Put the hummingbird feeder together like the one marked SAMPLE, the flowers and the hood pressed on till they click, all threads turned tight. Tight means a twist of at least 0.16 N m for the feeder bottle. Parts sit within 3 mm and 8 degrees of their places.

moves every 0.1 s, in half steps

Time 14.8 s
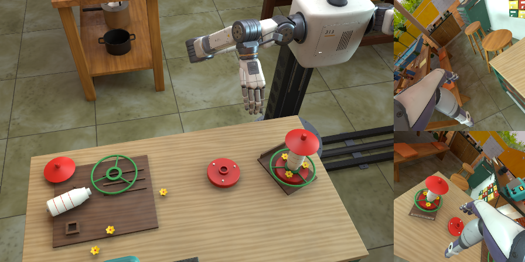C550 R551717469500600500521500402096t515488623i521606624m504606625r487607622l472604602e507724540 L671700437500600500479499598096t515512623i521394624m504394625r487393622l472396602e722689511

hold
B500498500
B500492502
B500483504
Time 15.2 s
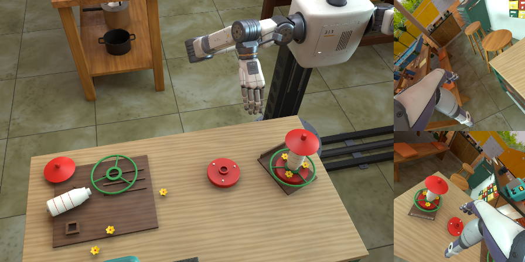C550 R550717468499600500521500402096t515488623i521606624m504606625r487607622l472604602e506724539 L671700437499600500479499598096t515512623i521394624m504394625r487393622l472396602e721689511

B500475506
B499467507
B499460508
B499453510
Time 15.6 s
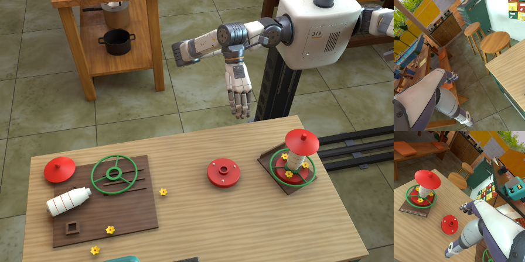C550 R538717463500600500524500403096t515488623i521606624m504606625r487607622l472604602e494724534 L659700434499600500477500597096t515512623i521394624m504394625r487393622l472396602e709689510

B498447512
B498442513
B497438514
B496435514
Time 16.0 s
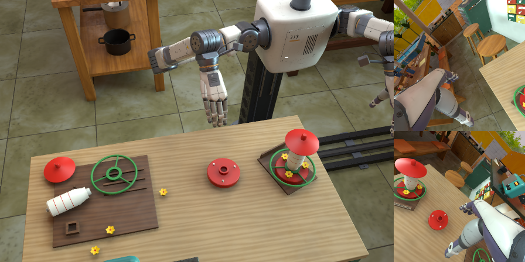C550 R518717454500600500527500404096t515488623i521606624m504606625r487607622l472604602e472724524 L639700431499600500473499596096t515512623i521394624m504394625r487393622l472396602e688689508

B495431515
B494430515
B494428516
B493429515
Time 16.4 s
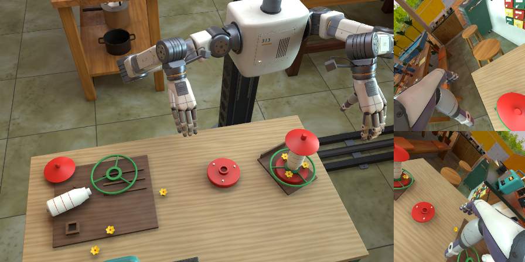C550 R493717444500600500532500405096t515488623i521606624m504606625r487607622l472604602e445724512 L616700426499600500468500595096t515512623i521394624m504394625r487393622l472396602e662689506

B492431515
B492434515
B491438514
B491442513
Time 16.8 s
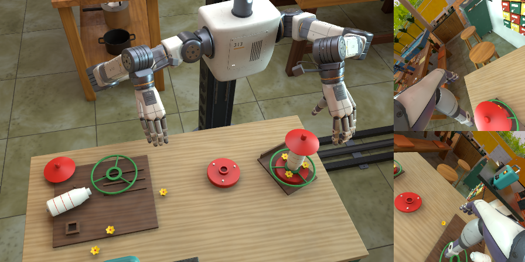C550 R471717436500600500536500407096t515488623i521606624m504606625r487607622l472604602e419724500 L595700423499600500464499593096t515512623i521394624m504394625r487393622l472396602e636689504

B492447512
B492453510
B492460509
B494467507
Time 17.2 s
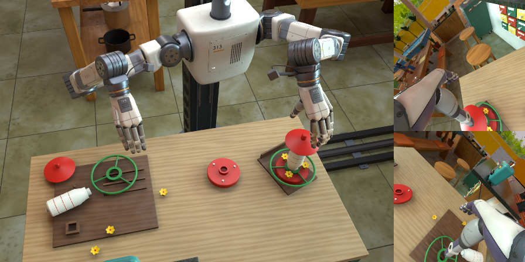C550 R456717430500600500539500408096t515488623i521606624m504606625r487607622l472604602e401724492 L579700421500600500461500592096t515512623i521394624m504394625r487393622l472396602e618689503

B495474506
B496482504
B498490502
hold
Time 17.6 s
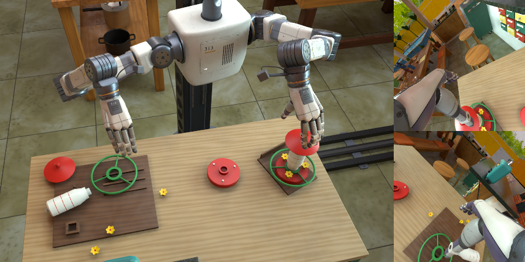C550 R450717427500600500540500408096t515488623i521606624m504606625r487607622l472604602e394724489 L574700420500600500460500592096t515512623i521394624m504394625r487393622l472396602e610688502

hold
hold
hold
hold
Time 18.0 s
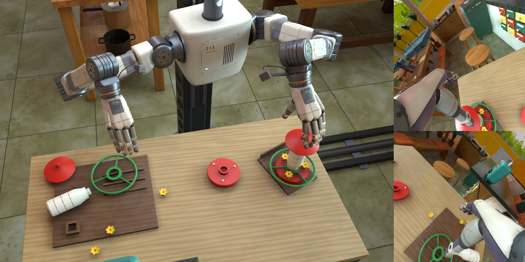C550 R451717428500600500540500408096t515488623i521606624m504606625r487607622l472604602e394724489 L575700420499600500460499592096t515512623i521394624m504394625r487393622l472396602e610688502

hold
Ri499500500m500495500r500499500
Ri497500500m500471496r500482501l500495503
Ri496500500m501447477r501452490l503467506
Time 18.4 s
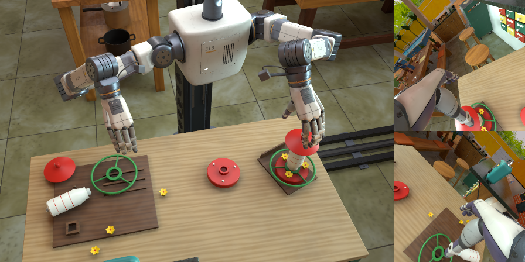C550 R451717428500600500540500408093t515488623i519606624m504585623r488593623l472600605e394724489 L575700420499600500460499592096t515512623i521394624m504394625r487393622l472396602e610689502

Ri495500500m502449460r502439461l507440489
Rm502471457r502459450l507445459
Rm501491473r501485464l502473455
Rm500499490r501498482l501496474
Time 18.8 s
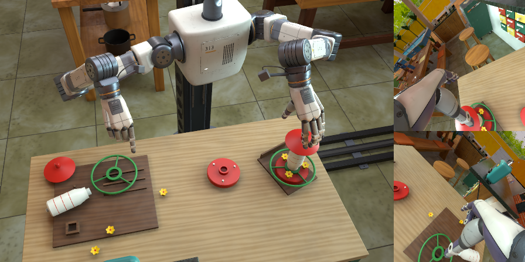C550 R451717428500600500540500408072t515488623i515605624m506544576r490540572l478538566e394724489 L575700420499600500460499592096t515512623i521394624m504394625r487393622l472396602e610689502

Rm500500497
Rr500500495l501500498
Rr500500498l501500498
hold
Rl500500498
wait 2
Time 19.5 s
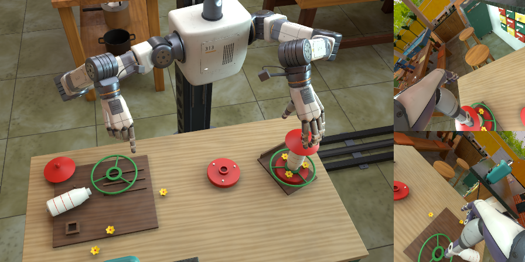C550 R451717428500600500540500408072t515488623i515605624m506544575r490540566l479539560e394724489 L575700420499600500460499592096t515512623i521394624m504394625r487393622l472396602e610689502

Rl500501499
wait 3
R494512502t500502501i500496501
R488530503t500512502i500483502
R476556505500498500500t500512501
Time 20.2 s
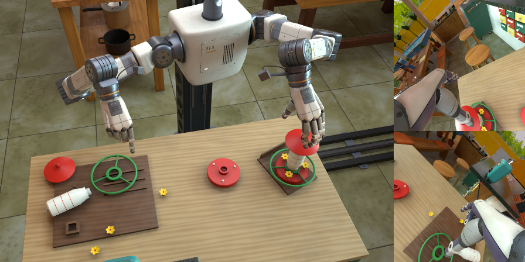C550 R450720428500600500540500408065t515491624i515598625m506544575r490540566l479539559e395729488 L575700420499600500460500592096t515512623i521394624m504394625r487393622l472396602e610689502

R466578507500496500500t500512500i500494500e519604514
R459600510502496499500t500507500i500498500e507598549
R451610513503496501500e503592570
R450612514501496502500t500498499i500499500e505584580
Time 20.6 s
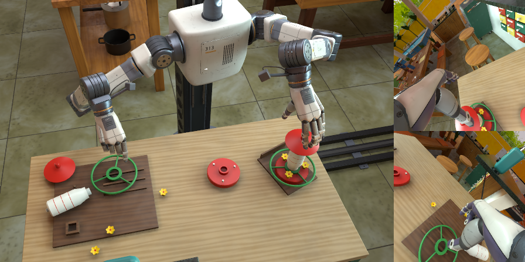C550 R441740430500600501542501409048t515504625i515589626m506544575r490540566l479539559e398751496 L575700420499600500460499592096t515512623i521394624m504394625r487393622l472396602e610688502

R451610513501496502500t500506501i501487500m500500498r500501499l500500499e511576580
R455604512501496502500t500502500i500499500m500499500r500501500l500499500e518568570
R463590509t500512500i500490500m500499499r500500499l500500499
R473564507501498502500t500499499i500506500m500500501r500500501l501500501
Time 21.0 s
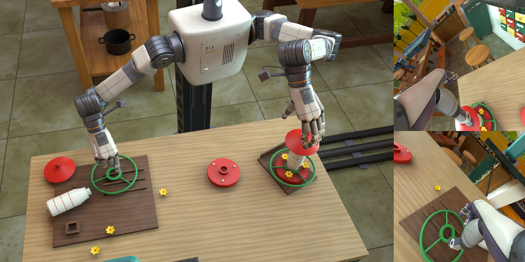C550 R432761432500600501545501411040t515508625i515583626m506543574r490540566l478539559e401766511 L575700420499600500460499592096t515512623i521394624m504394625r487393622l472396602e610689502

R483540505
R493520503l500500501
R498506501500500500500
hold
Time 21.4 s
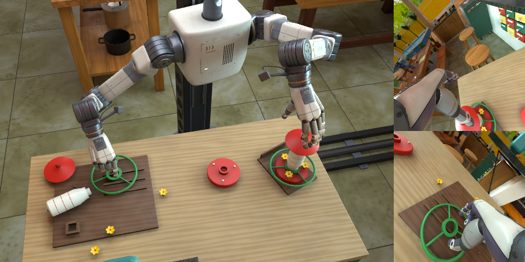C550 R429767433499600501545502411046t515506624i515588626m506544574r490540566l478539560e402769515 L575700420499600500460499592096t515512623i521394624m504394625r487393622l472396602e610689502

hold
hold
R502498499
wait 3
R502506499t500504500i500499500r500500499
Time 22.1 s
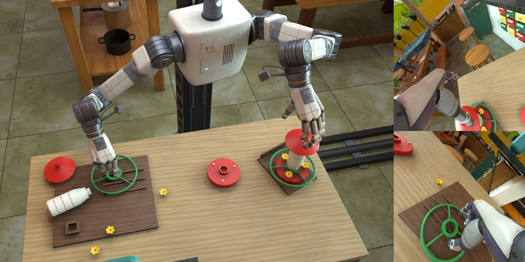C550 R430767433499600501545502411046t515506624i515588626m506544574r490540566l478539560e402769514 L575700420499600500460499592096t515512623i521394624m504394625r487393622l472396602e610689502

R504514498t500507500i500496500m500500497r500500497l501500498
R504526498t500503500i500499500m500500499r500500499l501500500
R504532498t500505500i500495500m500500498r500500499l500500499
R502532499t500497500i500501500m500500502r500500502l500500501
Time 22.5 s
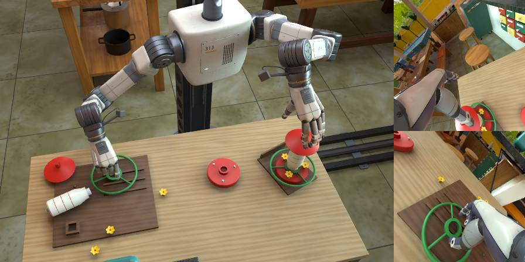C550 R430772433499600501545502411038t515512624i515584626m506544572r490540565l479539559e404771516 L575700420499600500460499592096t515512623i521394624m504394625r487393622l472396602e610689502

R500528500r500500501
R500522500
R500514500
hold
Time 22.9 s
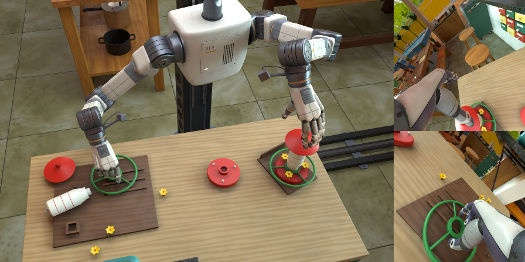C550 R430776433499600501545502411043t515508624i515586626m506544575r490540566l479539560e405773519 L575700420499600500460499592096t515512623i521394624m504394625r487393622l472396602e610689502

R500502500
Rt500505500i500497500
hold
Rt500505500i500497500
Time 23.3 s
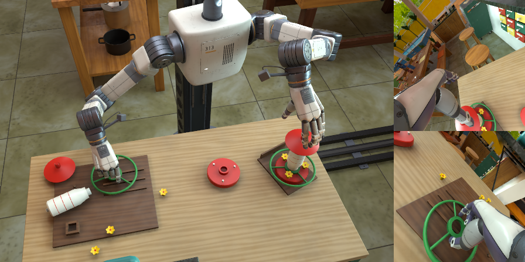C550 R430776433499600501545502411037t515512624i515584626m506544575r490540566l479539560e405773519 L575700420499600500460499592096t515512623i521394624m504394625r487393622l472396602e610689502

Rt500504500i500496500
hold
Rt500503500i500496500
Rt500503500i500495500
Rt500499500i500500499
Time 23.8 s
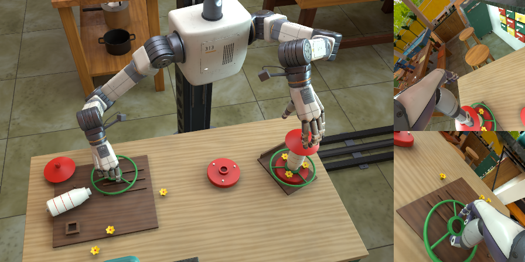C550 R430776433499600501545502411032t515515624i515580626m506544575r490540566l479539560e405773519 L575700420499600500460499592096t515512623i521394624m504394625r487393622l472396602e610689502

Rt500504499i500496499m500500499r500500499l500500499
Rt500506499i500495499m500500497r500500497l500500497
hold
Rt500506500i500494500m500500497r500500497l501500497
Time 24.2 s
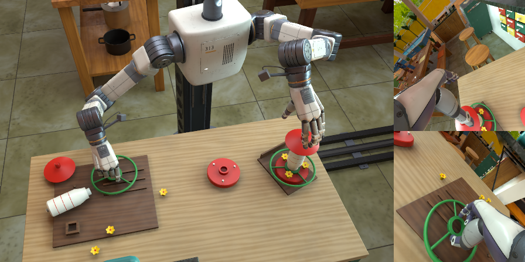C550 R430776433499600501545502411031t515516624i515579625m506544572r490540563l478539557e405773519 L575700420499600500460499592096t515512623i521394624m504394625r487393622l472396602e610689502

Rm500500497r500500497
Rm500500497l501501498
Rm500500497r500501498
hold
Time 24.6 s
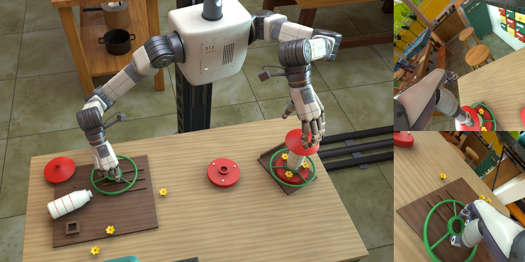C550 R430776433499600501545502411031t515516624i515579625m506544568r490541560l479540555e405773519 L575700420499600500460499592096t515512623i521394624m504394625r487393622l472396602e610689502

Rm500500498l500501499
hold
hold
hold
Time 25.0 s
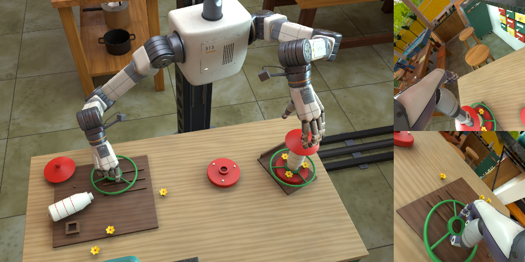C550 R430776433499600501545502411031t515516624i515579625m506544566r490541560l479541554e405773519 L575700420499600500460499592096t515512623i521394624m504394625r487393622l472396602e610689502

hold
hold
hold
hold
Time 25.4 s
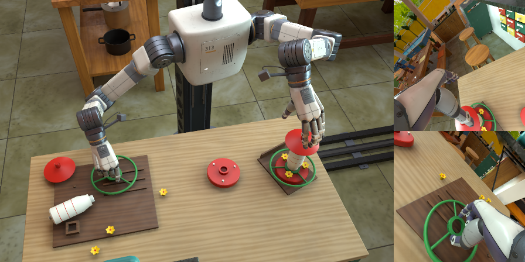C550 R430776433499600501545502411031t515516624i515579625m506544566r490541560l479541554e405773519 L575700420499600500460499592096t515512623i521394624m504394625r487393622l472396602e610689502

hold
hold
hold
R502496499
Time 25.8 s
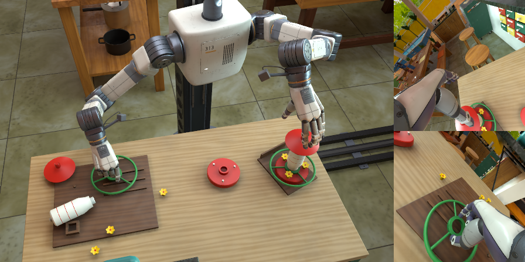C550 R430776433499600501545502411031t515516624i515579625m506544566r490541560l479541554e405773519 L575700420499600500460499592096t515512623i521394624m504394625r487393622l472396602e610689502

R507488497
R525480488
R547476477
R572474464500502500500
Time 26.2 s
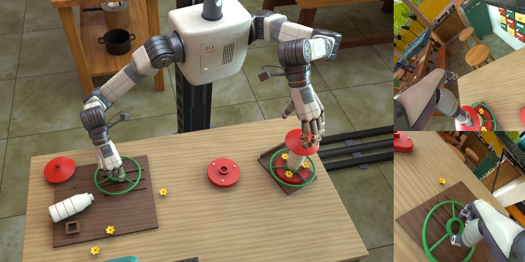C550 R436773430499600501545502411026t515519624i515575625m506544566r490541560l479541554e404771514 L575700420499600500460500592096t515512623i521394624m504394625r487393622l472396602e610688502

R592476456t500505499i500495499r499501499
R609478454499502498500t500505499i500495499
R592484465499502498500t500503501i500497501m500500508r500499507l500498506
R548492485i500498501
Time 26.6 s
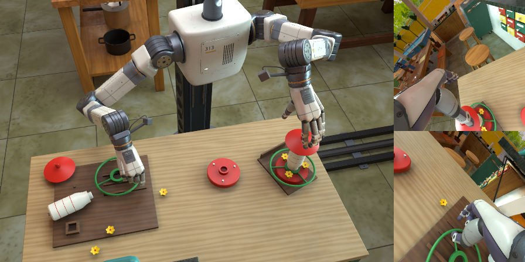C550 R456769422499600502544502410018t515524624i515570625m506543568r490541561l479540555e402762498 L575700420499600500460499592096t515512623i521394624m504394625r487393622l472396602e610688502

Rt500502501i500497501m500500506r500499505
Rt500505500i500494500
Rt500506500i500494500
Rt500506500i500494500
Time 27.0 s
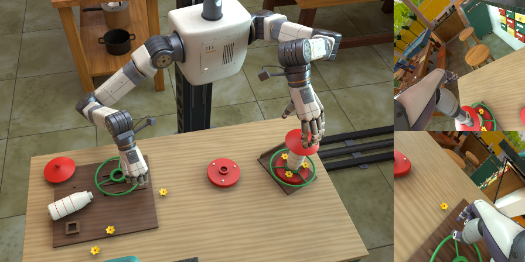C550 R457768421500600502544502410011t515529625i515565626m506543574r490540566l479539560e403762497 L575700420499600500460500592096t515512623i521394624m504394625r487393622l472396602e610688502

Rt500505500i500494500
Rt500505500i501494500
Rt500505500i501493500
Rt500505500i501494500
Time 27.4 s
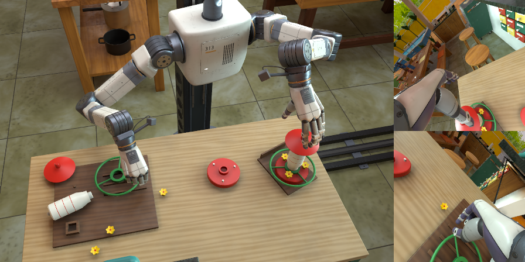C550 R457768421500600502544501410001t515535625i516558626m506543574r490540566l479539560e403762498 L575700420499600500460499592096t515512623i521394624m504394625r487393622l472396602e610689502

Rt500506500i501493500
R494500502t500490500i499509500
R483498507500498500500t500476499i499525499
R466496516500496500500t500468499i499533499
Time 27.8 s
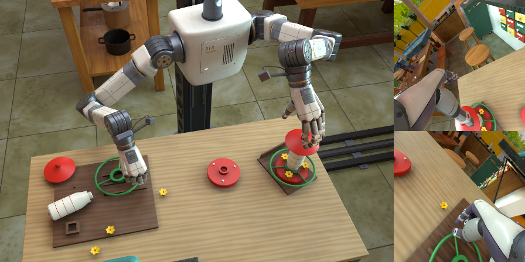C550 R456768422500600502544501410011t515528625i516564626m506544574r490540566l479539560e402762499 L575700420499600500460499592096t515512623i521394624m504394625r487393622l472396602e610689502

R441496526498494501500i499524499
R427496532498492501500
R421496534498492501500
R429494531500492500500t500499500i500501500
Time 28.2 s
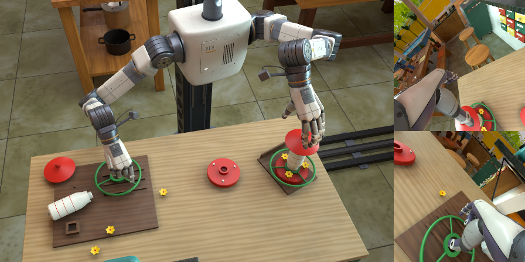C550 R441767428500600500549500413046t515505624i515588625m506544574r490540566l479539560e403767508 L575700420499600500460499592096t515512623i521394624m504394625r487393622l472396602e610689502

R451496522500494500500
R472498511
R488500503
hold
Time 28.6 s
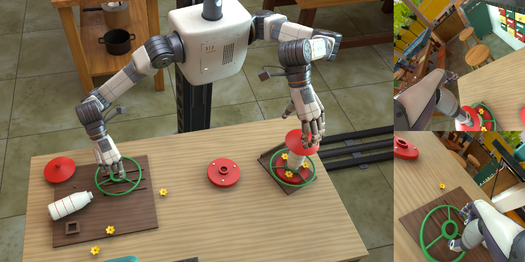C550 R434767431500600500551500414046t515505624i515588625m506544574r490540566l479539560e403769512 L575700420499600500460499592096t515512623i521394624m504394625r487393622l472396602e610689502

R500500500
hold
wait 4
R500508500t500504500i500497500
R500516500t500507500i500494500m500500497r500500498l500501498
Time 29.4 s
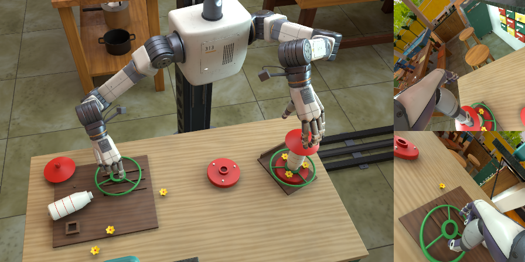C550 R434767431500600500551500414045t515506624i515587625m506544574r490540566l479539560e403769512 L575700420499600500460499592096t515512623i521394624m504394625r487393622l472396602e610689502

R500526500t500503500i500497500m500500499r500500499l501500500
R500534500t500499500i500501500m500500501r500500501
R500536500l500500501
R500530500i500502500
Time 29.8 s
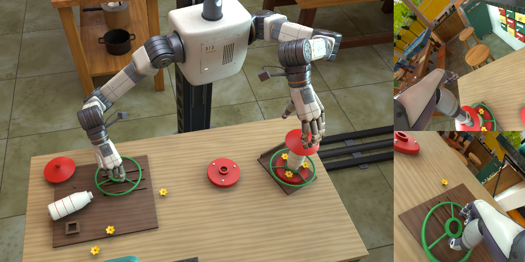C550 R434774431500600500551500414042t515508624i515585625m506543574r490540566l479539560e405772515 L575700420499600500460499592096t515512623i521394624m504394625r487393622l472396602e610689502

R500522500
R500516500
hold
R500502500
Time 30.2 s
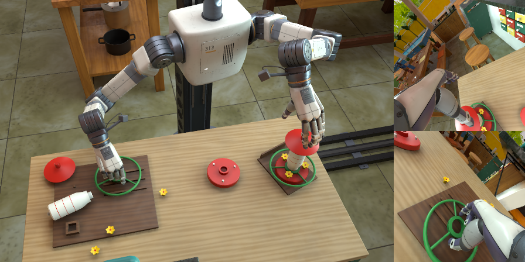C550 R434777431500600500551500414043t515508624i515586625m506544574r490540566l478539560e405773517 L575700420499600500460499592096t515512623i521394624m504394625r487393622l472396602e610689502

hold
Rt500506500i500495500
hold
Ri500495500
Rt500504500i500495500
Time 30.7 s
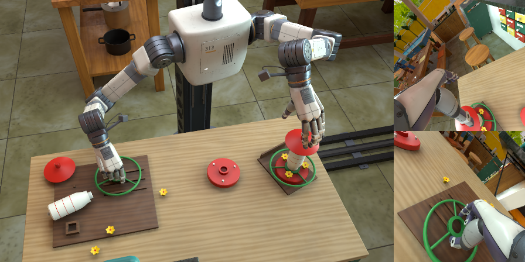C550 R434777431500600500551500414035t515513624i515581625m506544574r490540566l478539560e405774517 L575700420499600500460499592096t515512623i521394624m504394625r487393622l472396602e610689502

Ri500495500
Rt500503500i500495500
Rt500502500i500497500m500500499r500500499
Rt500505500i501495500m500500497r500500497l501500497
hold
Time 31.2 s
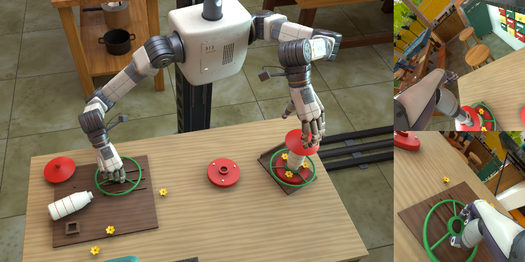C550 R434777431500600500551500414032t515514624i515578626m506544572r490540564l479539558e405774517 L575700420499600500460499592096t515512623i521394624m504394625r487393622l472396602e610689502

Rt500507499i500494499m500500497r500500497
Ri500493499m500500497r500500497l500500498
Rm500500497r500500497l500500498
Rm500500497l500501498
R500498500
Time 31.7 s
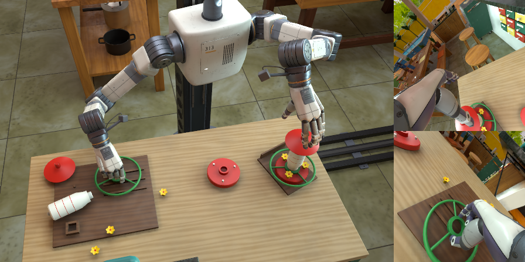C550 R434777431500600500551500414031t515515624i515578625m506544568r490540561l479540555e405774517 L575700420499600500460499592096t515512623i521394624m504394625r487393622l472396602e610689502

R502492499t501506500m500500498r500501499l500501499
R514484492
R533478485
R556476473500502500500t500507499r500501499
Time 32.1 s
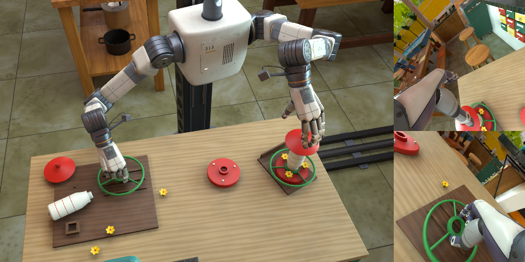C550 R439774429500600500551500414032t515514624i515578625m506544566r490541560l478541554e405772514 L575700420499600500460500592096t515512623i521394624m504394625r487393622l472396602e610689502

R581474461500504500500
R599476456500504500500
R608478458500506500500
R611482466e512464417
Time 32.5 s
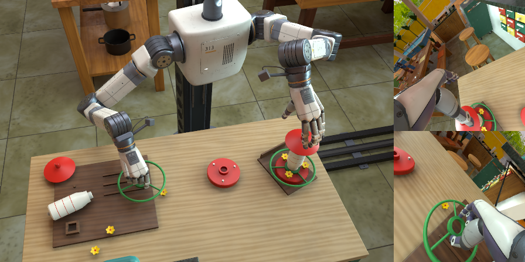C550 R460769420499600501548501412031t515515624i515578625m506544566r490542559l478541554e404763498 L575700420500600500460499592096t515512623i521394624m504394625r487393622l472396602e610688502

R616484477497506499500e529476417
R621488490499506498500e547492418
R625490499499506498500e566508419
R623492506499504498500e584522425
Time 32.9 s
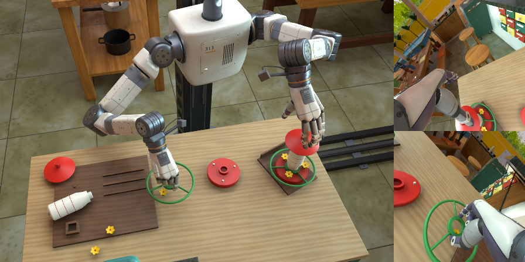C550 R485767418499600500544500410031t515515624i515578625m506544566r490542559l478541554e413761480 L575700420500600500460499592096t515512623i521394624m504394625r487393622l472396602e610688502

R622494513499504498500
R618496525499504498500
R612498536498506501500
R608502547
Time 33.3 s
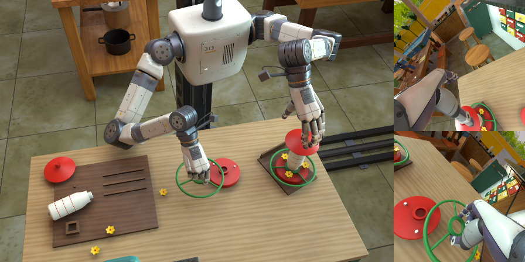C550 R510766424499600499540500409031t515515624i515578625m506544566r490542559l478541554e433766467 L575700420499600500460499592096t515512623i521394624m504394625r487393622l472396602e610688502

R601506552500504500500
R589512550502504499500
R570516540500504500500
R497500499500500500500
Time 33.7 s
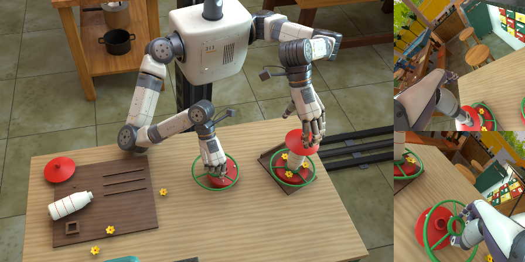C550 R521767430499600500539500408031t515515624i515578625m506544566r490542559l478541554e446769464 L575700420499600500460499592096t515512623i521394624m504394625r487393622l472396602e610689502

hold
hold
hold
hold
R499502498
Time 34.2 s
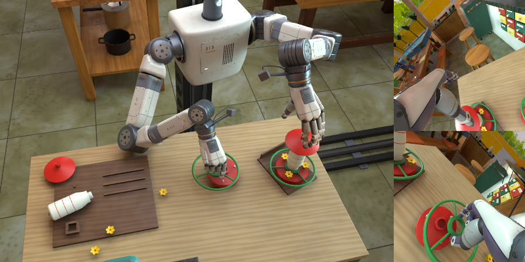C550 R521767430499600499539500408031t515515624i515578625m506544566r490542559l478541554e446769464 L575700420499600500460500592096t515512623i521394624m504394625r487393622l472396602e610689502

L499498498
Re495496504 L499492498e500490500
Re493490509 L500484500e500482500
R497500499e490484513 L500476500e500476500
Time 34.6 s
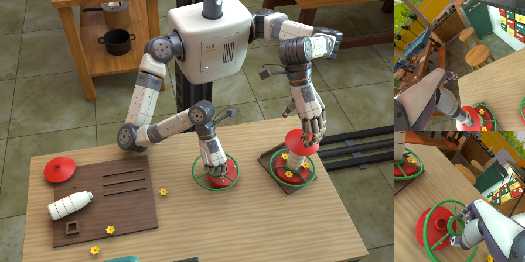C550 R521767430499600500539500408031t515515624i515578625m506544566r490542559l478541554e446768464 L575698420499600500460499592096t515512623i521394624m504394625r487393622l472396602e610687502

Re486482514 L501472502e500472500
Re485480517 L500468500e500468500
R500502500e486476519 L500464500e500464500
Re487474521 L500462500e500460500
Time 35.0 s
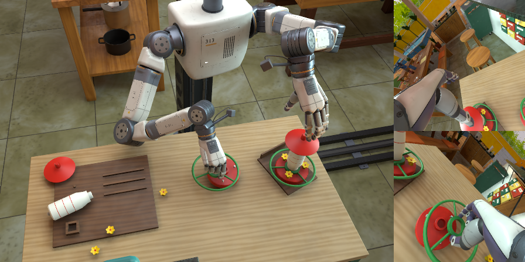C550 R521767430499600500539500408031t515515624i515578625m506544566r490542559l478541554e443763468 L575690420499600500460499592096t515512623i521394624m504394625r487393622l472396602e610680502

Re487472521 L498458501e500458500
Re487472521 L500458500e500458500
Re486470519 L500458500e500458500
Re488470518 L500460500e500460500
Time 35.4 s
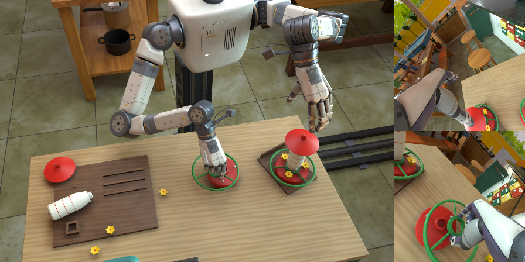C550 R521767430499600500539500408031t515515624i515578625m506544566r490542559l478541554e440757472 L575681420499600500460499592096t515512623i521394624m504394625r487393622l472396602e610671502

R500500500e490472517 L500464500e500462500
Re493476516 L500468500e500466500
Re495480513 L500472500e500472500
Re495482509 L500476500e500478500
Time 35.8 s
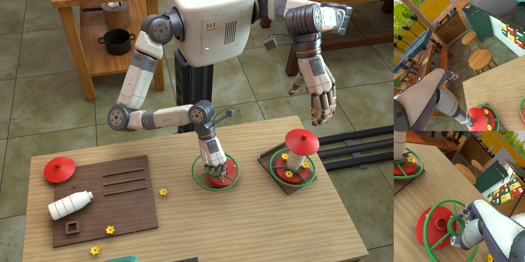C550 R521767430499600500539500408031t515515624i515578625m506544566r490542559l478541554e438752475 L575675420499600500460499592096t515512623i521394624m504394625r487393622l472396602e610663502

R500498500e496486506 L500482500e500484500
Re499492503 L500490500e500490500
L500496500
hold
hold
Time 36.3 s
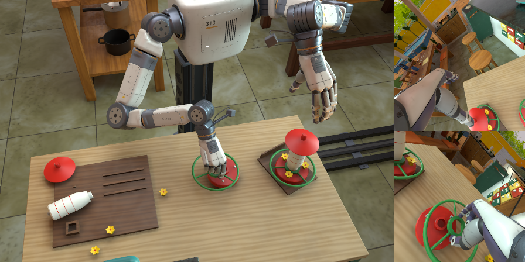C550 R521767430499600500539500408031t515515624i515578625m506544566r490542559l478541554e438750476 L575673420499600500460499592096t515512623i521394624m504394625r487393622l472396602e610661502

R508498503
R515500509
R523504514500502500500
R526506517
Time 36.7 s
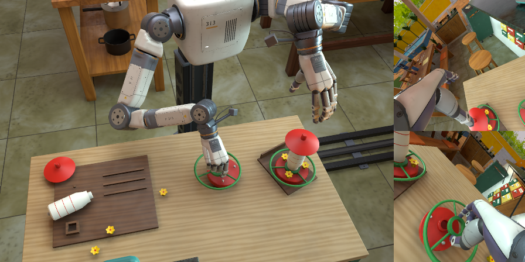C550 R524768432499600500539500408031t515515624i515578625m506544566r490542559l478541554e440751476 L575673420499600500460499592096t515512623i521394624m504394625r487393622l472396602e610661502

R528508517
R525510514
R516510508
R506508504
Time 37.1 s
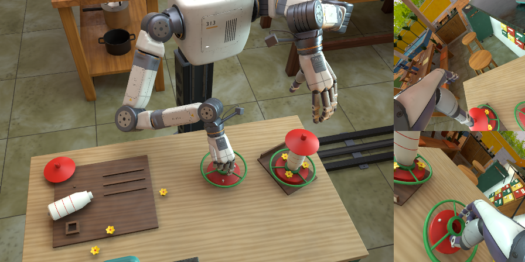C550 R529770435499600500538500408031t515515624i515578625m506544566r490542559l478541554e445754476 L575673420499600500460499592096t515512623i521394624m504394625r487393622l472396602e610661502

hold
hold
R501500502
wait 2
R500502500
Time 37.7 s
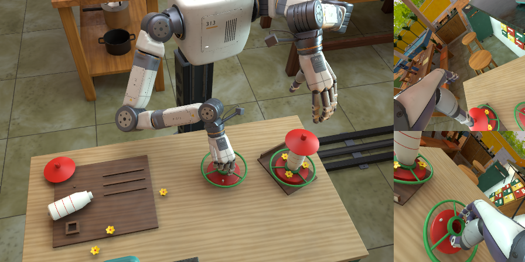C550 R529770435499600500538500408031t515515624i515578625m506544566r490542559l478541554e445754476 L575673420499600500460499592096t515512623i521394624m504394625r487393622l472396602e610661502

R500506500499502498500
R500508500
R500510500
R500510500
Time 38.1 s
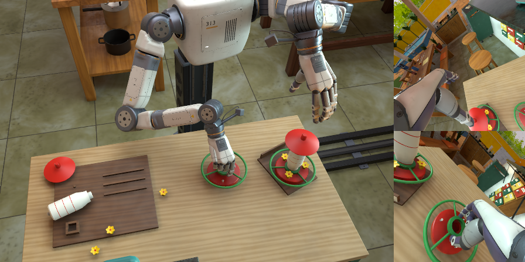C550 R529772435500600499538499407031t515515624i515578625m506544566r490542559l478541554e444755477 L575673420499600500460499592096t515512623i521394624m504394625r487393622l472396602e610661502

R501510502
R500510500
R500510500
R500508500
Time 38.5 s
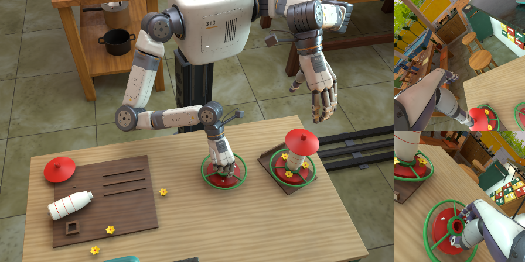C550 R529774435500600499538499407031t515515624i515578625m506544566r490542559l478541554e444755478 L575673420499600500460499592096t515512623i521394624m504394625r487393622l472396602e610661502

R500506500
R500504500
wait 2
Rt501505500i501495500
Rt500501500i500498500
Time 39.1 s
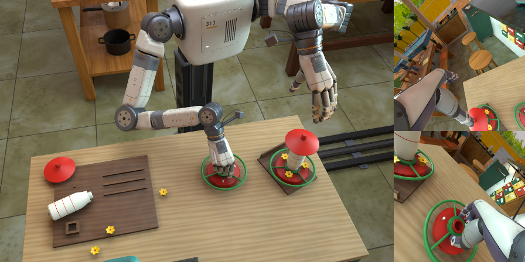C550 R529775435500600499538499407031t515515624i515578626m506544566r490542559l478541554e444755479 L575673420499600500460499592096t515512623i521394624m504394625r487393622l472396602e610661502

Rt500499500i500501500
Rt500497500i500503500
Rt500495500i500505500
Rt500491500i500509500m500500504r500500502l500499502
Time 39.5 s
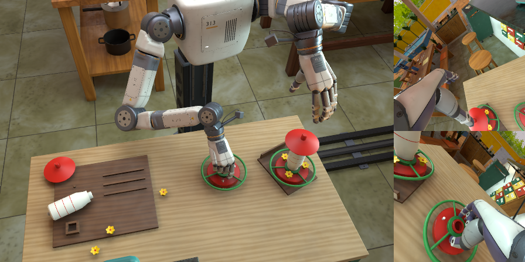C550 R529775435500600499538499407036t515512624i515581626m506544566r490542559l478541554e444755479 L575673420499600500460499592096t515512623i521394624m504394625r487393622l472396602e610661502

Rt500492500i500506500m500500506l500499504
Rt500497500m500500506
Rr500500502l501499503
Rm500500502l501500502
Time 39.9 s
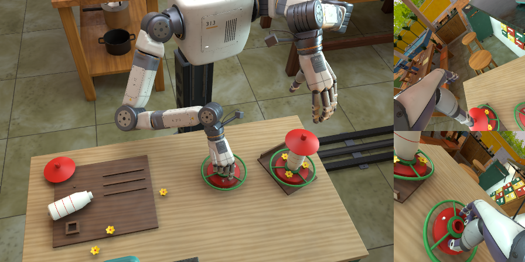C550 R529775435500600499538499407045t515505624i515587626m506543573r490541562l479539558e444755479 L575673420499600500460499592096t515512623i521394624m504394625r487393622l472396602e610661502

Rt500501500r500500502
R500496500r500500502l500500501
R498490501
R497480499r500500502
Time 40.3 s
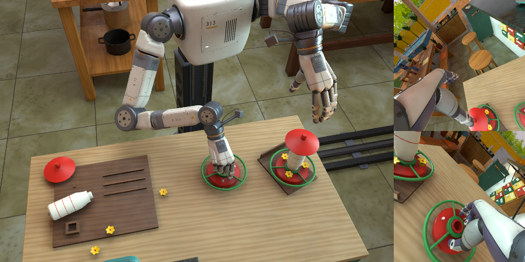C550 R529774435500600499538499407045t515506624i515587626m506543574r490541564l479539560e444755478 L575673420499600500460499592096t515512623i521394624m504394625r487393622l472396602e610661502

R492472497t500506500i500496500r500499502
R475470491t500512500i500489500
R454474482500498500500t500512500i500489500
R426486472t500501500i500499500
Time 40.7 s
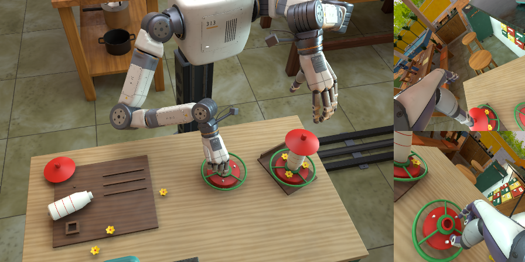C550 R522768432500600499539499408028t515517624i515577626m506543574r490540566l479539560e440752477 L575673420499600500460499592096t515512623i521394624m504394625r487393622l472396602e610661502

R406494465500496500500t500505499i501495499m500500498r500500498l500500498e407456516
R393502459t500502500i500496500m500500501r499500500l501500500
R386502458500498500500t500503500i500496500m500500501
R386504458500498500500t500502500i500497500m500500501
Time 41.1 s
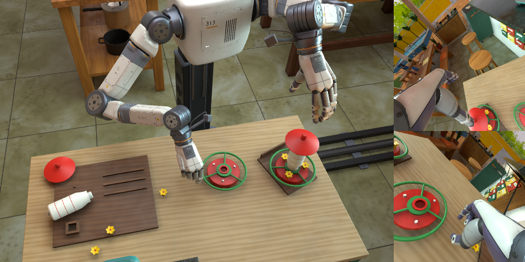C550 R499768424500600499540499408025t515519624i515574626m506543574r490540566l479539559e419742482 L575673420499600500460500592096t515512623i521394624m504394625r487393622l472396602e610661502

R388504457500496500500t500499500i500499500
R401504463t500501500i500501500
R414502468502498499500i500501500
R436502476t500501500
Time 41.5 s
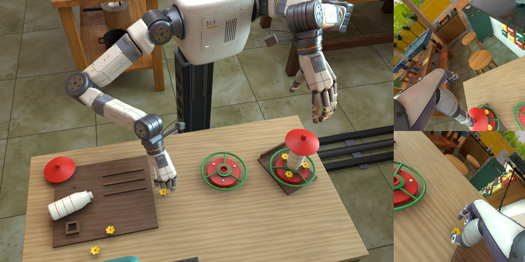C550 R478769416500600500542500409024t515520624i515574625m506543574r490540566l479539560e403728489 L575673420499600500460500592096t515512623i521394624m504394625r487393622l472396602e610661502

R462500485
R483500494
hold
hold
R502506499i500499500
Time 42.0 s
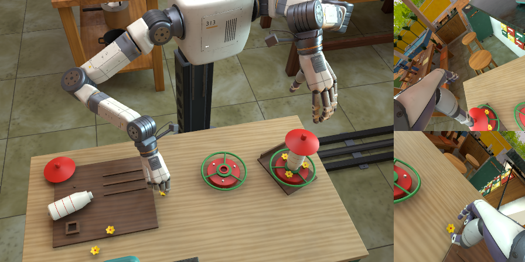C550 R475769415500600500542500409024t515520624i515574625m506543574r490540566l479539560e400724490 L575673420499600500460499592096t515512623i521394624m504394625r487393622l472396602e610661502

R499514498t500505499i500495499m500500499r500500499l500500499
R499524498500502500500t500500501i500499500m500501500r501500500l499500500
R500530500t500503500i500496500m500500499r500500499l500500499
R500532500t500499500i500501500m500500501r500500501l501500500
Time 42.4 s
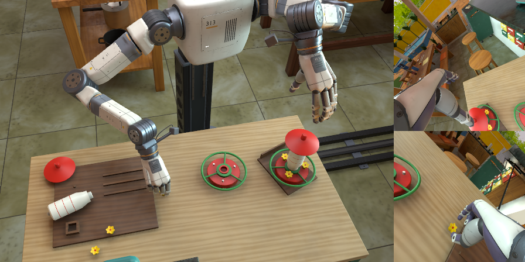C550 R475773415501600500542500409021t515522624i515571625m506544573r490540566l478539559e401726491 L575673420499600500460499592096t515512623i521394624m504394625r487393622l472396602e610661502

R500528500
R500520500498502501500t500499500l500500501
R500512500
R500506500500500500500
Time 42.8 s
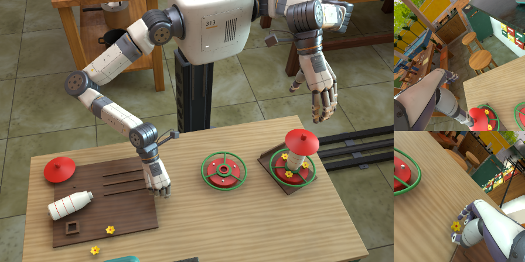C550 R475778415500600500541500409022t515522624i515572625m506543574r490540566l479539560e402729492 L575673420499600500460499592096t515512623i521394624m504394625r487393622l472396602e610661502

hold
hold
Rt500505500i500497500
hold
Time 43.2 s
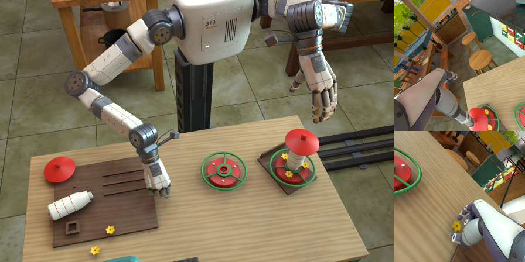C550 R475778415500600500541500409018t515524624i516571625m506543574r490540566l478539560e402729492 L575673420499600500460499592096t515512623i521394624m504394625r487393622l472396602e610661502

Ri500497500
Rt500503500i500497500
Rt500503500i500497500
Rt500503500i500497500
Rt500503500i500496500
Rt500501500i500499500r500500499
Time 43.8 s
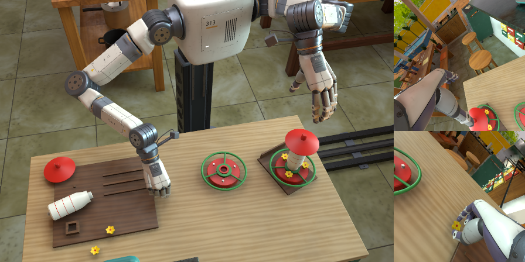C550 R475778415500600500541500409012t515528624i516567626m506543574r490540566l478539560e402729492 L575673420499600500460499592096t515512623i521394624m504394625r487393622l472396602e610661502

Rt500503499i500497499m500500497r500500497l501500498
Rt500505499i500496499l501500497
Rm500500497r500500497
Rm500500497r500500497l500500498
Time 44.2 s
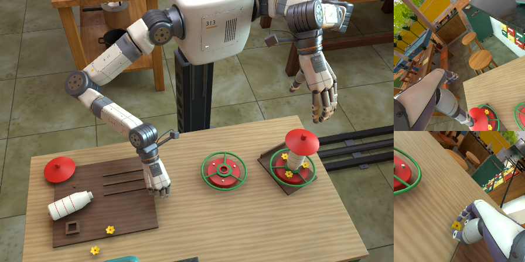C550 R475778415500600500541500409011t515529624i515567625m506544571r490540563l479539557e402729492 L575673420499600500460499592096t515512623i521394624m504394625r487393622l472396602e610661502

Ri500496499m500500497r500501498l500501498
R500500500r500501498
R502496499
R504490500
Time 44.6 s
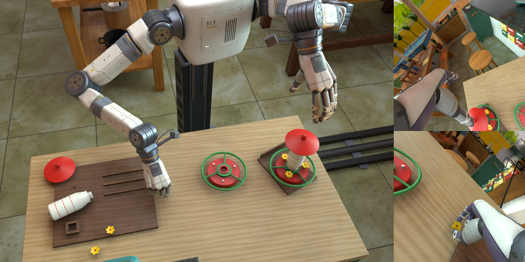C550 R475777415500600500541500409011t515529624i515566625m506544569r490541561l479540555e402729492 L575673420499600500460499592096t515512623i521394624m504394625r487393622l472396602e610661502

R519480503500494500500
R535472507500490500500
R558466511500484500500
R577464514501478502500
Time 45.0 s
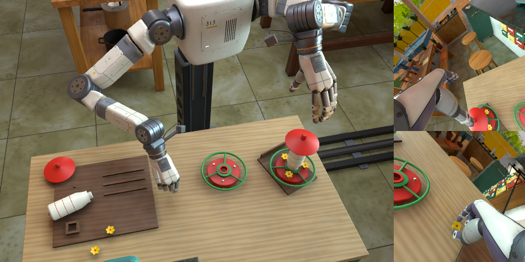C550 R484771417500600500549500413011t515529624i515566625m506544569r490541561l479540555e405730488 L575673420499600500460500592096t515512623i521394624m504394625r487393622l472396602e610661502

R594464518501472502500
R603470519500470500500i501495499m500500499l500500499
R607478519500470500500
R607486519502470499500
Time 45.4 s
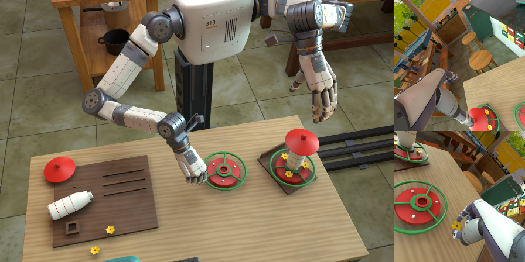C550 R506766421499600500567501426011t515529624i515566625m507544568r490541561l478540555e418737478 L575673420499600500460499592096t515512623i521394624m504394625r487393622l472396602e610661502

R603494519502470499500r500500499
R594500518500474500500
R575506515499480498500
R554512510499486498500
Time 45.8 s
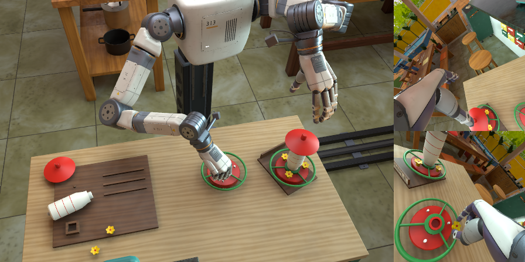C550 R525766424500600500579501439011t515529624i516566625m507544568r490541560l478540554e433742471 L575673420499600500460499592096t515512623i521394624m504394625r487393622l472396602e610661502

R530514505500492500500
R512510504500496500500
R504506500
hold
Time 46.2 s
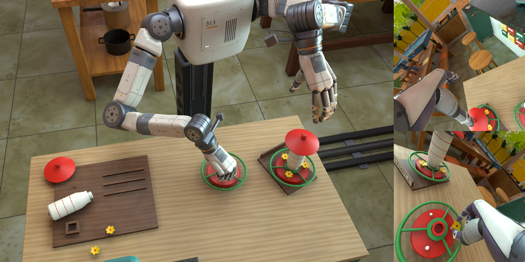C550 R528768424499600500581501441011t515529624i516566625m507544568r490541560l478540554e436744470 L575673420499600500460499592096t515512623i521394624m504394625r487393622l472396602e610661502

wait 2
R497500499
R496504500502500499500
R497508499504500500500
R497510499
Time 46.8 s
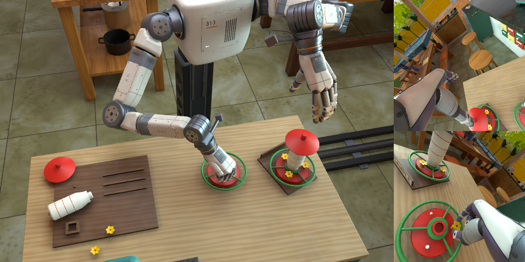C550 R527769424499600502581501441011t515529624i516566625m507544568r490541560l478540554e436744471 L575673420499600500460499592096t515512623i521394624m504394625r487393622l472396602e610661502

R500510500
R500510500
R501508502
hold
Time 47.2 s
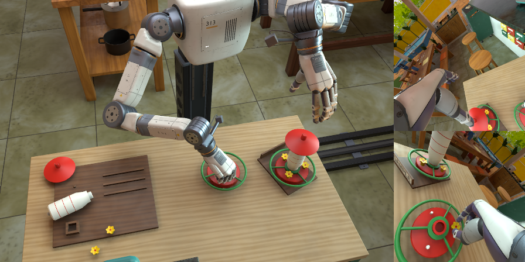C550 R527771424499600502581502441008t515531624i516564625m507544568r490541560l478540554e436744471 L575673420499600500460499592096t515512623i521394624m504394625r487393622l472396602e610661502

hold
Rt500502500
hold
Ri500498500
Rt500498500i499501500m500500502r500500502l501500502
Rt500494500i499504500m500499504r500500504l500500502
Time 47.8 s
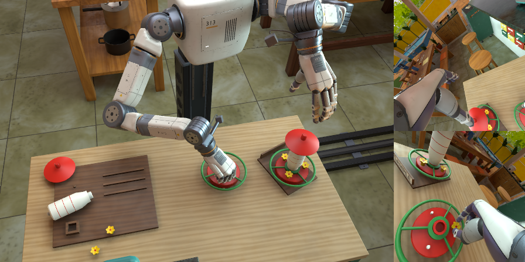C550 R527771425499600502581502441007t515532624i515564625m507543568r490541560l479540555e436744471 L575673420499600500460499592096t515512623i521394624m504394625r487393622l472396602e610661502

Rt500492500i499505500m500498504
Rt500493501i500504501m500499503r500500503l500500502
Rm500500502
Rt500499500r500500502l500500502
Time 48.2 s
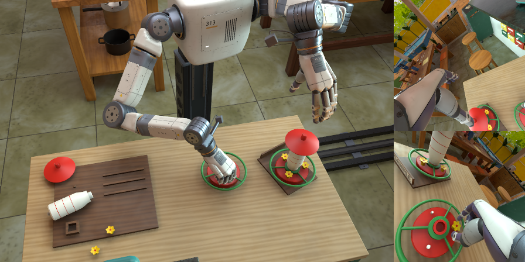C550 R527771425499600502581502441018t515524625i515570626m507542573r490541565l478540558e436745471 L575673420499600500460499592096t515512623i521394624m504394625r487393622l472396602e610661502

Rm500501501
R499494498r500499501
R498488501m500501501l501499501
R493486505497500499500
R483488511
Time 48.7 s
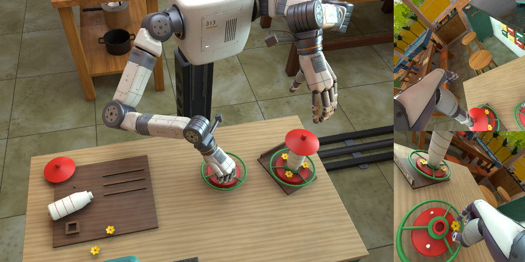C550 R526769425500600502581501441018t515524624i515570626m507543574r490540566l479539559e435744471 L575673420499600500460499592096t515512623i521394624m504394625r487393622l472396602e610661502

R477496514497500499500
R479504513
R489514509
R497518503
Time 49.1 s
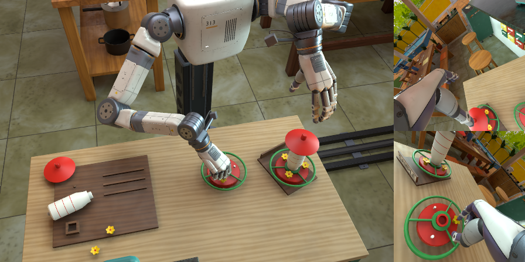C550 R522770427500600500581500441018t515524624i515570626m507543574r490540566l479539559e431744474 L574672420499600500460500592096t515512623i521394624m504394625r487393622l472396602e610661502

R500520500
R500524500501500502500
R498526501
hold
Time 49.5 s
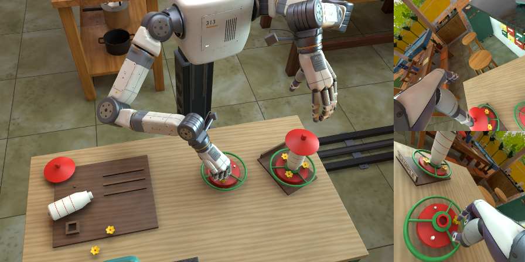C550 R523770427502600499581498441017t515524624i515569625m507543574r490540566l479539559e430744475 L575672421499600500460500592096t515512623i521394624m504394625r487393622l472396602e610661502

Ri500501500
hold
hold
Ri500501501
hold
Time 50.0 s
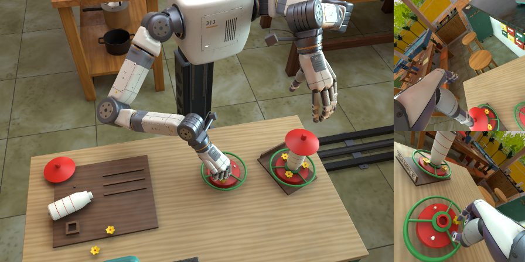C550 R523770427502600498581497441017t515524624i515569624m507543574r490540566l479539559e430744475 L575672420499600500460500592096t515512623i521394624m504394625r487393622l472396602e610661502

R496520502
R496514502i500502501
R496500500
R496484500i500501501
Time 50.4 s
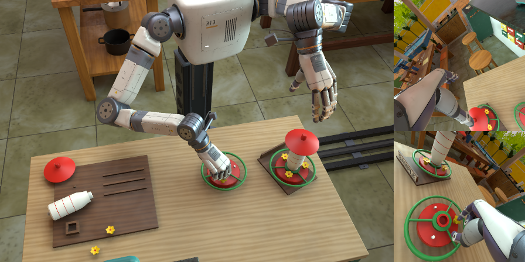C550 R523770427501600499581499441018t515524624i515570625m507543574r490540566l479539559e430744474 L575673420499600500460500592096t515512623i521394624m504394625r487393622l472396602e610661502

R486468493t500496500i500506501
R467462483501502502500i500504500
R442470470500506500500i500502499
R420486457500508500500
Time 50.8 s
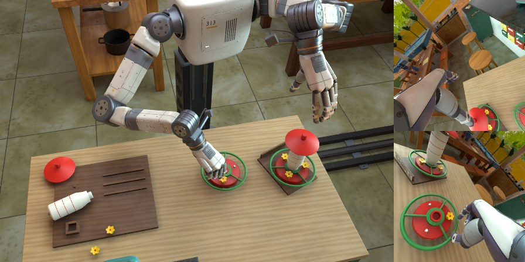C550 R516764424500600500579500439023t515521624i515574626m507543574r490540566l479539559e426739473 L575672420499600500460499592096t515512623i521394624m504394625r487393622l472396602e610661502

R402498445500508500500
R391504439500508500500
R388506438500510500500
R389506439500510500500
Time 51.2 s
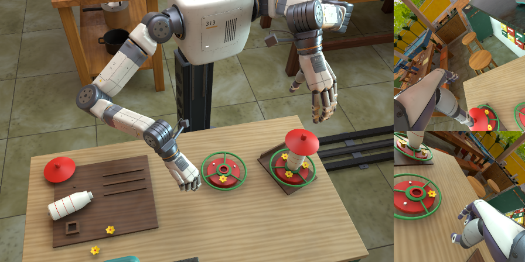C550 R494764411500600500575500434024t515520624i515574625m507543574r490540566l479539559e413731478 L575673420499600500460499592096t515512623i521394624m504394625r487393622l472396602e610661502

R389506439500510500500
R388506438500510500500
R391506439500510500500
R388506438500510500500
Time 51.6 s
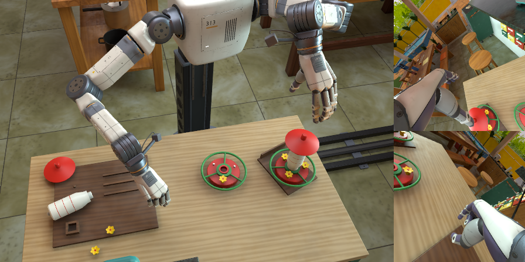C550 R470765398501600500570500429024t515520624i515574625m507543574r490540566l479539559e406724482 L575673420499600500460500592096t515512623i521394624m504394625r487393622l472396602e610661502

R388506438499508503500
R391506439499508503500
R397504443500510500500
R403506447500510500500
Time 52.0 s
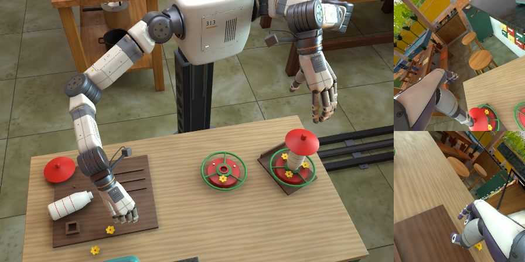C550 R446766385501600500566500424024t515520624i515574625m507543574r490540566l479539559e406722480 L575673420499600500460500592096t515512623i521394624m504394625r487393622l472396602e610661502

R425506459
R450504473499504503500
R474500485
R491500493
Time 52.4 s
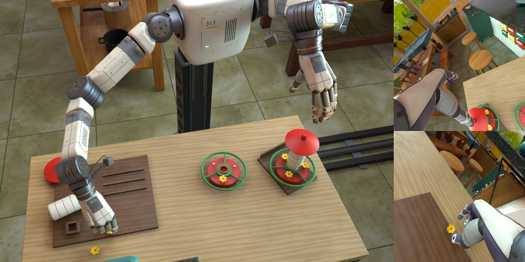C550 R434767379500600500563500422024t515520624i515574625m507543574r490540566l479539559e409722476 L575673420499600500460499592096t515512623i521394624m504394625r487393622l472396602e610661502

hold
hold
hold
R500506500500498500500t500503500i500498500
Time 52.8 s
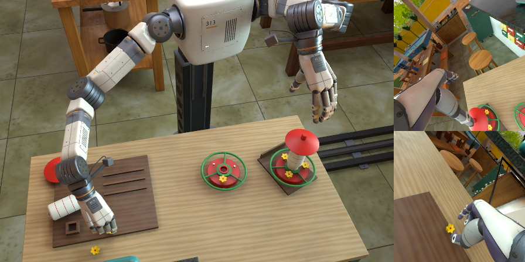C550 R434767378500600500563500422023t515520624i515574625m507543574r490540566l479539559e410722476 L575673420499600500460499592096t515512623i521394624m504394625r487393622l472396602e610661502

R500512500t501505500i501496500m500500498r500501498l500500498
R500522500500496500500t500502500i500499500m499500500r500501500l500500501
R500530500500494500500t500504499i500496499m500500499r500500498l500500499
R500532500t500498500i499500500m500500501r500500501l500500501
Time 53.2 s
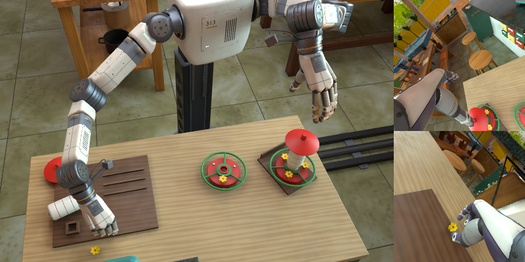C550 R434772378500600500566500425017t515525624i515570625m506543573r490540565l479539559e411724476 L575673420499600500460499592096t515512623i521394624m504394625r487393622l472396602e610661502

R500528500500498500500
R500520500
R500512500
hold
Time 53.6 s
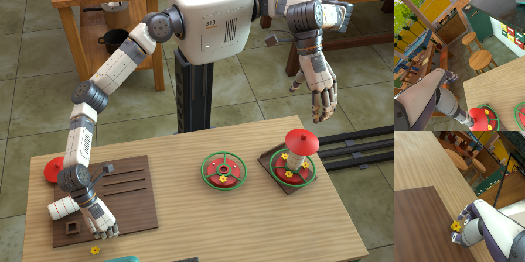C550 R434775378500600500566500425020t515522624i515571625m506543574r490540566l479539560e412726476 L575673420499600500460499592096t515512623i521394624m504394625r487393622l472396602e610661502

R500502500
Rt500504500i500496500
hold
Rt500504500i500496500
Rt500503500i500496500
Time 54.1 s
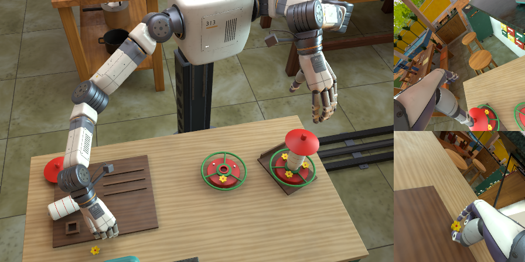C550 R434776378500600500566500425014t515526624i515568625m506543574r490540566l479539560e412726476 L575673420499600500460499592096t515512623i521394624m504394625r487393622l472396602e610661502

Rt500503500i500496500
Rt500503500i500495500
Rt500501500i500498500
Rt500504499i501495499m500500498r500500498l500500498
Rm500500497r500500497
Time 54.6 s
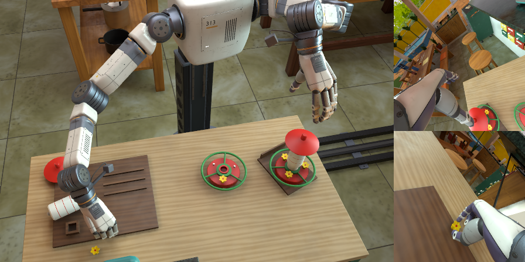C550 R434776378500600500566500425012t515528624i515565626m507543572r490540565l479539558e412726476 L575673420499600500460499592096t515512623i521394624m504394625r487393622l472396602e610661502

Rt501506499i501494499m500500497l501500497
Rt500506499m500500497r500500497
Rm500500497r500500497l500501498
Rl500501498
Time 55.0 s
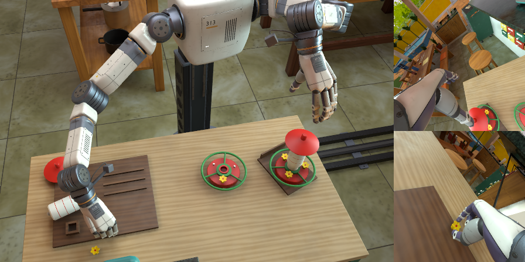C550 R434776378500600500566500425011t515528624i515565626m507543569r490540561l479540555e412726476 L575673420499600500460499592096t515512623i521394624m504394625r487393622l472396602e610661502

R501500502
R501496502m500501499r499501499
R506488504
R521480515500504500500
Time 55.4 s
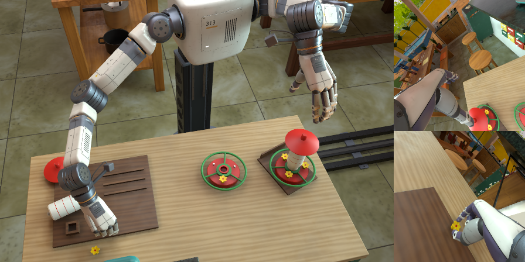C550 R435774379500600500566500425012t515528624i515565626m507544567r490541560l479540555e411726476 L575673420499600500460499592096t515512623i521394624m504394625r487393622l472396602e610661502

R541476531500508500500
R563474548500514500500
R581472562500518500500
R596476571500518500500
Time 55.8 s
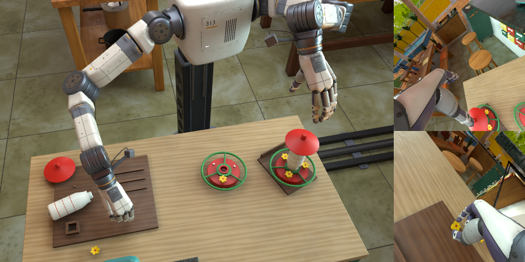C550 R449768390499600500557500418012t515528624i515565626m507544567r490541560l479540555e404722483 L575673420499600500460499592096t515512623i521394624m504394625r487393622l472396602e610661502

R601480573502518499500
R604484574502520499500
R603486573502522499500
R601490573502520499500t501506499
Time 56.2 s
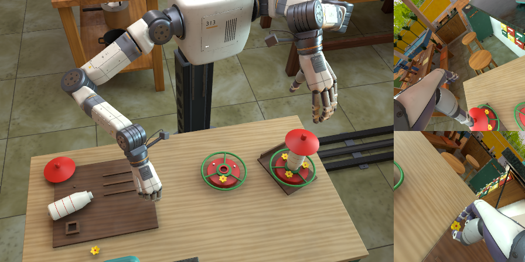C550 R471765406499600500545501410012t515528624i515565626m507544567r490541560l479540555e402722486 L575673420499600500460499592096t515512623i521394624m504394625r487393622l472396602e610661502

R602492575502520499500
R602492575500520500500
R603492573500520500500
R603496573502520499500
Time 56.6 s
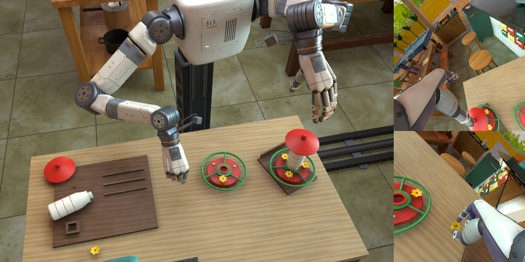C550 R493764422499600500531500405012t515528624i515565626m507544567r490541560l479540555e411734482 L575673420499600500460499592096t515512623i521394624m504394625r487393622l472396602e610661502

R601500573503520501500
R598506572501520502500
R594508567501518502500
R577512557501514502500
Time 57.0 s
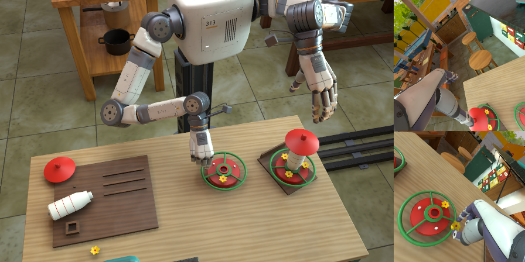C550 R513765437498600501517501401012t515528624i515565626m507544567r490541560l479540555e432748477 L575673420499600500460499592096t515512623i521394624m504394625r487393622l472396602e610661502

R556514542500510500500
R534516525502506499500
R515514511
hold
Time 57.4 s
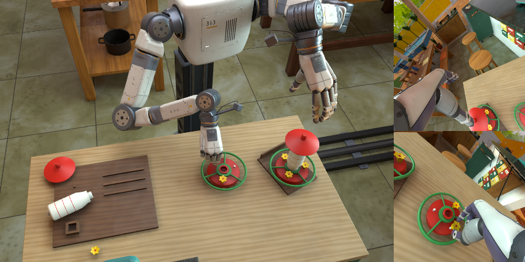C550 R520768442498600501513501401012t515528624i515565626m507544567r490541560l479540555e442753477 L575673420499600500460499592096t515512623i521394624m504394625r487393622l472396602e610661502

R500502500500500500500
R500500500
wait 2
R500502500t502505499
R498506501
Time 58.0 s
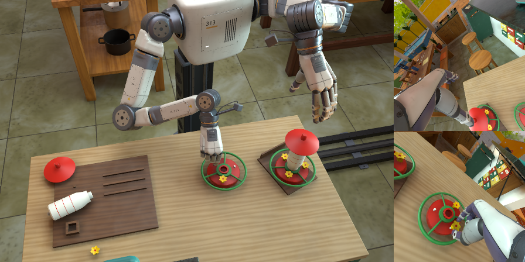C550 R520768442498600501513501401012t516528625i515565626m507544567r490541560l479540555e442753477 L575673420499600500460499592096t515512623i521394624m504394625r487393622l472396602e610661502

R499508503
R501508502
R502508499
R500508500
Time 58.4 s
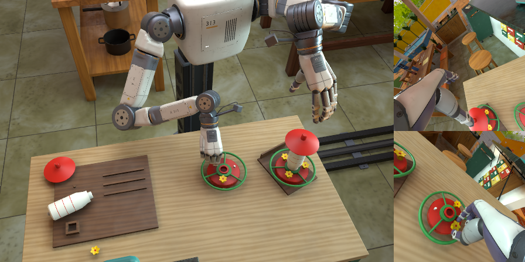C550 R520770442498600501513501401012t517528625i515565626m507544567r490541560l479540555e442754478 L575673420499600500460499592096t515512623i521394624m504394625r487393622l472396602e610661502

R500508500
R500508500
hold
Rt499506498
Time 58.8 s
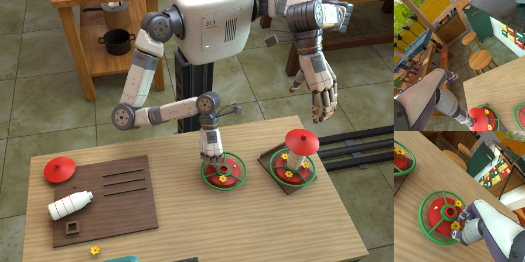C550 R520771442498600501513501401012t517528625i515565626m507544567r490541560l479540555e441754479 L575673420499600500460499592096t515512623i521394624m504394625r487393622l472396602e610661502

hold
hold
Rt500503500i500497499
Rt501500500i500499500
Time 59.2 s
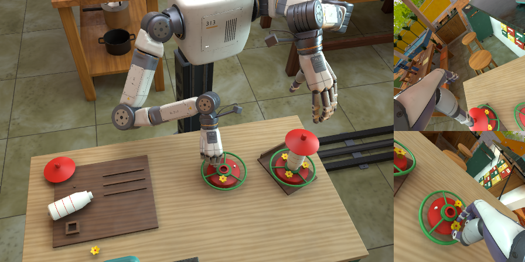C550 R520771442498600501513501401012t515528624i515565626m507544567r490541560l479540555e441754479 L575673420499600500460499592096t515512623i521394624m504394625r487393622l472396602e610661502

Rt501498500i500502500
Rt501496500i500504500
Ri500504500
Rt500498500m500500502r500500502l500500502
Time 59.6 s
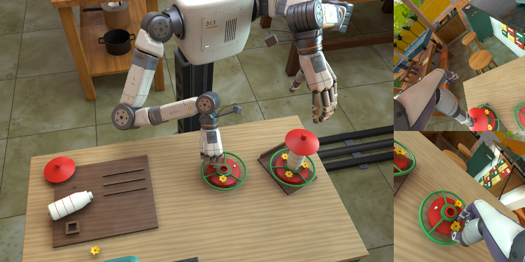C550 R520771442498600501513501401017t516524624i515569626m507544567r490541560l479540555e441754479 L575673420499600500460499592096t515512623i521394624m504394625r487393622l472396602e610661502

Rt499500500m500499504
Rr500500503
Ri500500499m500499503l500500502
Rm500500502r500500502
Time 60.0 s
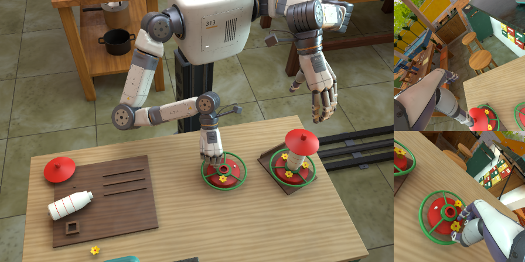C550 R520771442498600501513501401017t516524624i515570625m507543572r490541563l478540557e441754479 L575673420499600500460499592096t515512623i521394624m504394625r487393622l472396602e610661502

R500496500m500500502r500500502
R498488501m499501502l501500501
R499486509
R498488520499500498500r500499501e496498500
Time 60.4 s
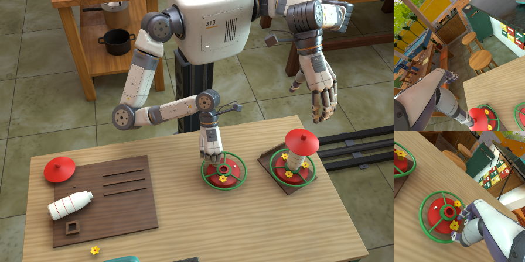C550 R520769443499600501513501401018t516524624i515570625m506544574r490541565l479540559e442754478 L575673420499600500460499592096t515512623i521394624m504394625r487393622l472396602e610661502

R496494528498500496500l500499501e491500504
R495504526e489504511
R498514516
R498518505
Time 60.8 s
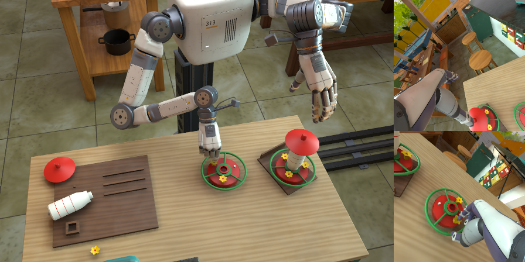C550 R519770447500600500513500401018t516524624i515570625m506544574r490540566l478539559e440754480 L575672420499600500460500592096t515512623i521394624m504394625r487393622l472396602e610661502

R499520498
R500522500i499500501
R498524501i499500501
hold
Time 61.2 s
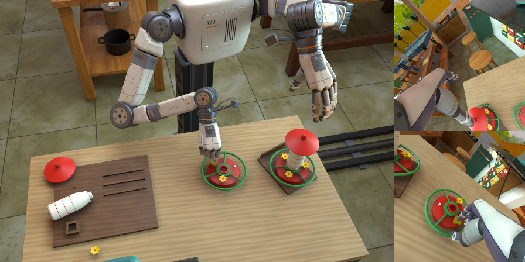C550 R519770447501600498513498401017t516524624i515568625m506544574r490540566l478539559e439755481 L575672421499600500460500592096t515512623i521394624m504394625r487393622l472396602e610661502

hold
Ri499501501
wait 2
Ri499502502
R496520502
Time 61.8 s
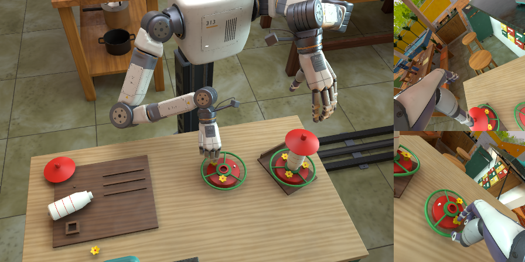C550 R519770447501600498513497401017t516524624i515568626m506544574r490540566l478539559e439755481 L575672421499600500460500592096t515512623i521394624m504394625r487393622l472396602e610661502

R496514502i500503501
R496502500
R496484500
R489470489t499496500i499507500
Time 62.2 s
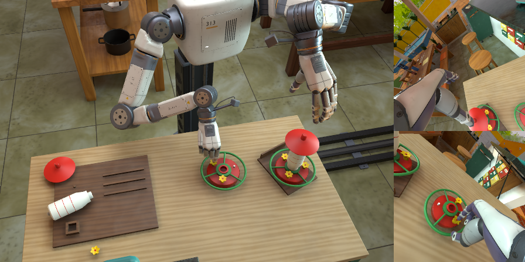C550 R518768447500600500513500401019t516524624i515571626m506544574r490540566l478539559e439755480 L575673420499600500460499592096t515512623i521394624m504394625r487393622l472396602e610661502

R476462477i500505500
R454472461i500502499
R431486442e429460501
R416500426500502500500t500499500e414452511
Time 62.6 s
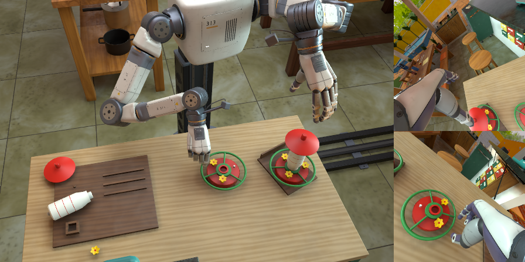C550 R507763437500600500513500401024t515520624i515574625m506544574r490540566l478539559e431749479 L575673420499600500460500592096t515512623i521394624m504394625r487393622l472396602e610661502

R409506418e414448518
R408506417
R408506417
R406506417
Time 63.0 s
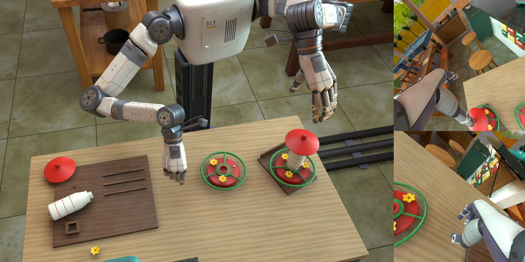C550 R487765419500600501512501401024t515520624i515574625m506544574r490540566l478539559e415738482 L575672420499600500460500592096t515512623i521394624m504394625r487393622l472396602e610661502

R403508414
R405508416
R404508414
R405506416498502501500
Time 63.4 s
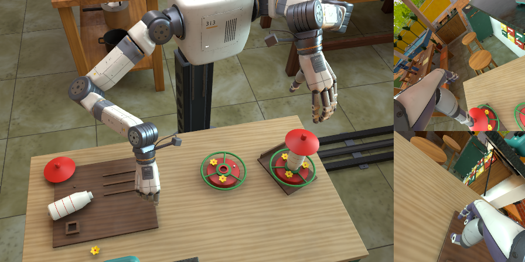C550 R467766401500600501512501401024t515520624i515574625m506544574r490540566l478539559e407729485 L575673420499600500460500592096t515512623i521394624m504394625r487393622l472396602e610661502

R405506416
R407506415
R407506415
R405508416
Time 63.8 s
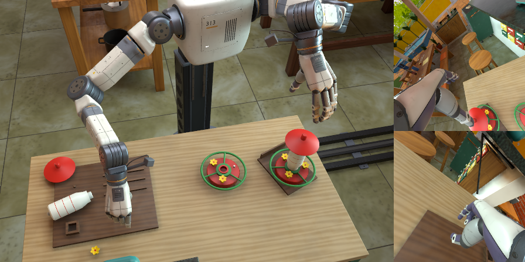C550 R446767383500600501512501401024t515520624i515574625m506544574r490540566l478539559e407726482 L575673420499600500460500592096t515512623i521394624m504394625r487393622l472396602e610661502

R408508417
R412508421
R421508428498502501500
R437506441
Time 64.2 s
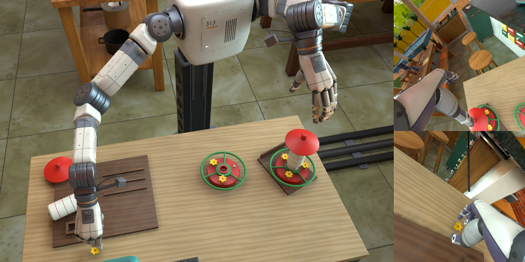C550 R428769367501600500511500401024t515520624i515574625m506544574r490540566l478539559e414726473 L575673420500600500460500592096t515512623i521394624m504394625r487393622l472396602e610661502

R461504462
R481502480
R494502491
hold
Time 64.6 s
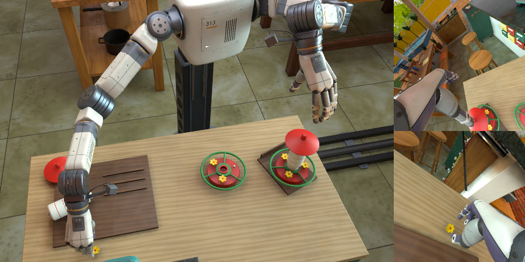C550 R424769363500600500511500401024t515520624i515574625m506544574r490540566l478539559e419725468 L575673420499600500460500592096t515512623i521394624m504394625r487393622l472396602e610661502

hold
hold
R500506500500498500500t500503500i500498500
R500512500t500506499i500495499m500500498r500501498l501500498
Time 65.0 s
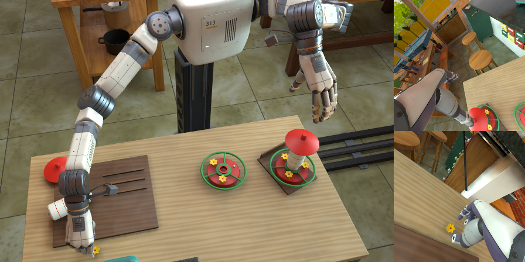C550 R424770363500600500512500401022t515521624i515573625m506544574r490540566l478539559e419725468 L575673420499600500460499592096t515512623i521394624m504394625r487393622l472396602e610661502

R500522500500496500500t500502500i500499500m500499500r500501500l501500500
R500530500500496500500t500504500i500496500m500500498r500500499l500500499
R501532502t500498501i500501501m500500501r500500501l500500501
R501528502500498500500t500498500
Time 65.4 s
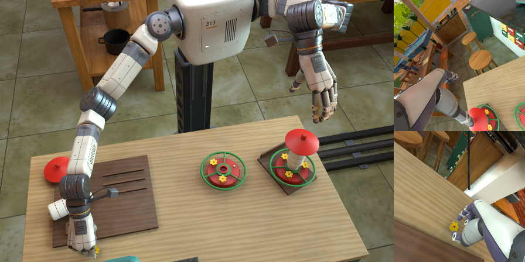C550 R424776363500600500514500401019t515524625i515571625m506543573r490540565l479539559e420727468 L575673420499600500460499592096t515512623i521394624m504394625r487393622l472396602e610661502

R500518500r500500501
R502512499
R502506499
hold
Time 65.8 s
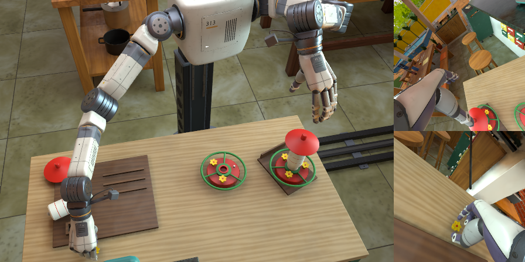C550 R424778363500600500514500401021t515522624i515572626m506543574r490540566l479539559e421728468 L575673420499600500460499592096t515512623i521394624m504394625r487393622l472396602e610661502

hold
Rt500505500i499494500
hold
Rt500505500i500493499
Rt500504500i501493499
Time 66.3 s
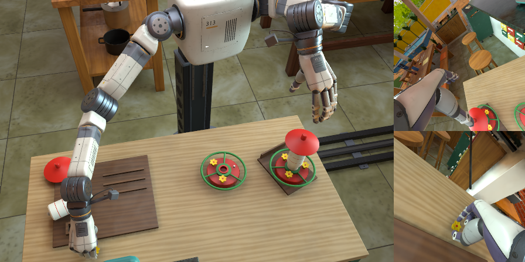C550 R424778363500600500514500401013t515527624i515566625m506543574r490540566l479539559e421728468 L575673420499600500460499592096t515512623i521394624m504394625r487393622l472396602e610661502

Rt500504500
Rt500503499i500497499
Rt500505499i500496499m500500498r500500497l500500498
Rt501506499i501495499m500500497
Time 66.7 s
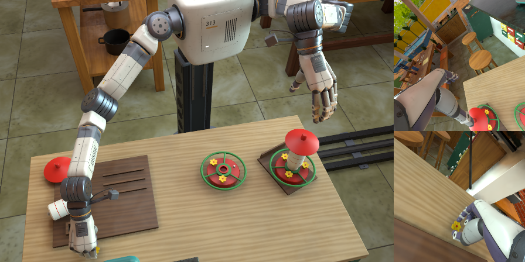C550 R424778363500600500514500401012t515527624i515565625m506544573r490540564l478539558e421728468 L575673420499600500460499592096t515512623i521394624m504394625r487393622l472396602e610661502

Rt501506499m500500497r500500497l501500497
Rm500500497r500500497
hold
Ri500495499m500500497r500501498l500501498
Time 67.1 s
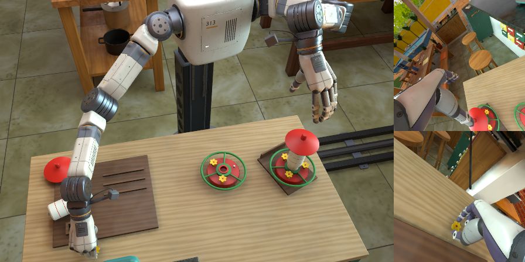C550 R424778363500600500514500401012t515528625i516565626m506544569r490540561l479539556e421728468 L575673420499600500460499592096t515512623i521394624m504394625r487393622l472396602e610661502

hold
R500498500
R503492501
R512486508
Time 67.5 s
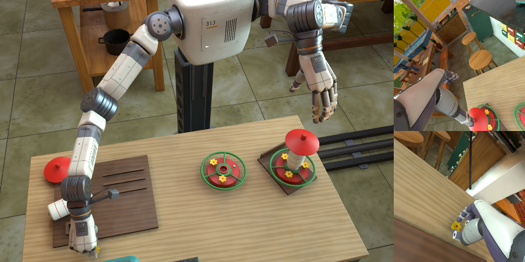C550 R425777363500600500514500401012t515528625i515565626m506544567r490541560l479540554e421727468 L575673420499600500460499592096t515512623i521394624m504394625r487393622l472396602e610661502

R527480519
R548478534
R569476547
R587478560502502499500e466498533
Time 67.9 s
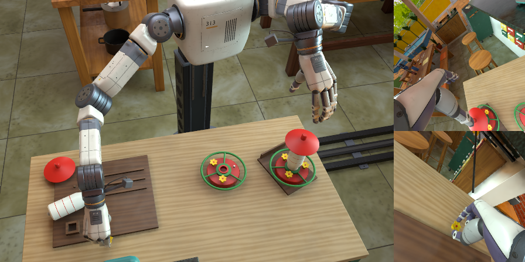C550 R436772371500600500514500401012t515528625i515564626m506544567r490541560l479540554e415728474 L575673420499600500460499592096t515512623i521394624m504394625r487393622l472396602e610661502

R595480563
R597482564
R600484565
R598486566
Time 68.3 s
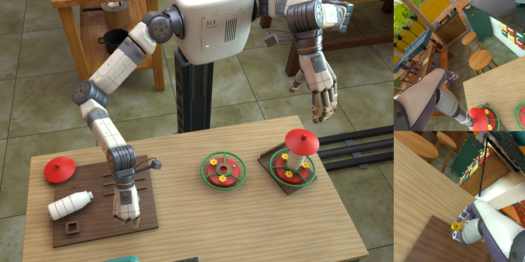C550 R457768385500600500513500401012t515528625i515564626m506544567r490541560l479540554e411729479 L575673420499600500460499592096t515512623i521394624m504394625r487393622l472396602e610661502

R601488567
R601488567502500499500
R600490565502502499500
R600492565
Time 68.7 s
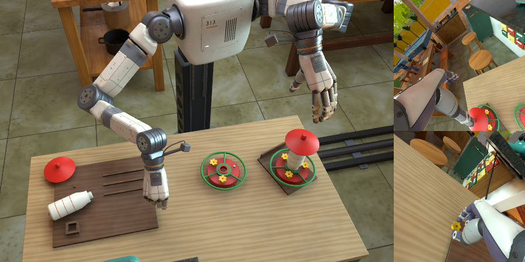C550 R479766399500600500512500401012t515528625i515564626m506544567r490541560l479540554e415734479 L575673420499600500460499592096t515512623i521394624m504394625r487393622l472396602e610661502

R600492565502500499500
R600492565
R601492567502500499500
R601492567e567532475
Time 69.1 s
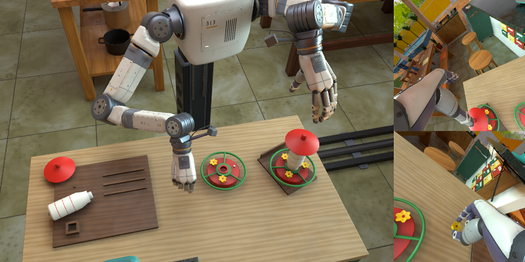C550 R500764414500600501512501401012t515528625i515564626m506544567r490541560l479540554e425742476 L575673420499600500460499592096t515512623i521394624m504394625r487393622l472396602e610661502

R601492567e574530474
R601492567503502501500e583530477
R600492565
R597496564502500499500
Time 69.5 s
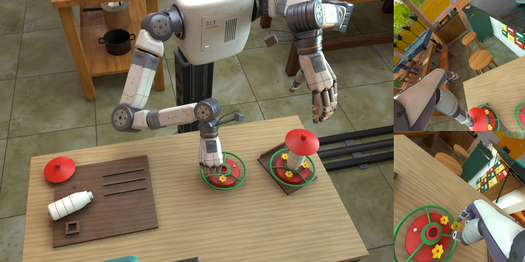C550 R522763428500600501511501401012t515528625i515564626m506544567r490541560l479540554e443748471 L575673420499600500460499592096t515512623i521394624m504394625r487393622l472396602e610661502

R592504562
R580512554
R560522540
R538522525
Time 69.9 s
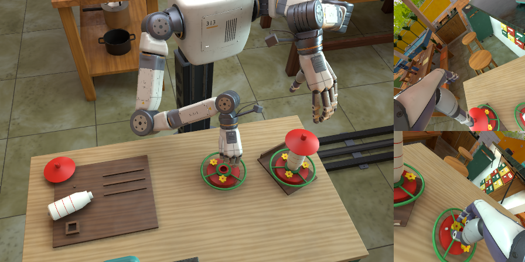C550 R537766438500600502511502401012t515528625i515564626m506544567r490541560l479540554e459753471 L575673420499600500460499592096t515512623i521394624m504394625r487393622l472396602e610661502

R519518514
R507512506
hold
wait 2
R500502500
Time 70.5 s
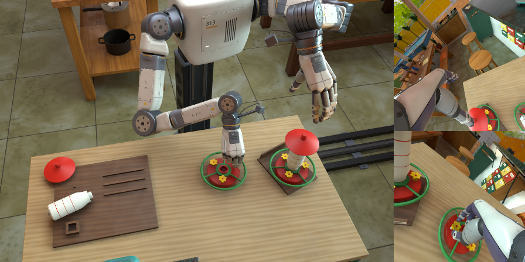C550 R539768439501600502511502401012t515528625i515564626m506544567r490541560l479540554e461754473 L575673420499600500460499592096t515512623i521394624m504394625r487393622l472396602e610661502

R499506498502500499500
R499510498
R500510500
R500510500499500498500
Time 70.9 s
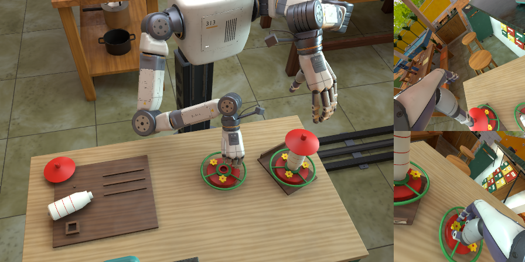C550 R539770439501600503511503401012t515528625i515564626m506544567r490541560l479540554e460755473 L575673420499600500460499592096t515512623i521394624m504394625r487393622l472396602e610661502

R500510500
hold
hold
hold
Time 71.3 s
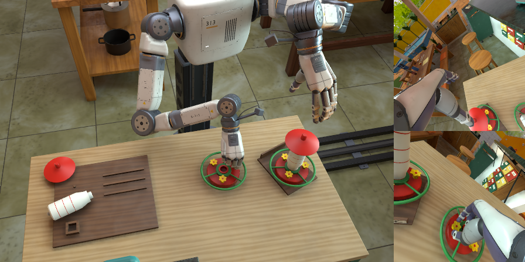C550 R538771439502600503511502401012t515528625i515564626m506544567r490541560l479540554e459755474 L575673420499600500460499592096t515512623i521394624m504394625r487393622l472396602e610661502

Rt501503499i500497499
Rt500501500i500499500
Rt500498500i500502500
Rt500496500i500504500
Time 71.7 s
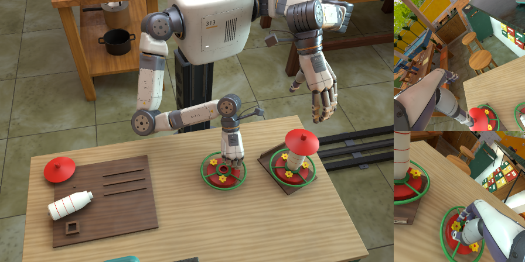C550 R539771439502600503511502401013t515526625i515565626m506544567r490541560l479540554e459755474 L575673420499600500460499592096t515512623i521394624m504394625r487393622l472396602e610661502

Ri500504500
Rt500498500i500503500m500500501r500500501l500500501
Rm500500502r500500502l500500502
Rt500501500m500500502r500499504l500500503
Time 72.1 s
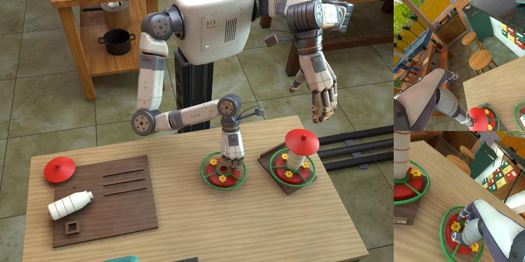C550 R539771439502600503511502401019t515523625i515570626m506544569r490541562l478540556e459755474 L575673420499600500460499592096t515512623i521394624m504394625r487393622l472396602e610661502

Rm500500502l500500502
Rm500500502r500500502l500500502
R500496500m500500502r500500502
R501490502m500500502
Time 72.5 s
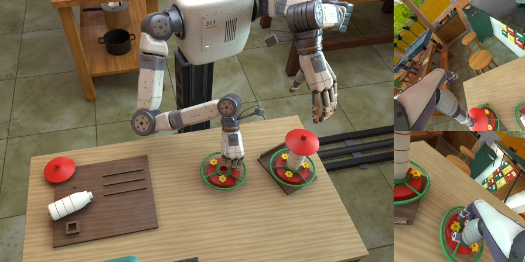C550 R539770439502600503511502401018t515524625i515570626m506543571r490540565l478540558e459755474 L575673420499600500460499592096t515512623i521394624m504394625r487393622l472396602e610661502

R499486509498500501500m500500502l500499501
R498488520496502502500m500500502
R496494528497502503500m500500502e500500500
R495504526499500503500l501500501
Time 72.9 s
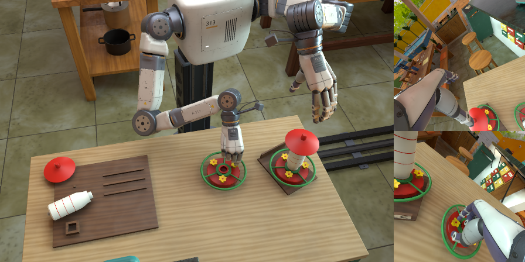C550 R538768444500600500510500401017t515524625i515570626m506543573r490540566l478539559e460755474 L575672420499600500460499592096t515512623i521394624m504394625r487393622l472396602e610661502

R498512516498500501500
R499520507
R500520500
R500524500
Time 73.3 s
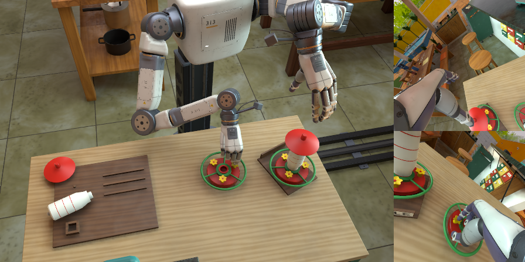C550 R538770445501600498510498401017t515524625i516569625m506543574r490540566l479539560e459756475 L575672420499600500460500592096t515512623i521394624m504394625r487393622l472396602e610661502

R500524500
R498524501i499500500
hold
hold
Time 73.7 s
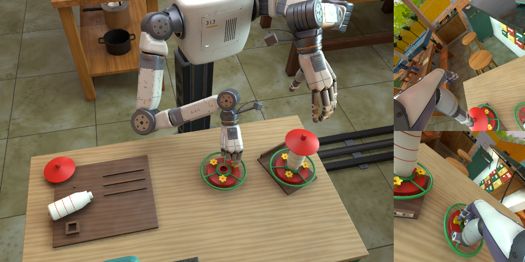C550 R538771445502600497510497401017t515524625i515569625m506543574r490540566l479539560e459756475 L575672420499600500460500592096t515512623i521394624m504394625r487393622l472396602e610661502

hold
R496516502i500501501
R496508502
R496492502
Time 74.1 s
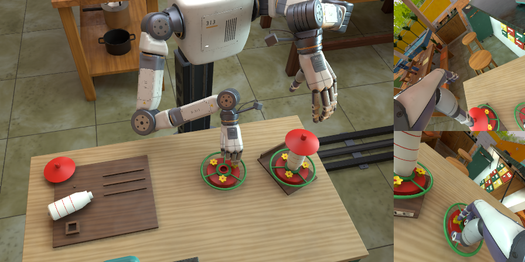C550 R538770445501600498510498401017t515524625i515570625m506543574r490540566l479539560e459756475 L575673420499600500460500592096t515512623i521394624m504394625r487393622l472396602e610661502

R495476498t500493500i500507501
R484464487503498501500t500481500i500519500
R469464478503496501500t500478500i500521500
R446474462504496500500
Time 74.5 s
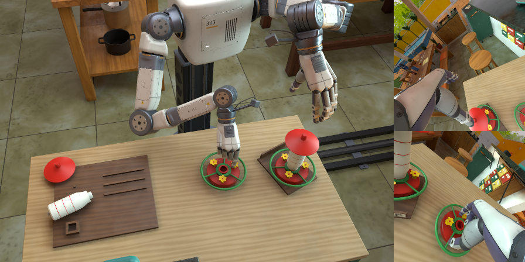C550 R533764442500600501512501401047t515505625i515590626m506543574r490540566l479539560e458754473 L575672420499600500460499592096t515512623i521394624m504394625r487393622l472396602e610661502

R426484446504494500500e426472489
R413494434504492500500e410466496
R406496428504492500500e405464504
R404498429506492500500
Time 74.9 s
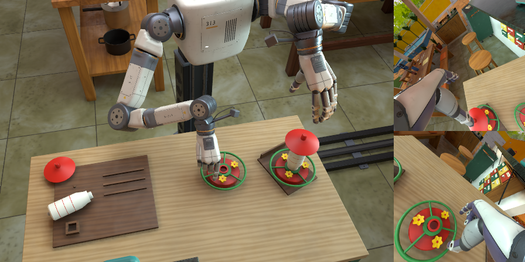C550 R514762428499600504518504402052t515501625i515592626m506543574r490540566l479539560e440748472 L575673420499600500460499592096t515512623i521394624m504394625r487393622l472396602e610661502

R403498432506492500500
R399498437505490502500
R397498443504490500500
R391498449504492500500
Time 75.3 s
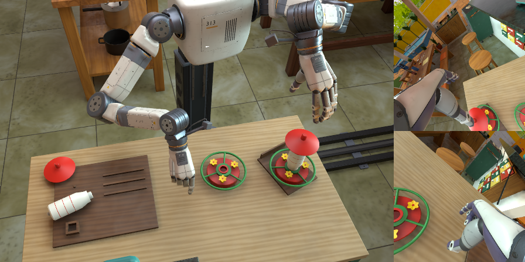C550 R493762415499600509525509403052t515501625i515592626m506543574r490540566l479539560e422739476 L575673420499600500460500592096t515512623i521394624m504394625r487393622l472396602e610661502

R387498455504492500500
R386498458504492500500
R387498462504492500500
R385498462505492502500
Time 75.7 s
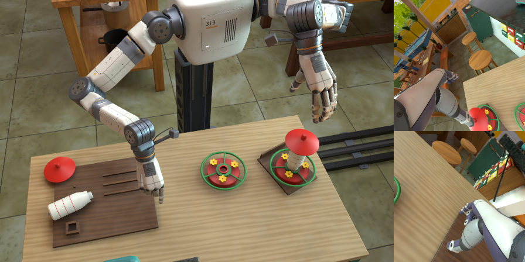C550 R468761406497599512531513406052t515501625i515592626m506543574r490540566l479539560e408728482 L575673420499600500460500592096t515512623i521394624m504394625r487393622l472396602e610661502

R385500461505492502500
R385500462504492500500
R383498468504492500500
R382498475504492500500
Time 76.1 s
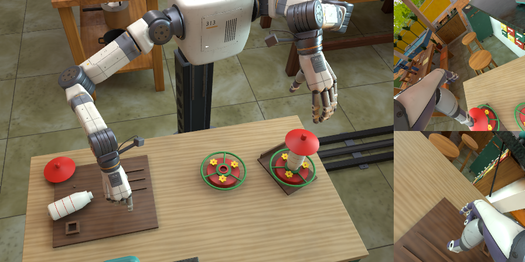C550 R443761399496599516536516408052t515501625i515592626m506543574r490540566l479539560e401719486 L575673420499600500460499592096t515512623i521394624m504394625r487393622l472396602e610661502

R382498481505492502500
R384498491505492502500
R384498496505492502500
R381500499507492501500
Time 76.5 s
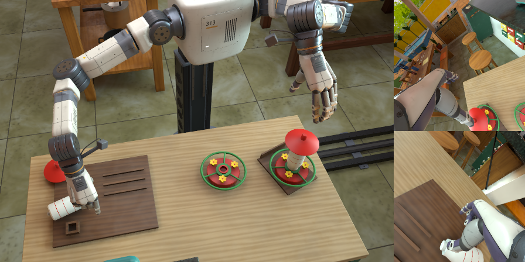C550 R418760397494598520542520411052t515501625i515592626m506543574r490540566l479539560e397713488 L575673420499600500460500592096t515512623i521394624m504394625r487393622l472396602e610661502

R383500500507492501500
R393498498504492500500
R409500498503492501500
R437500500503494501500
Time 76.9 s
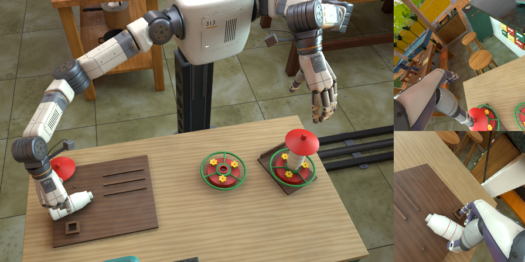C550 R397760397494597523547523415052t515501625i515592626m506543574r490540566l479539560e398711486 L575673420499600500460500592096t515512623i521394624m504394625r487393622l472396602e610661502

R461500499
R482500499
R496500500501500502500
hold
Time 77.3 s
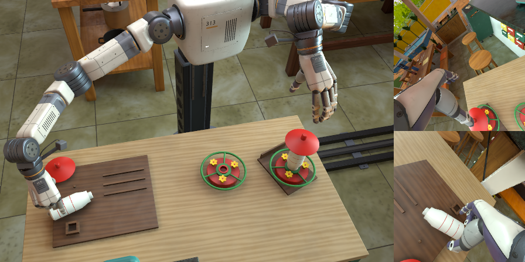C550 R393760397493597523547524415052t515501625i515592626m506543574r490540566l479539560e399712484 L575673420499600500460499592096t515512623i521394624m504394625r487393622l472396602e610661502

R500500500
hold
Rt500499500i501502500m500500505
Rt500495500i504507500m499505523
Rt500490499i506510499m498528543
Rt500489498i507510498m499552542
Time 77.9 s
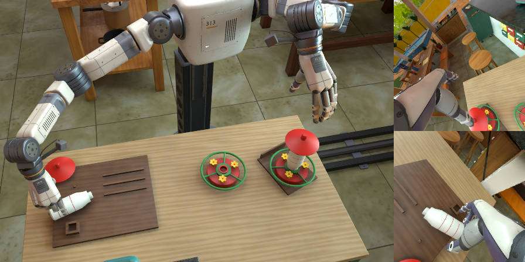C550 R393760397493597523547524415065t515495624i519600626m505550601r490540566l479539560e399711484 L575673420499600500460499592096t515512623i521394624m504394625r487393622l472396602e610661502

Ri505506499m501554525
Rm502533506
Rm501515500
hold
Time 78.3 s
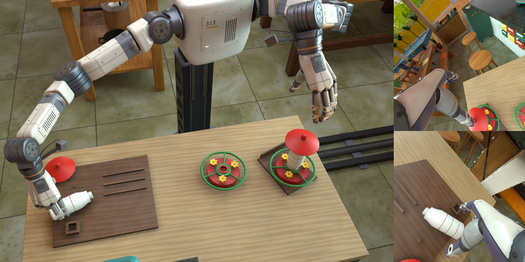C550 R393760397493597523547524415096t515488623i524606624m506604625r490540566l479539560e399711484 L575673420499600500460499592096t515512623i521394624m504394625r487393622l472396602e610661502

hold
hold
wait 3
R499506503495500498500t500516502i500488501m500488500
R499512503486500493500
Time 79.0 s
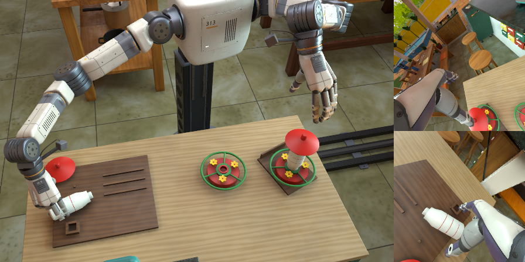C550 R393760397493597522547523415096t515492623i524602625m506603626r490540566l479539560e399712485 L575673420499600500460499592096t515512623i521394624m504394625r487393622l472396602e610661502

R501522502478498488500t500508501i500488500m500489500
R499528503474498485500t500504500i500496500e493542542
R496534506478500488500i500497500m501495500
R495536504485502491500t500505500i500499500m500499500l500500499
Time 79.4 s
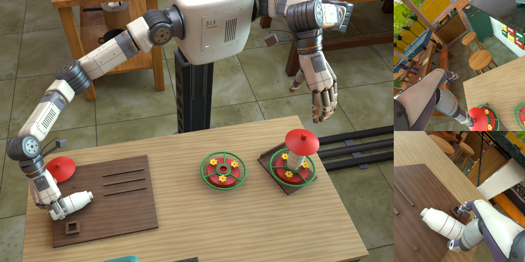C550 R393766397502600506549504413073t515503624i524591626m506591626r490540566l479539560e397718492 L575672420499600500460499592096t515512623i521394624m504394625r487393622l472396602e610661502

R498534501t500501500i500499500m500498500l500500499
R500530500497500499500t500505500i500498500m500498499
R502522499t500499500i500499500m500499500l500500501
R500514500
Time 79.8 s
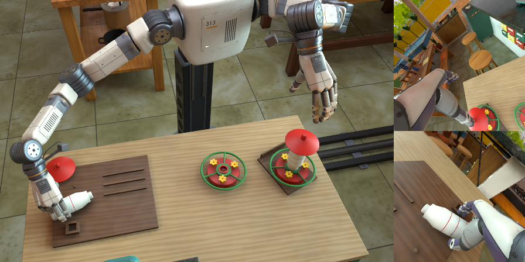C550 R393772397504600502549500413068t515507625i524589626m506589625r490540566l479539559e398723494 L575673420499600500460499592096t515512623i521394624m504394625r487393622l472396602e610661502

R500506500
R500502500
hold
Rt500504500i500496500m500495500
hold
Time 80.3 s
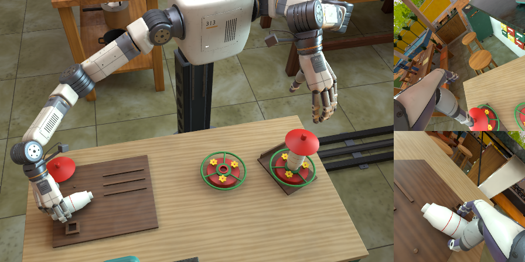C550 R393773397504600502549500413068t515505625i524588626m506588626r490540566l479539560e398723493 L575673420499600500460499592096t515512623i521394624m504394625r487393622l472396602e610661502

Rt500504500i500496500m500495500
Rt500504500i500495500m500495500
Rt500504500m500495500
Rt500504500i500495500m500495500
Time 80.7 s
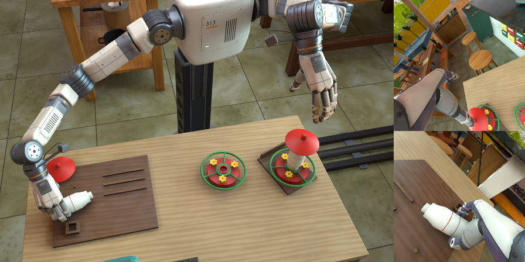C550 R393773397504600502549500413056t515511625i524582626m506581626r490540566l479539560e398723493 L575673420499600500460499592096t515512623i521394624m504394625r487393622l472396602e610661502

Rt500504500i500495500m500495500
Rt500499500i500495500m500498500
Rt500502500i500499500
Rt500509500i500498500m500497499r500500499l500500498
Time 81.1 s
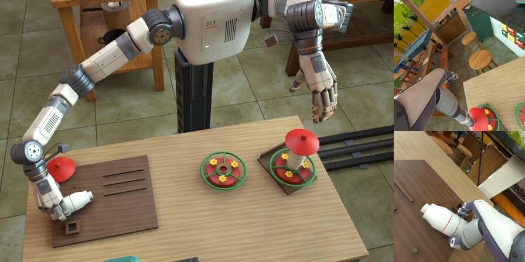C550 R393773397504600502549500413053t515510625i524578626m506579626r490540566l479539560e398723493 L575673420499600500460499592096t515512623i521394624m504394625r487393622l472396602e610661502

Rt501515498i499496499m500494498r500500497
Rt501516498i499494499m500493498l501500497
Rt501515498i499492499m500491498r500500497
Ri500491499r500500497l501501497
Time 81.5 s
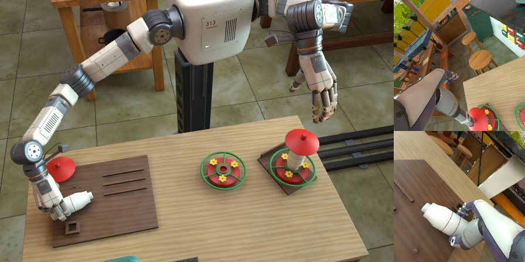C550 R393773397504600503549500413050t515513624i523578625m506578625r490540562l479539557e398723493 L575673420499600500460499592096t515512623i521394624m504394625r487393622l472396602e610661502

Rr500500497
Rr500500497l500500498
Rt500515498i499492499r500500497l500500498
Lt505497501i500497499m500499500
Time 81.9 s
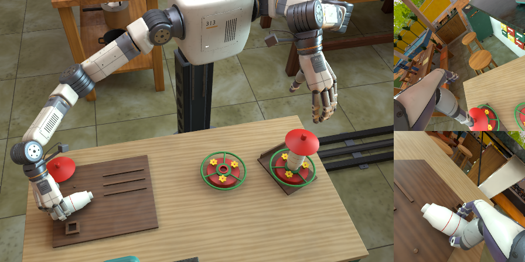C550 R393773397504600503549500413050t515513624i524578625m506578625r491540559l479540554e398723493 L575673420499600500460499592096t515512623i521394624m504394625r487393622l472396602e610661502

Rr500501498l500501498 Lt534476501i501487494m500492499r500497499
Lt556446489i503478488m500478495r499488496l498496497
Lt551421468i505469477m500466486r497476488l494493495
Rt501516498r499501499l500501499 Lt513415454i504476480m500470484r496473484l491487489
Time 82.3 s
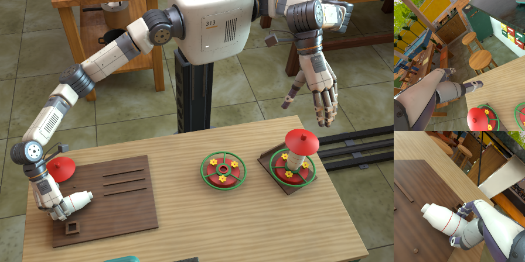C550 R393773397504600503549500413050t515513624i524578625m506578625r491541557l479541552e398723493 L575673420499600500460499592064t579445603i525367608m504364616r485374613l468393600e610661502

Lt483437463m500482488l491485486
Li501494494m500491492r498490491l494489490
Rr500502499l500500499 Lt490491496i501499499m501497497r499496496l497495494
Lt495502505i502503503m501523514r500508506
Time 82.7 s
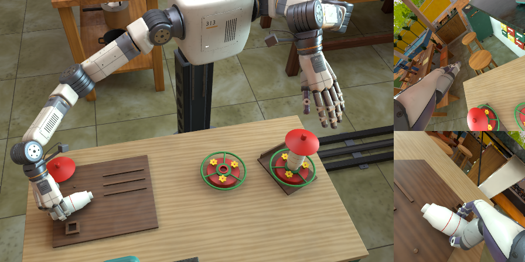C550 R393773397504600503549500413050t515513624i524578625m506578625r490543556l478542551e398723493 L575673420499600500460499592028t559399577i527360601m504352607r483360602l461381589e610661502

Lt493511513i503513511m501580514r503554519l502522513
Lt485517515i503519514m501603473r506595494l511565509
Lt477518512i501523514m501574445r506585452l516579476
Lt483511505i500516509m501526452r502543442l511552454
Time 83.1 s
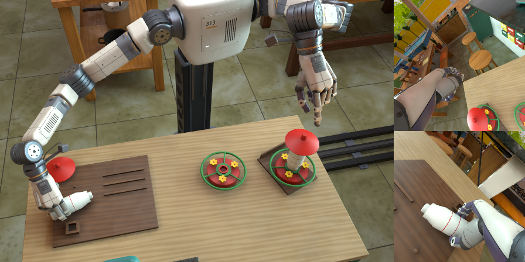C550 R393773397504600503549500413050t515513624i524578625m506578625r490543556l478542551e398723493 L575673420499600500460499592000t538417594i529384618m506460578r489462581l473460583e610661502

Lm500503481
Lt498502500i500504502m500500493l503500486
Lt499503501m500499495r500499495l501499495
R502498499 L497506503t499502500m500499496l501499496
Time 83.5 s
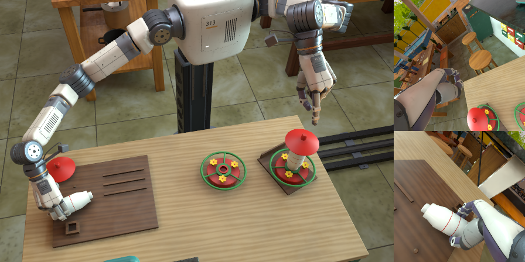C550 R393773397504600503549500413050t515513624i524578625m506578625r490543556l478542551e398723493 L575673420499600500460500592000t533421594i529390621m506460565r490463560l478463557e610661502

R503492501 L492516512
R516484507494496500500 L484534524500502500500
R535474512486490503500 L474556537497504499500
R560470521478482505500 L466574548497504499500
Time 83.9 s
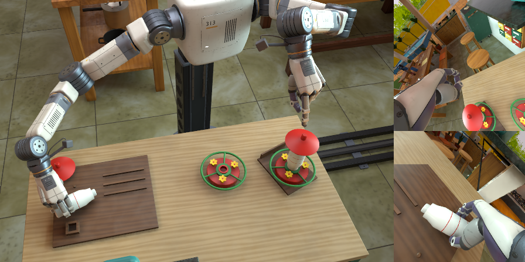C550 R398769398503600496553495416050t515513624i524578625m506578625r490543556l478542551e397724497 L570682426500600499462501593000t532422594i529390621m506460564r490463559l478462555e614665503

R586466530470476506500 L460586560498504501500
R601468537464472506500 L457592563500504500500e528546506
R609468540460470508500 L455596564499506498500e521542504
R612468541458468508500 L453596565499506498500
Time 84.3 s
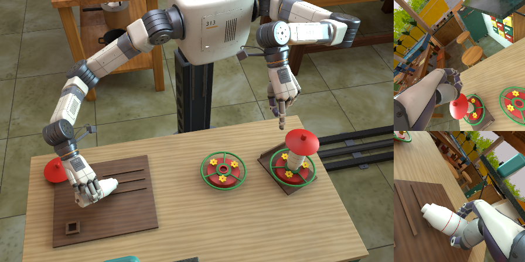C550 R420762405500595469570478432050t515513624i524578625m506578625r490543556l478542551e397734512 L561701439501600497465503594000t532422594i529390621m506460564r490463559l478462555e621675504

R615470539458466508500 L451598565498506501500
R615474538458466508500 L455594564498504501500
R615478539460466508500 L454594562499504498500
R617482539459466506500 L453596565499506498500e489546489
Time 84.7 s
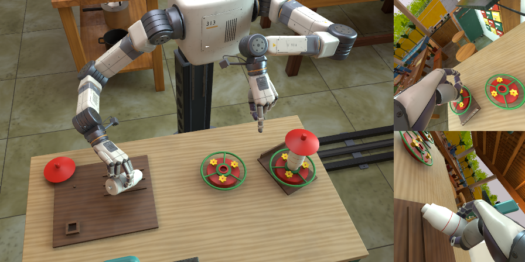C550 R445756413505582442586467461050t515513624i524578625m506578625r490543556l478542551e403744523 L551722453502600495468505595000t532422594i529390621m506460564r490463559l478462555e621686503

R615482538457466507500e520524518 L453596565497506499500e485546489
R615482538457468507500e530532527 L453596565498506501500e479550487
R615484539458468508500 L455594564500504500500e472556485
R616482537458466508500 L455594564499504498500e465558484
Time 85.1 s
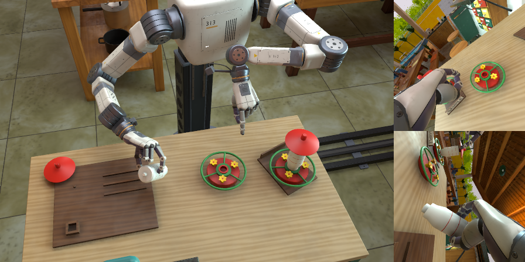C550 R470751420517561422594465494050t515513624i524578625m506578625r490543556l478542551e410751529 L541742467502600493472507596000t532422594i529390621m506460564r490463559l478462555e617697501

R614484536460466508500 L457592559497504499500e462556485
R611484535460466508500 L462584550497504499500e465550488
R611484535458468508500 L471572540499504498500e474546493
R614484536458466508500 L481554527500502500500e480534498
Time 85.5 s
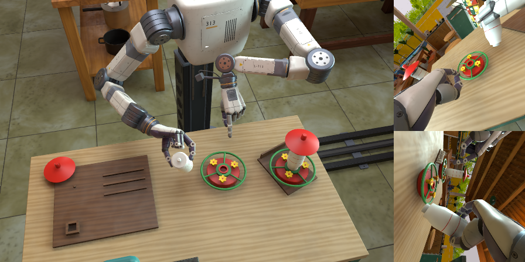C550 R495747427534537413593474526050t515513624i524578625m506578625r490543556l478542551e415757528 L533759476503600492475509596000t532422594i529390621m506460564r490463559l478462555e609708498

R613484534458466508500 L492532512
R611488533460468508500t502516498e538526465 L497516503
R605496531462468507500e542526466 L500506500
R590506526466472507500
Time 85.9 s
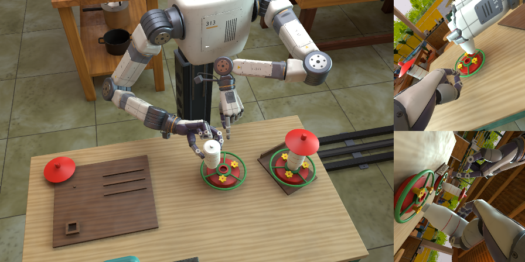C550 R518744434553514416585491552050t516513624i524578625m506578625r490543556l478542551e423762522 L533763477502600492474509596000t532422594i529390621m506460564r490463559l478462555e608711498

R571516521473478507500
R547520513483486505500
R524518505492492501500
R510512503
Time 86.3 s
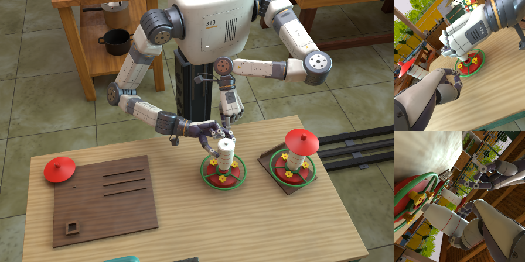C550 R527747437560505420580500560050t516513624i524578625m506578625r490543556l478542551e428764519 L533763477502600492474508596000t532422594i529390621m506460564r490463559l478462555e608711498

R501506502500498500500
hold
R499500498
hold
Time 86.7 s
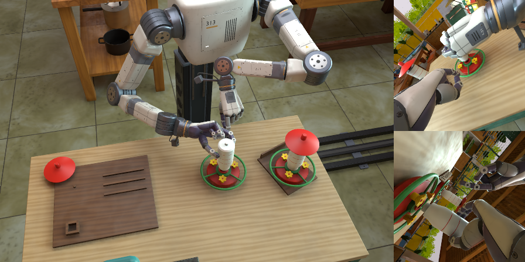C550 R527748437560506420580500560050t516513624i524578625m506578625r490543556l478542551e428764519 L533763477502600492475508596000t532422594i529390621m506460564r490463559l478462555e608711498

R500500500
R500502504499500503500t500516498m500493499
R500504506500500504500
R500506506500500504500
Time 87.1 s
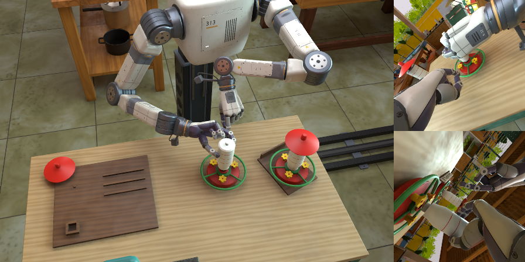C550 R527748438560507420580501560050t516513624i524578625m506578626r490543556l478542551e428764519 L533762477502600492475508596000t532422594i529390621m506460564r490463559l478462555e608711498

R500508504
R501510502499500503500
R500510500
R500510500
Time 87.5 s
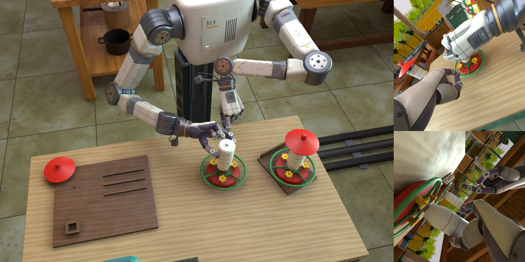C550 R528750438560507420580503560050t515513624i524578625m506578626r490543556l478542551e427764519 L533762477502600492474508596000t532422594i529390621m506460564r490463559l478462555e608711498

R500510500
R500512500
R500500500
R499498498
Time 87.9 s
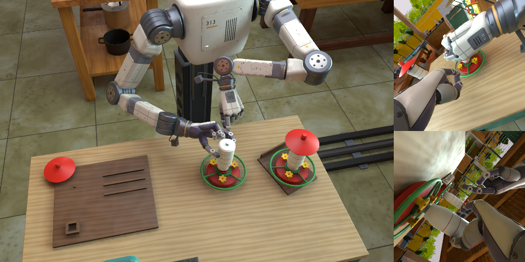C550 R528750438560507420580503560050t515513624i523578625m506578626r490543556l478542551e427764520 L533762477502600492475509596000t532422594i529390621m506460564r490463559l478462555e608711498

hold
hold
hold
hold
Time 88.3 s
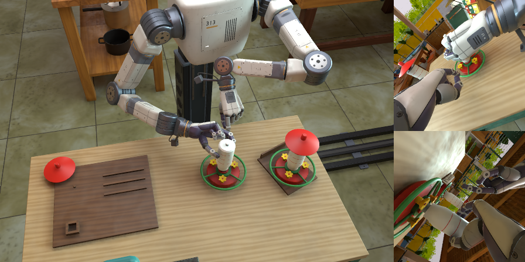C550 R528750438560507420580503560050t515513624i524578625m506578626r490543556l478542551e427764519 L533762477502600492475508596000t532422594i529390621m506460564r490463559l478462555e608711498

R500502500
R500504500
R500506500
R500508500
R500510500
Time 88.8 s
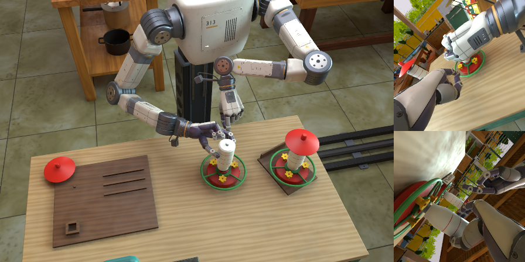C550 R528750438560507420580503560050t514513624i523578625m506578626r490543556l478542551e427764520 L533762477502600492475509596000t532422594i529390621m506460564r490463559l478462555e608711498

R499512498
R499500498
Rt505515498m500492498
hold
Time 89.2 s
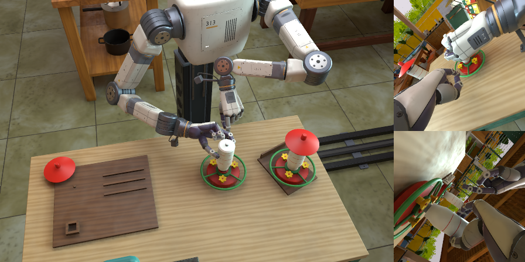C550 R527751438560507420580503560050t514513624i524578625m506578626r490543556l478542551e427764519 L533763477502600492475508596000t532422594i529390621m506460564r490463559l478462555e608711498

hold
hold
hold
hold
R501500497499500498500
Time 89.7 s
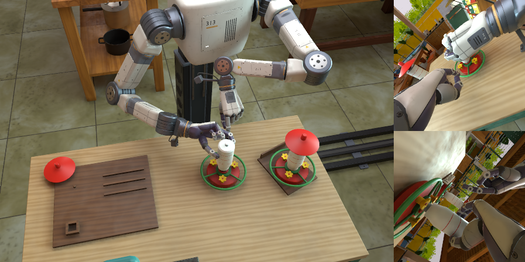C550 R527750438560507420580503560050t515513624i524578625m506578625r490543556l478542551e427764519 L533762477502600492475508596000t532422594i529390621m506460564r490463559l478462555e608711498

R501500497497500499500
R501500497
R501502497
R500506500
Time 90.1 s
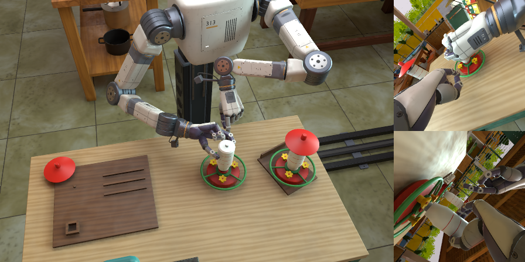C550 R528751438560506420580504560050t516513624i524578625m506577625r490543556l478542551e428764519 L533762477502600492475508596000t532422594i529390621m506460564r490463559l478462555e608711498

R500508500
R500512500500500500500
R502514499
R499500498
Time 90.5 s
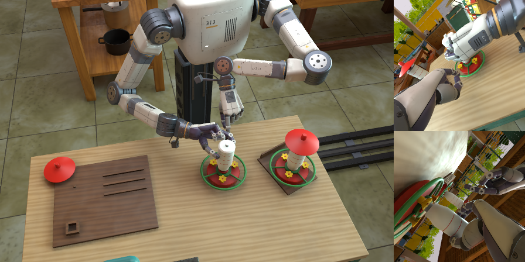C550 R528751438560505420580503560050t514512624i523578625m506577625r490543556l478542551e428764520 L533762478502600492475509596000t532422594i529390621m506460564r490463559l478462555e608711498

R499498498
hold
hold
hold
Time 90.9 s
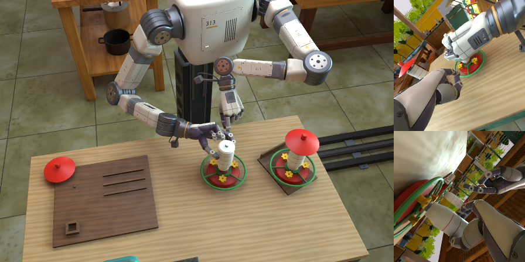C550 R528751438560506420580503560051t515512624i523578625m506577625r490543556l478542551e428764519 L533762477502600492475508596000t532422594i529390621m506460564r490463559l478462555e608711498

hold
R500500500
R500496500498500501500
R500496500497500499500
R502496499495500498500
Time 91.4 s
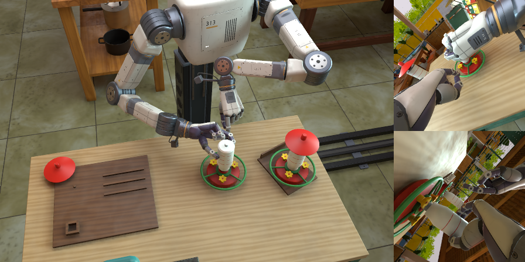C550 R528750438560505420580504560051t517512624i524578625m506577625r490543556l478542551e427764519 L533763477502600492475508596000t532422594i529390621m506460564r490463559l478462555e608711498

Rt500516498
R500498500
hold
hold
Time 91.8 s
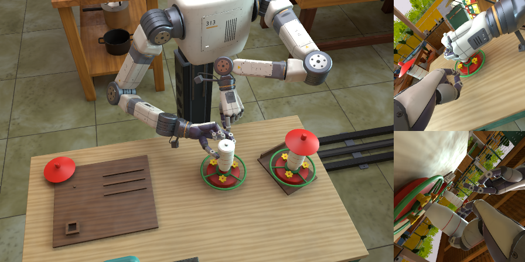C550 R528750438560503420580505560050t516512624i524578625m506577625r490543556l478542551e428764520 L533762477502600492475508596000t532422594i529390621m506460564r490463559l478462555e608711498

R500500500501500502500
hold
R500498500500500504500
hold
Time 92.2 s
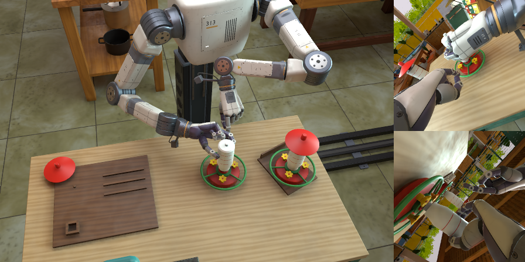C550 R528750438560504420580506560050t516512624i524578625m506577625r490543556l478542551e427764519 L533762477502600492475508596000t532422594i529390621m506460564r490463559l478462555e608711498

Rt499516498i500493499
hold
hold
R500502500
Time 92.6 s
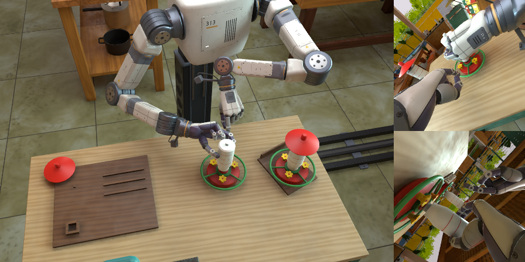C550 R528750438560505420580506560050t515513624i524578625m506577625r490543556l478542551e427764519 L533762477502600492475508596000t532422594i529390621m506460564r490463559l478462555e608711498

R500506500
R500508500
R500508500
R501508502
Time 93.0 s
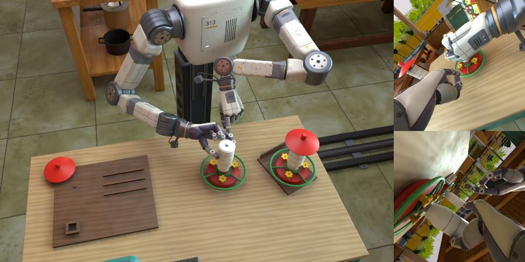C550 R528751438560504420580506560050t514513624i524578625m506578625r490543556l478542551e427764519 L533762477502600492475508596000t532422594i529390621m506460564r490463559l478462555e608711498

R500512500
R499514498t503516498
R499500498500500500500
R499498498501500502500t506515498i500492499
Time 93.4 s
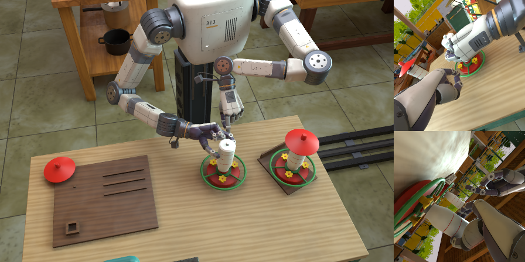C550 R528751438560504420580506560050t513513624i524578625m506578625r490543556l478542551e427764520 L533762478502600492475509596000t532422594i529390621m506460564r490463559l478462555e608711498

hold
hold
hold
hold
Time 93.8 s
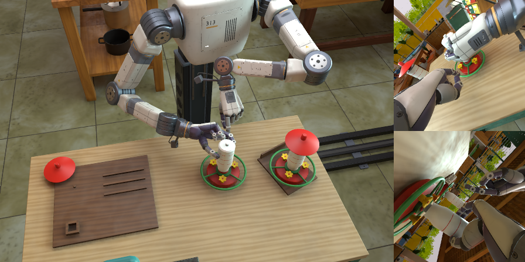C550 R528751438560504420580507560051t515513624i524578625m506578625r490543556l478542551e427764519 L533762477502600492475508596000t532422594i529390621m506460564r490463559l478462555e608711498

R499500498
R499498498
hold
R500498500502500499500
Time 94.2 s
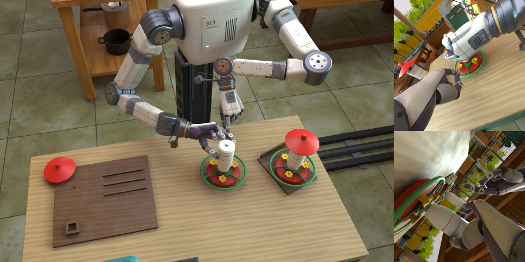C550 R528751438560505420580507560051t515513624i524578625m506577625r490543556l478542551e427764519 L533763477502600492475508596000t532422594i529390621m506460564r490463559l478462555e608711498

R499498498506500498500
R499498498505500496500
R499500498503500497500
hold
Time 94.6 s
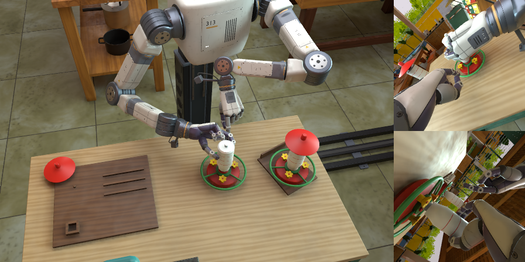C550 R527750437560506420580503560050t517512624i524578625m506577625r490543556l478542551e427764519 L533762477502600492475508596000t532422594i529390621m506460564r490463559l478462555e608711498

R500500500
Rt500516498
hold
hold
hold
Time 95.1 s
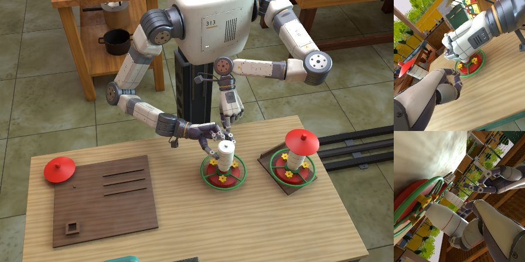C550 R527750437560506420580503560050t516513624i524578625m506577625r490543556l478542551e427764519 L533763477502600492475508596000t532422594i529390621m506460564r490463559l478462555e608711498

R500500500498500501500
hold
R500500500498500501500
hold
R500502500
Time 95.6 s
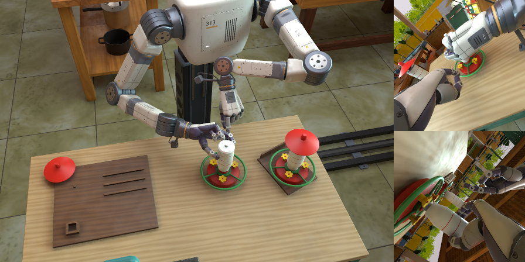C550 R527750437560505420580504560050t516513624i524578625m506577625r490543556l478542551e427764519 L533763477502600492475508596000t532422594i529390621m506460564r490463559l478462555e608711498

hold
R500502500
R500502500
hold
R500502500
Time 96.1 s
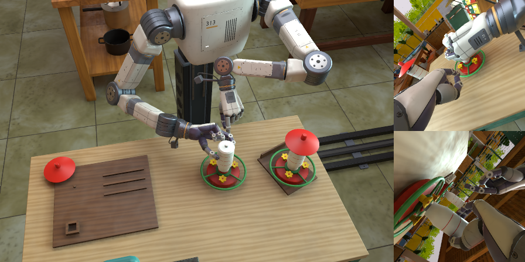C550 R527751437560505420580504560050t516513624i524578625m506577625r490543556l478542551e427764519 L533763477502600492475508596000t532422594i529390621m506460564r490463559l478462555e608711498

hold
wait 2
R500502500
R500504500t499516498
R500504500
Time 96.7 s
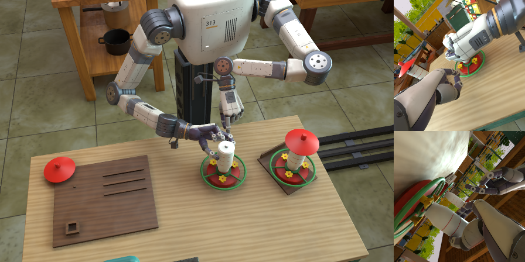C550 R527752437560505420580504560050t515513624i524578625m506577625r490543556l478542551e427764519 L533763477502600492475508596000t532422594i529390621m506460564r490463559l478462555e608711498

R500506500
R500506500
R501506502499500503500
hold
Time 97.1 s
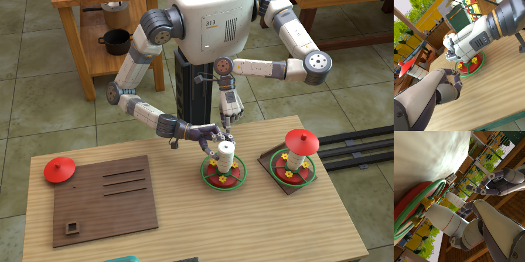C550 R527752437560505420580505560050t514512624i524578625m506577625r490543556l478542551e428764520 L533762477502600492475508596000t532422594i529390621m506460564r490463559l478462555e608711498

R500506500
R500500500500500500500t502516498
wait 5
Rt501509499i500496499m500496499
Rt500501500i500499500m500499500
Rt500498500i500502500m500502500
Rt500496500i500504500m500504500
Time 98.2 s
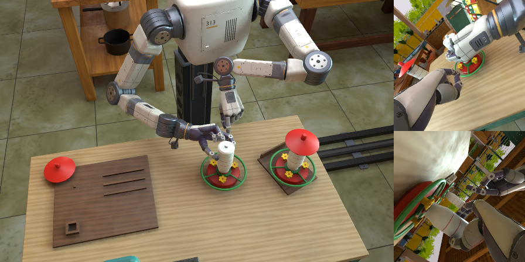C550 R528752437560505420580505560054t515510624i524580625m506579625r490543556l478542551e427764520 L533762477502600492475508596000t532422594i529390621m506460564r490463559l478462555e608711498

Rt500492500i500510500m500511500r500499502l500499501
Rt500490500i500511500m500512500r500498504l500499504
Rt500494500r500497505l501498506
Rt500499500r500499506l500500504
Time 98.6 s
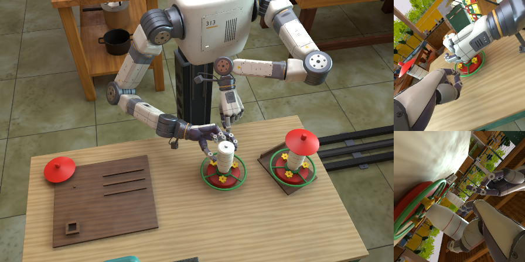C550 R527752437560505420580505560075t515501624i524591625m506591625r490540561l478540555e427764520 L533762477502600492475508596000t532422594i529390621m506460564r490463559l478462555e608711498

Rl500500503
Rr500500504
Rr500500502l500500502
Rr500500502l501500501
Rr500500501
Rl501499501
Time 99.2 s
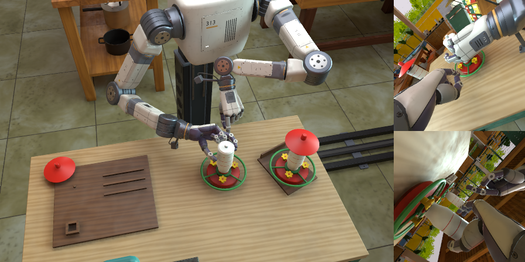C550 R527752437560505420580505560074t515502624i524591625m506591625r490540566l479540558e427764520 L533762477502600492475508596000t532422594i529390621m506460564r490463559l478462555e608711498

R498498501506498504500
R496492502515494511500
R496486502523490519500 L498502494
R496480502532486526500 L492508486
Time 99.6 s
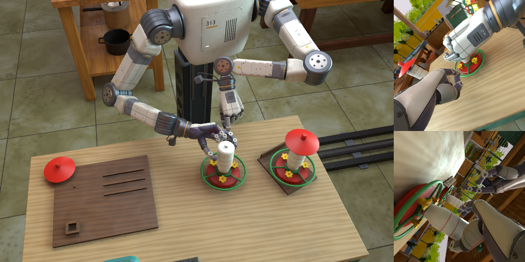C550 R527751438562517423577505564074t515502624i524591625m506591625r490540566l479539559e424761513 L533763477502600492474508596000t532422594i529390621m506460564r490463559l478462555e608711498

R496478500539484532500 L481518469
R497478497540484535500 L468532444
R500480494538484536500 L462542433
R501480491537484537500 L468544444498502501500e466512490
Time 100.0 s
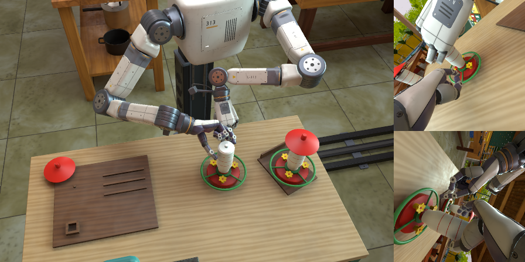C550 R526748438561552440568504573074t515502624i524591625m506591625r490540566l479539559e422751491 L527769467503600492474508596000t532422594i529390621m506460564r490463559l478462555e602714496

R505480491535484538500 L479538465
R508480493536484540500 L491532484
R510482492534484540500 L498526496
R509482490532482541500 L503520501
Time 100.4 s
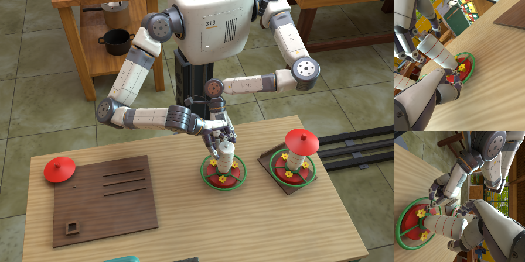C550 R527745437547580464558502581074t515502624i524591625m506591625r490540566l479539559e432741470 L524776462502600492475509596000t532422594i529390621m506460564r490463559l478462555e599716496

R509484490530482542500t500503500i500498500m500499500 L500516500
R510488492529484544500t501509501i500495501m500496500r500500499l500500499 L500514500
R511494491527484545500t500504501i500498501m500498500r499500500l500500501e573442440 L500512500
R511498491524484544500t500499500i500499500m500498500r500500501l500500501e564432446 L503512501i500501500
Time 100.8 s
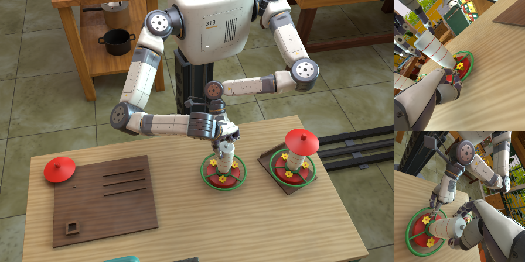C550 R528743436522597488546501589066t515508625i524588626m506589625r490540566l479539559e448731456 L524778462502600490475510596000t532422594i529388621m506460564r490463559l478462555e599718497

R510498492518474540500r500500501e560426452 L502512499i500502501
R509500494512452530500e559426459 Li500503501
R507500495505432517500e557420464
R502502495501416508500e551414471 Li499505502
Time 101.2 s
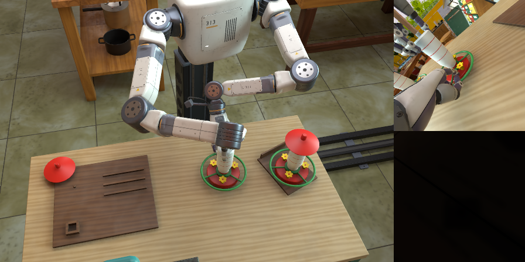C550 R529743436501600500515500599068t515505624i524588625m506588625r490540567l479539560e461715447 L524779462502599489475511596000t532422594i529388620m506460564r490463559l478462555e599718497

R498500496499416503500e544406476
R499500498500432500500e534418484 Li499505502
R499502498500452500500t500505500i500495500m500495500e522436491 Li500506502
hold
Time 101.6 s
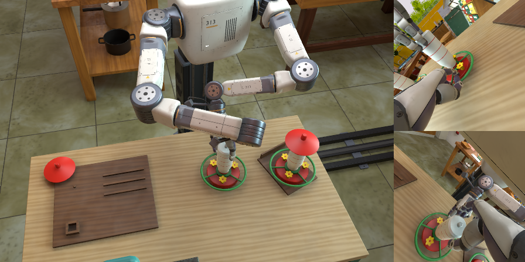C550 R528743435500600500464500593066t515506624i524587625m506587625r490540567l479539560e468697443 L524779462502599489475511596000t532422594i529388620m506460564r490463559l478462555e599718497

Rt500505500i500495500m500495500 Li500507503
Rt500504500i500495500m500495500 Li499507503
Rt500504500i500495500m500495500
Rt500499500i500495500m500495500
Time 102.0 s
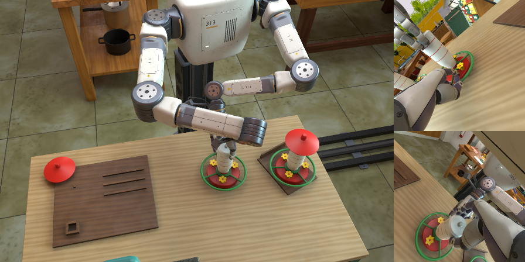C550 R528743435500600500463500593054t515511624i524579626m506580626r490540567l479539560e468697443 L524779462502599489475511596000t532422594i529389621m506460564r490463559l478462555e599718497

Ri500495500m500495500 Li499507503
Ri500498500m500495500
R499500498500498500500t500501500m500499500 Li499508503
Rt500508500i499496500m500497499r500500499l500500499 Li500507502
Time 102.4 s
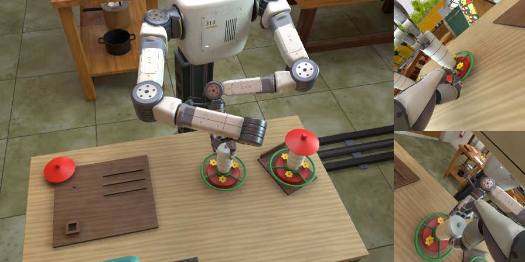C550 R528743435500600500462500593053t515509624i524577626m506576626r490540567l479539560e468697443 L524779462502599489475511596000t532422594i529389621m506460564r490463559l478462555e599718497

Rt501516499i499493499m500494498r500500497l500500497
Rt501520497i499490498m500491497l501500497 Li499508502
Rr500500497 L501510502
Rt501520497i499488498m500489497r500500497l501501498 Li499508503
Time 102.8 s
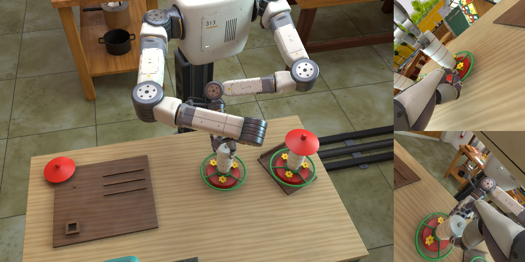C550 R528743435500600500462500593049t515512624i524576625m506576625r490540563l479539557e468697443 L524779462502599489475511596000t532422594i529389621m506460564r490463559l478462555e599718497

Rr500500497l501500498
Rr500500497l500500498 Li499509503
Rr500500497l500500498
R502500499500510500500 Li499509503
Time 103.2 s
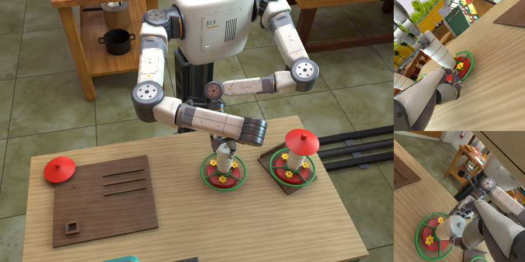C550 R528743435500600500463500593049t515512624i524576625m506575625r490540559l479540554e468697443 L524779462502599489475511596000t532422594i529389621m506460564r490463559l478462555e599718497

R502502499500528500500r500501497l500501498e483494500
R499504498502550499500 Li499509503
R499504498502574499500
R499506498500590500500t502520497r500501499l500501499e428506508
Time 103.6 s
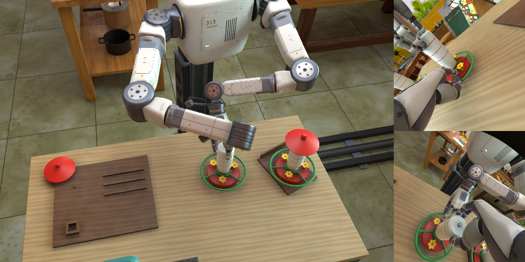C550 R529743435499600500505500600049t514511624i524575625m506575625r490541557l479541552e461697444 L524779462502599489475511596000t532422594i529389621m506460564r490463559l478462555e599718497

R499506498500596500500 Li499510504
R499504498501598497500
R497504499501600497500t504521497i499490498m500491498r499501499e407504525
R497506499500600500500 Li499509503
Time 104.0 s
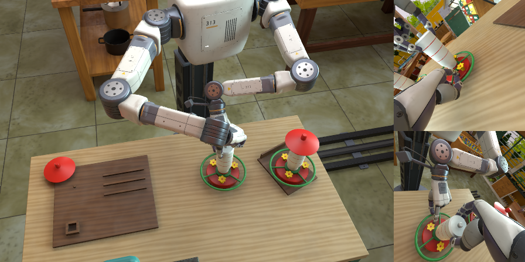C550 R529743435499600500570501572049t514511624i524575625m506574625r490542556l478542551e444698447 L524778462502599488475512596000t532422594i529390622m506460564r490463559l478462555e599718497

R497506499500600500500e414490533
R498506501501586497500
R498504501501558497500 Li499508502
R500506500501538497500
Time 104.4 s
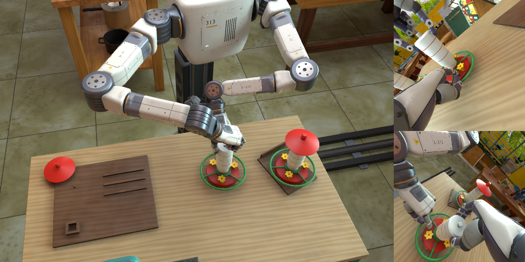C550 R528743435500600500597500526049t514511624i525575625m506574625r490542556l478542551e430696452 L524778462502599488475512596000t532422594i529390621m506460564r490463559l478462555e599718497

R502506499500532500500
R500506500500530500500
R500506500500528500500e488490507
R501506502500530500500 Li500508503
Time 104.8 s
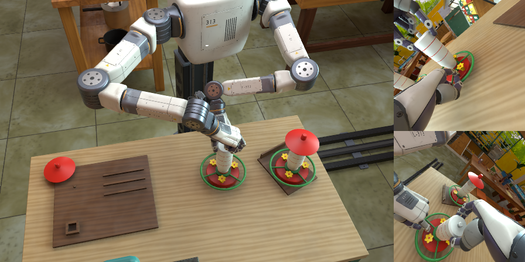C550 R529743435500600500600500504049t514511624i525575625m506574625r490542556l478542551e427694454 L524778462502599489475512596000t532422594i529390621m506460564r490463559l478462555e599718497

R499506503500546500500
R498506501500566500500
R500506500500578500500e494484502
R500508500502580499500t505521498r500501500
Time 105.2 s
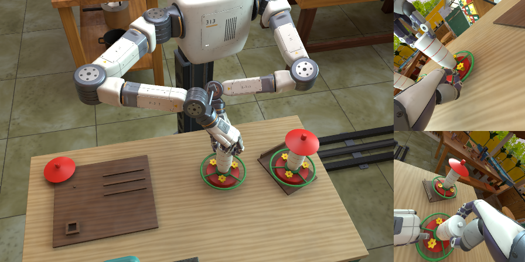C550 R528743435500600500590500457049t514511624i524575625m506575625r490542556l478542551e424691456 L524778462502599488475512596000t532422594i529390621m506460564r490463559l478462555e599718497

R501508502502582499500 Li500508502
R501508502501588502500e540498477
R503508501501596502500e564498465
R503508501501598502500e580502463 Le501506502
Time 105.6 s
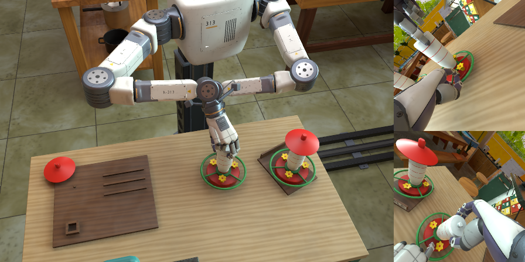C550 R528743435501600500544500410049t514511624i524575625m506575625r490543556l478542551e431691452 L524778462502599488475512596000t532422594i529390621m506460564r490463559l478462555e599718497

R503508501501600502500e593506462
R503508501501600502500e600510466
R503508503501596502500e601502472
R503506503501574502500e580486480
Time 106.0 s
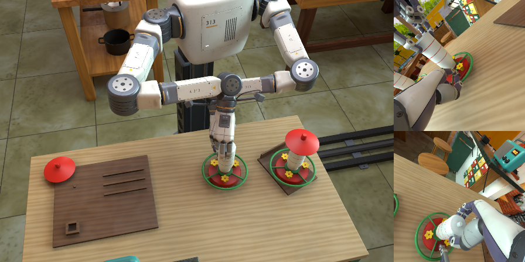C550 R528744435502600500476500403049t516512624i525576625m506575625r490543556l478542551e450692445 L524778462502599488475512596000t532422594i528390621m506460564r490463559l478462555e599718497

R503506501502550504500e556474490 Le500502500
R500506500502538504500e545472495
R500504500501534502500e540474497 Li500509503
R500504500501532502500e536474498
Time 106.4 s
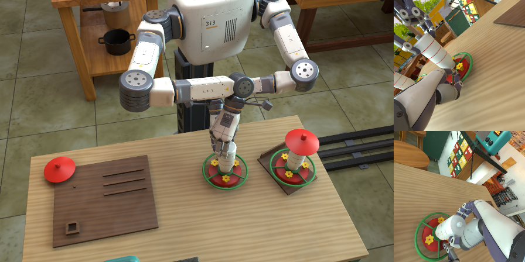C550 R529744435501600500450500413049t517512624i525576625m506575625r490543556l478542551e459686444 L524778462502599488475512596000t532422594i528390621m506460564r490463559l478462555e599718497

R499506498501532502500e530472499
R499506498501540502500e537470500
R499504498501546502500t501520497i498488498e542466502
R501504497501532502500 Li500508503
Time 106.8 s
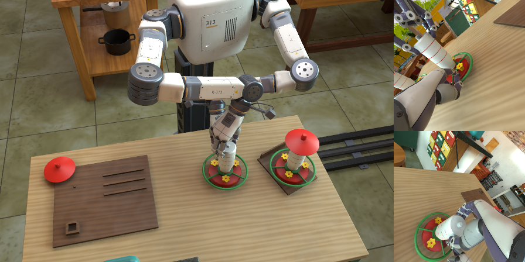C550 R529744436501600500428500431049t516512624i524576625m506575625r490543556l478542551e467679444 L524779462502599488475512596000t532422594i529390621m506460564r490463559l478462555e599718497

hold
R499504498500502500500
hold
Li501508503
Rt501516498i499491498m500493498
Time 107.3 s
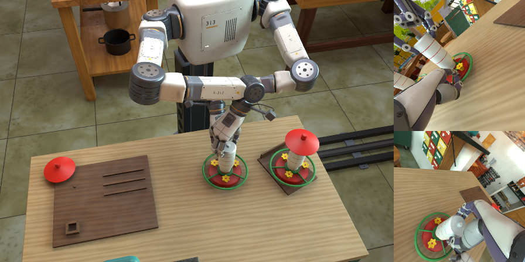C550 R529744436501600500426500433049t516511624i524576625m506575625r490543556l478542551e468679444 L524778462502599488475512596000t532422594i528390622m506460564r490463559l478462555e599718497

Rt500506500i499497500m500497500e503490501
R498504496501500502500t500499500i500501500m500501500
Rt500497500i500503500m500503500e505486502
R501504497t500496500i500505500m500505500
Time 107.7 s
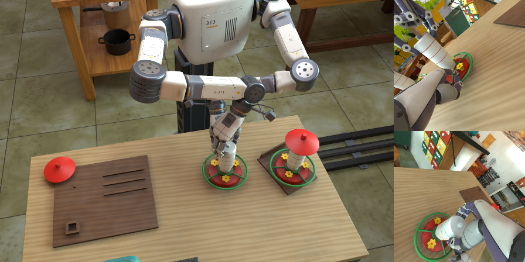C550 R528744436500600500426500433053t516509624i524577625m506576625r490543556l478542551e468676444 L524778462502599488475512596000t532422594i529390622m506460564r490463559l478462555e599718497

Rt500493500i500510500m500512500r500500503l500499503 Li501507502
Rt500497500i500508500m500509500r500500504
Rt500501500r500499503l501497504
R499500498r500497504l501498503
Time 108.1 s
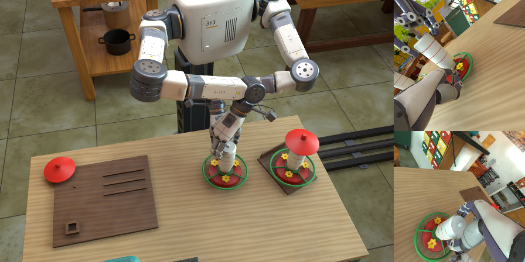C550 R529744435500600500426500433067t516505624i524587625m506587625r490542560l478540555e469676444 L524778462502599488475512596000t532422594i529390621m506460564r490463559l478462555e599718497

Rr500498505l501499503
R499498498t499501500r500499505
R499498498500492500500r500500502l500500502
R499498498500478500500r500500502 Li500507502
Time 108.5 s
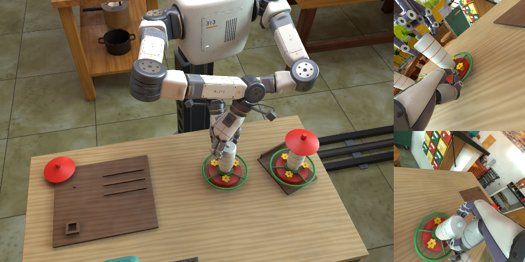C550 R529744436500600500427500431065t515507624i524587625m506587625r490540565l479539558e468676444 L524778462502599488475512596000t532422594i529390621m506460564r490463559l478462555e599718497

R499500498500450500500r500500501l500500502
R498500496500422500500
R498502496500406500500e422486510
R499502498500402500500
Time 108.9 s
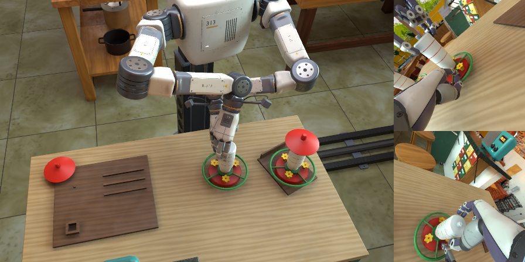C550 R529744435500600500470500405065t515507624i524587625m506587625r490540566l478539560e457674445 L524779462502599488475512596000t532422594i529390621m506460564r490463559l478462555e599718497

R500500500500400500500e402500520
R499500498499400498500
R499500498501398497500e401508534
R497502499502400499500
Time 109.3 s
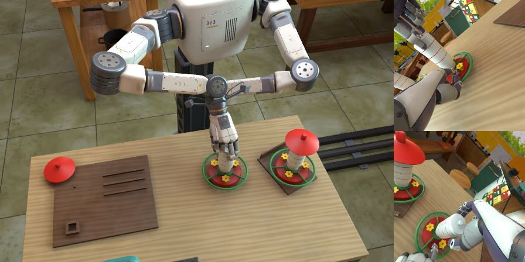C550 R529744436500600500542500409065t515507624i524587625m506587625r490540566l478539560e437674451 L524779462502599488475512596000t532422594i529390621m506460564r490463559l478462555e599718497

R498500496499408498500 Li500508503
R498502496501418497500e453502523
R499502498502424499500
R500500496501428497500
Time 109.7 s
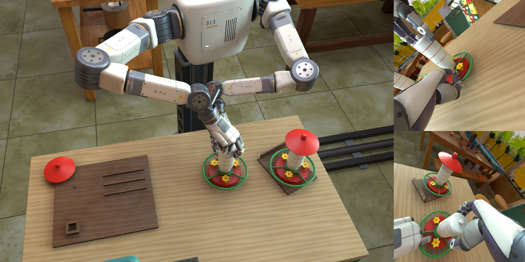C550 R528744436499600500588501452065t515507624i524587625m506587625r490540566l478539560e427675455 L524778462502599489475512596000t532422594i529390621m506460564r490463559l478462555e599718497

R500500496501432497500
R500502496502432499500e509508494
R500502496500430500500
R500500496500426500500
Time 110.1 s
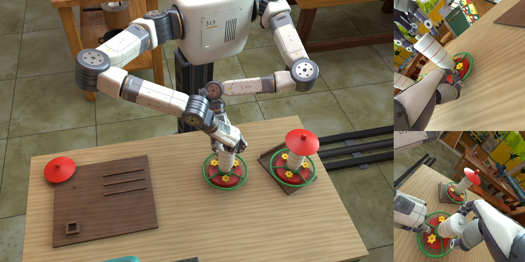C550 R528744435500600500600500501065t515507624i524587625m506587625r490540566l478539560e428677455 L524779462502599488475512596000t532422594i529390621m506460564r490463559l478462555e599718497

R501502497500418500500
R501502497500408500500e553530470
R501502497500400500500
R502502499500398500500e580512469
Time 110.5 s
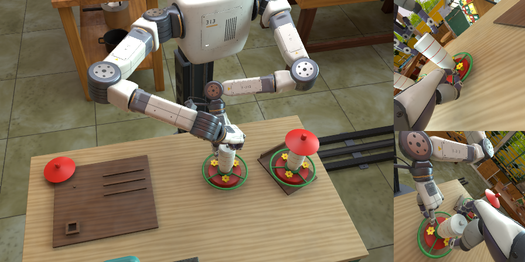C550 R528743435500600500579500562065t515507624i524587625m506587625r490540566l478539560e438684449 L524778462502599489475511596000t532422594i529390622m506460564r490463559l478462555e599717497

R502504499500398500500
R501502497501398502500e592504478
R499502498501400502500
R499502498499400503500e588496488
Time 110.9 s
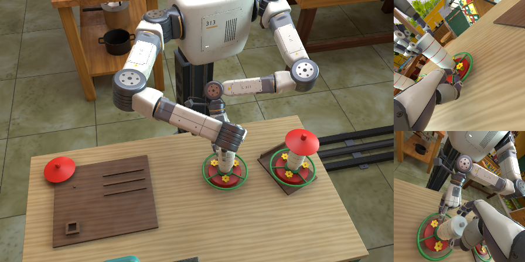C550 R529744436501600501516499599065t515507624i524587625m506587625r490540566l478539560e457686444 L524778462502599488475512596000t532422594i529390621m506460564r490463559l478462555e599718497

R499502498499412503500
R500500496499428503500t500501500i499498500m500499500
R500502496498454501500t500505500i499494500m500495500 Li499508502
hold
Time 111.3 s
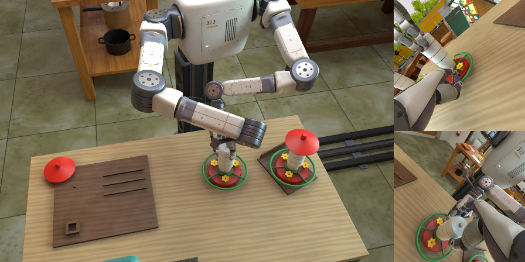C550 R529743436500600501464499593062t515508624i524584625m506585625r490540566l478539560e468686443 L524778462502599488475512596000t532422594i529390621m506460564r490463559l478462555e599718497

Rt500505500i500495500m500495500
R499500498499500503500t500504500i500495500m500495500
R499500498t500499500i500495500m500495500
Rt500499500i500495500m500495500
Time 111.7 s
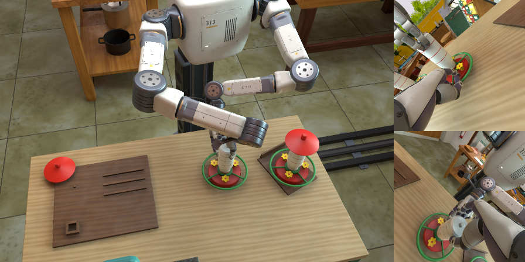C550 R529744435499600500462500593053t515511624i523578625m506579625r490540566l478539560e469686443 L524779462502599489475512596000t532422594i529390621m506460564r490463559l478462555e599718497

Rt500502500i501500500m500499500 Li499508503
Rt501511499i500498500m500497499r500500498l501501499
Rt501518498i499494499m500494498r500500497l501500497
Rt501520498i499491499m500491498r500500497l501500497
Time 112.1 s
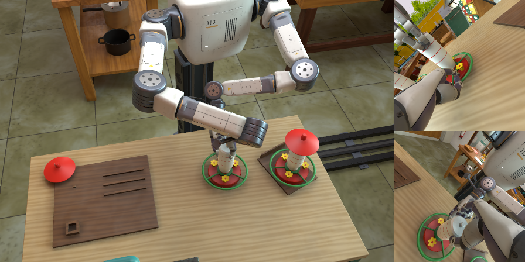C550 R528744435499600500463500593050t515514624i524577625m506578625r490540564l479539558e469686443 L524779462502599489475512596000t532422594i529390621m506460564r490463559l478462555e599718497

Rr500500497
Rt501520497i499489498m500489497r500500497l501500497
Rr500500497
Rr500500497l500500498
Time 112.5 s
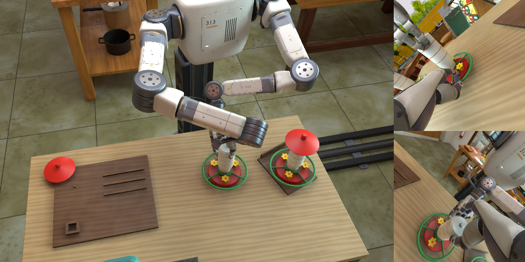C550 R528744435499600500463500593049t515514625i524576625m506578625r490540560l479539555e469685443 L524779462502599489475512596000t532422594i529390621m506460564r490463559l478462555e599718497

Ri499490499m500490498r500501497l500500498
hold
Rr500501498l500501498
R499502498
Li500509503
Rr499501499l500501499
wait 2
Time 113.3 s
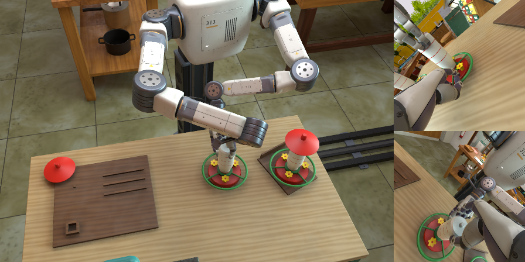C550 R528744435499600500463500593049t515514625i524577626m506578625r490542556l478541551e469686443 L524778462502599488475512596000t532422594i529390621m506460564r490463559l478462555e599718497

R501504497500520500500r500502499l500501500e486498502
R501504497500542500500
R498506496499566498500e453500502 Li499508503
R498506496499584498500
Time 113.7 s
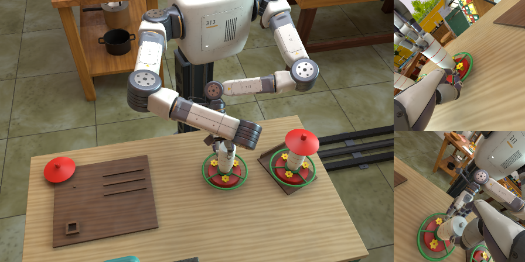C550 R529744435499600500489500599049t515514624i524577626m506578625r490543556l478542551e464685443 L524779462502599488475512596000t532422594i529390621m506460564r490463559l478462555e599718497

R498506496500596500500
R500508494502598499500e412498517
R500506494501600497500e408490522 Li499509503
R498506494499600498500
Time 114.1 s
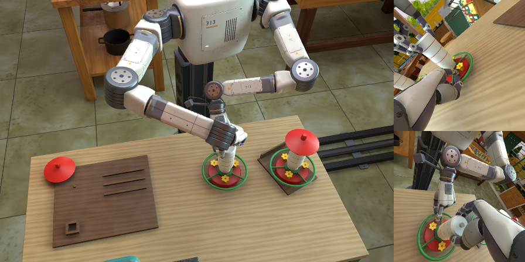C550 R529744436499600501557500582049t514514624i524577626m506579625r490543556l478542551e446685446 L524778462502599489475512596000t532422594i529390621m506460564r490463559l478462555e599718497

R498506494499600498500
R497506493499598498500t503519497e427478532
R498506494500592500500 Li498510503
R498506496500584500500e460460525
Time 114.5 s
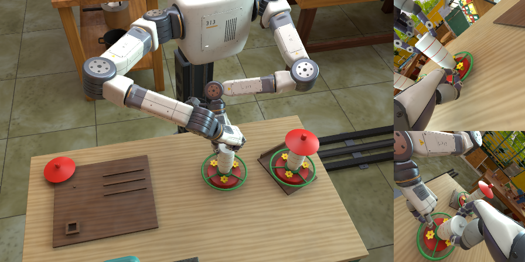C550 R529744435499600501597500526049t515514624i524577626m506578625r490543556l478542551e431680452 L524779462502599489475511596000t532422594i529390621m506460564r490463559l478462555e599718497

R498506496499578498500
R497506497499570498500e485454517
R497506499500566500500e496466510
R497508499501566502500e494502502
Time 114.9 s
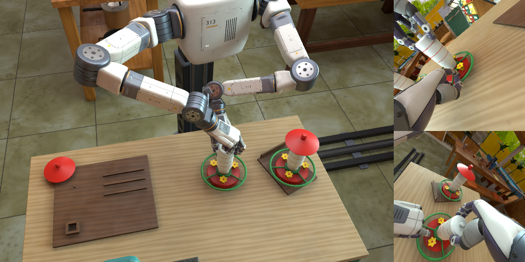C550 R529744435501600501596500473049t515514624i524577626m506578625r490543556l478542551e428672456 L524779462502599489475511596000t532422594i529390621m506460564r490463559l478462555e599718497

R497508499501568502500e498534494
R499506498500574500500e502546488
R499506498500582500500 Li499510503
R499508498500592500500
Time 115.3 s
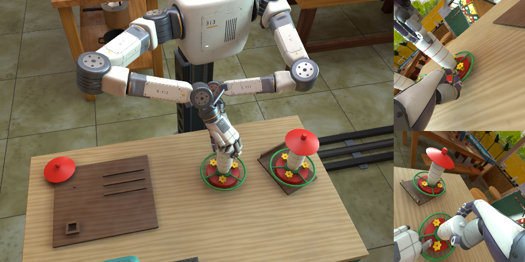C550 R529744435501600501569500428049t515514624i524577626m506578625r490543556l478542551e429679454 L524778462502599489475512596000t532422594i529390621m506460564r490463559l478462555e599718497

R500508500499598503500
R500506500501600502500
R500508500501600502500e601496467
R500508500501600502500e606484474
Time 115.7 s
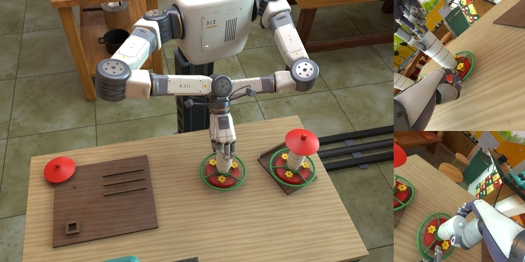C550 R528744435502600500504500400049t515514624i524577626m506579625r490543556l478542551e446679447 L524778462502599488475512596000t532422594i529391621m506460564r490463559l478462555e599718497

R501508502501600502500e605488481
R501508502502598504500e599478490
R501508502502584504500e586460499
R501508502501568502500e569464504
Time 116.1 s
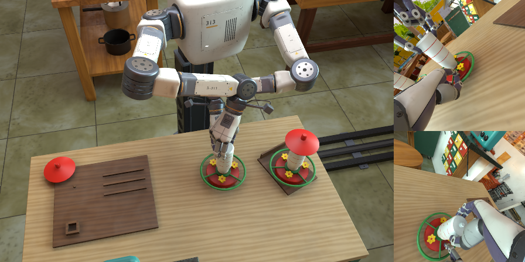C550 R528744435501600499440500420049t515515624i524577626m506579625r490543556l478542551e465673445 L524778462502599488475512596000t532422594i529391622m506460564r490463559l478462555e599718497

R502506504503542501500e538482504 Li499508503
R501506502503516501500
hold
hold
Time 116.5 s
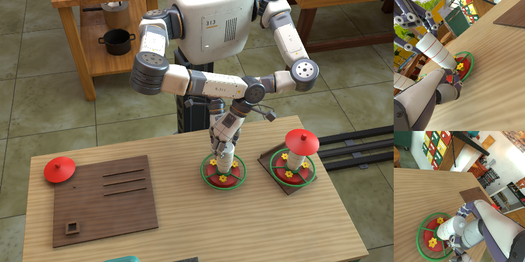C550 R528744435500600499426499433049t516514624i524577626m506578625r490543556l478542551e470670445 L524778462502599488475512596000t532422594i528391622m506460564r490463559l478462555e599718497

R499502498500500500500
hold
Li500507502
hold
hold
R499502498
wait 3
Rt500511499i499493499m500494499 Li499506502
R500504500t500502500i500499500m500499500
R501506502t500498500i500502500m500502500
R501506502503500501500t500497500i500504500m500504500
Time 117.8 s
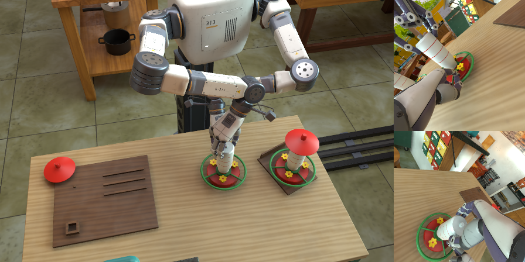C550 R528744435500600499426499433052t517513625i524579626m506580626r490543556l478542551e470670445 L524778462502599488475512596000t532422594i528391622m506460564r490463559l478462555e599718497

Rt500493500i500509500m500507500r500499501l500499501 Li500506502
R501502497t499494500i499509500m500507500r500499502l500500503
Ri499505500m500504500r500498506l501498505
Rt499499500i499500500r500499504l501499503
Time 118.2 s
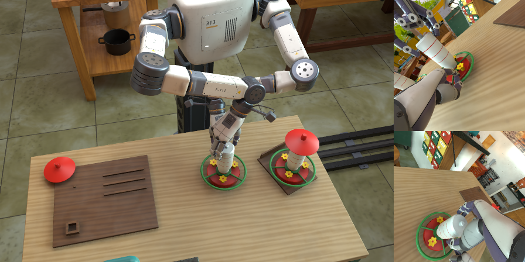C550 R528745435500600500426500433067t516506625i524588626m506587626r490542559l478541554e470671445 L524778462502599488475512596000t532422594i529390621m506460564r490463559l478462555e599718497

Ri500499500r500497504l501498503
Rr500498504l501499503 Li500506502
R499498498500496500500
R499498498500488500500l500500502
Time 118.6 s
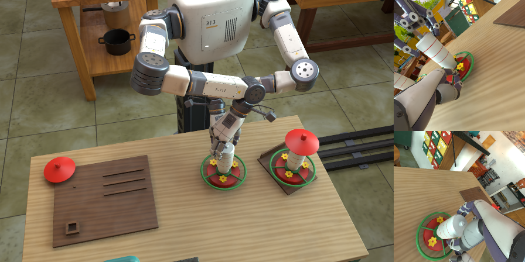C550 R528745435500600500427500432066t515506625i524587626m506587626r490539564l479539558e470670445 L524778462502599488475512596000t532422594i529390621m506460564r490463559l478462555e599718497

R501498497500470500500r500501501
R501500497500440500500r500501501l500500501
R498502496500414500500r500501501e434486507
R497502497499404498500
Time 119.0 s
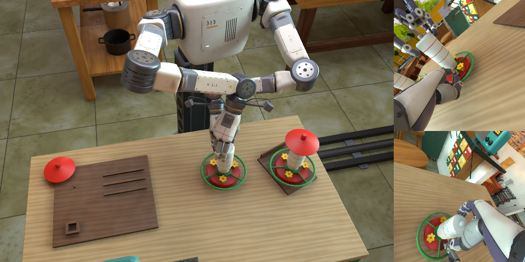C550 R529744435500600500460500409066t515506625i524587626m506587626r490540566l479539559e462669446 L524778462502599488475512596000t532422594i529390621m506460564r490463559l478462555e599718497

R497500499499400498500e405494517
R499500498500398500500
R499500498500400500500
R499502498502400499500e404514530
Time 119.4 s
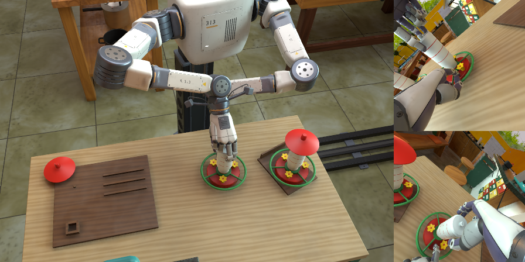C550 R529744435500600500532500405066t515506625i524587626m506587626r490540566l479539559e442669450 L524778462502599488475512596000t532422594i529390621m506460564r490463559l478462555e599718497

R498502496502404499500
R498500496499414498500e446498526 Li500506502
R498500496501424497500e470484521
R500500496502432499500
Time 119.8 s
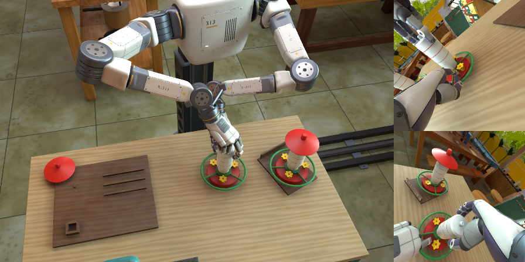C550 R528744436499600500583501444066t515506625i524587626m506587626r490540566l479539560e430668455 L524778462502599488475512596000t532422594i529390621m506460564r490463559l478462555e599718497

R502500495501436497500
R500502496499438498500e484536498
R500502496499436498500 Li499506502
R498502496500434500500
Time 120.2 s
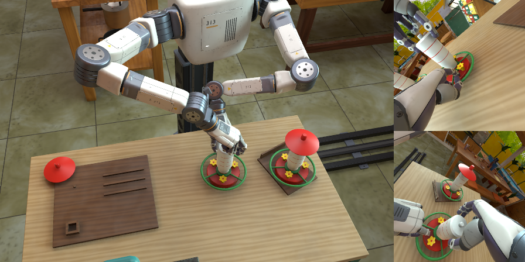C550 R528744435500600500599500487066t515506625i524587626m506587626r490540566l479539560e428674455 L524778462502599489475512596000t532422594i529390621m506460564r490463559l478462555e599718497

R501502497500430500500
R501502497500422500500
R501502497500412500500e550528473
R501502497501402502500
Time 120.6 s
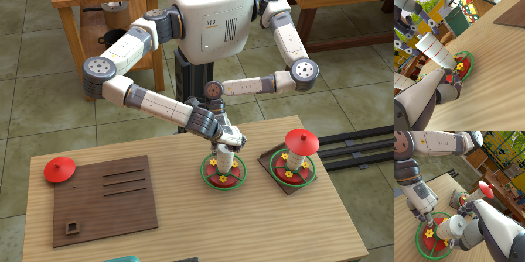C550 R528744435500600500591500543066t515506625i524587626m506587626r490540566l479539560e434681451 L524779462502599488475512596000t532422594i529390621m506460564r490463559l478462555e599718497

R502502499501398502500
R501502497500398500500e586510472
R501502497500400500500
R501502497501398502500
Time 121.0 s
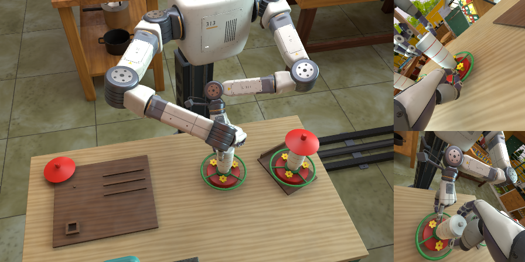C550 R529744435501600500538500593066t515506625i524587626m506587626r490540566l479539560e451684445 L524778462502599489475512596000t532422594i529390621m506460564r490463559l478462555e599718497

R499502498499398503500e594498486
R499502498499408503500
R501500497499424503500 Li500506503
R498504496497450503500t500504500i500497500m500495500
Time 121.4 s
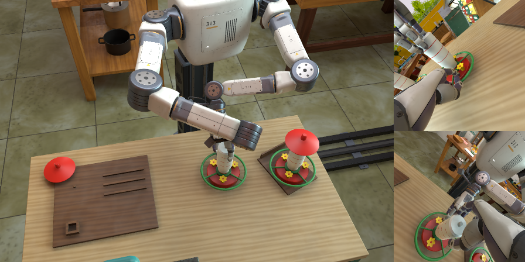C550 R529744436500600501473499596066t515506625i524587626m506587626r490540566l479539560e467685443 L524779462502599488475512596000t532422594i529390621m506460564r490463559l478462555e599719497

R498502496498476501500
Rt500504500i500496500m500495500
Rt500504500i500496500m500495500
Rt500504500i500496500m500495500
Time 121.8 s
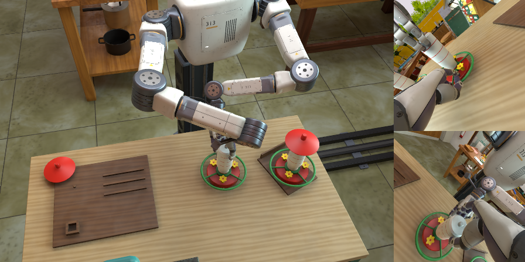C550 R528744435500600500463500593056t515511625i524583626m506581626r490540566l479539560e469685443 L524778462502599488475512596000t532422594i529390622m506460564r490463559l478462555e599718497

R501502497t500504500i500496500m500494500 Li500506502
Rt500499500i500495500m500499500
Ri500495500
Rt500503500i500499500m500497499 Li500505501
Rt500511499i500496499m500494498r500500499l500500499
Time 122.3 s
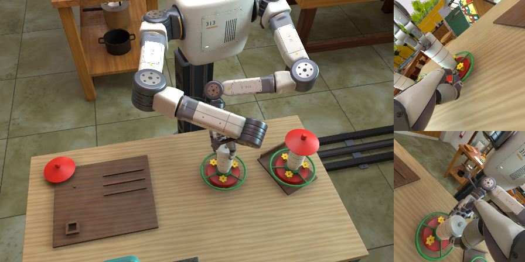C550 R528744435500600500463500593052t516512625i524579626m506578626r490540566l479539559e469685443 L524779462502599489475512596000t532422594i529390621m506460564r490463559l478462555e599719497

Rt500518498i499492499m500491498r500500497l501500497
Rt501519497i499490498m500490497
Rt501519497i499489498m500488497r500500497l501501497
Rt501519497r500500497
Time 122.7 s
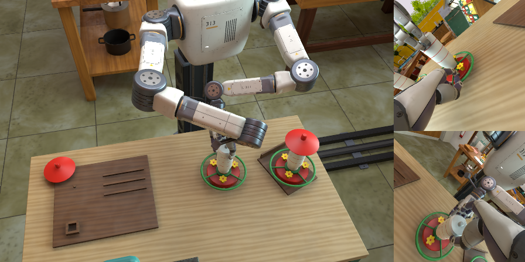C550 R528744435500600500463500593049t515514624i524578625m506577625r490540562l479540556e469685443 L524779462502599489475512596000t532422594i529390621m506460564r490463559l478462555e599719497

Rl500500498 Li499506502
Rr500500497l500500498
hold
R501502497500510500500m500489498r500501497l500501498
R501504497500530500500e483494500
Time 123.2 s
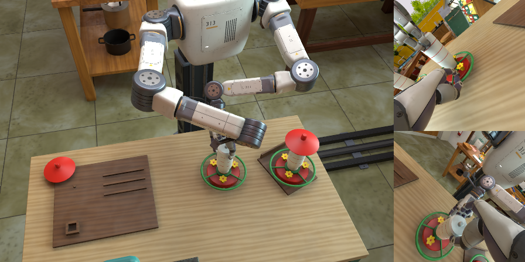C550 R529744435500600500468500595049t515514624i524578625m506577625r490541558l479540553e468685443 L524779462502599489475511596000t532422594i529390621m506460564r490463559l478462555e599719497

R498504496500556500500
R498506496500580500500r500501499l500501499
R498506496500594500500e423508508
R498506496502598499500e415500513 Li499507503
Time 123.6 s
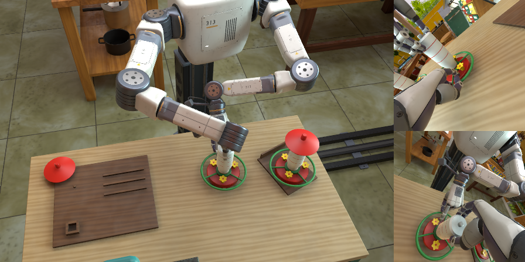C550 R529744435499600500526501596049t515513624i524577625m506577625r490542557l478541552e457685444 L524779462502599489475511596000t532422594i529389621m506460564r490463559l478462555e599718497

R498506496502598499500t502520497r499501499l500501499
R498506496500600500500e409490526
R497506499500600500500
R497506499499600498500e420482532
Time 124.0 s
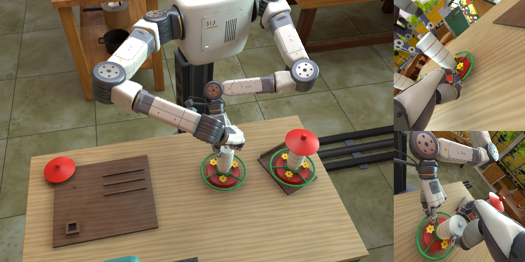C550 R529745435499600500584501555049t514513624i524577625m506577625r490542556l478542551e439683449 L524779462502599488475512596000t532422594i529390621m506460564r490463559l478462555e599719497

R497506499501596497500
R497506499501586497500e455464527
R500506500500578500500t504520497e476450521 Li500507502
R500506500500570500500e490442517
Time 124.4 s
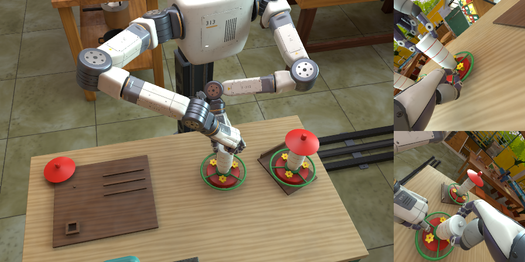C550 R529745435500600500600500496049t515513624i524577625m506576625r490542556l478542551e429675454 L524778462502599489475512596000t532422594i529390621m506460564r490463559l478462555e599718497

R500506500502564499500
R499506503502560499500e496486506
R499506503500562500500e491522499
R498508501500570500500
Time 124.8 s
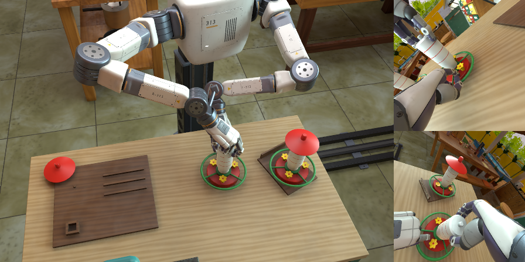C550 R528745435500600500587500451049t515513624i524577625m506576625r490542556l478542551e428671456 L524778462502599488475512596000t532422594i529390621m506460564r490463559l478462555e599718497

R500508500500576500500
R503506501500580500500
R503508501500584500500e554498474
R503508501500570500500
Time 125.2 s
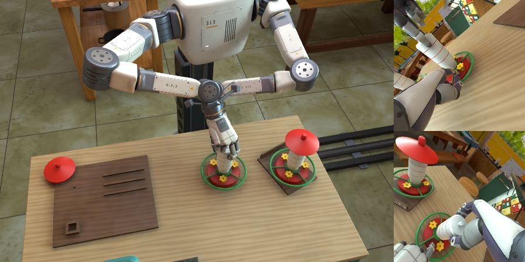C550 R528745435501600500547499412049t515513624i524577625m506576625r490542556l478542551e435673452 L524778462502599488475512596000t532422594i529390621m506460564r490463559l478462555e599718497

R503508501501552502500
R500510500501542502500
R500510500501536502500
R500510500501532502500
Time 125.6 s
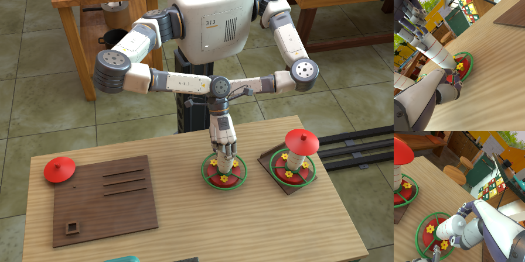C550 R529745435501600500518500402049t515513624i524577625m506576625r490542556l478542551e443672449 L524779462502599488475512596000t532422594i529390621m506460564r490463559l478462555e599718497

R500510500501526502500e531494492
R500510500501524502500
R500510500501522502500
R500510500501522502500 Li500507503
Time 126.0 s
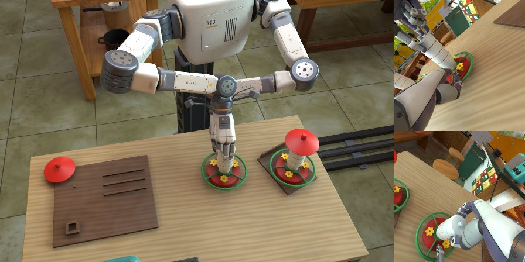C550 R529745435501600500502500400049t514513624i524577625m506577625r490542556l478542551e449671448 L524779462502599488475512596000t532422594i529390621m506460564r490463559l478462555e599718497

R500510500501522502500
R500510500501518502500t506520497
R500510500500512500500
R500510500500508500500 Li500506502
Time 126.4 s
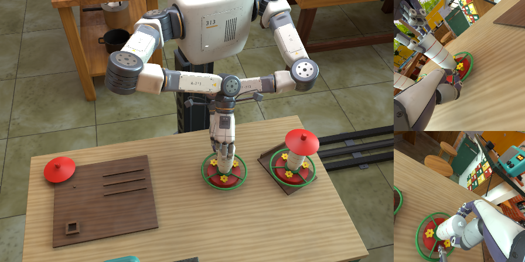C550 R529745435501600499491499400049t514513624i524577625m507577625r490542556l478542551e452672447 L524778462502599488475512596000t532422594i529390622m506460564r490463559l478462555e599718497

R500510500501508502500
R499510498501508502500
R499510498503510501500
R500510500503510501500t508520497
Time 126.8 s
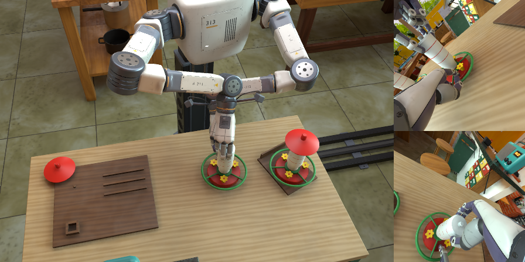C550 R528745435501600500485500401049t514513624i524577625m507577625r490542556l478542551e453672446 L524778462502599488475512596000t532422594i529390622m506460564r490463559l478462555e599718497

R501502497500498500500 L501502497500500500500
hold
hold
Li501504501
hold
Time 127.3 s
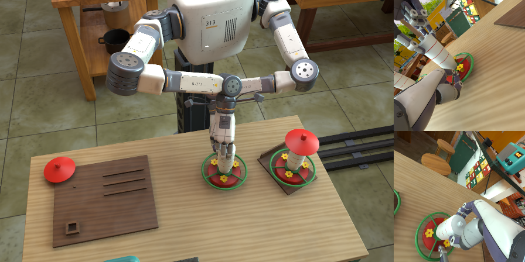C550 R529745435501600500487500401049t517513624i524577625m506576625r490542556l478542551e453672447 L524778462502599487475513596000t532422594i528393622m506460564r490463559l478462555e599718497

Li501503500
R501506497500510500500 L500506500i501502500
R501508497498518501500 L498508501
R501510497498520501500 L500508500
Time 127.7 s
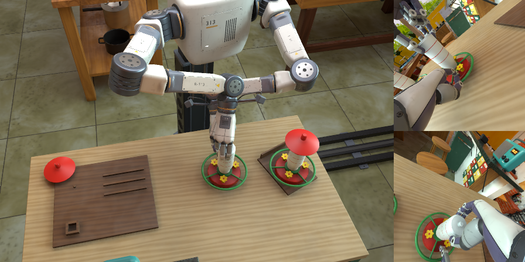C550 R529745435501600499480499402049t515513624i524577625m507576625r490542556l478542551e455672446 L524779462502599487474513596000t532422594i528391621m506460564r490463559l478462555e599718497

R500510500500518500500 L500508500
R499510498 L499508498
hold
hold
R501502497500500500500
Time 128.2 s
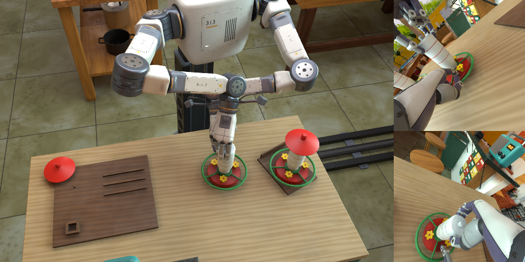C550 R529745435501600499475499403049t515513624i524577625m507577625r490542556l478542551e456673446 L524779462502599487474513596000t532422594i528392621m506460564r490463559l478462555e599719497

Li502503501
Li502502501
hold
Li502503501
R501502497500500500500 Li502502501
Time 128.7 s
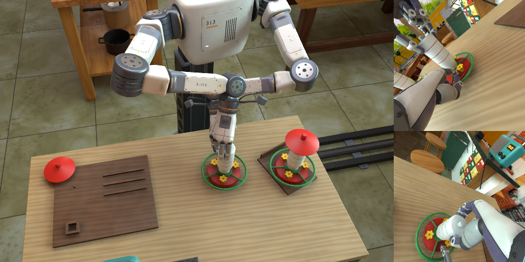C550 R528745435501600499475499403049t515513624i524577625m507577625r490542556l478542551e456673446 L524779462502599487474513596000t532422594i528391621m506460564r490463559l478462555e599719497

hold
Rt508521497i498491499m499489497
Li502502501
Rt505513499i499494500m499493499
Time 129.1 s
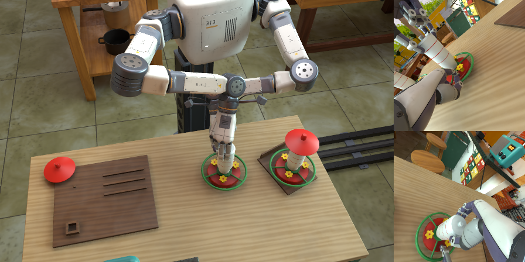C550 R528745435501600499476499403049t515513624i524577625m506577625r490542556l478542551e456672446 L524779462502599487474513596000t532422594i528391622m506460564r490463559l478462555e599719497

R502508499500504500500t501502500i500499500m500499500 Li502501501
R502510499501504502500t500498500i501501500m501502500
R500510500t500496500i500503500m501503500 Li503501500
Rt500492500i500508500m500509500r500499501l500499501 Li503500500
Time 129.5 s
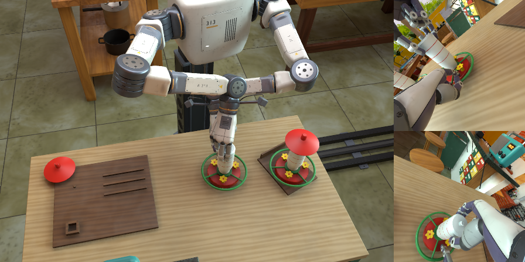C550 R529746435500600499474499403056t515510624i524581626m507580626r490542556l478542551e457673446 L524779462502599487475513596000t532422594i529390622m506460564r490463559l478462555e599719497

R499504498i500509500m500510500r500497503l501498504
Rt500497500i500506500r500499506l500499503 Li501501500
Ri500502500m500502500r500499505l501498505 Li500503501
Rt500501500i499500500m500499500l500500503
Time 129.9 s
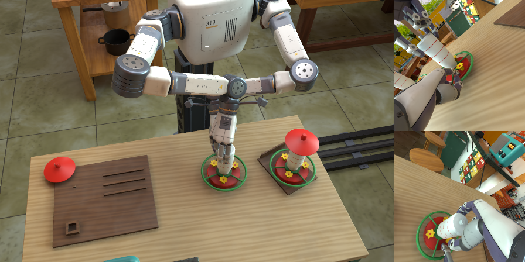C550 R528746435500600499474499403068t515505624i524588626m506589626r490540562l478540556e457673446 L524779462502599487475513596000t532422594i530388621m506460564r490463559l478462555e599719497

R501500497r500500502l500500503
R501498497i500499500r500500502l500500502 Li499503501
R499496498r500500502
R500492500r500500502 L500502500i499504501
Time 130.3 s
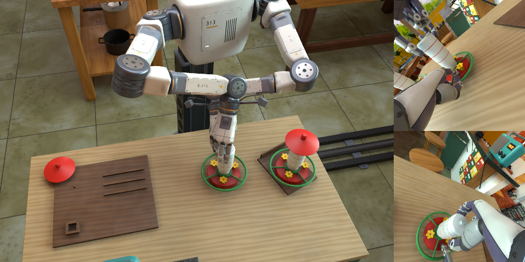C550 R528745435501600499474499403067t515506624i524587626m506588626r490540564l478540558e457673446 L524779462502599487475513596000t532422594i530388621m506460564r490463559l478462555e599719497

R500484500r500500502l501500501 L500494500i499505501
R497474499 L501482502
R492460497l501499501 L502462504
R480456493500502500500t500510500i500491500m500490500 L502442506i500499500
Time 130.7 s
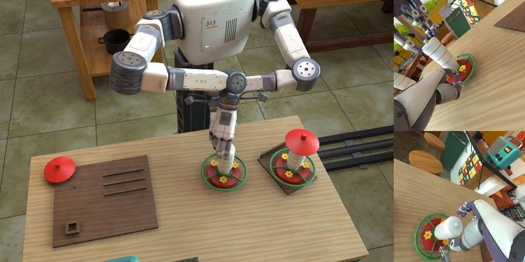C550 R527739434501600499474499403066t515506624i524587626m506587626r490540566l479539560e455671446 L524773462502599488475512596000t532422594i529393622m506460564r490463559l478462555e599717496

R458466487t500512500i500489500m500488500 L507426512i500497500e512462493
R431484479t500511500i500489500m500488500 L511414521e514454492
R405502469t500509500e400508530 L514402529e517452493
R389516465t500502500i500495500m500495500e387518542 L517394536e517446495
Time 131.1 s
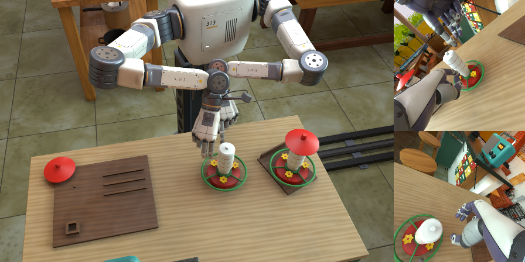C550 R511737429501600500473500404039t515520625i524574626m506574626r490540566l479539560e439670451 L527754467502599488475512596000t532422594i529390622m506460564r490463559l478462555e603708495

R384520463t500503500e382528550 L522390538e520408492
R382522466498502501500i500497499m500497499e388536559 L530392535e523366499
R380522471i500499500m500500499e393540567 L544398528e536348520
R381522479e400542577 L557408518e555368540
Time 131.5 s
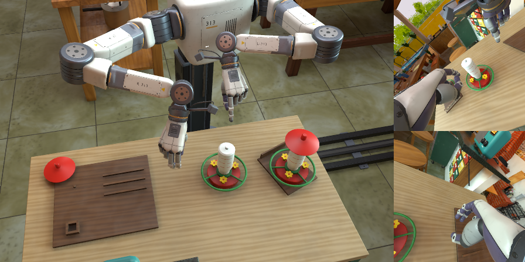C550 R486741422501600499473499404035t515522625i524571625m506571625r490540566l479539560e415677463 L534731474502599488475512596000t532422594i529390622m506460564r490463559l478462555e609683496

R382520485m500501500 L575416504e575414558
R380520493501502502500 L589422492e591452571
R381522499 L600430485e596472582
R380522501498502501500 L604432484
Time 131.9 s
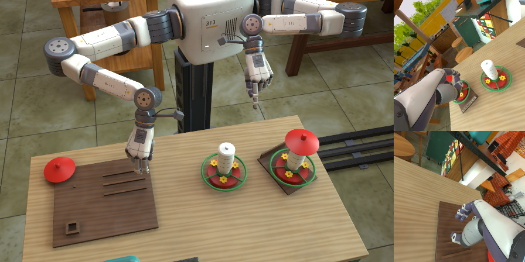C550 R460746421500600500472500404035t515522625i524571626m506572625r490540566l479539560e396687484 L554715472502599488475512596000t532422594i529390622m506460564r490463559l478462555e627670511

R380522503 L600432485
R376522503 L599432483
R376522503e472550602 L600436481
R377524507501502502500e481548596 L598450475
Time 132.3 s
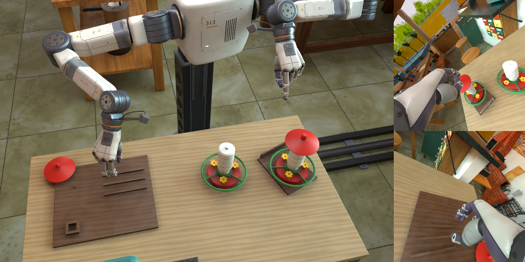C550 R434750422500600499471499404035t515522625i524571626m506572625r490540566l479539560e387699507 L575701469502599488475512596000t532422594i529390622m506460564r490463559l478462555e643669530

R380524514 L594476466e539528558
R384522522498502501500 L590504455
R383522530 L587534443
R381522537 L581552439
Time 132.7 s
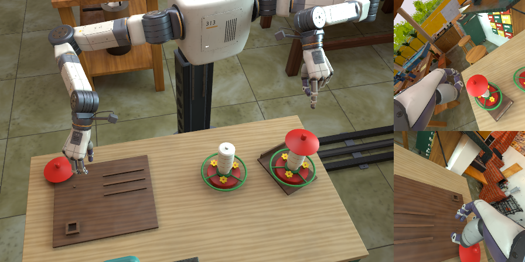C550 R409755427500600499470499404035t515522625i524571626m506572625r490540566l479539560e385706527 L594704458502599489476511596000t532422594i529390622m506460564r490463559l478462555e649676540

R385522540501502502500e506514578 L570556443
R388520539e509514563 L557548453
R400518534 L538534467
R417516529 L522522480
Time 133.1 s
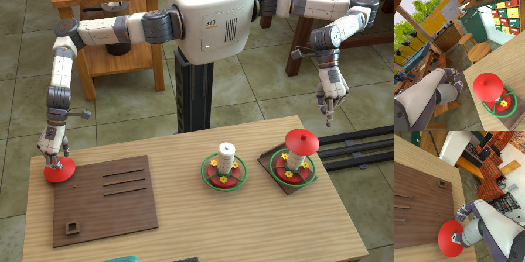C550 R386759435499600499470499405035t515522625i524571626m506572625r490540566l479539560e387708541 L605713449502599489475511596000t532422594i529390622m506460564r490463559l478462555e651683542

R442512522
R466506512 L501502497
R485502506
hold
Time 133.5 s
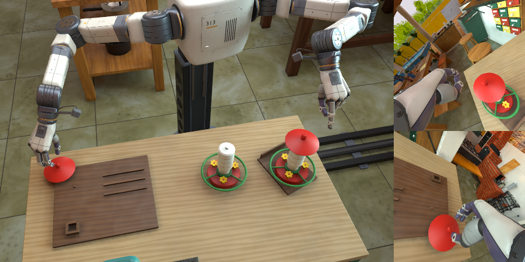C550 R380760438499600499470499405035t515522625i524571626m506572625r490540566l479539560e387708544 L606713449502599488475512596000t532422594i529390622m506460564r490463559l478462555e651684542

hold
hold
R502508499t500502500i500498500
R502518499t501507499i499496499m500498500r500501498l500500498
R502528499t500503500i500498500m500499500r500501500l500500499
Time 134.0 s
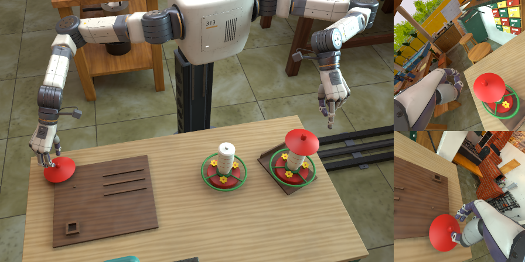C550 R380762438499600499470499405031t515524624i524569625m506571625r490540566l479539559e387708544 L606713449502599488475512596000t532422594i529390622m506460564r490463559l478462555e651684542

R503534501500498500500t500506499i500497499m500497499r500500499l500500499e502510499
R503534501t499500500i500499500m500499500r500500501l500500501e502512495
R500532500t500499500i500501500m500498500e502510499
R500522500500500500500i500501501m500499501e501506497
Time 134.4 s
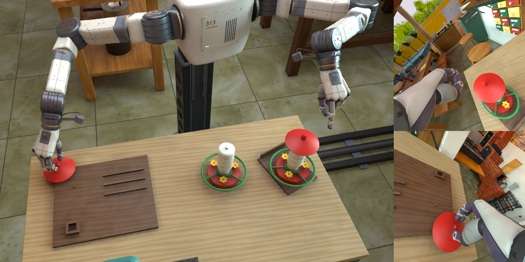C550 R380769438499600499471499404027t515527624i524568625m506569625r490540566l479539559e388710543 L606713449502599488475512596000t532422594i529390622m506460564r490463559l478462555e651684542

R498514501
R500506500
Rt500499500
hold
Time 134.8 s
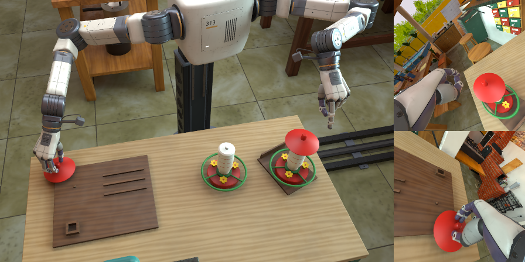C550 R380771438499600499471499404028t515525624i524568626m506568625r490540566l479539559e388710543 L606713449502599488475512596000t532422594i529390622m506460564r490463559l478462555e651684542

R500500500t500504501i500493500m500495500
hold
Rt500505500i500493500m500494500
Rt500506500i500493500m500494500
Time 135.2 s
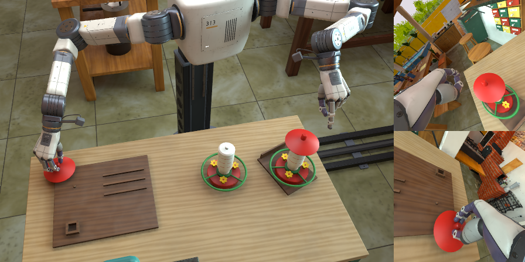C550 R380771438499600499471499404016t515530625i524560626m506562626r490540566l479539559e388710543 L606713449502599488475512596000t532422594i529390622m506460564r490463559l478462555e651684542

Rt500506500i500493500m500494500
Rt500503499i500493499m500494499
Rt500504499i500497499m500498499
Rt500509497i499497498m500497498r500500498l500500499
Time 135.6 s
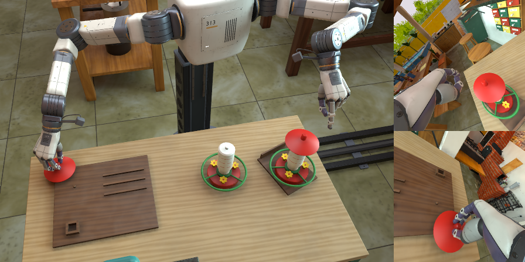C550 R380771438499600499471499404012t515531625i524555626m506559626r490540566l479539559e388710543 L606713449502599488475512596000t532422594i529390622m506460564r490463559l478462555e651684542

Rt501512497r500500497l501500497
Ri499496499m500496498r500500497
Rt501509498r500500497l501501497
Rm499494498r500500497
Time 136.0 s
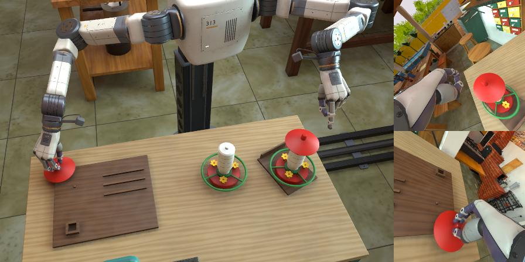C550 R380771438499600499471499404010t515533625i524556626m507560626r490540562l479540556e388710543 L606713449502599488475512596000t532422594i529390622m506460564r490463559l478462555e651684542

Rr500500497l500500498
Rr500500497l500500498
hold
hold
R501500502m500495498r500501499l500501499
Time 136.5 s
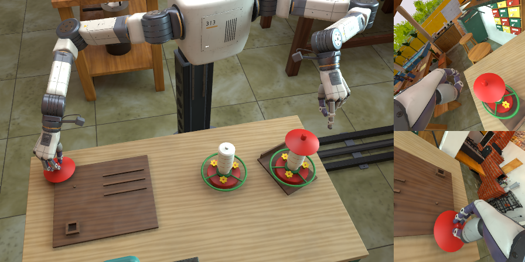C550 R380771438499600499471499404010t515533625i524555626m506559626r490540559l479540553e388710543 L606713449502599488475512596000t532422594i529390622m506460564r490463559l478462555e651684542

hold
hold
Rr500501499l500501499
hold
R500496500
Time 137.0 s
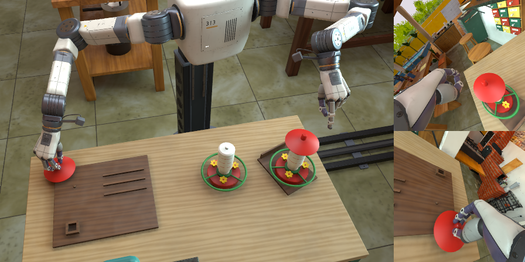C550 R380771438499600499471499404010t515533625i524555626m506559626r490542558l478541552e388710543 L606713449502599488475512596000t532422594i529390622m506460564r490463559l478462555e651684542

R500490500
R500478500
R502468499
R515460494
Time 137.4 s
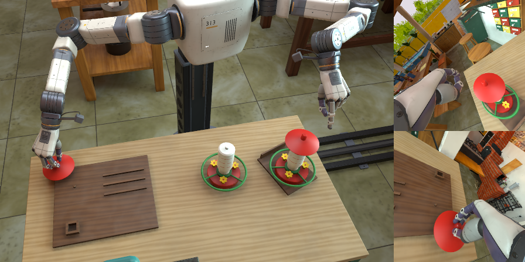C550 R380767438499600499471499404010t515533625i524555626m506559626r490542558l478542552e387709544 L606713449502599488475512596000t532422594i529390622m506460564r490463559l478462555e651684542

R534456488e498498490
R560458478
R582464469
R602470463
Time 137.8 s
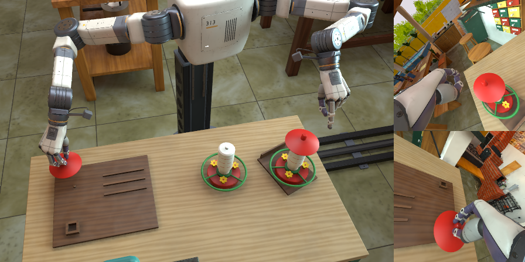C550 R392758434499600499471499404010t515533625i524555626m506559626r490542558l478542552e386708539 L606713449502599488475512596000t532422594i529390622m506460564r490463559l478462555e651683542

R612472461e493492434
R613472460500502500500e494488422
R614470462e499484412 L500500500
R615470468
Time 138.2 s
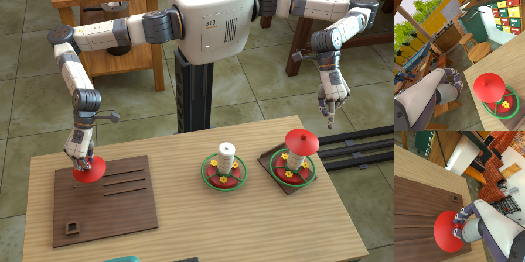C550 R416752425499600499470499405010t515533625i524555626m506559626r490542558l478542552e385705523 L606713449502599488475512596000t532422594i529390622m506460564r490463559l478462555e651684542

R616470477
R621470483
R620472492
R621472496
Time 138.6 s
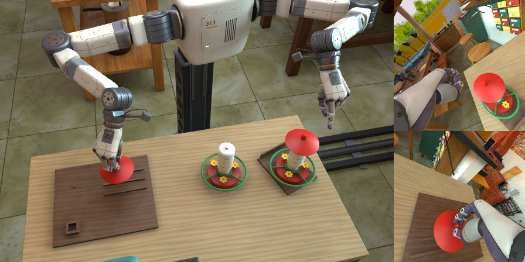C550 R441746422499600499470498405010t515533625i524555626m506559626r490542558l478542552e388697503 L605713449502599488475512596000t532422594i529390622m506460564r490463559l478462555e651684542

R620470497500502500500
R621470496
R622470498e571442389
R623470500e581434396
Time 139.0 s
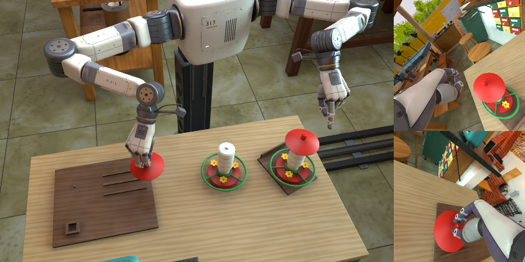C550 R467740421499600499469498405010t515533625i524555626m506559626r490542558l478542552e399685479 L605713449502599488475512596000t532422594i529390622m506460564r490463559l478462555e651684542

R621468505e591438405
R620470514502502499500e596448413
R618470523e604450425
R615470529
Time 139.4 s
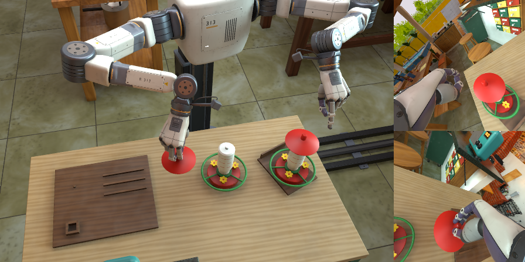C550 R493733424499600499468499405010t515533625i524555626m506559626r490542558l478542552e420673461 L606713449502599488475512596000t532422594i529390622m506460564r490463559l478462555e651683542

R615470533500500500500
R614474536
R611476535500500500500e615466464
R596482530e602474476
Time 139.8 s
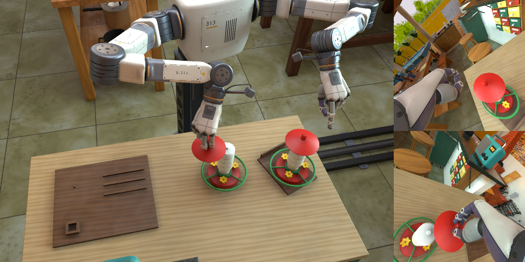C550 R517727431498600499467498406010t515533625i524555626m506559626r490542558l478542552e444666450 L606713449502599488475512596000t532422594i529390622m506460564r490463559l478462555e651684542

R576490523e585484485
R550500516
R525504507
R510506503
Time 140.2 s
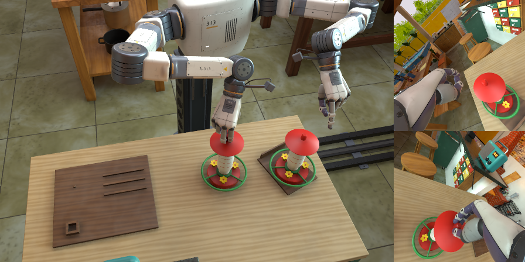C550 R529727434498600499467498406010t515533625i524555626m506559626r490542558l478542552e457664448 L606713449502599488475512596000t532422594i529390622m506460564r490463559l478462555e651684542

hold
hold
hold
R499502498498502501500
R497504499
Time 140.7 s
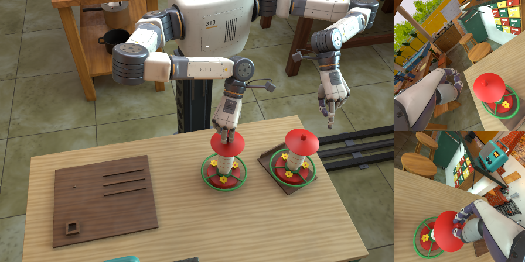C550 R529727434498600498467498406010t515533625i524555626m506559626r490542558l478542552e458664448 L606713449502599488475512596000t532422594i529390622m506460564r490463559l478462555e651684542

R497508499
R498510496
R499510498
R500510500
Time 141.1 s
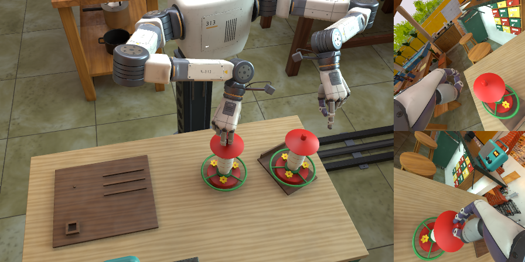C550 R529729434498600498466498406010t515533625i524555626m506559626r490542558l478542552e458665448 L606713449502599488475512596000t532422594i529390622m506460564r490463559l478462555e651684542

R500510500
R500510500
R500508500
hold
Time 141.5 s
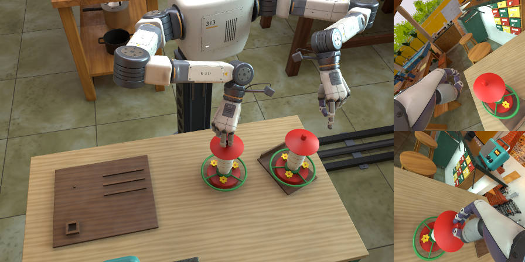C550 R529731434498600498466497406010t515533625i524555626m506559626r490542558l478542552e458666447 L606713449502599488475512596000t532422594i529390622m506460564r490463559l478462555e651684542

hold
R500500500
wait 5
R499504498
R499508498
R500514500
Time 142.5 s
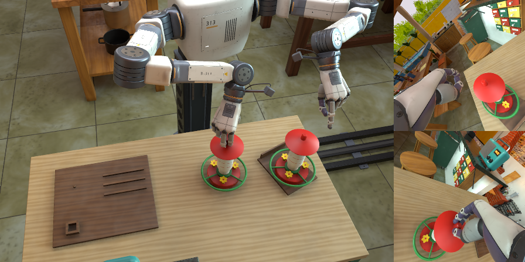C550 R529731434498600498466497406010t515533625i524555626m506559626r490542558l478542552e458666447 L606713449502599488475512596000t532422594i529390622m506460564r490463559l478462555e651684542

R500522500
R499528498
R498532501
R498536501
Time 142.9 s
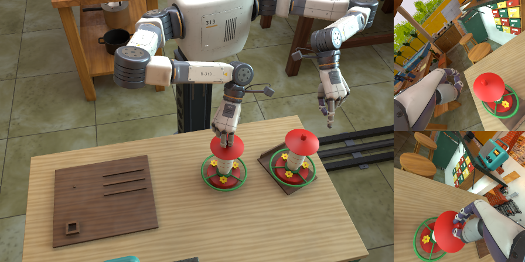C550 R529732434499600496466496406009t515532625i524555626m506558625r490542558l478542552e458667447 L605713450502599488475512596000t532422594i529390622m506460564r490463559l478462555e651684542

R497538499
R497540499
hold
hold
R497536499t500508498m500497499 L501494491
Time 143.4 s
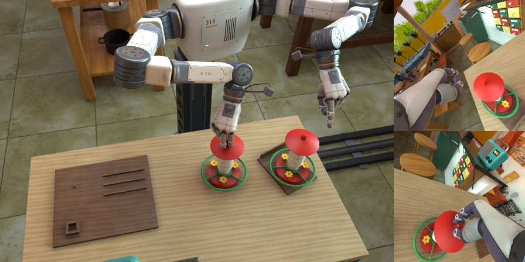C550 R529732434499600496466496406009t515532625i524555626m506559625r490542558l478542552e458667447 L605713450502599488475512596000t532422594i529390622m506460564r490463559l478462555e651684542

R497532499l501499501 L501486493
R497526499t500507498r500500501 L501478493
R497518499t500506498i499498499m500498499l500500501 L501474493
R497510499t500502500i500499500m500499500r499500500l500501500 L501474493
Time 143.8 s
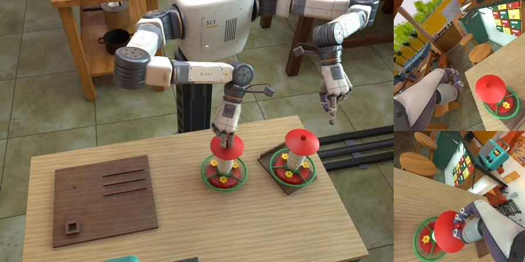C550 R529732434499600497466497406010t515532625i524555625m506559625r490542558l478541553e458667447 L606708449502599488475512596000t532422594i529390622m506460564r490463559l478462555e651682541

R498506501t500499500i500501500m500501500r500500499l500501499 L500480496
R498504501t500497500i500504500m500503500l500500499 L499490498
R498502501t500496500i500506500m500505500 L500496500
Rt500488499i501518500m500515500r500500502l500499502
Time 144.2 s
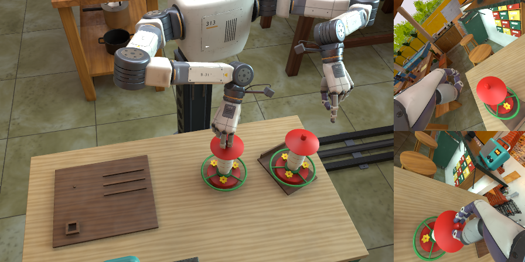C550 R529732434498600498467497406019t515528625i524559625m506563625r490542558l478541552e458667447 L606706449502599488475512596000t532422594i529390622m506460564r490463559l478462555e651681541

R500498500t500492499i499519499m500511500l501497503
R500490500t500495500i499511500r500499506l501498505
R498480501i499502500l500500503
R491472504r500499505l500500503
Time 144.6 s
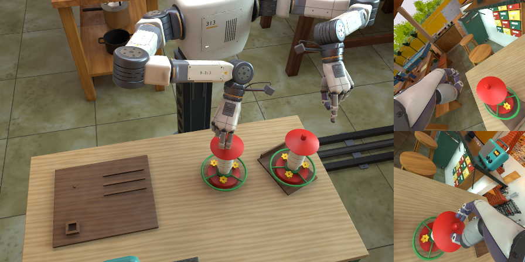C550 R529729434498600498466498406038t515520625i523574625m506573625r490541564l478539557e458666447 L606706449502599488475512596000t532422594i529390622m506460564r490463559l478462555e651681541

R478468509t500495500i500504500m500506501r500500502e474478511
R454470521t500489499i500511500m500512500r500500502l500500502
R432480530t500490500
R419490535
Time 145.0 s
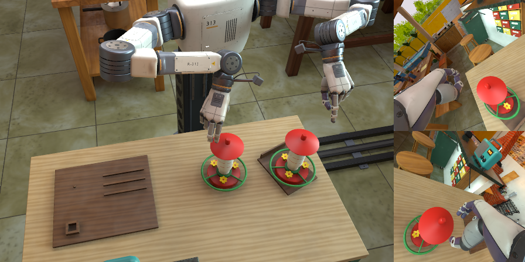C550 R518724439498600498467497406058t515511624i523583625m506584625r490540566l478539559e448663450 L606706449502599488475512596000t532422594i529390622m506460564r490463559l478462555e651681541

R419496535m500501500
R440500527
R464502517
R483500507
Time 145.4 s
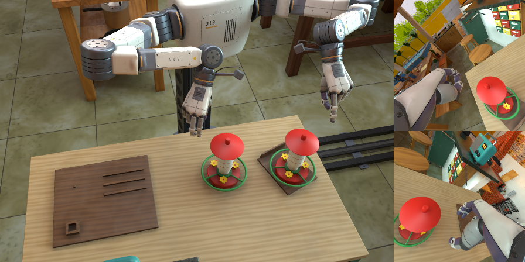C550 R506723444498600498467497406060t515509625i523584625m506584625r490540566l478539559e435665454 L605706449502599488475512596000t532422594i529390622m506460564r490463559l478462555e651681541

hold
hold
hold
hold
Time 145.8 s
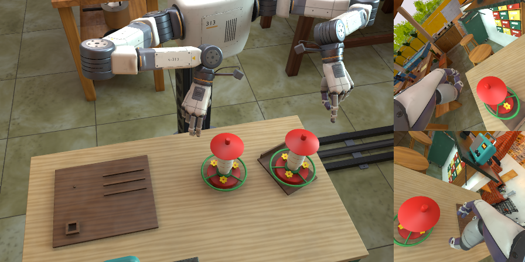C550 R506723444498600498466498406060t515509625i523584625m506584625r490540566l478539559e434665454 L606706449502599488475512596000t532422594i529390622m506460564r490463559l478462555e651681541

hold
hold
hold
hold
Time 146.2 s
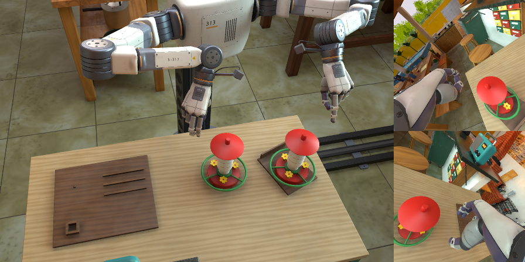C550 R506723444498600498466498406060t515509625i523584625m506584625r490540566l478539559e435665454 L606706449502599488475512596000t532422594i529390622m506460564r490463559l478462555e651681541

done
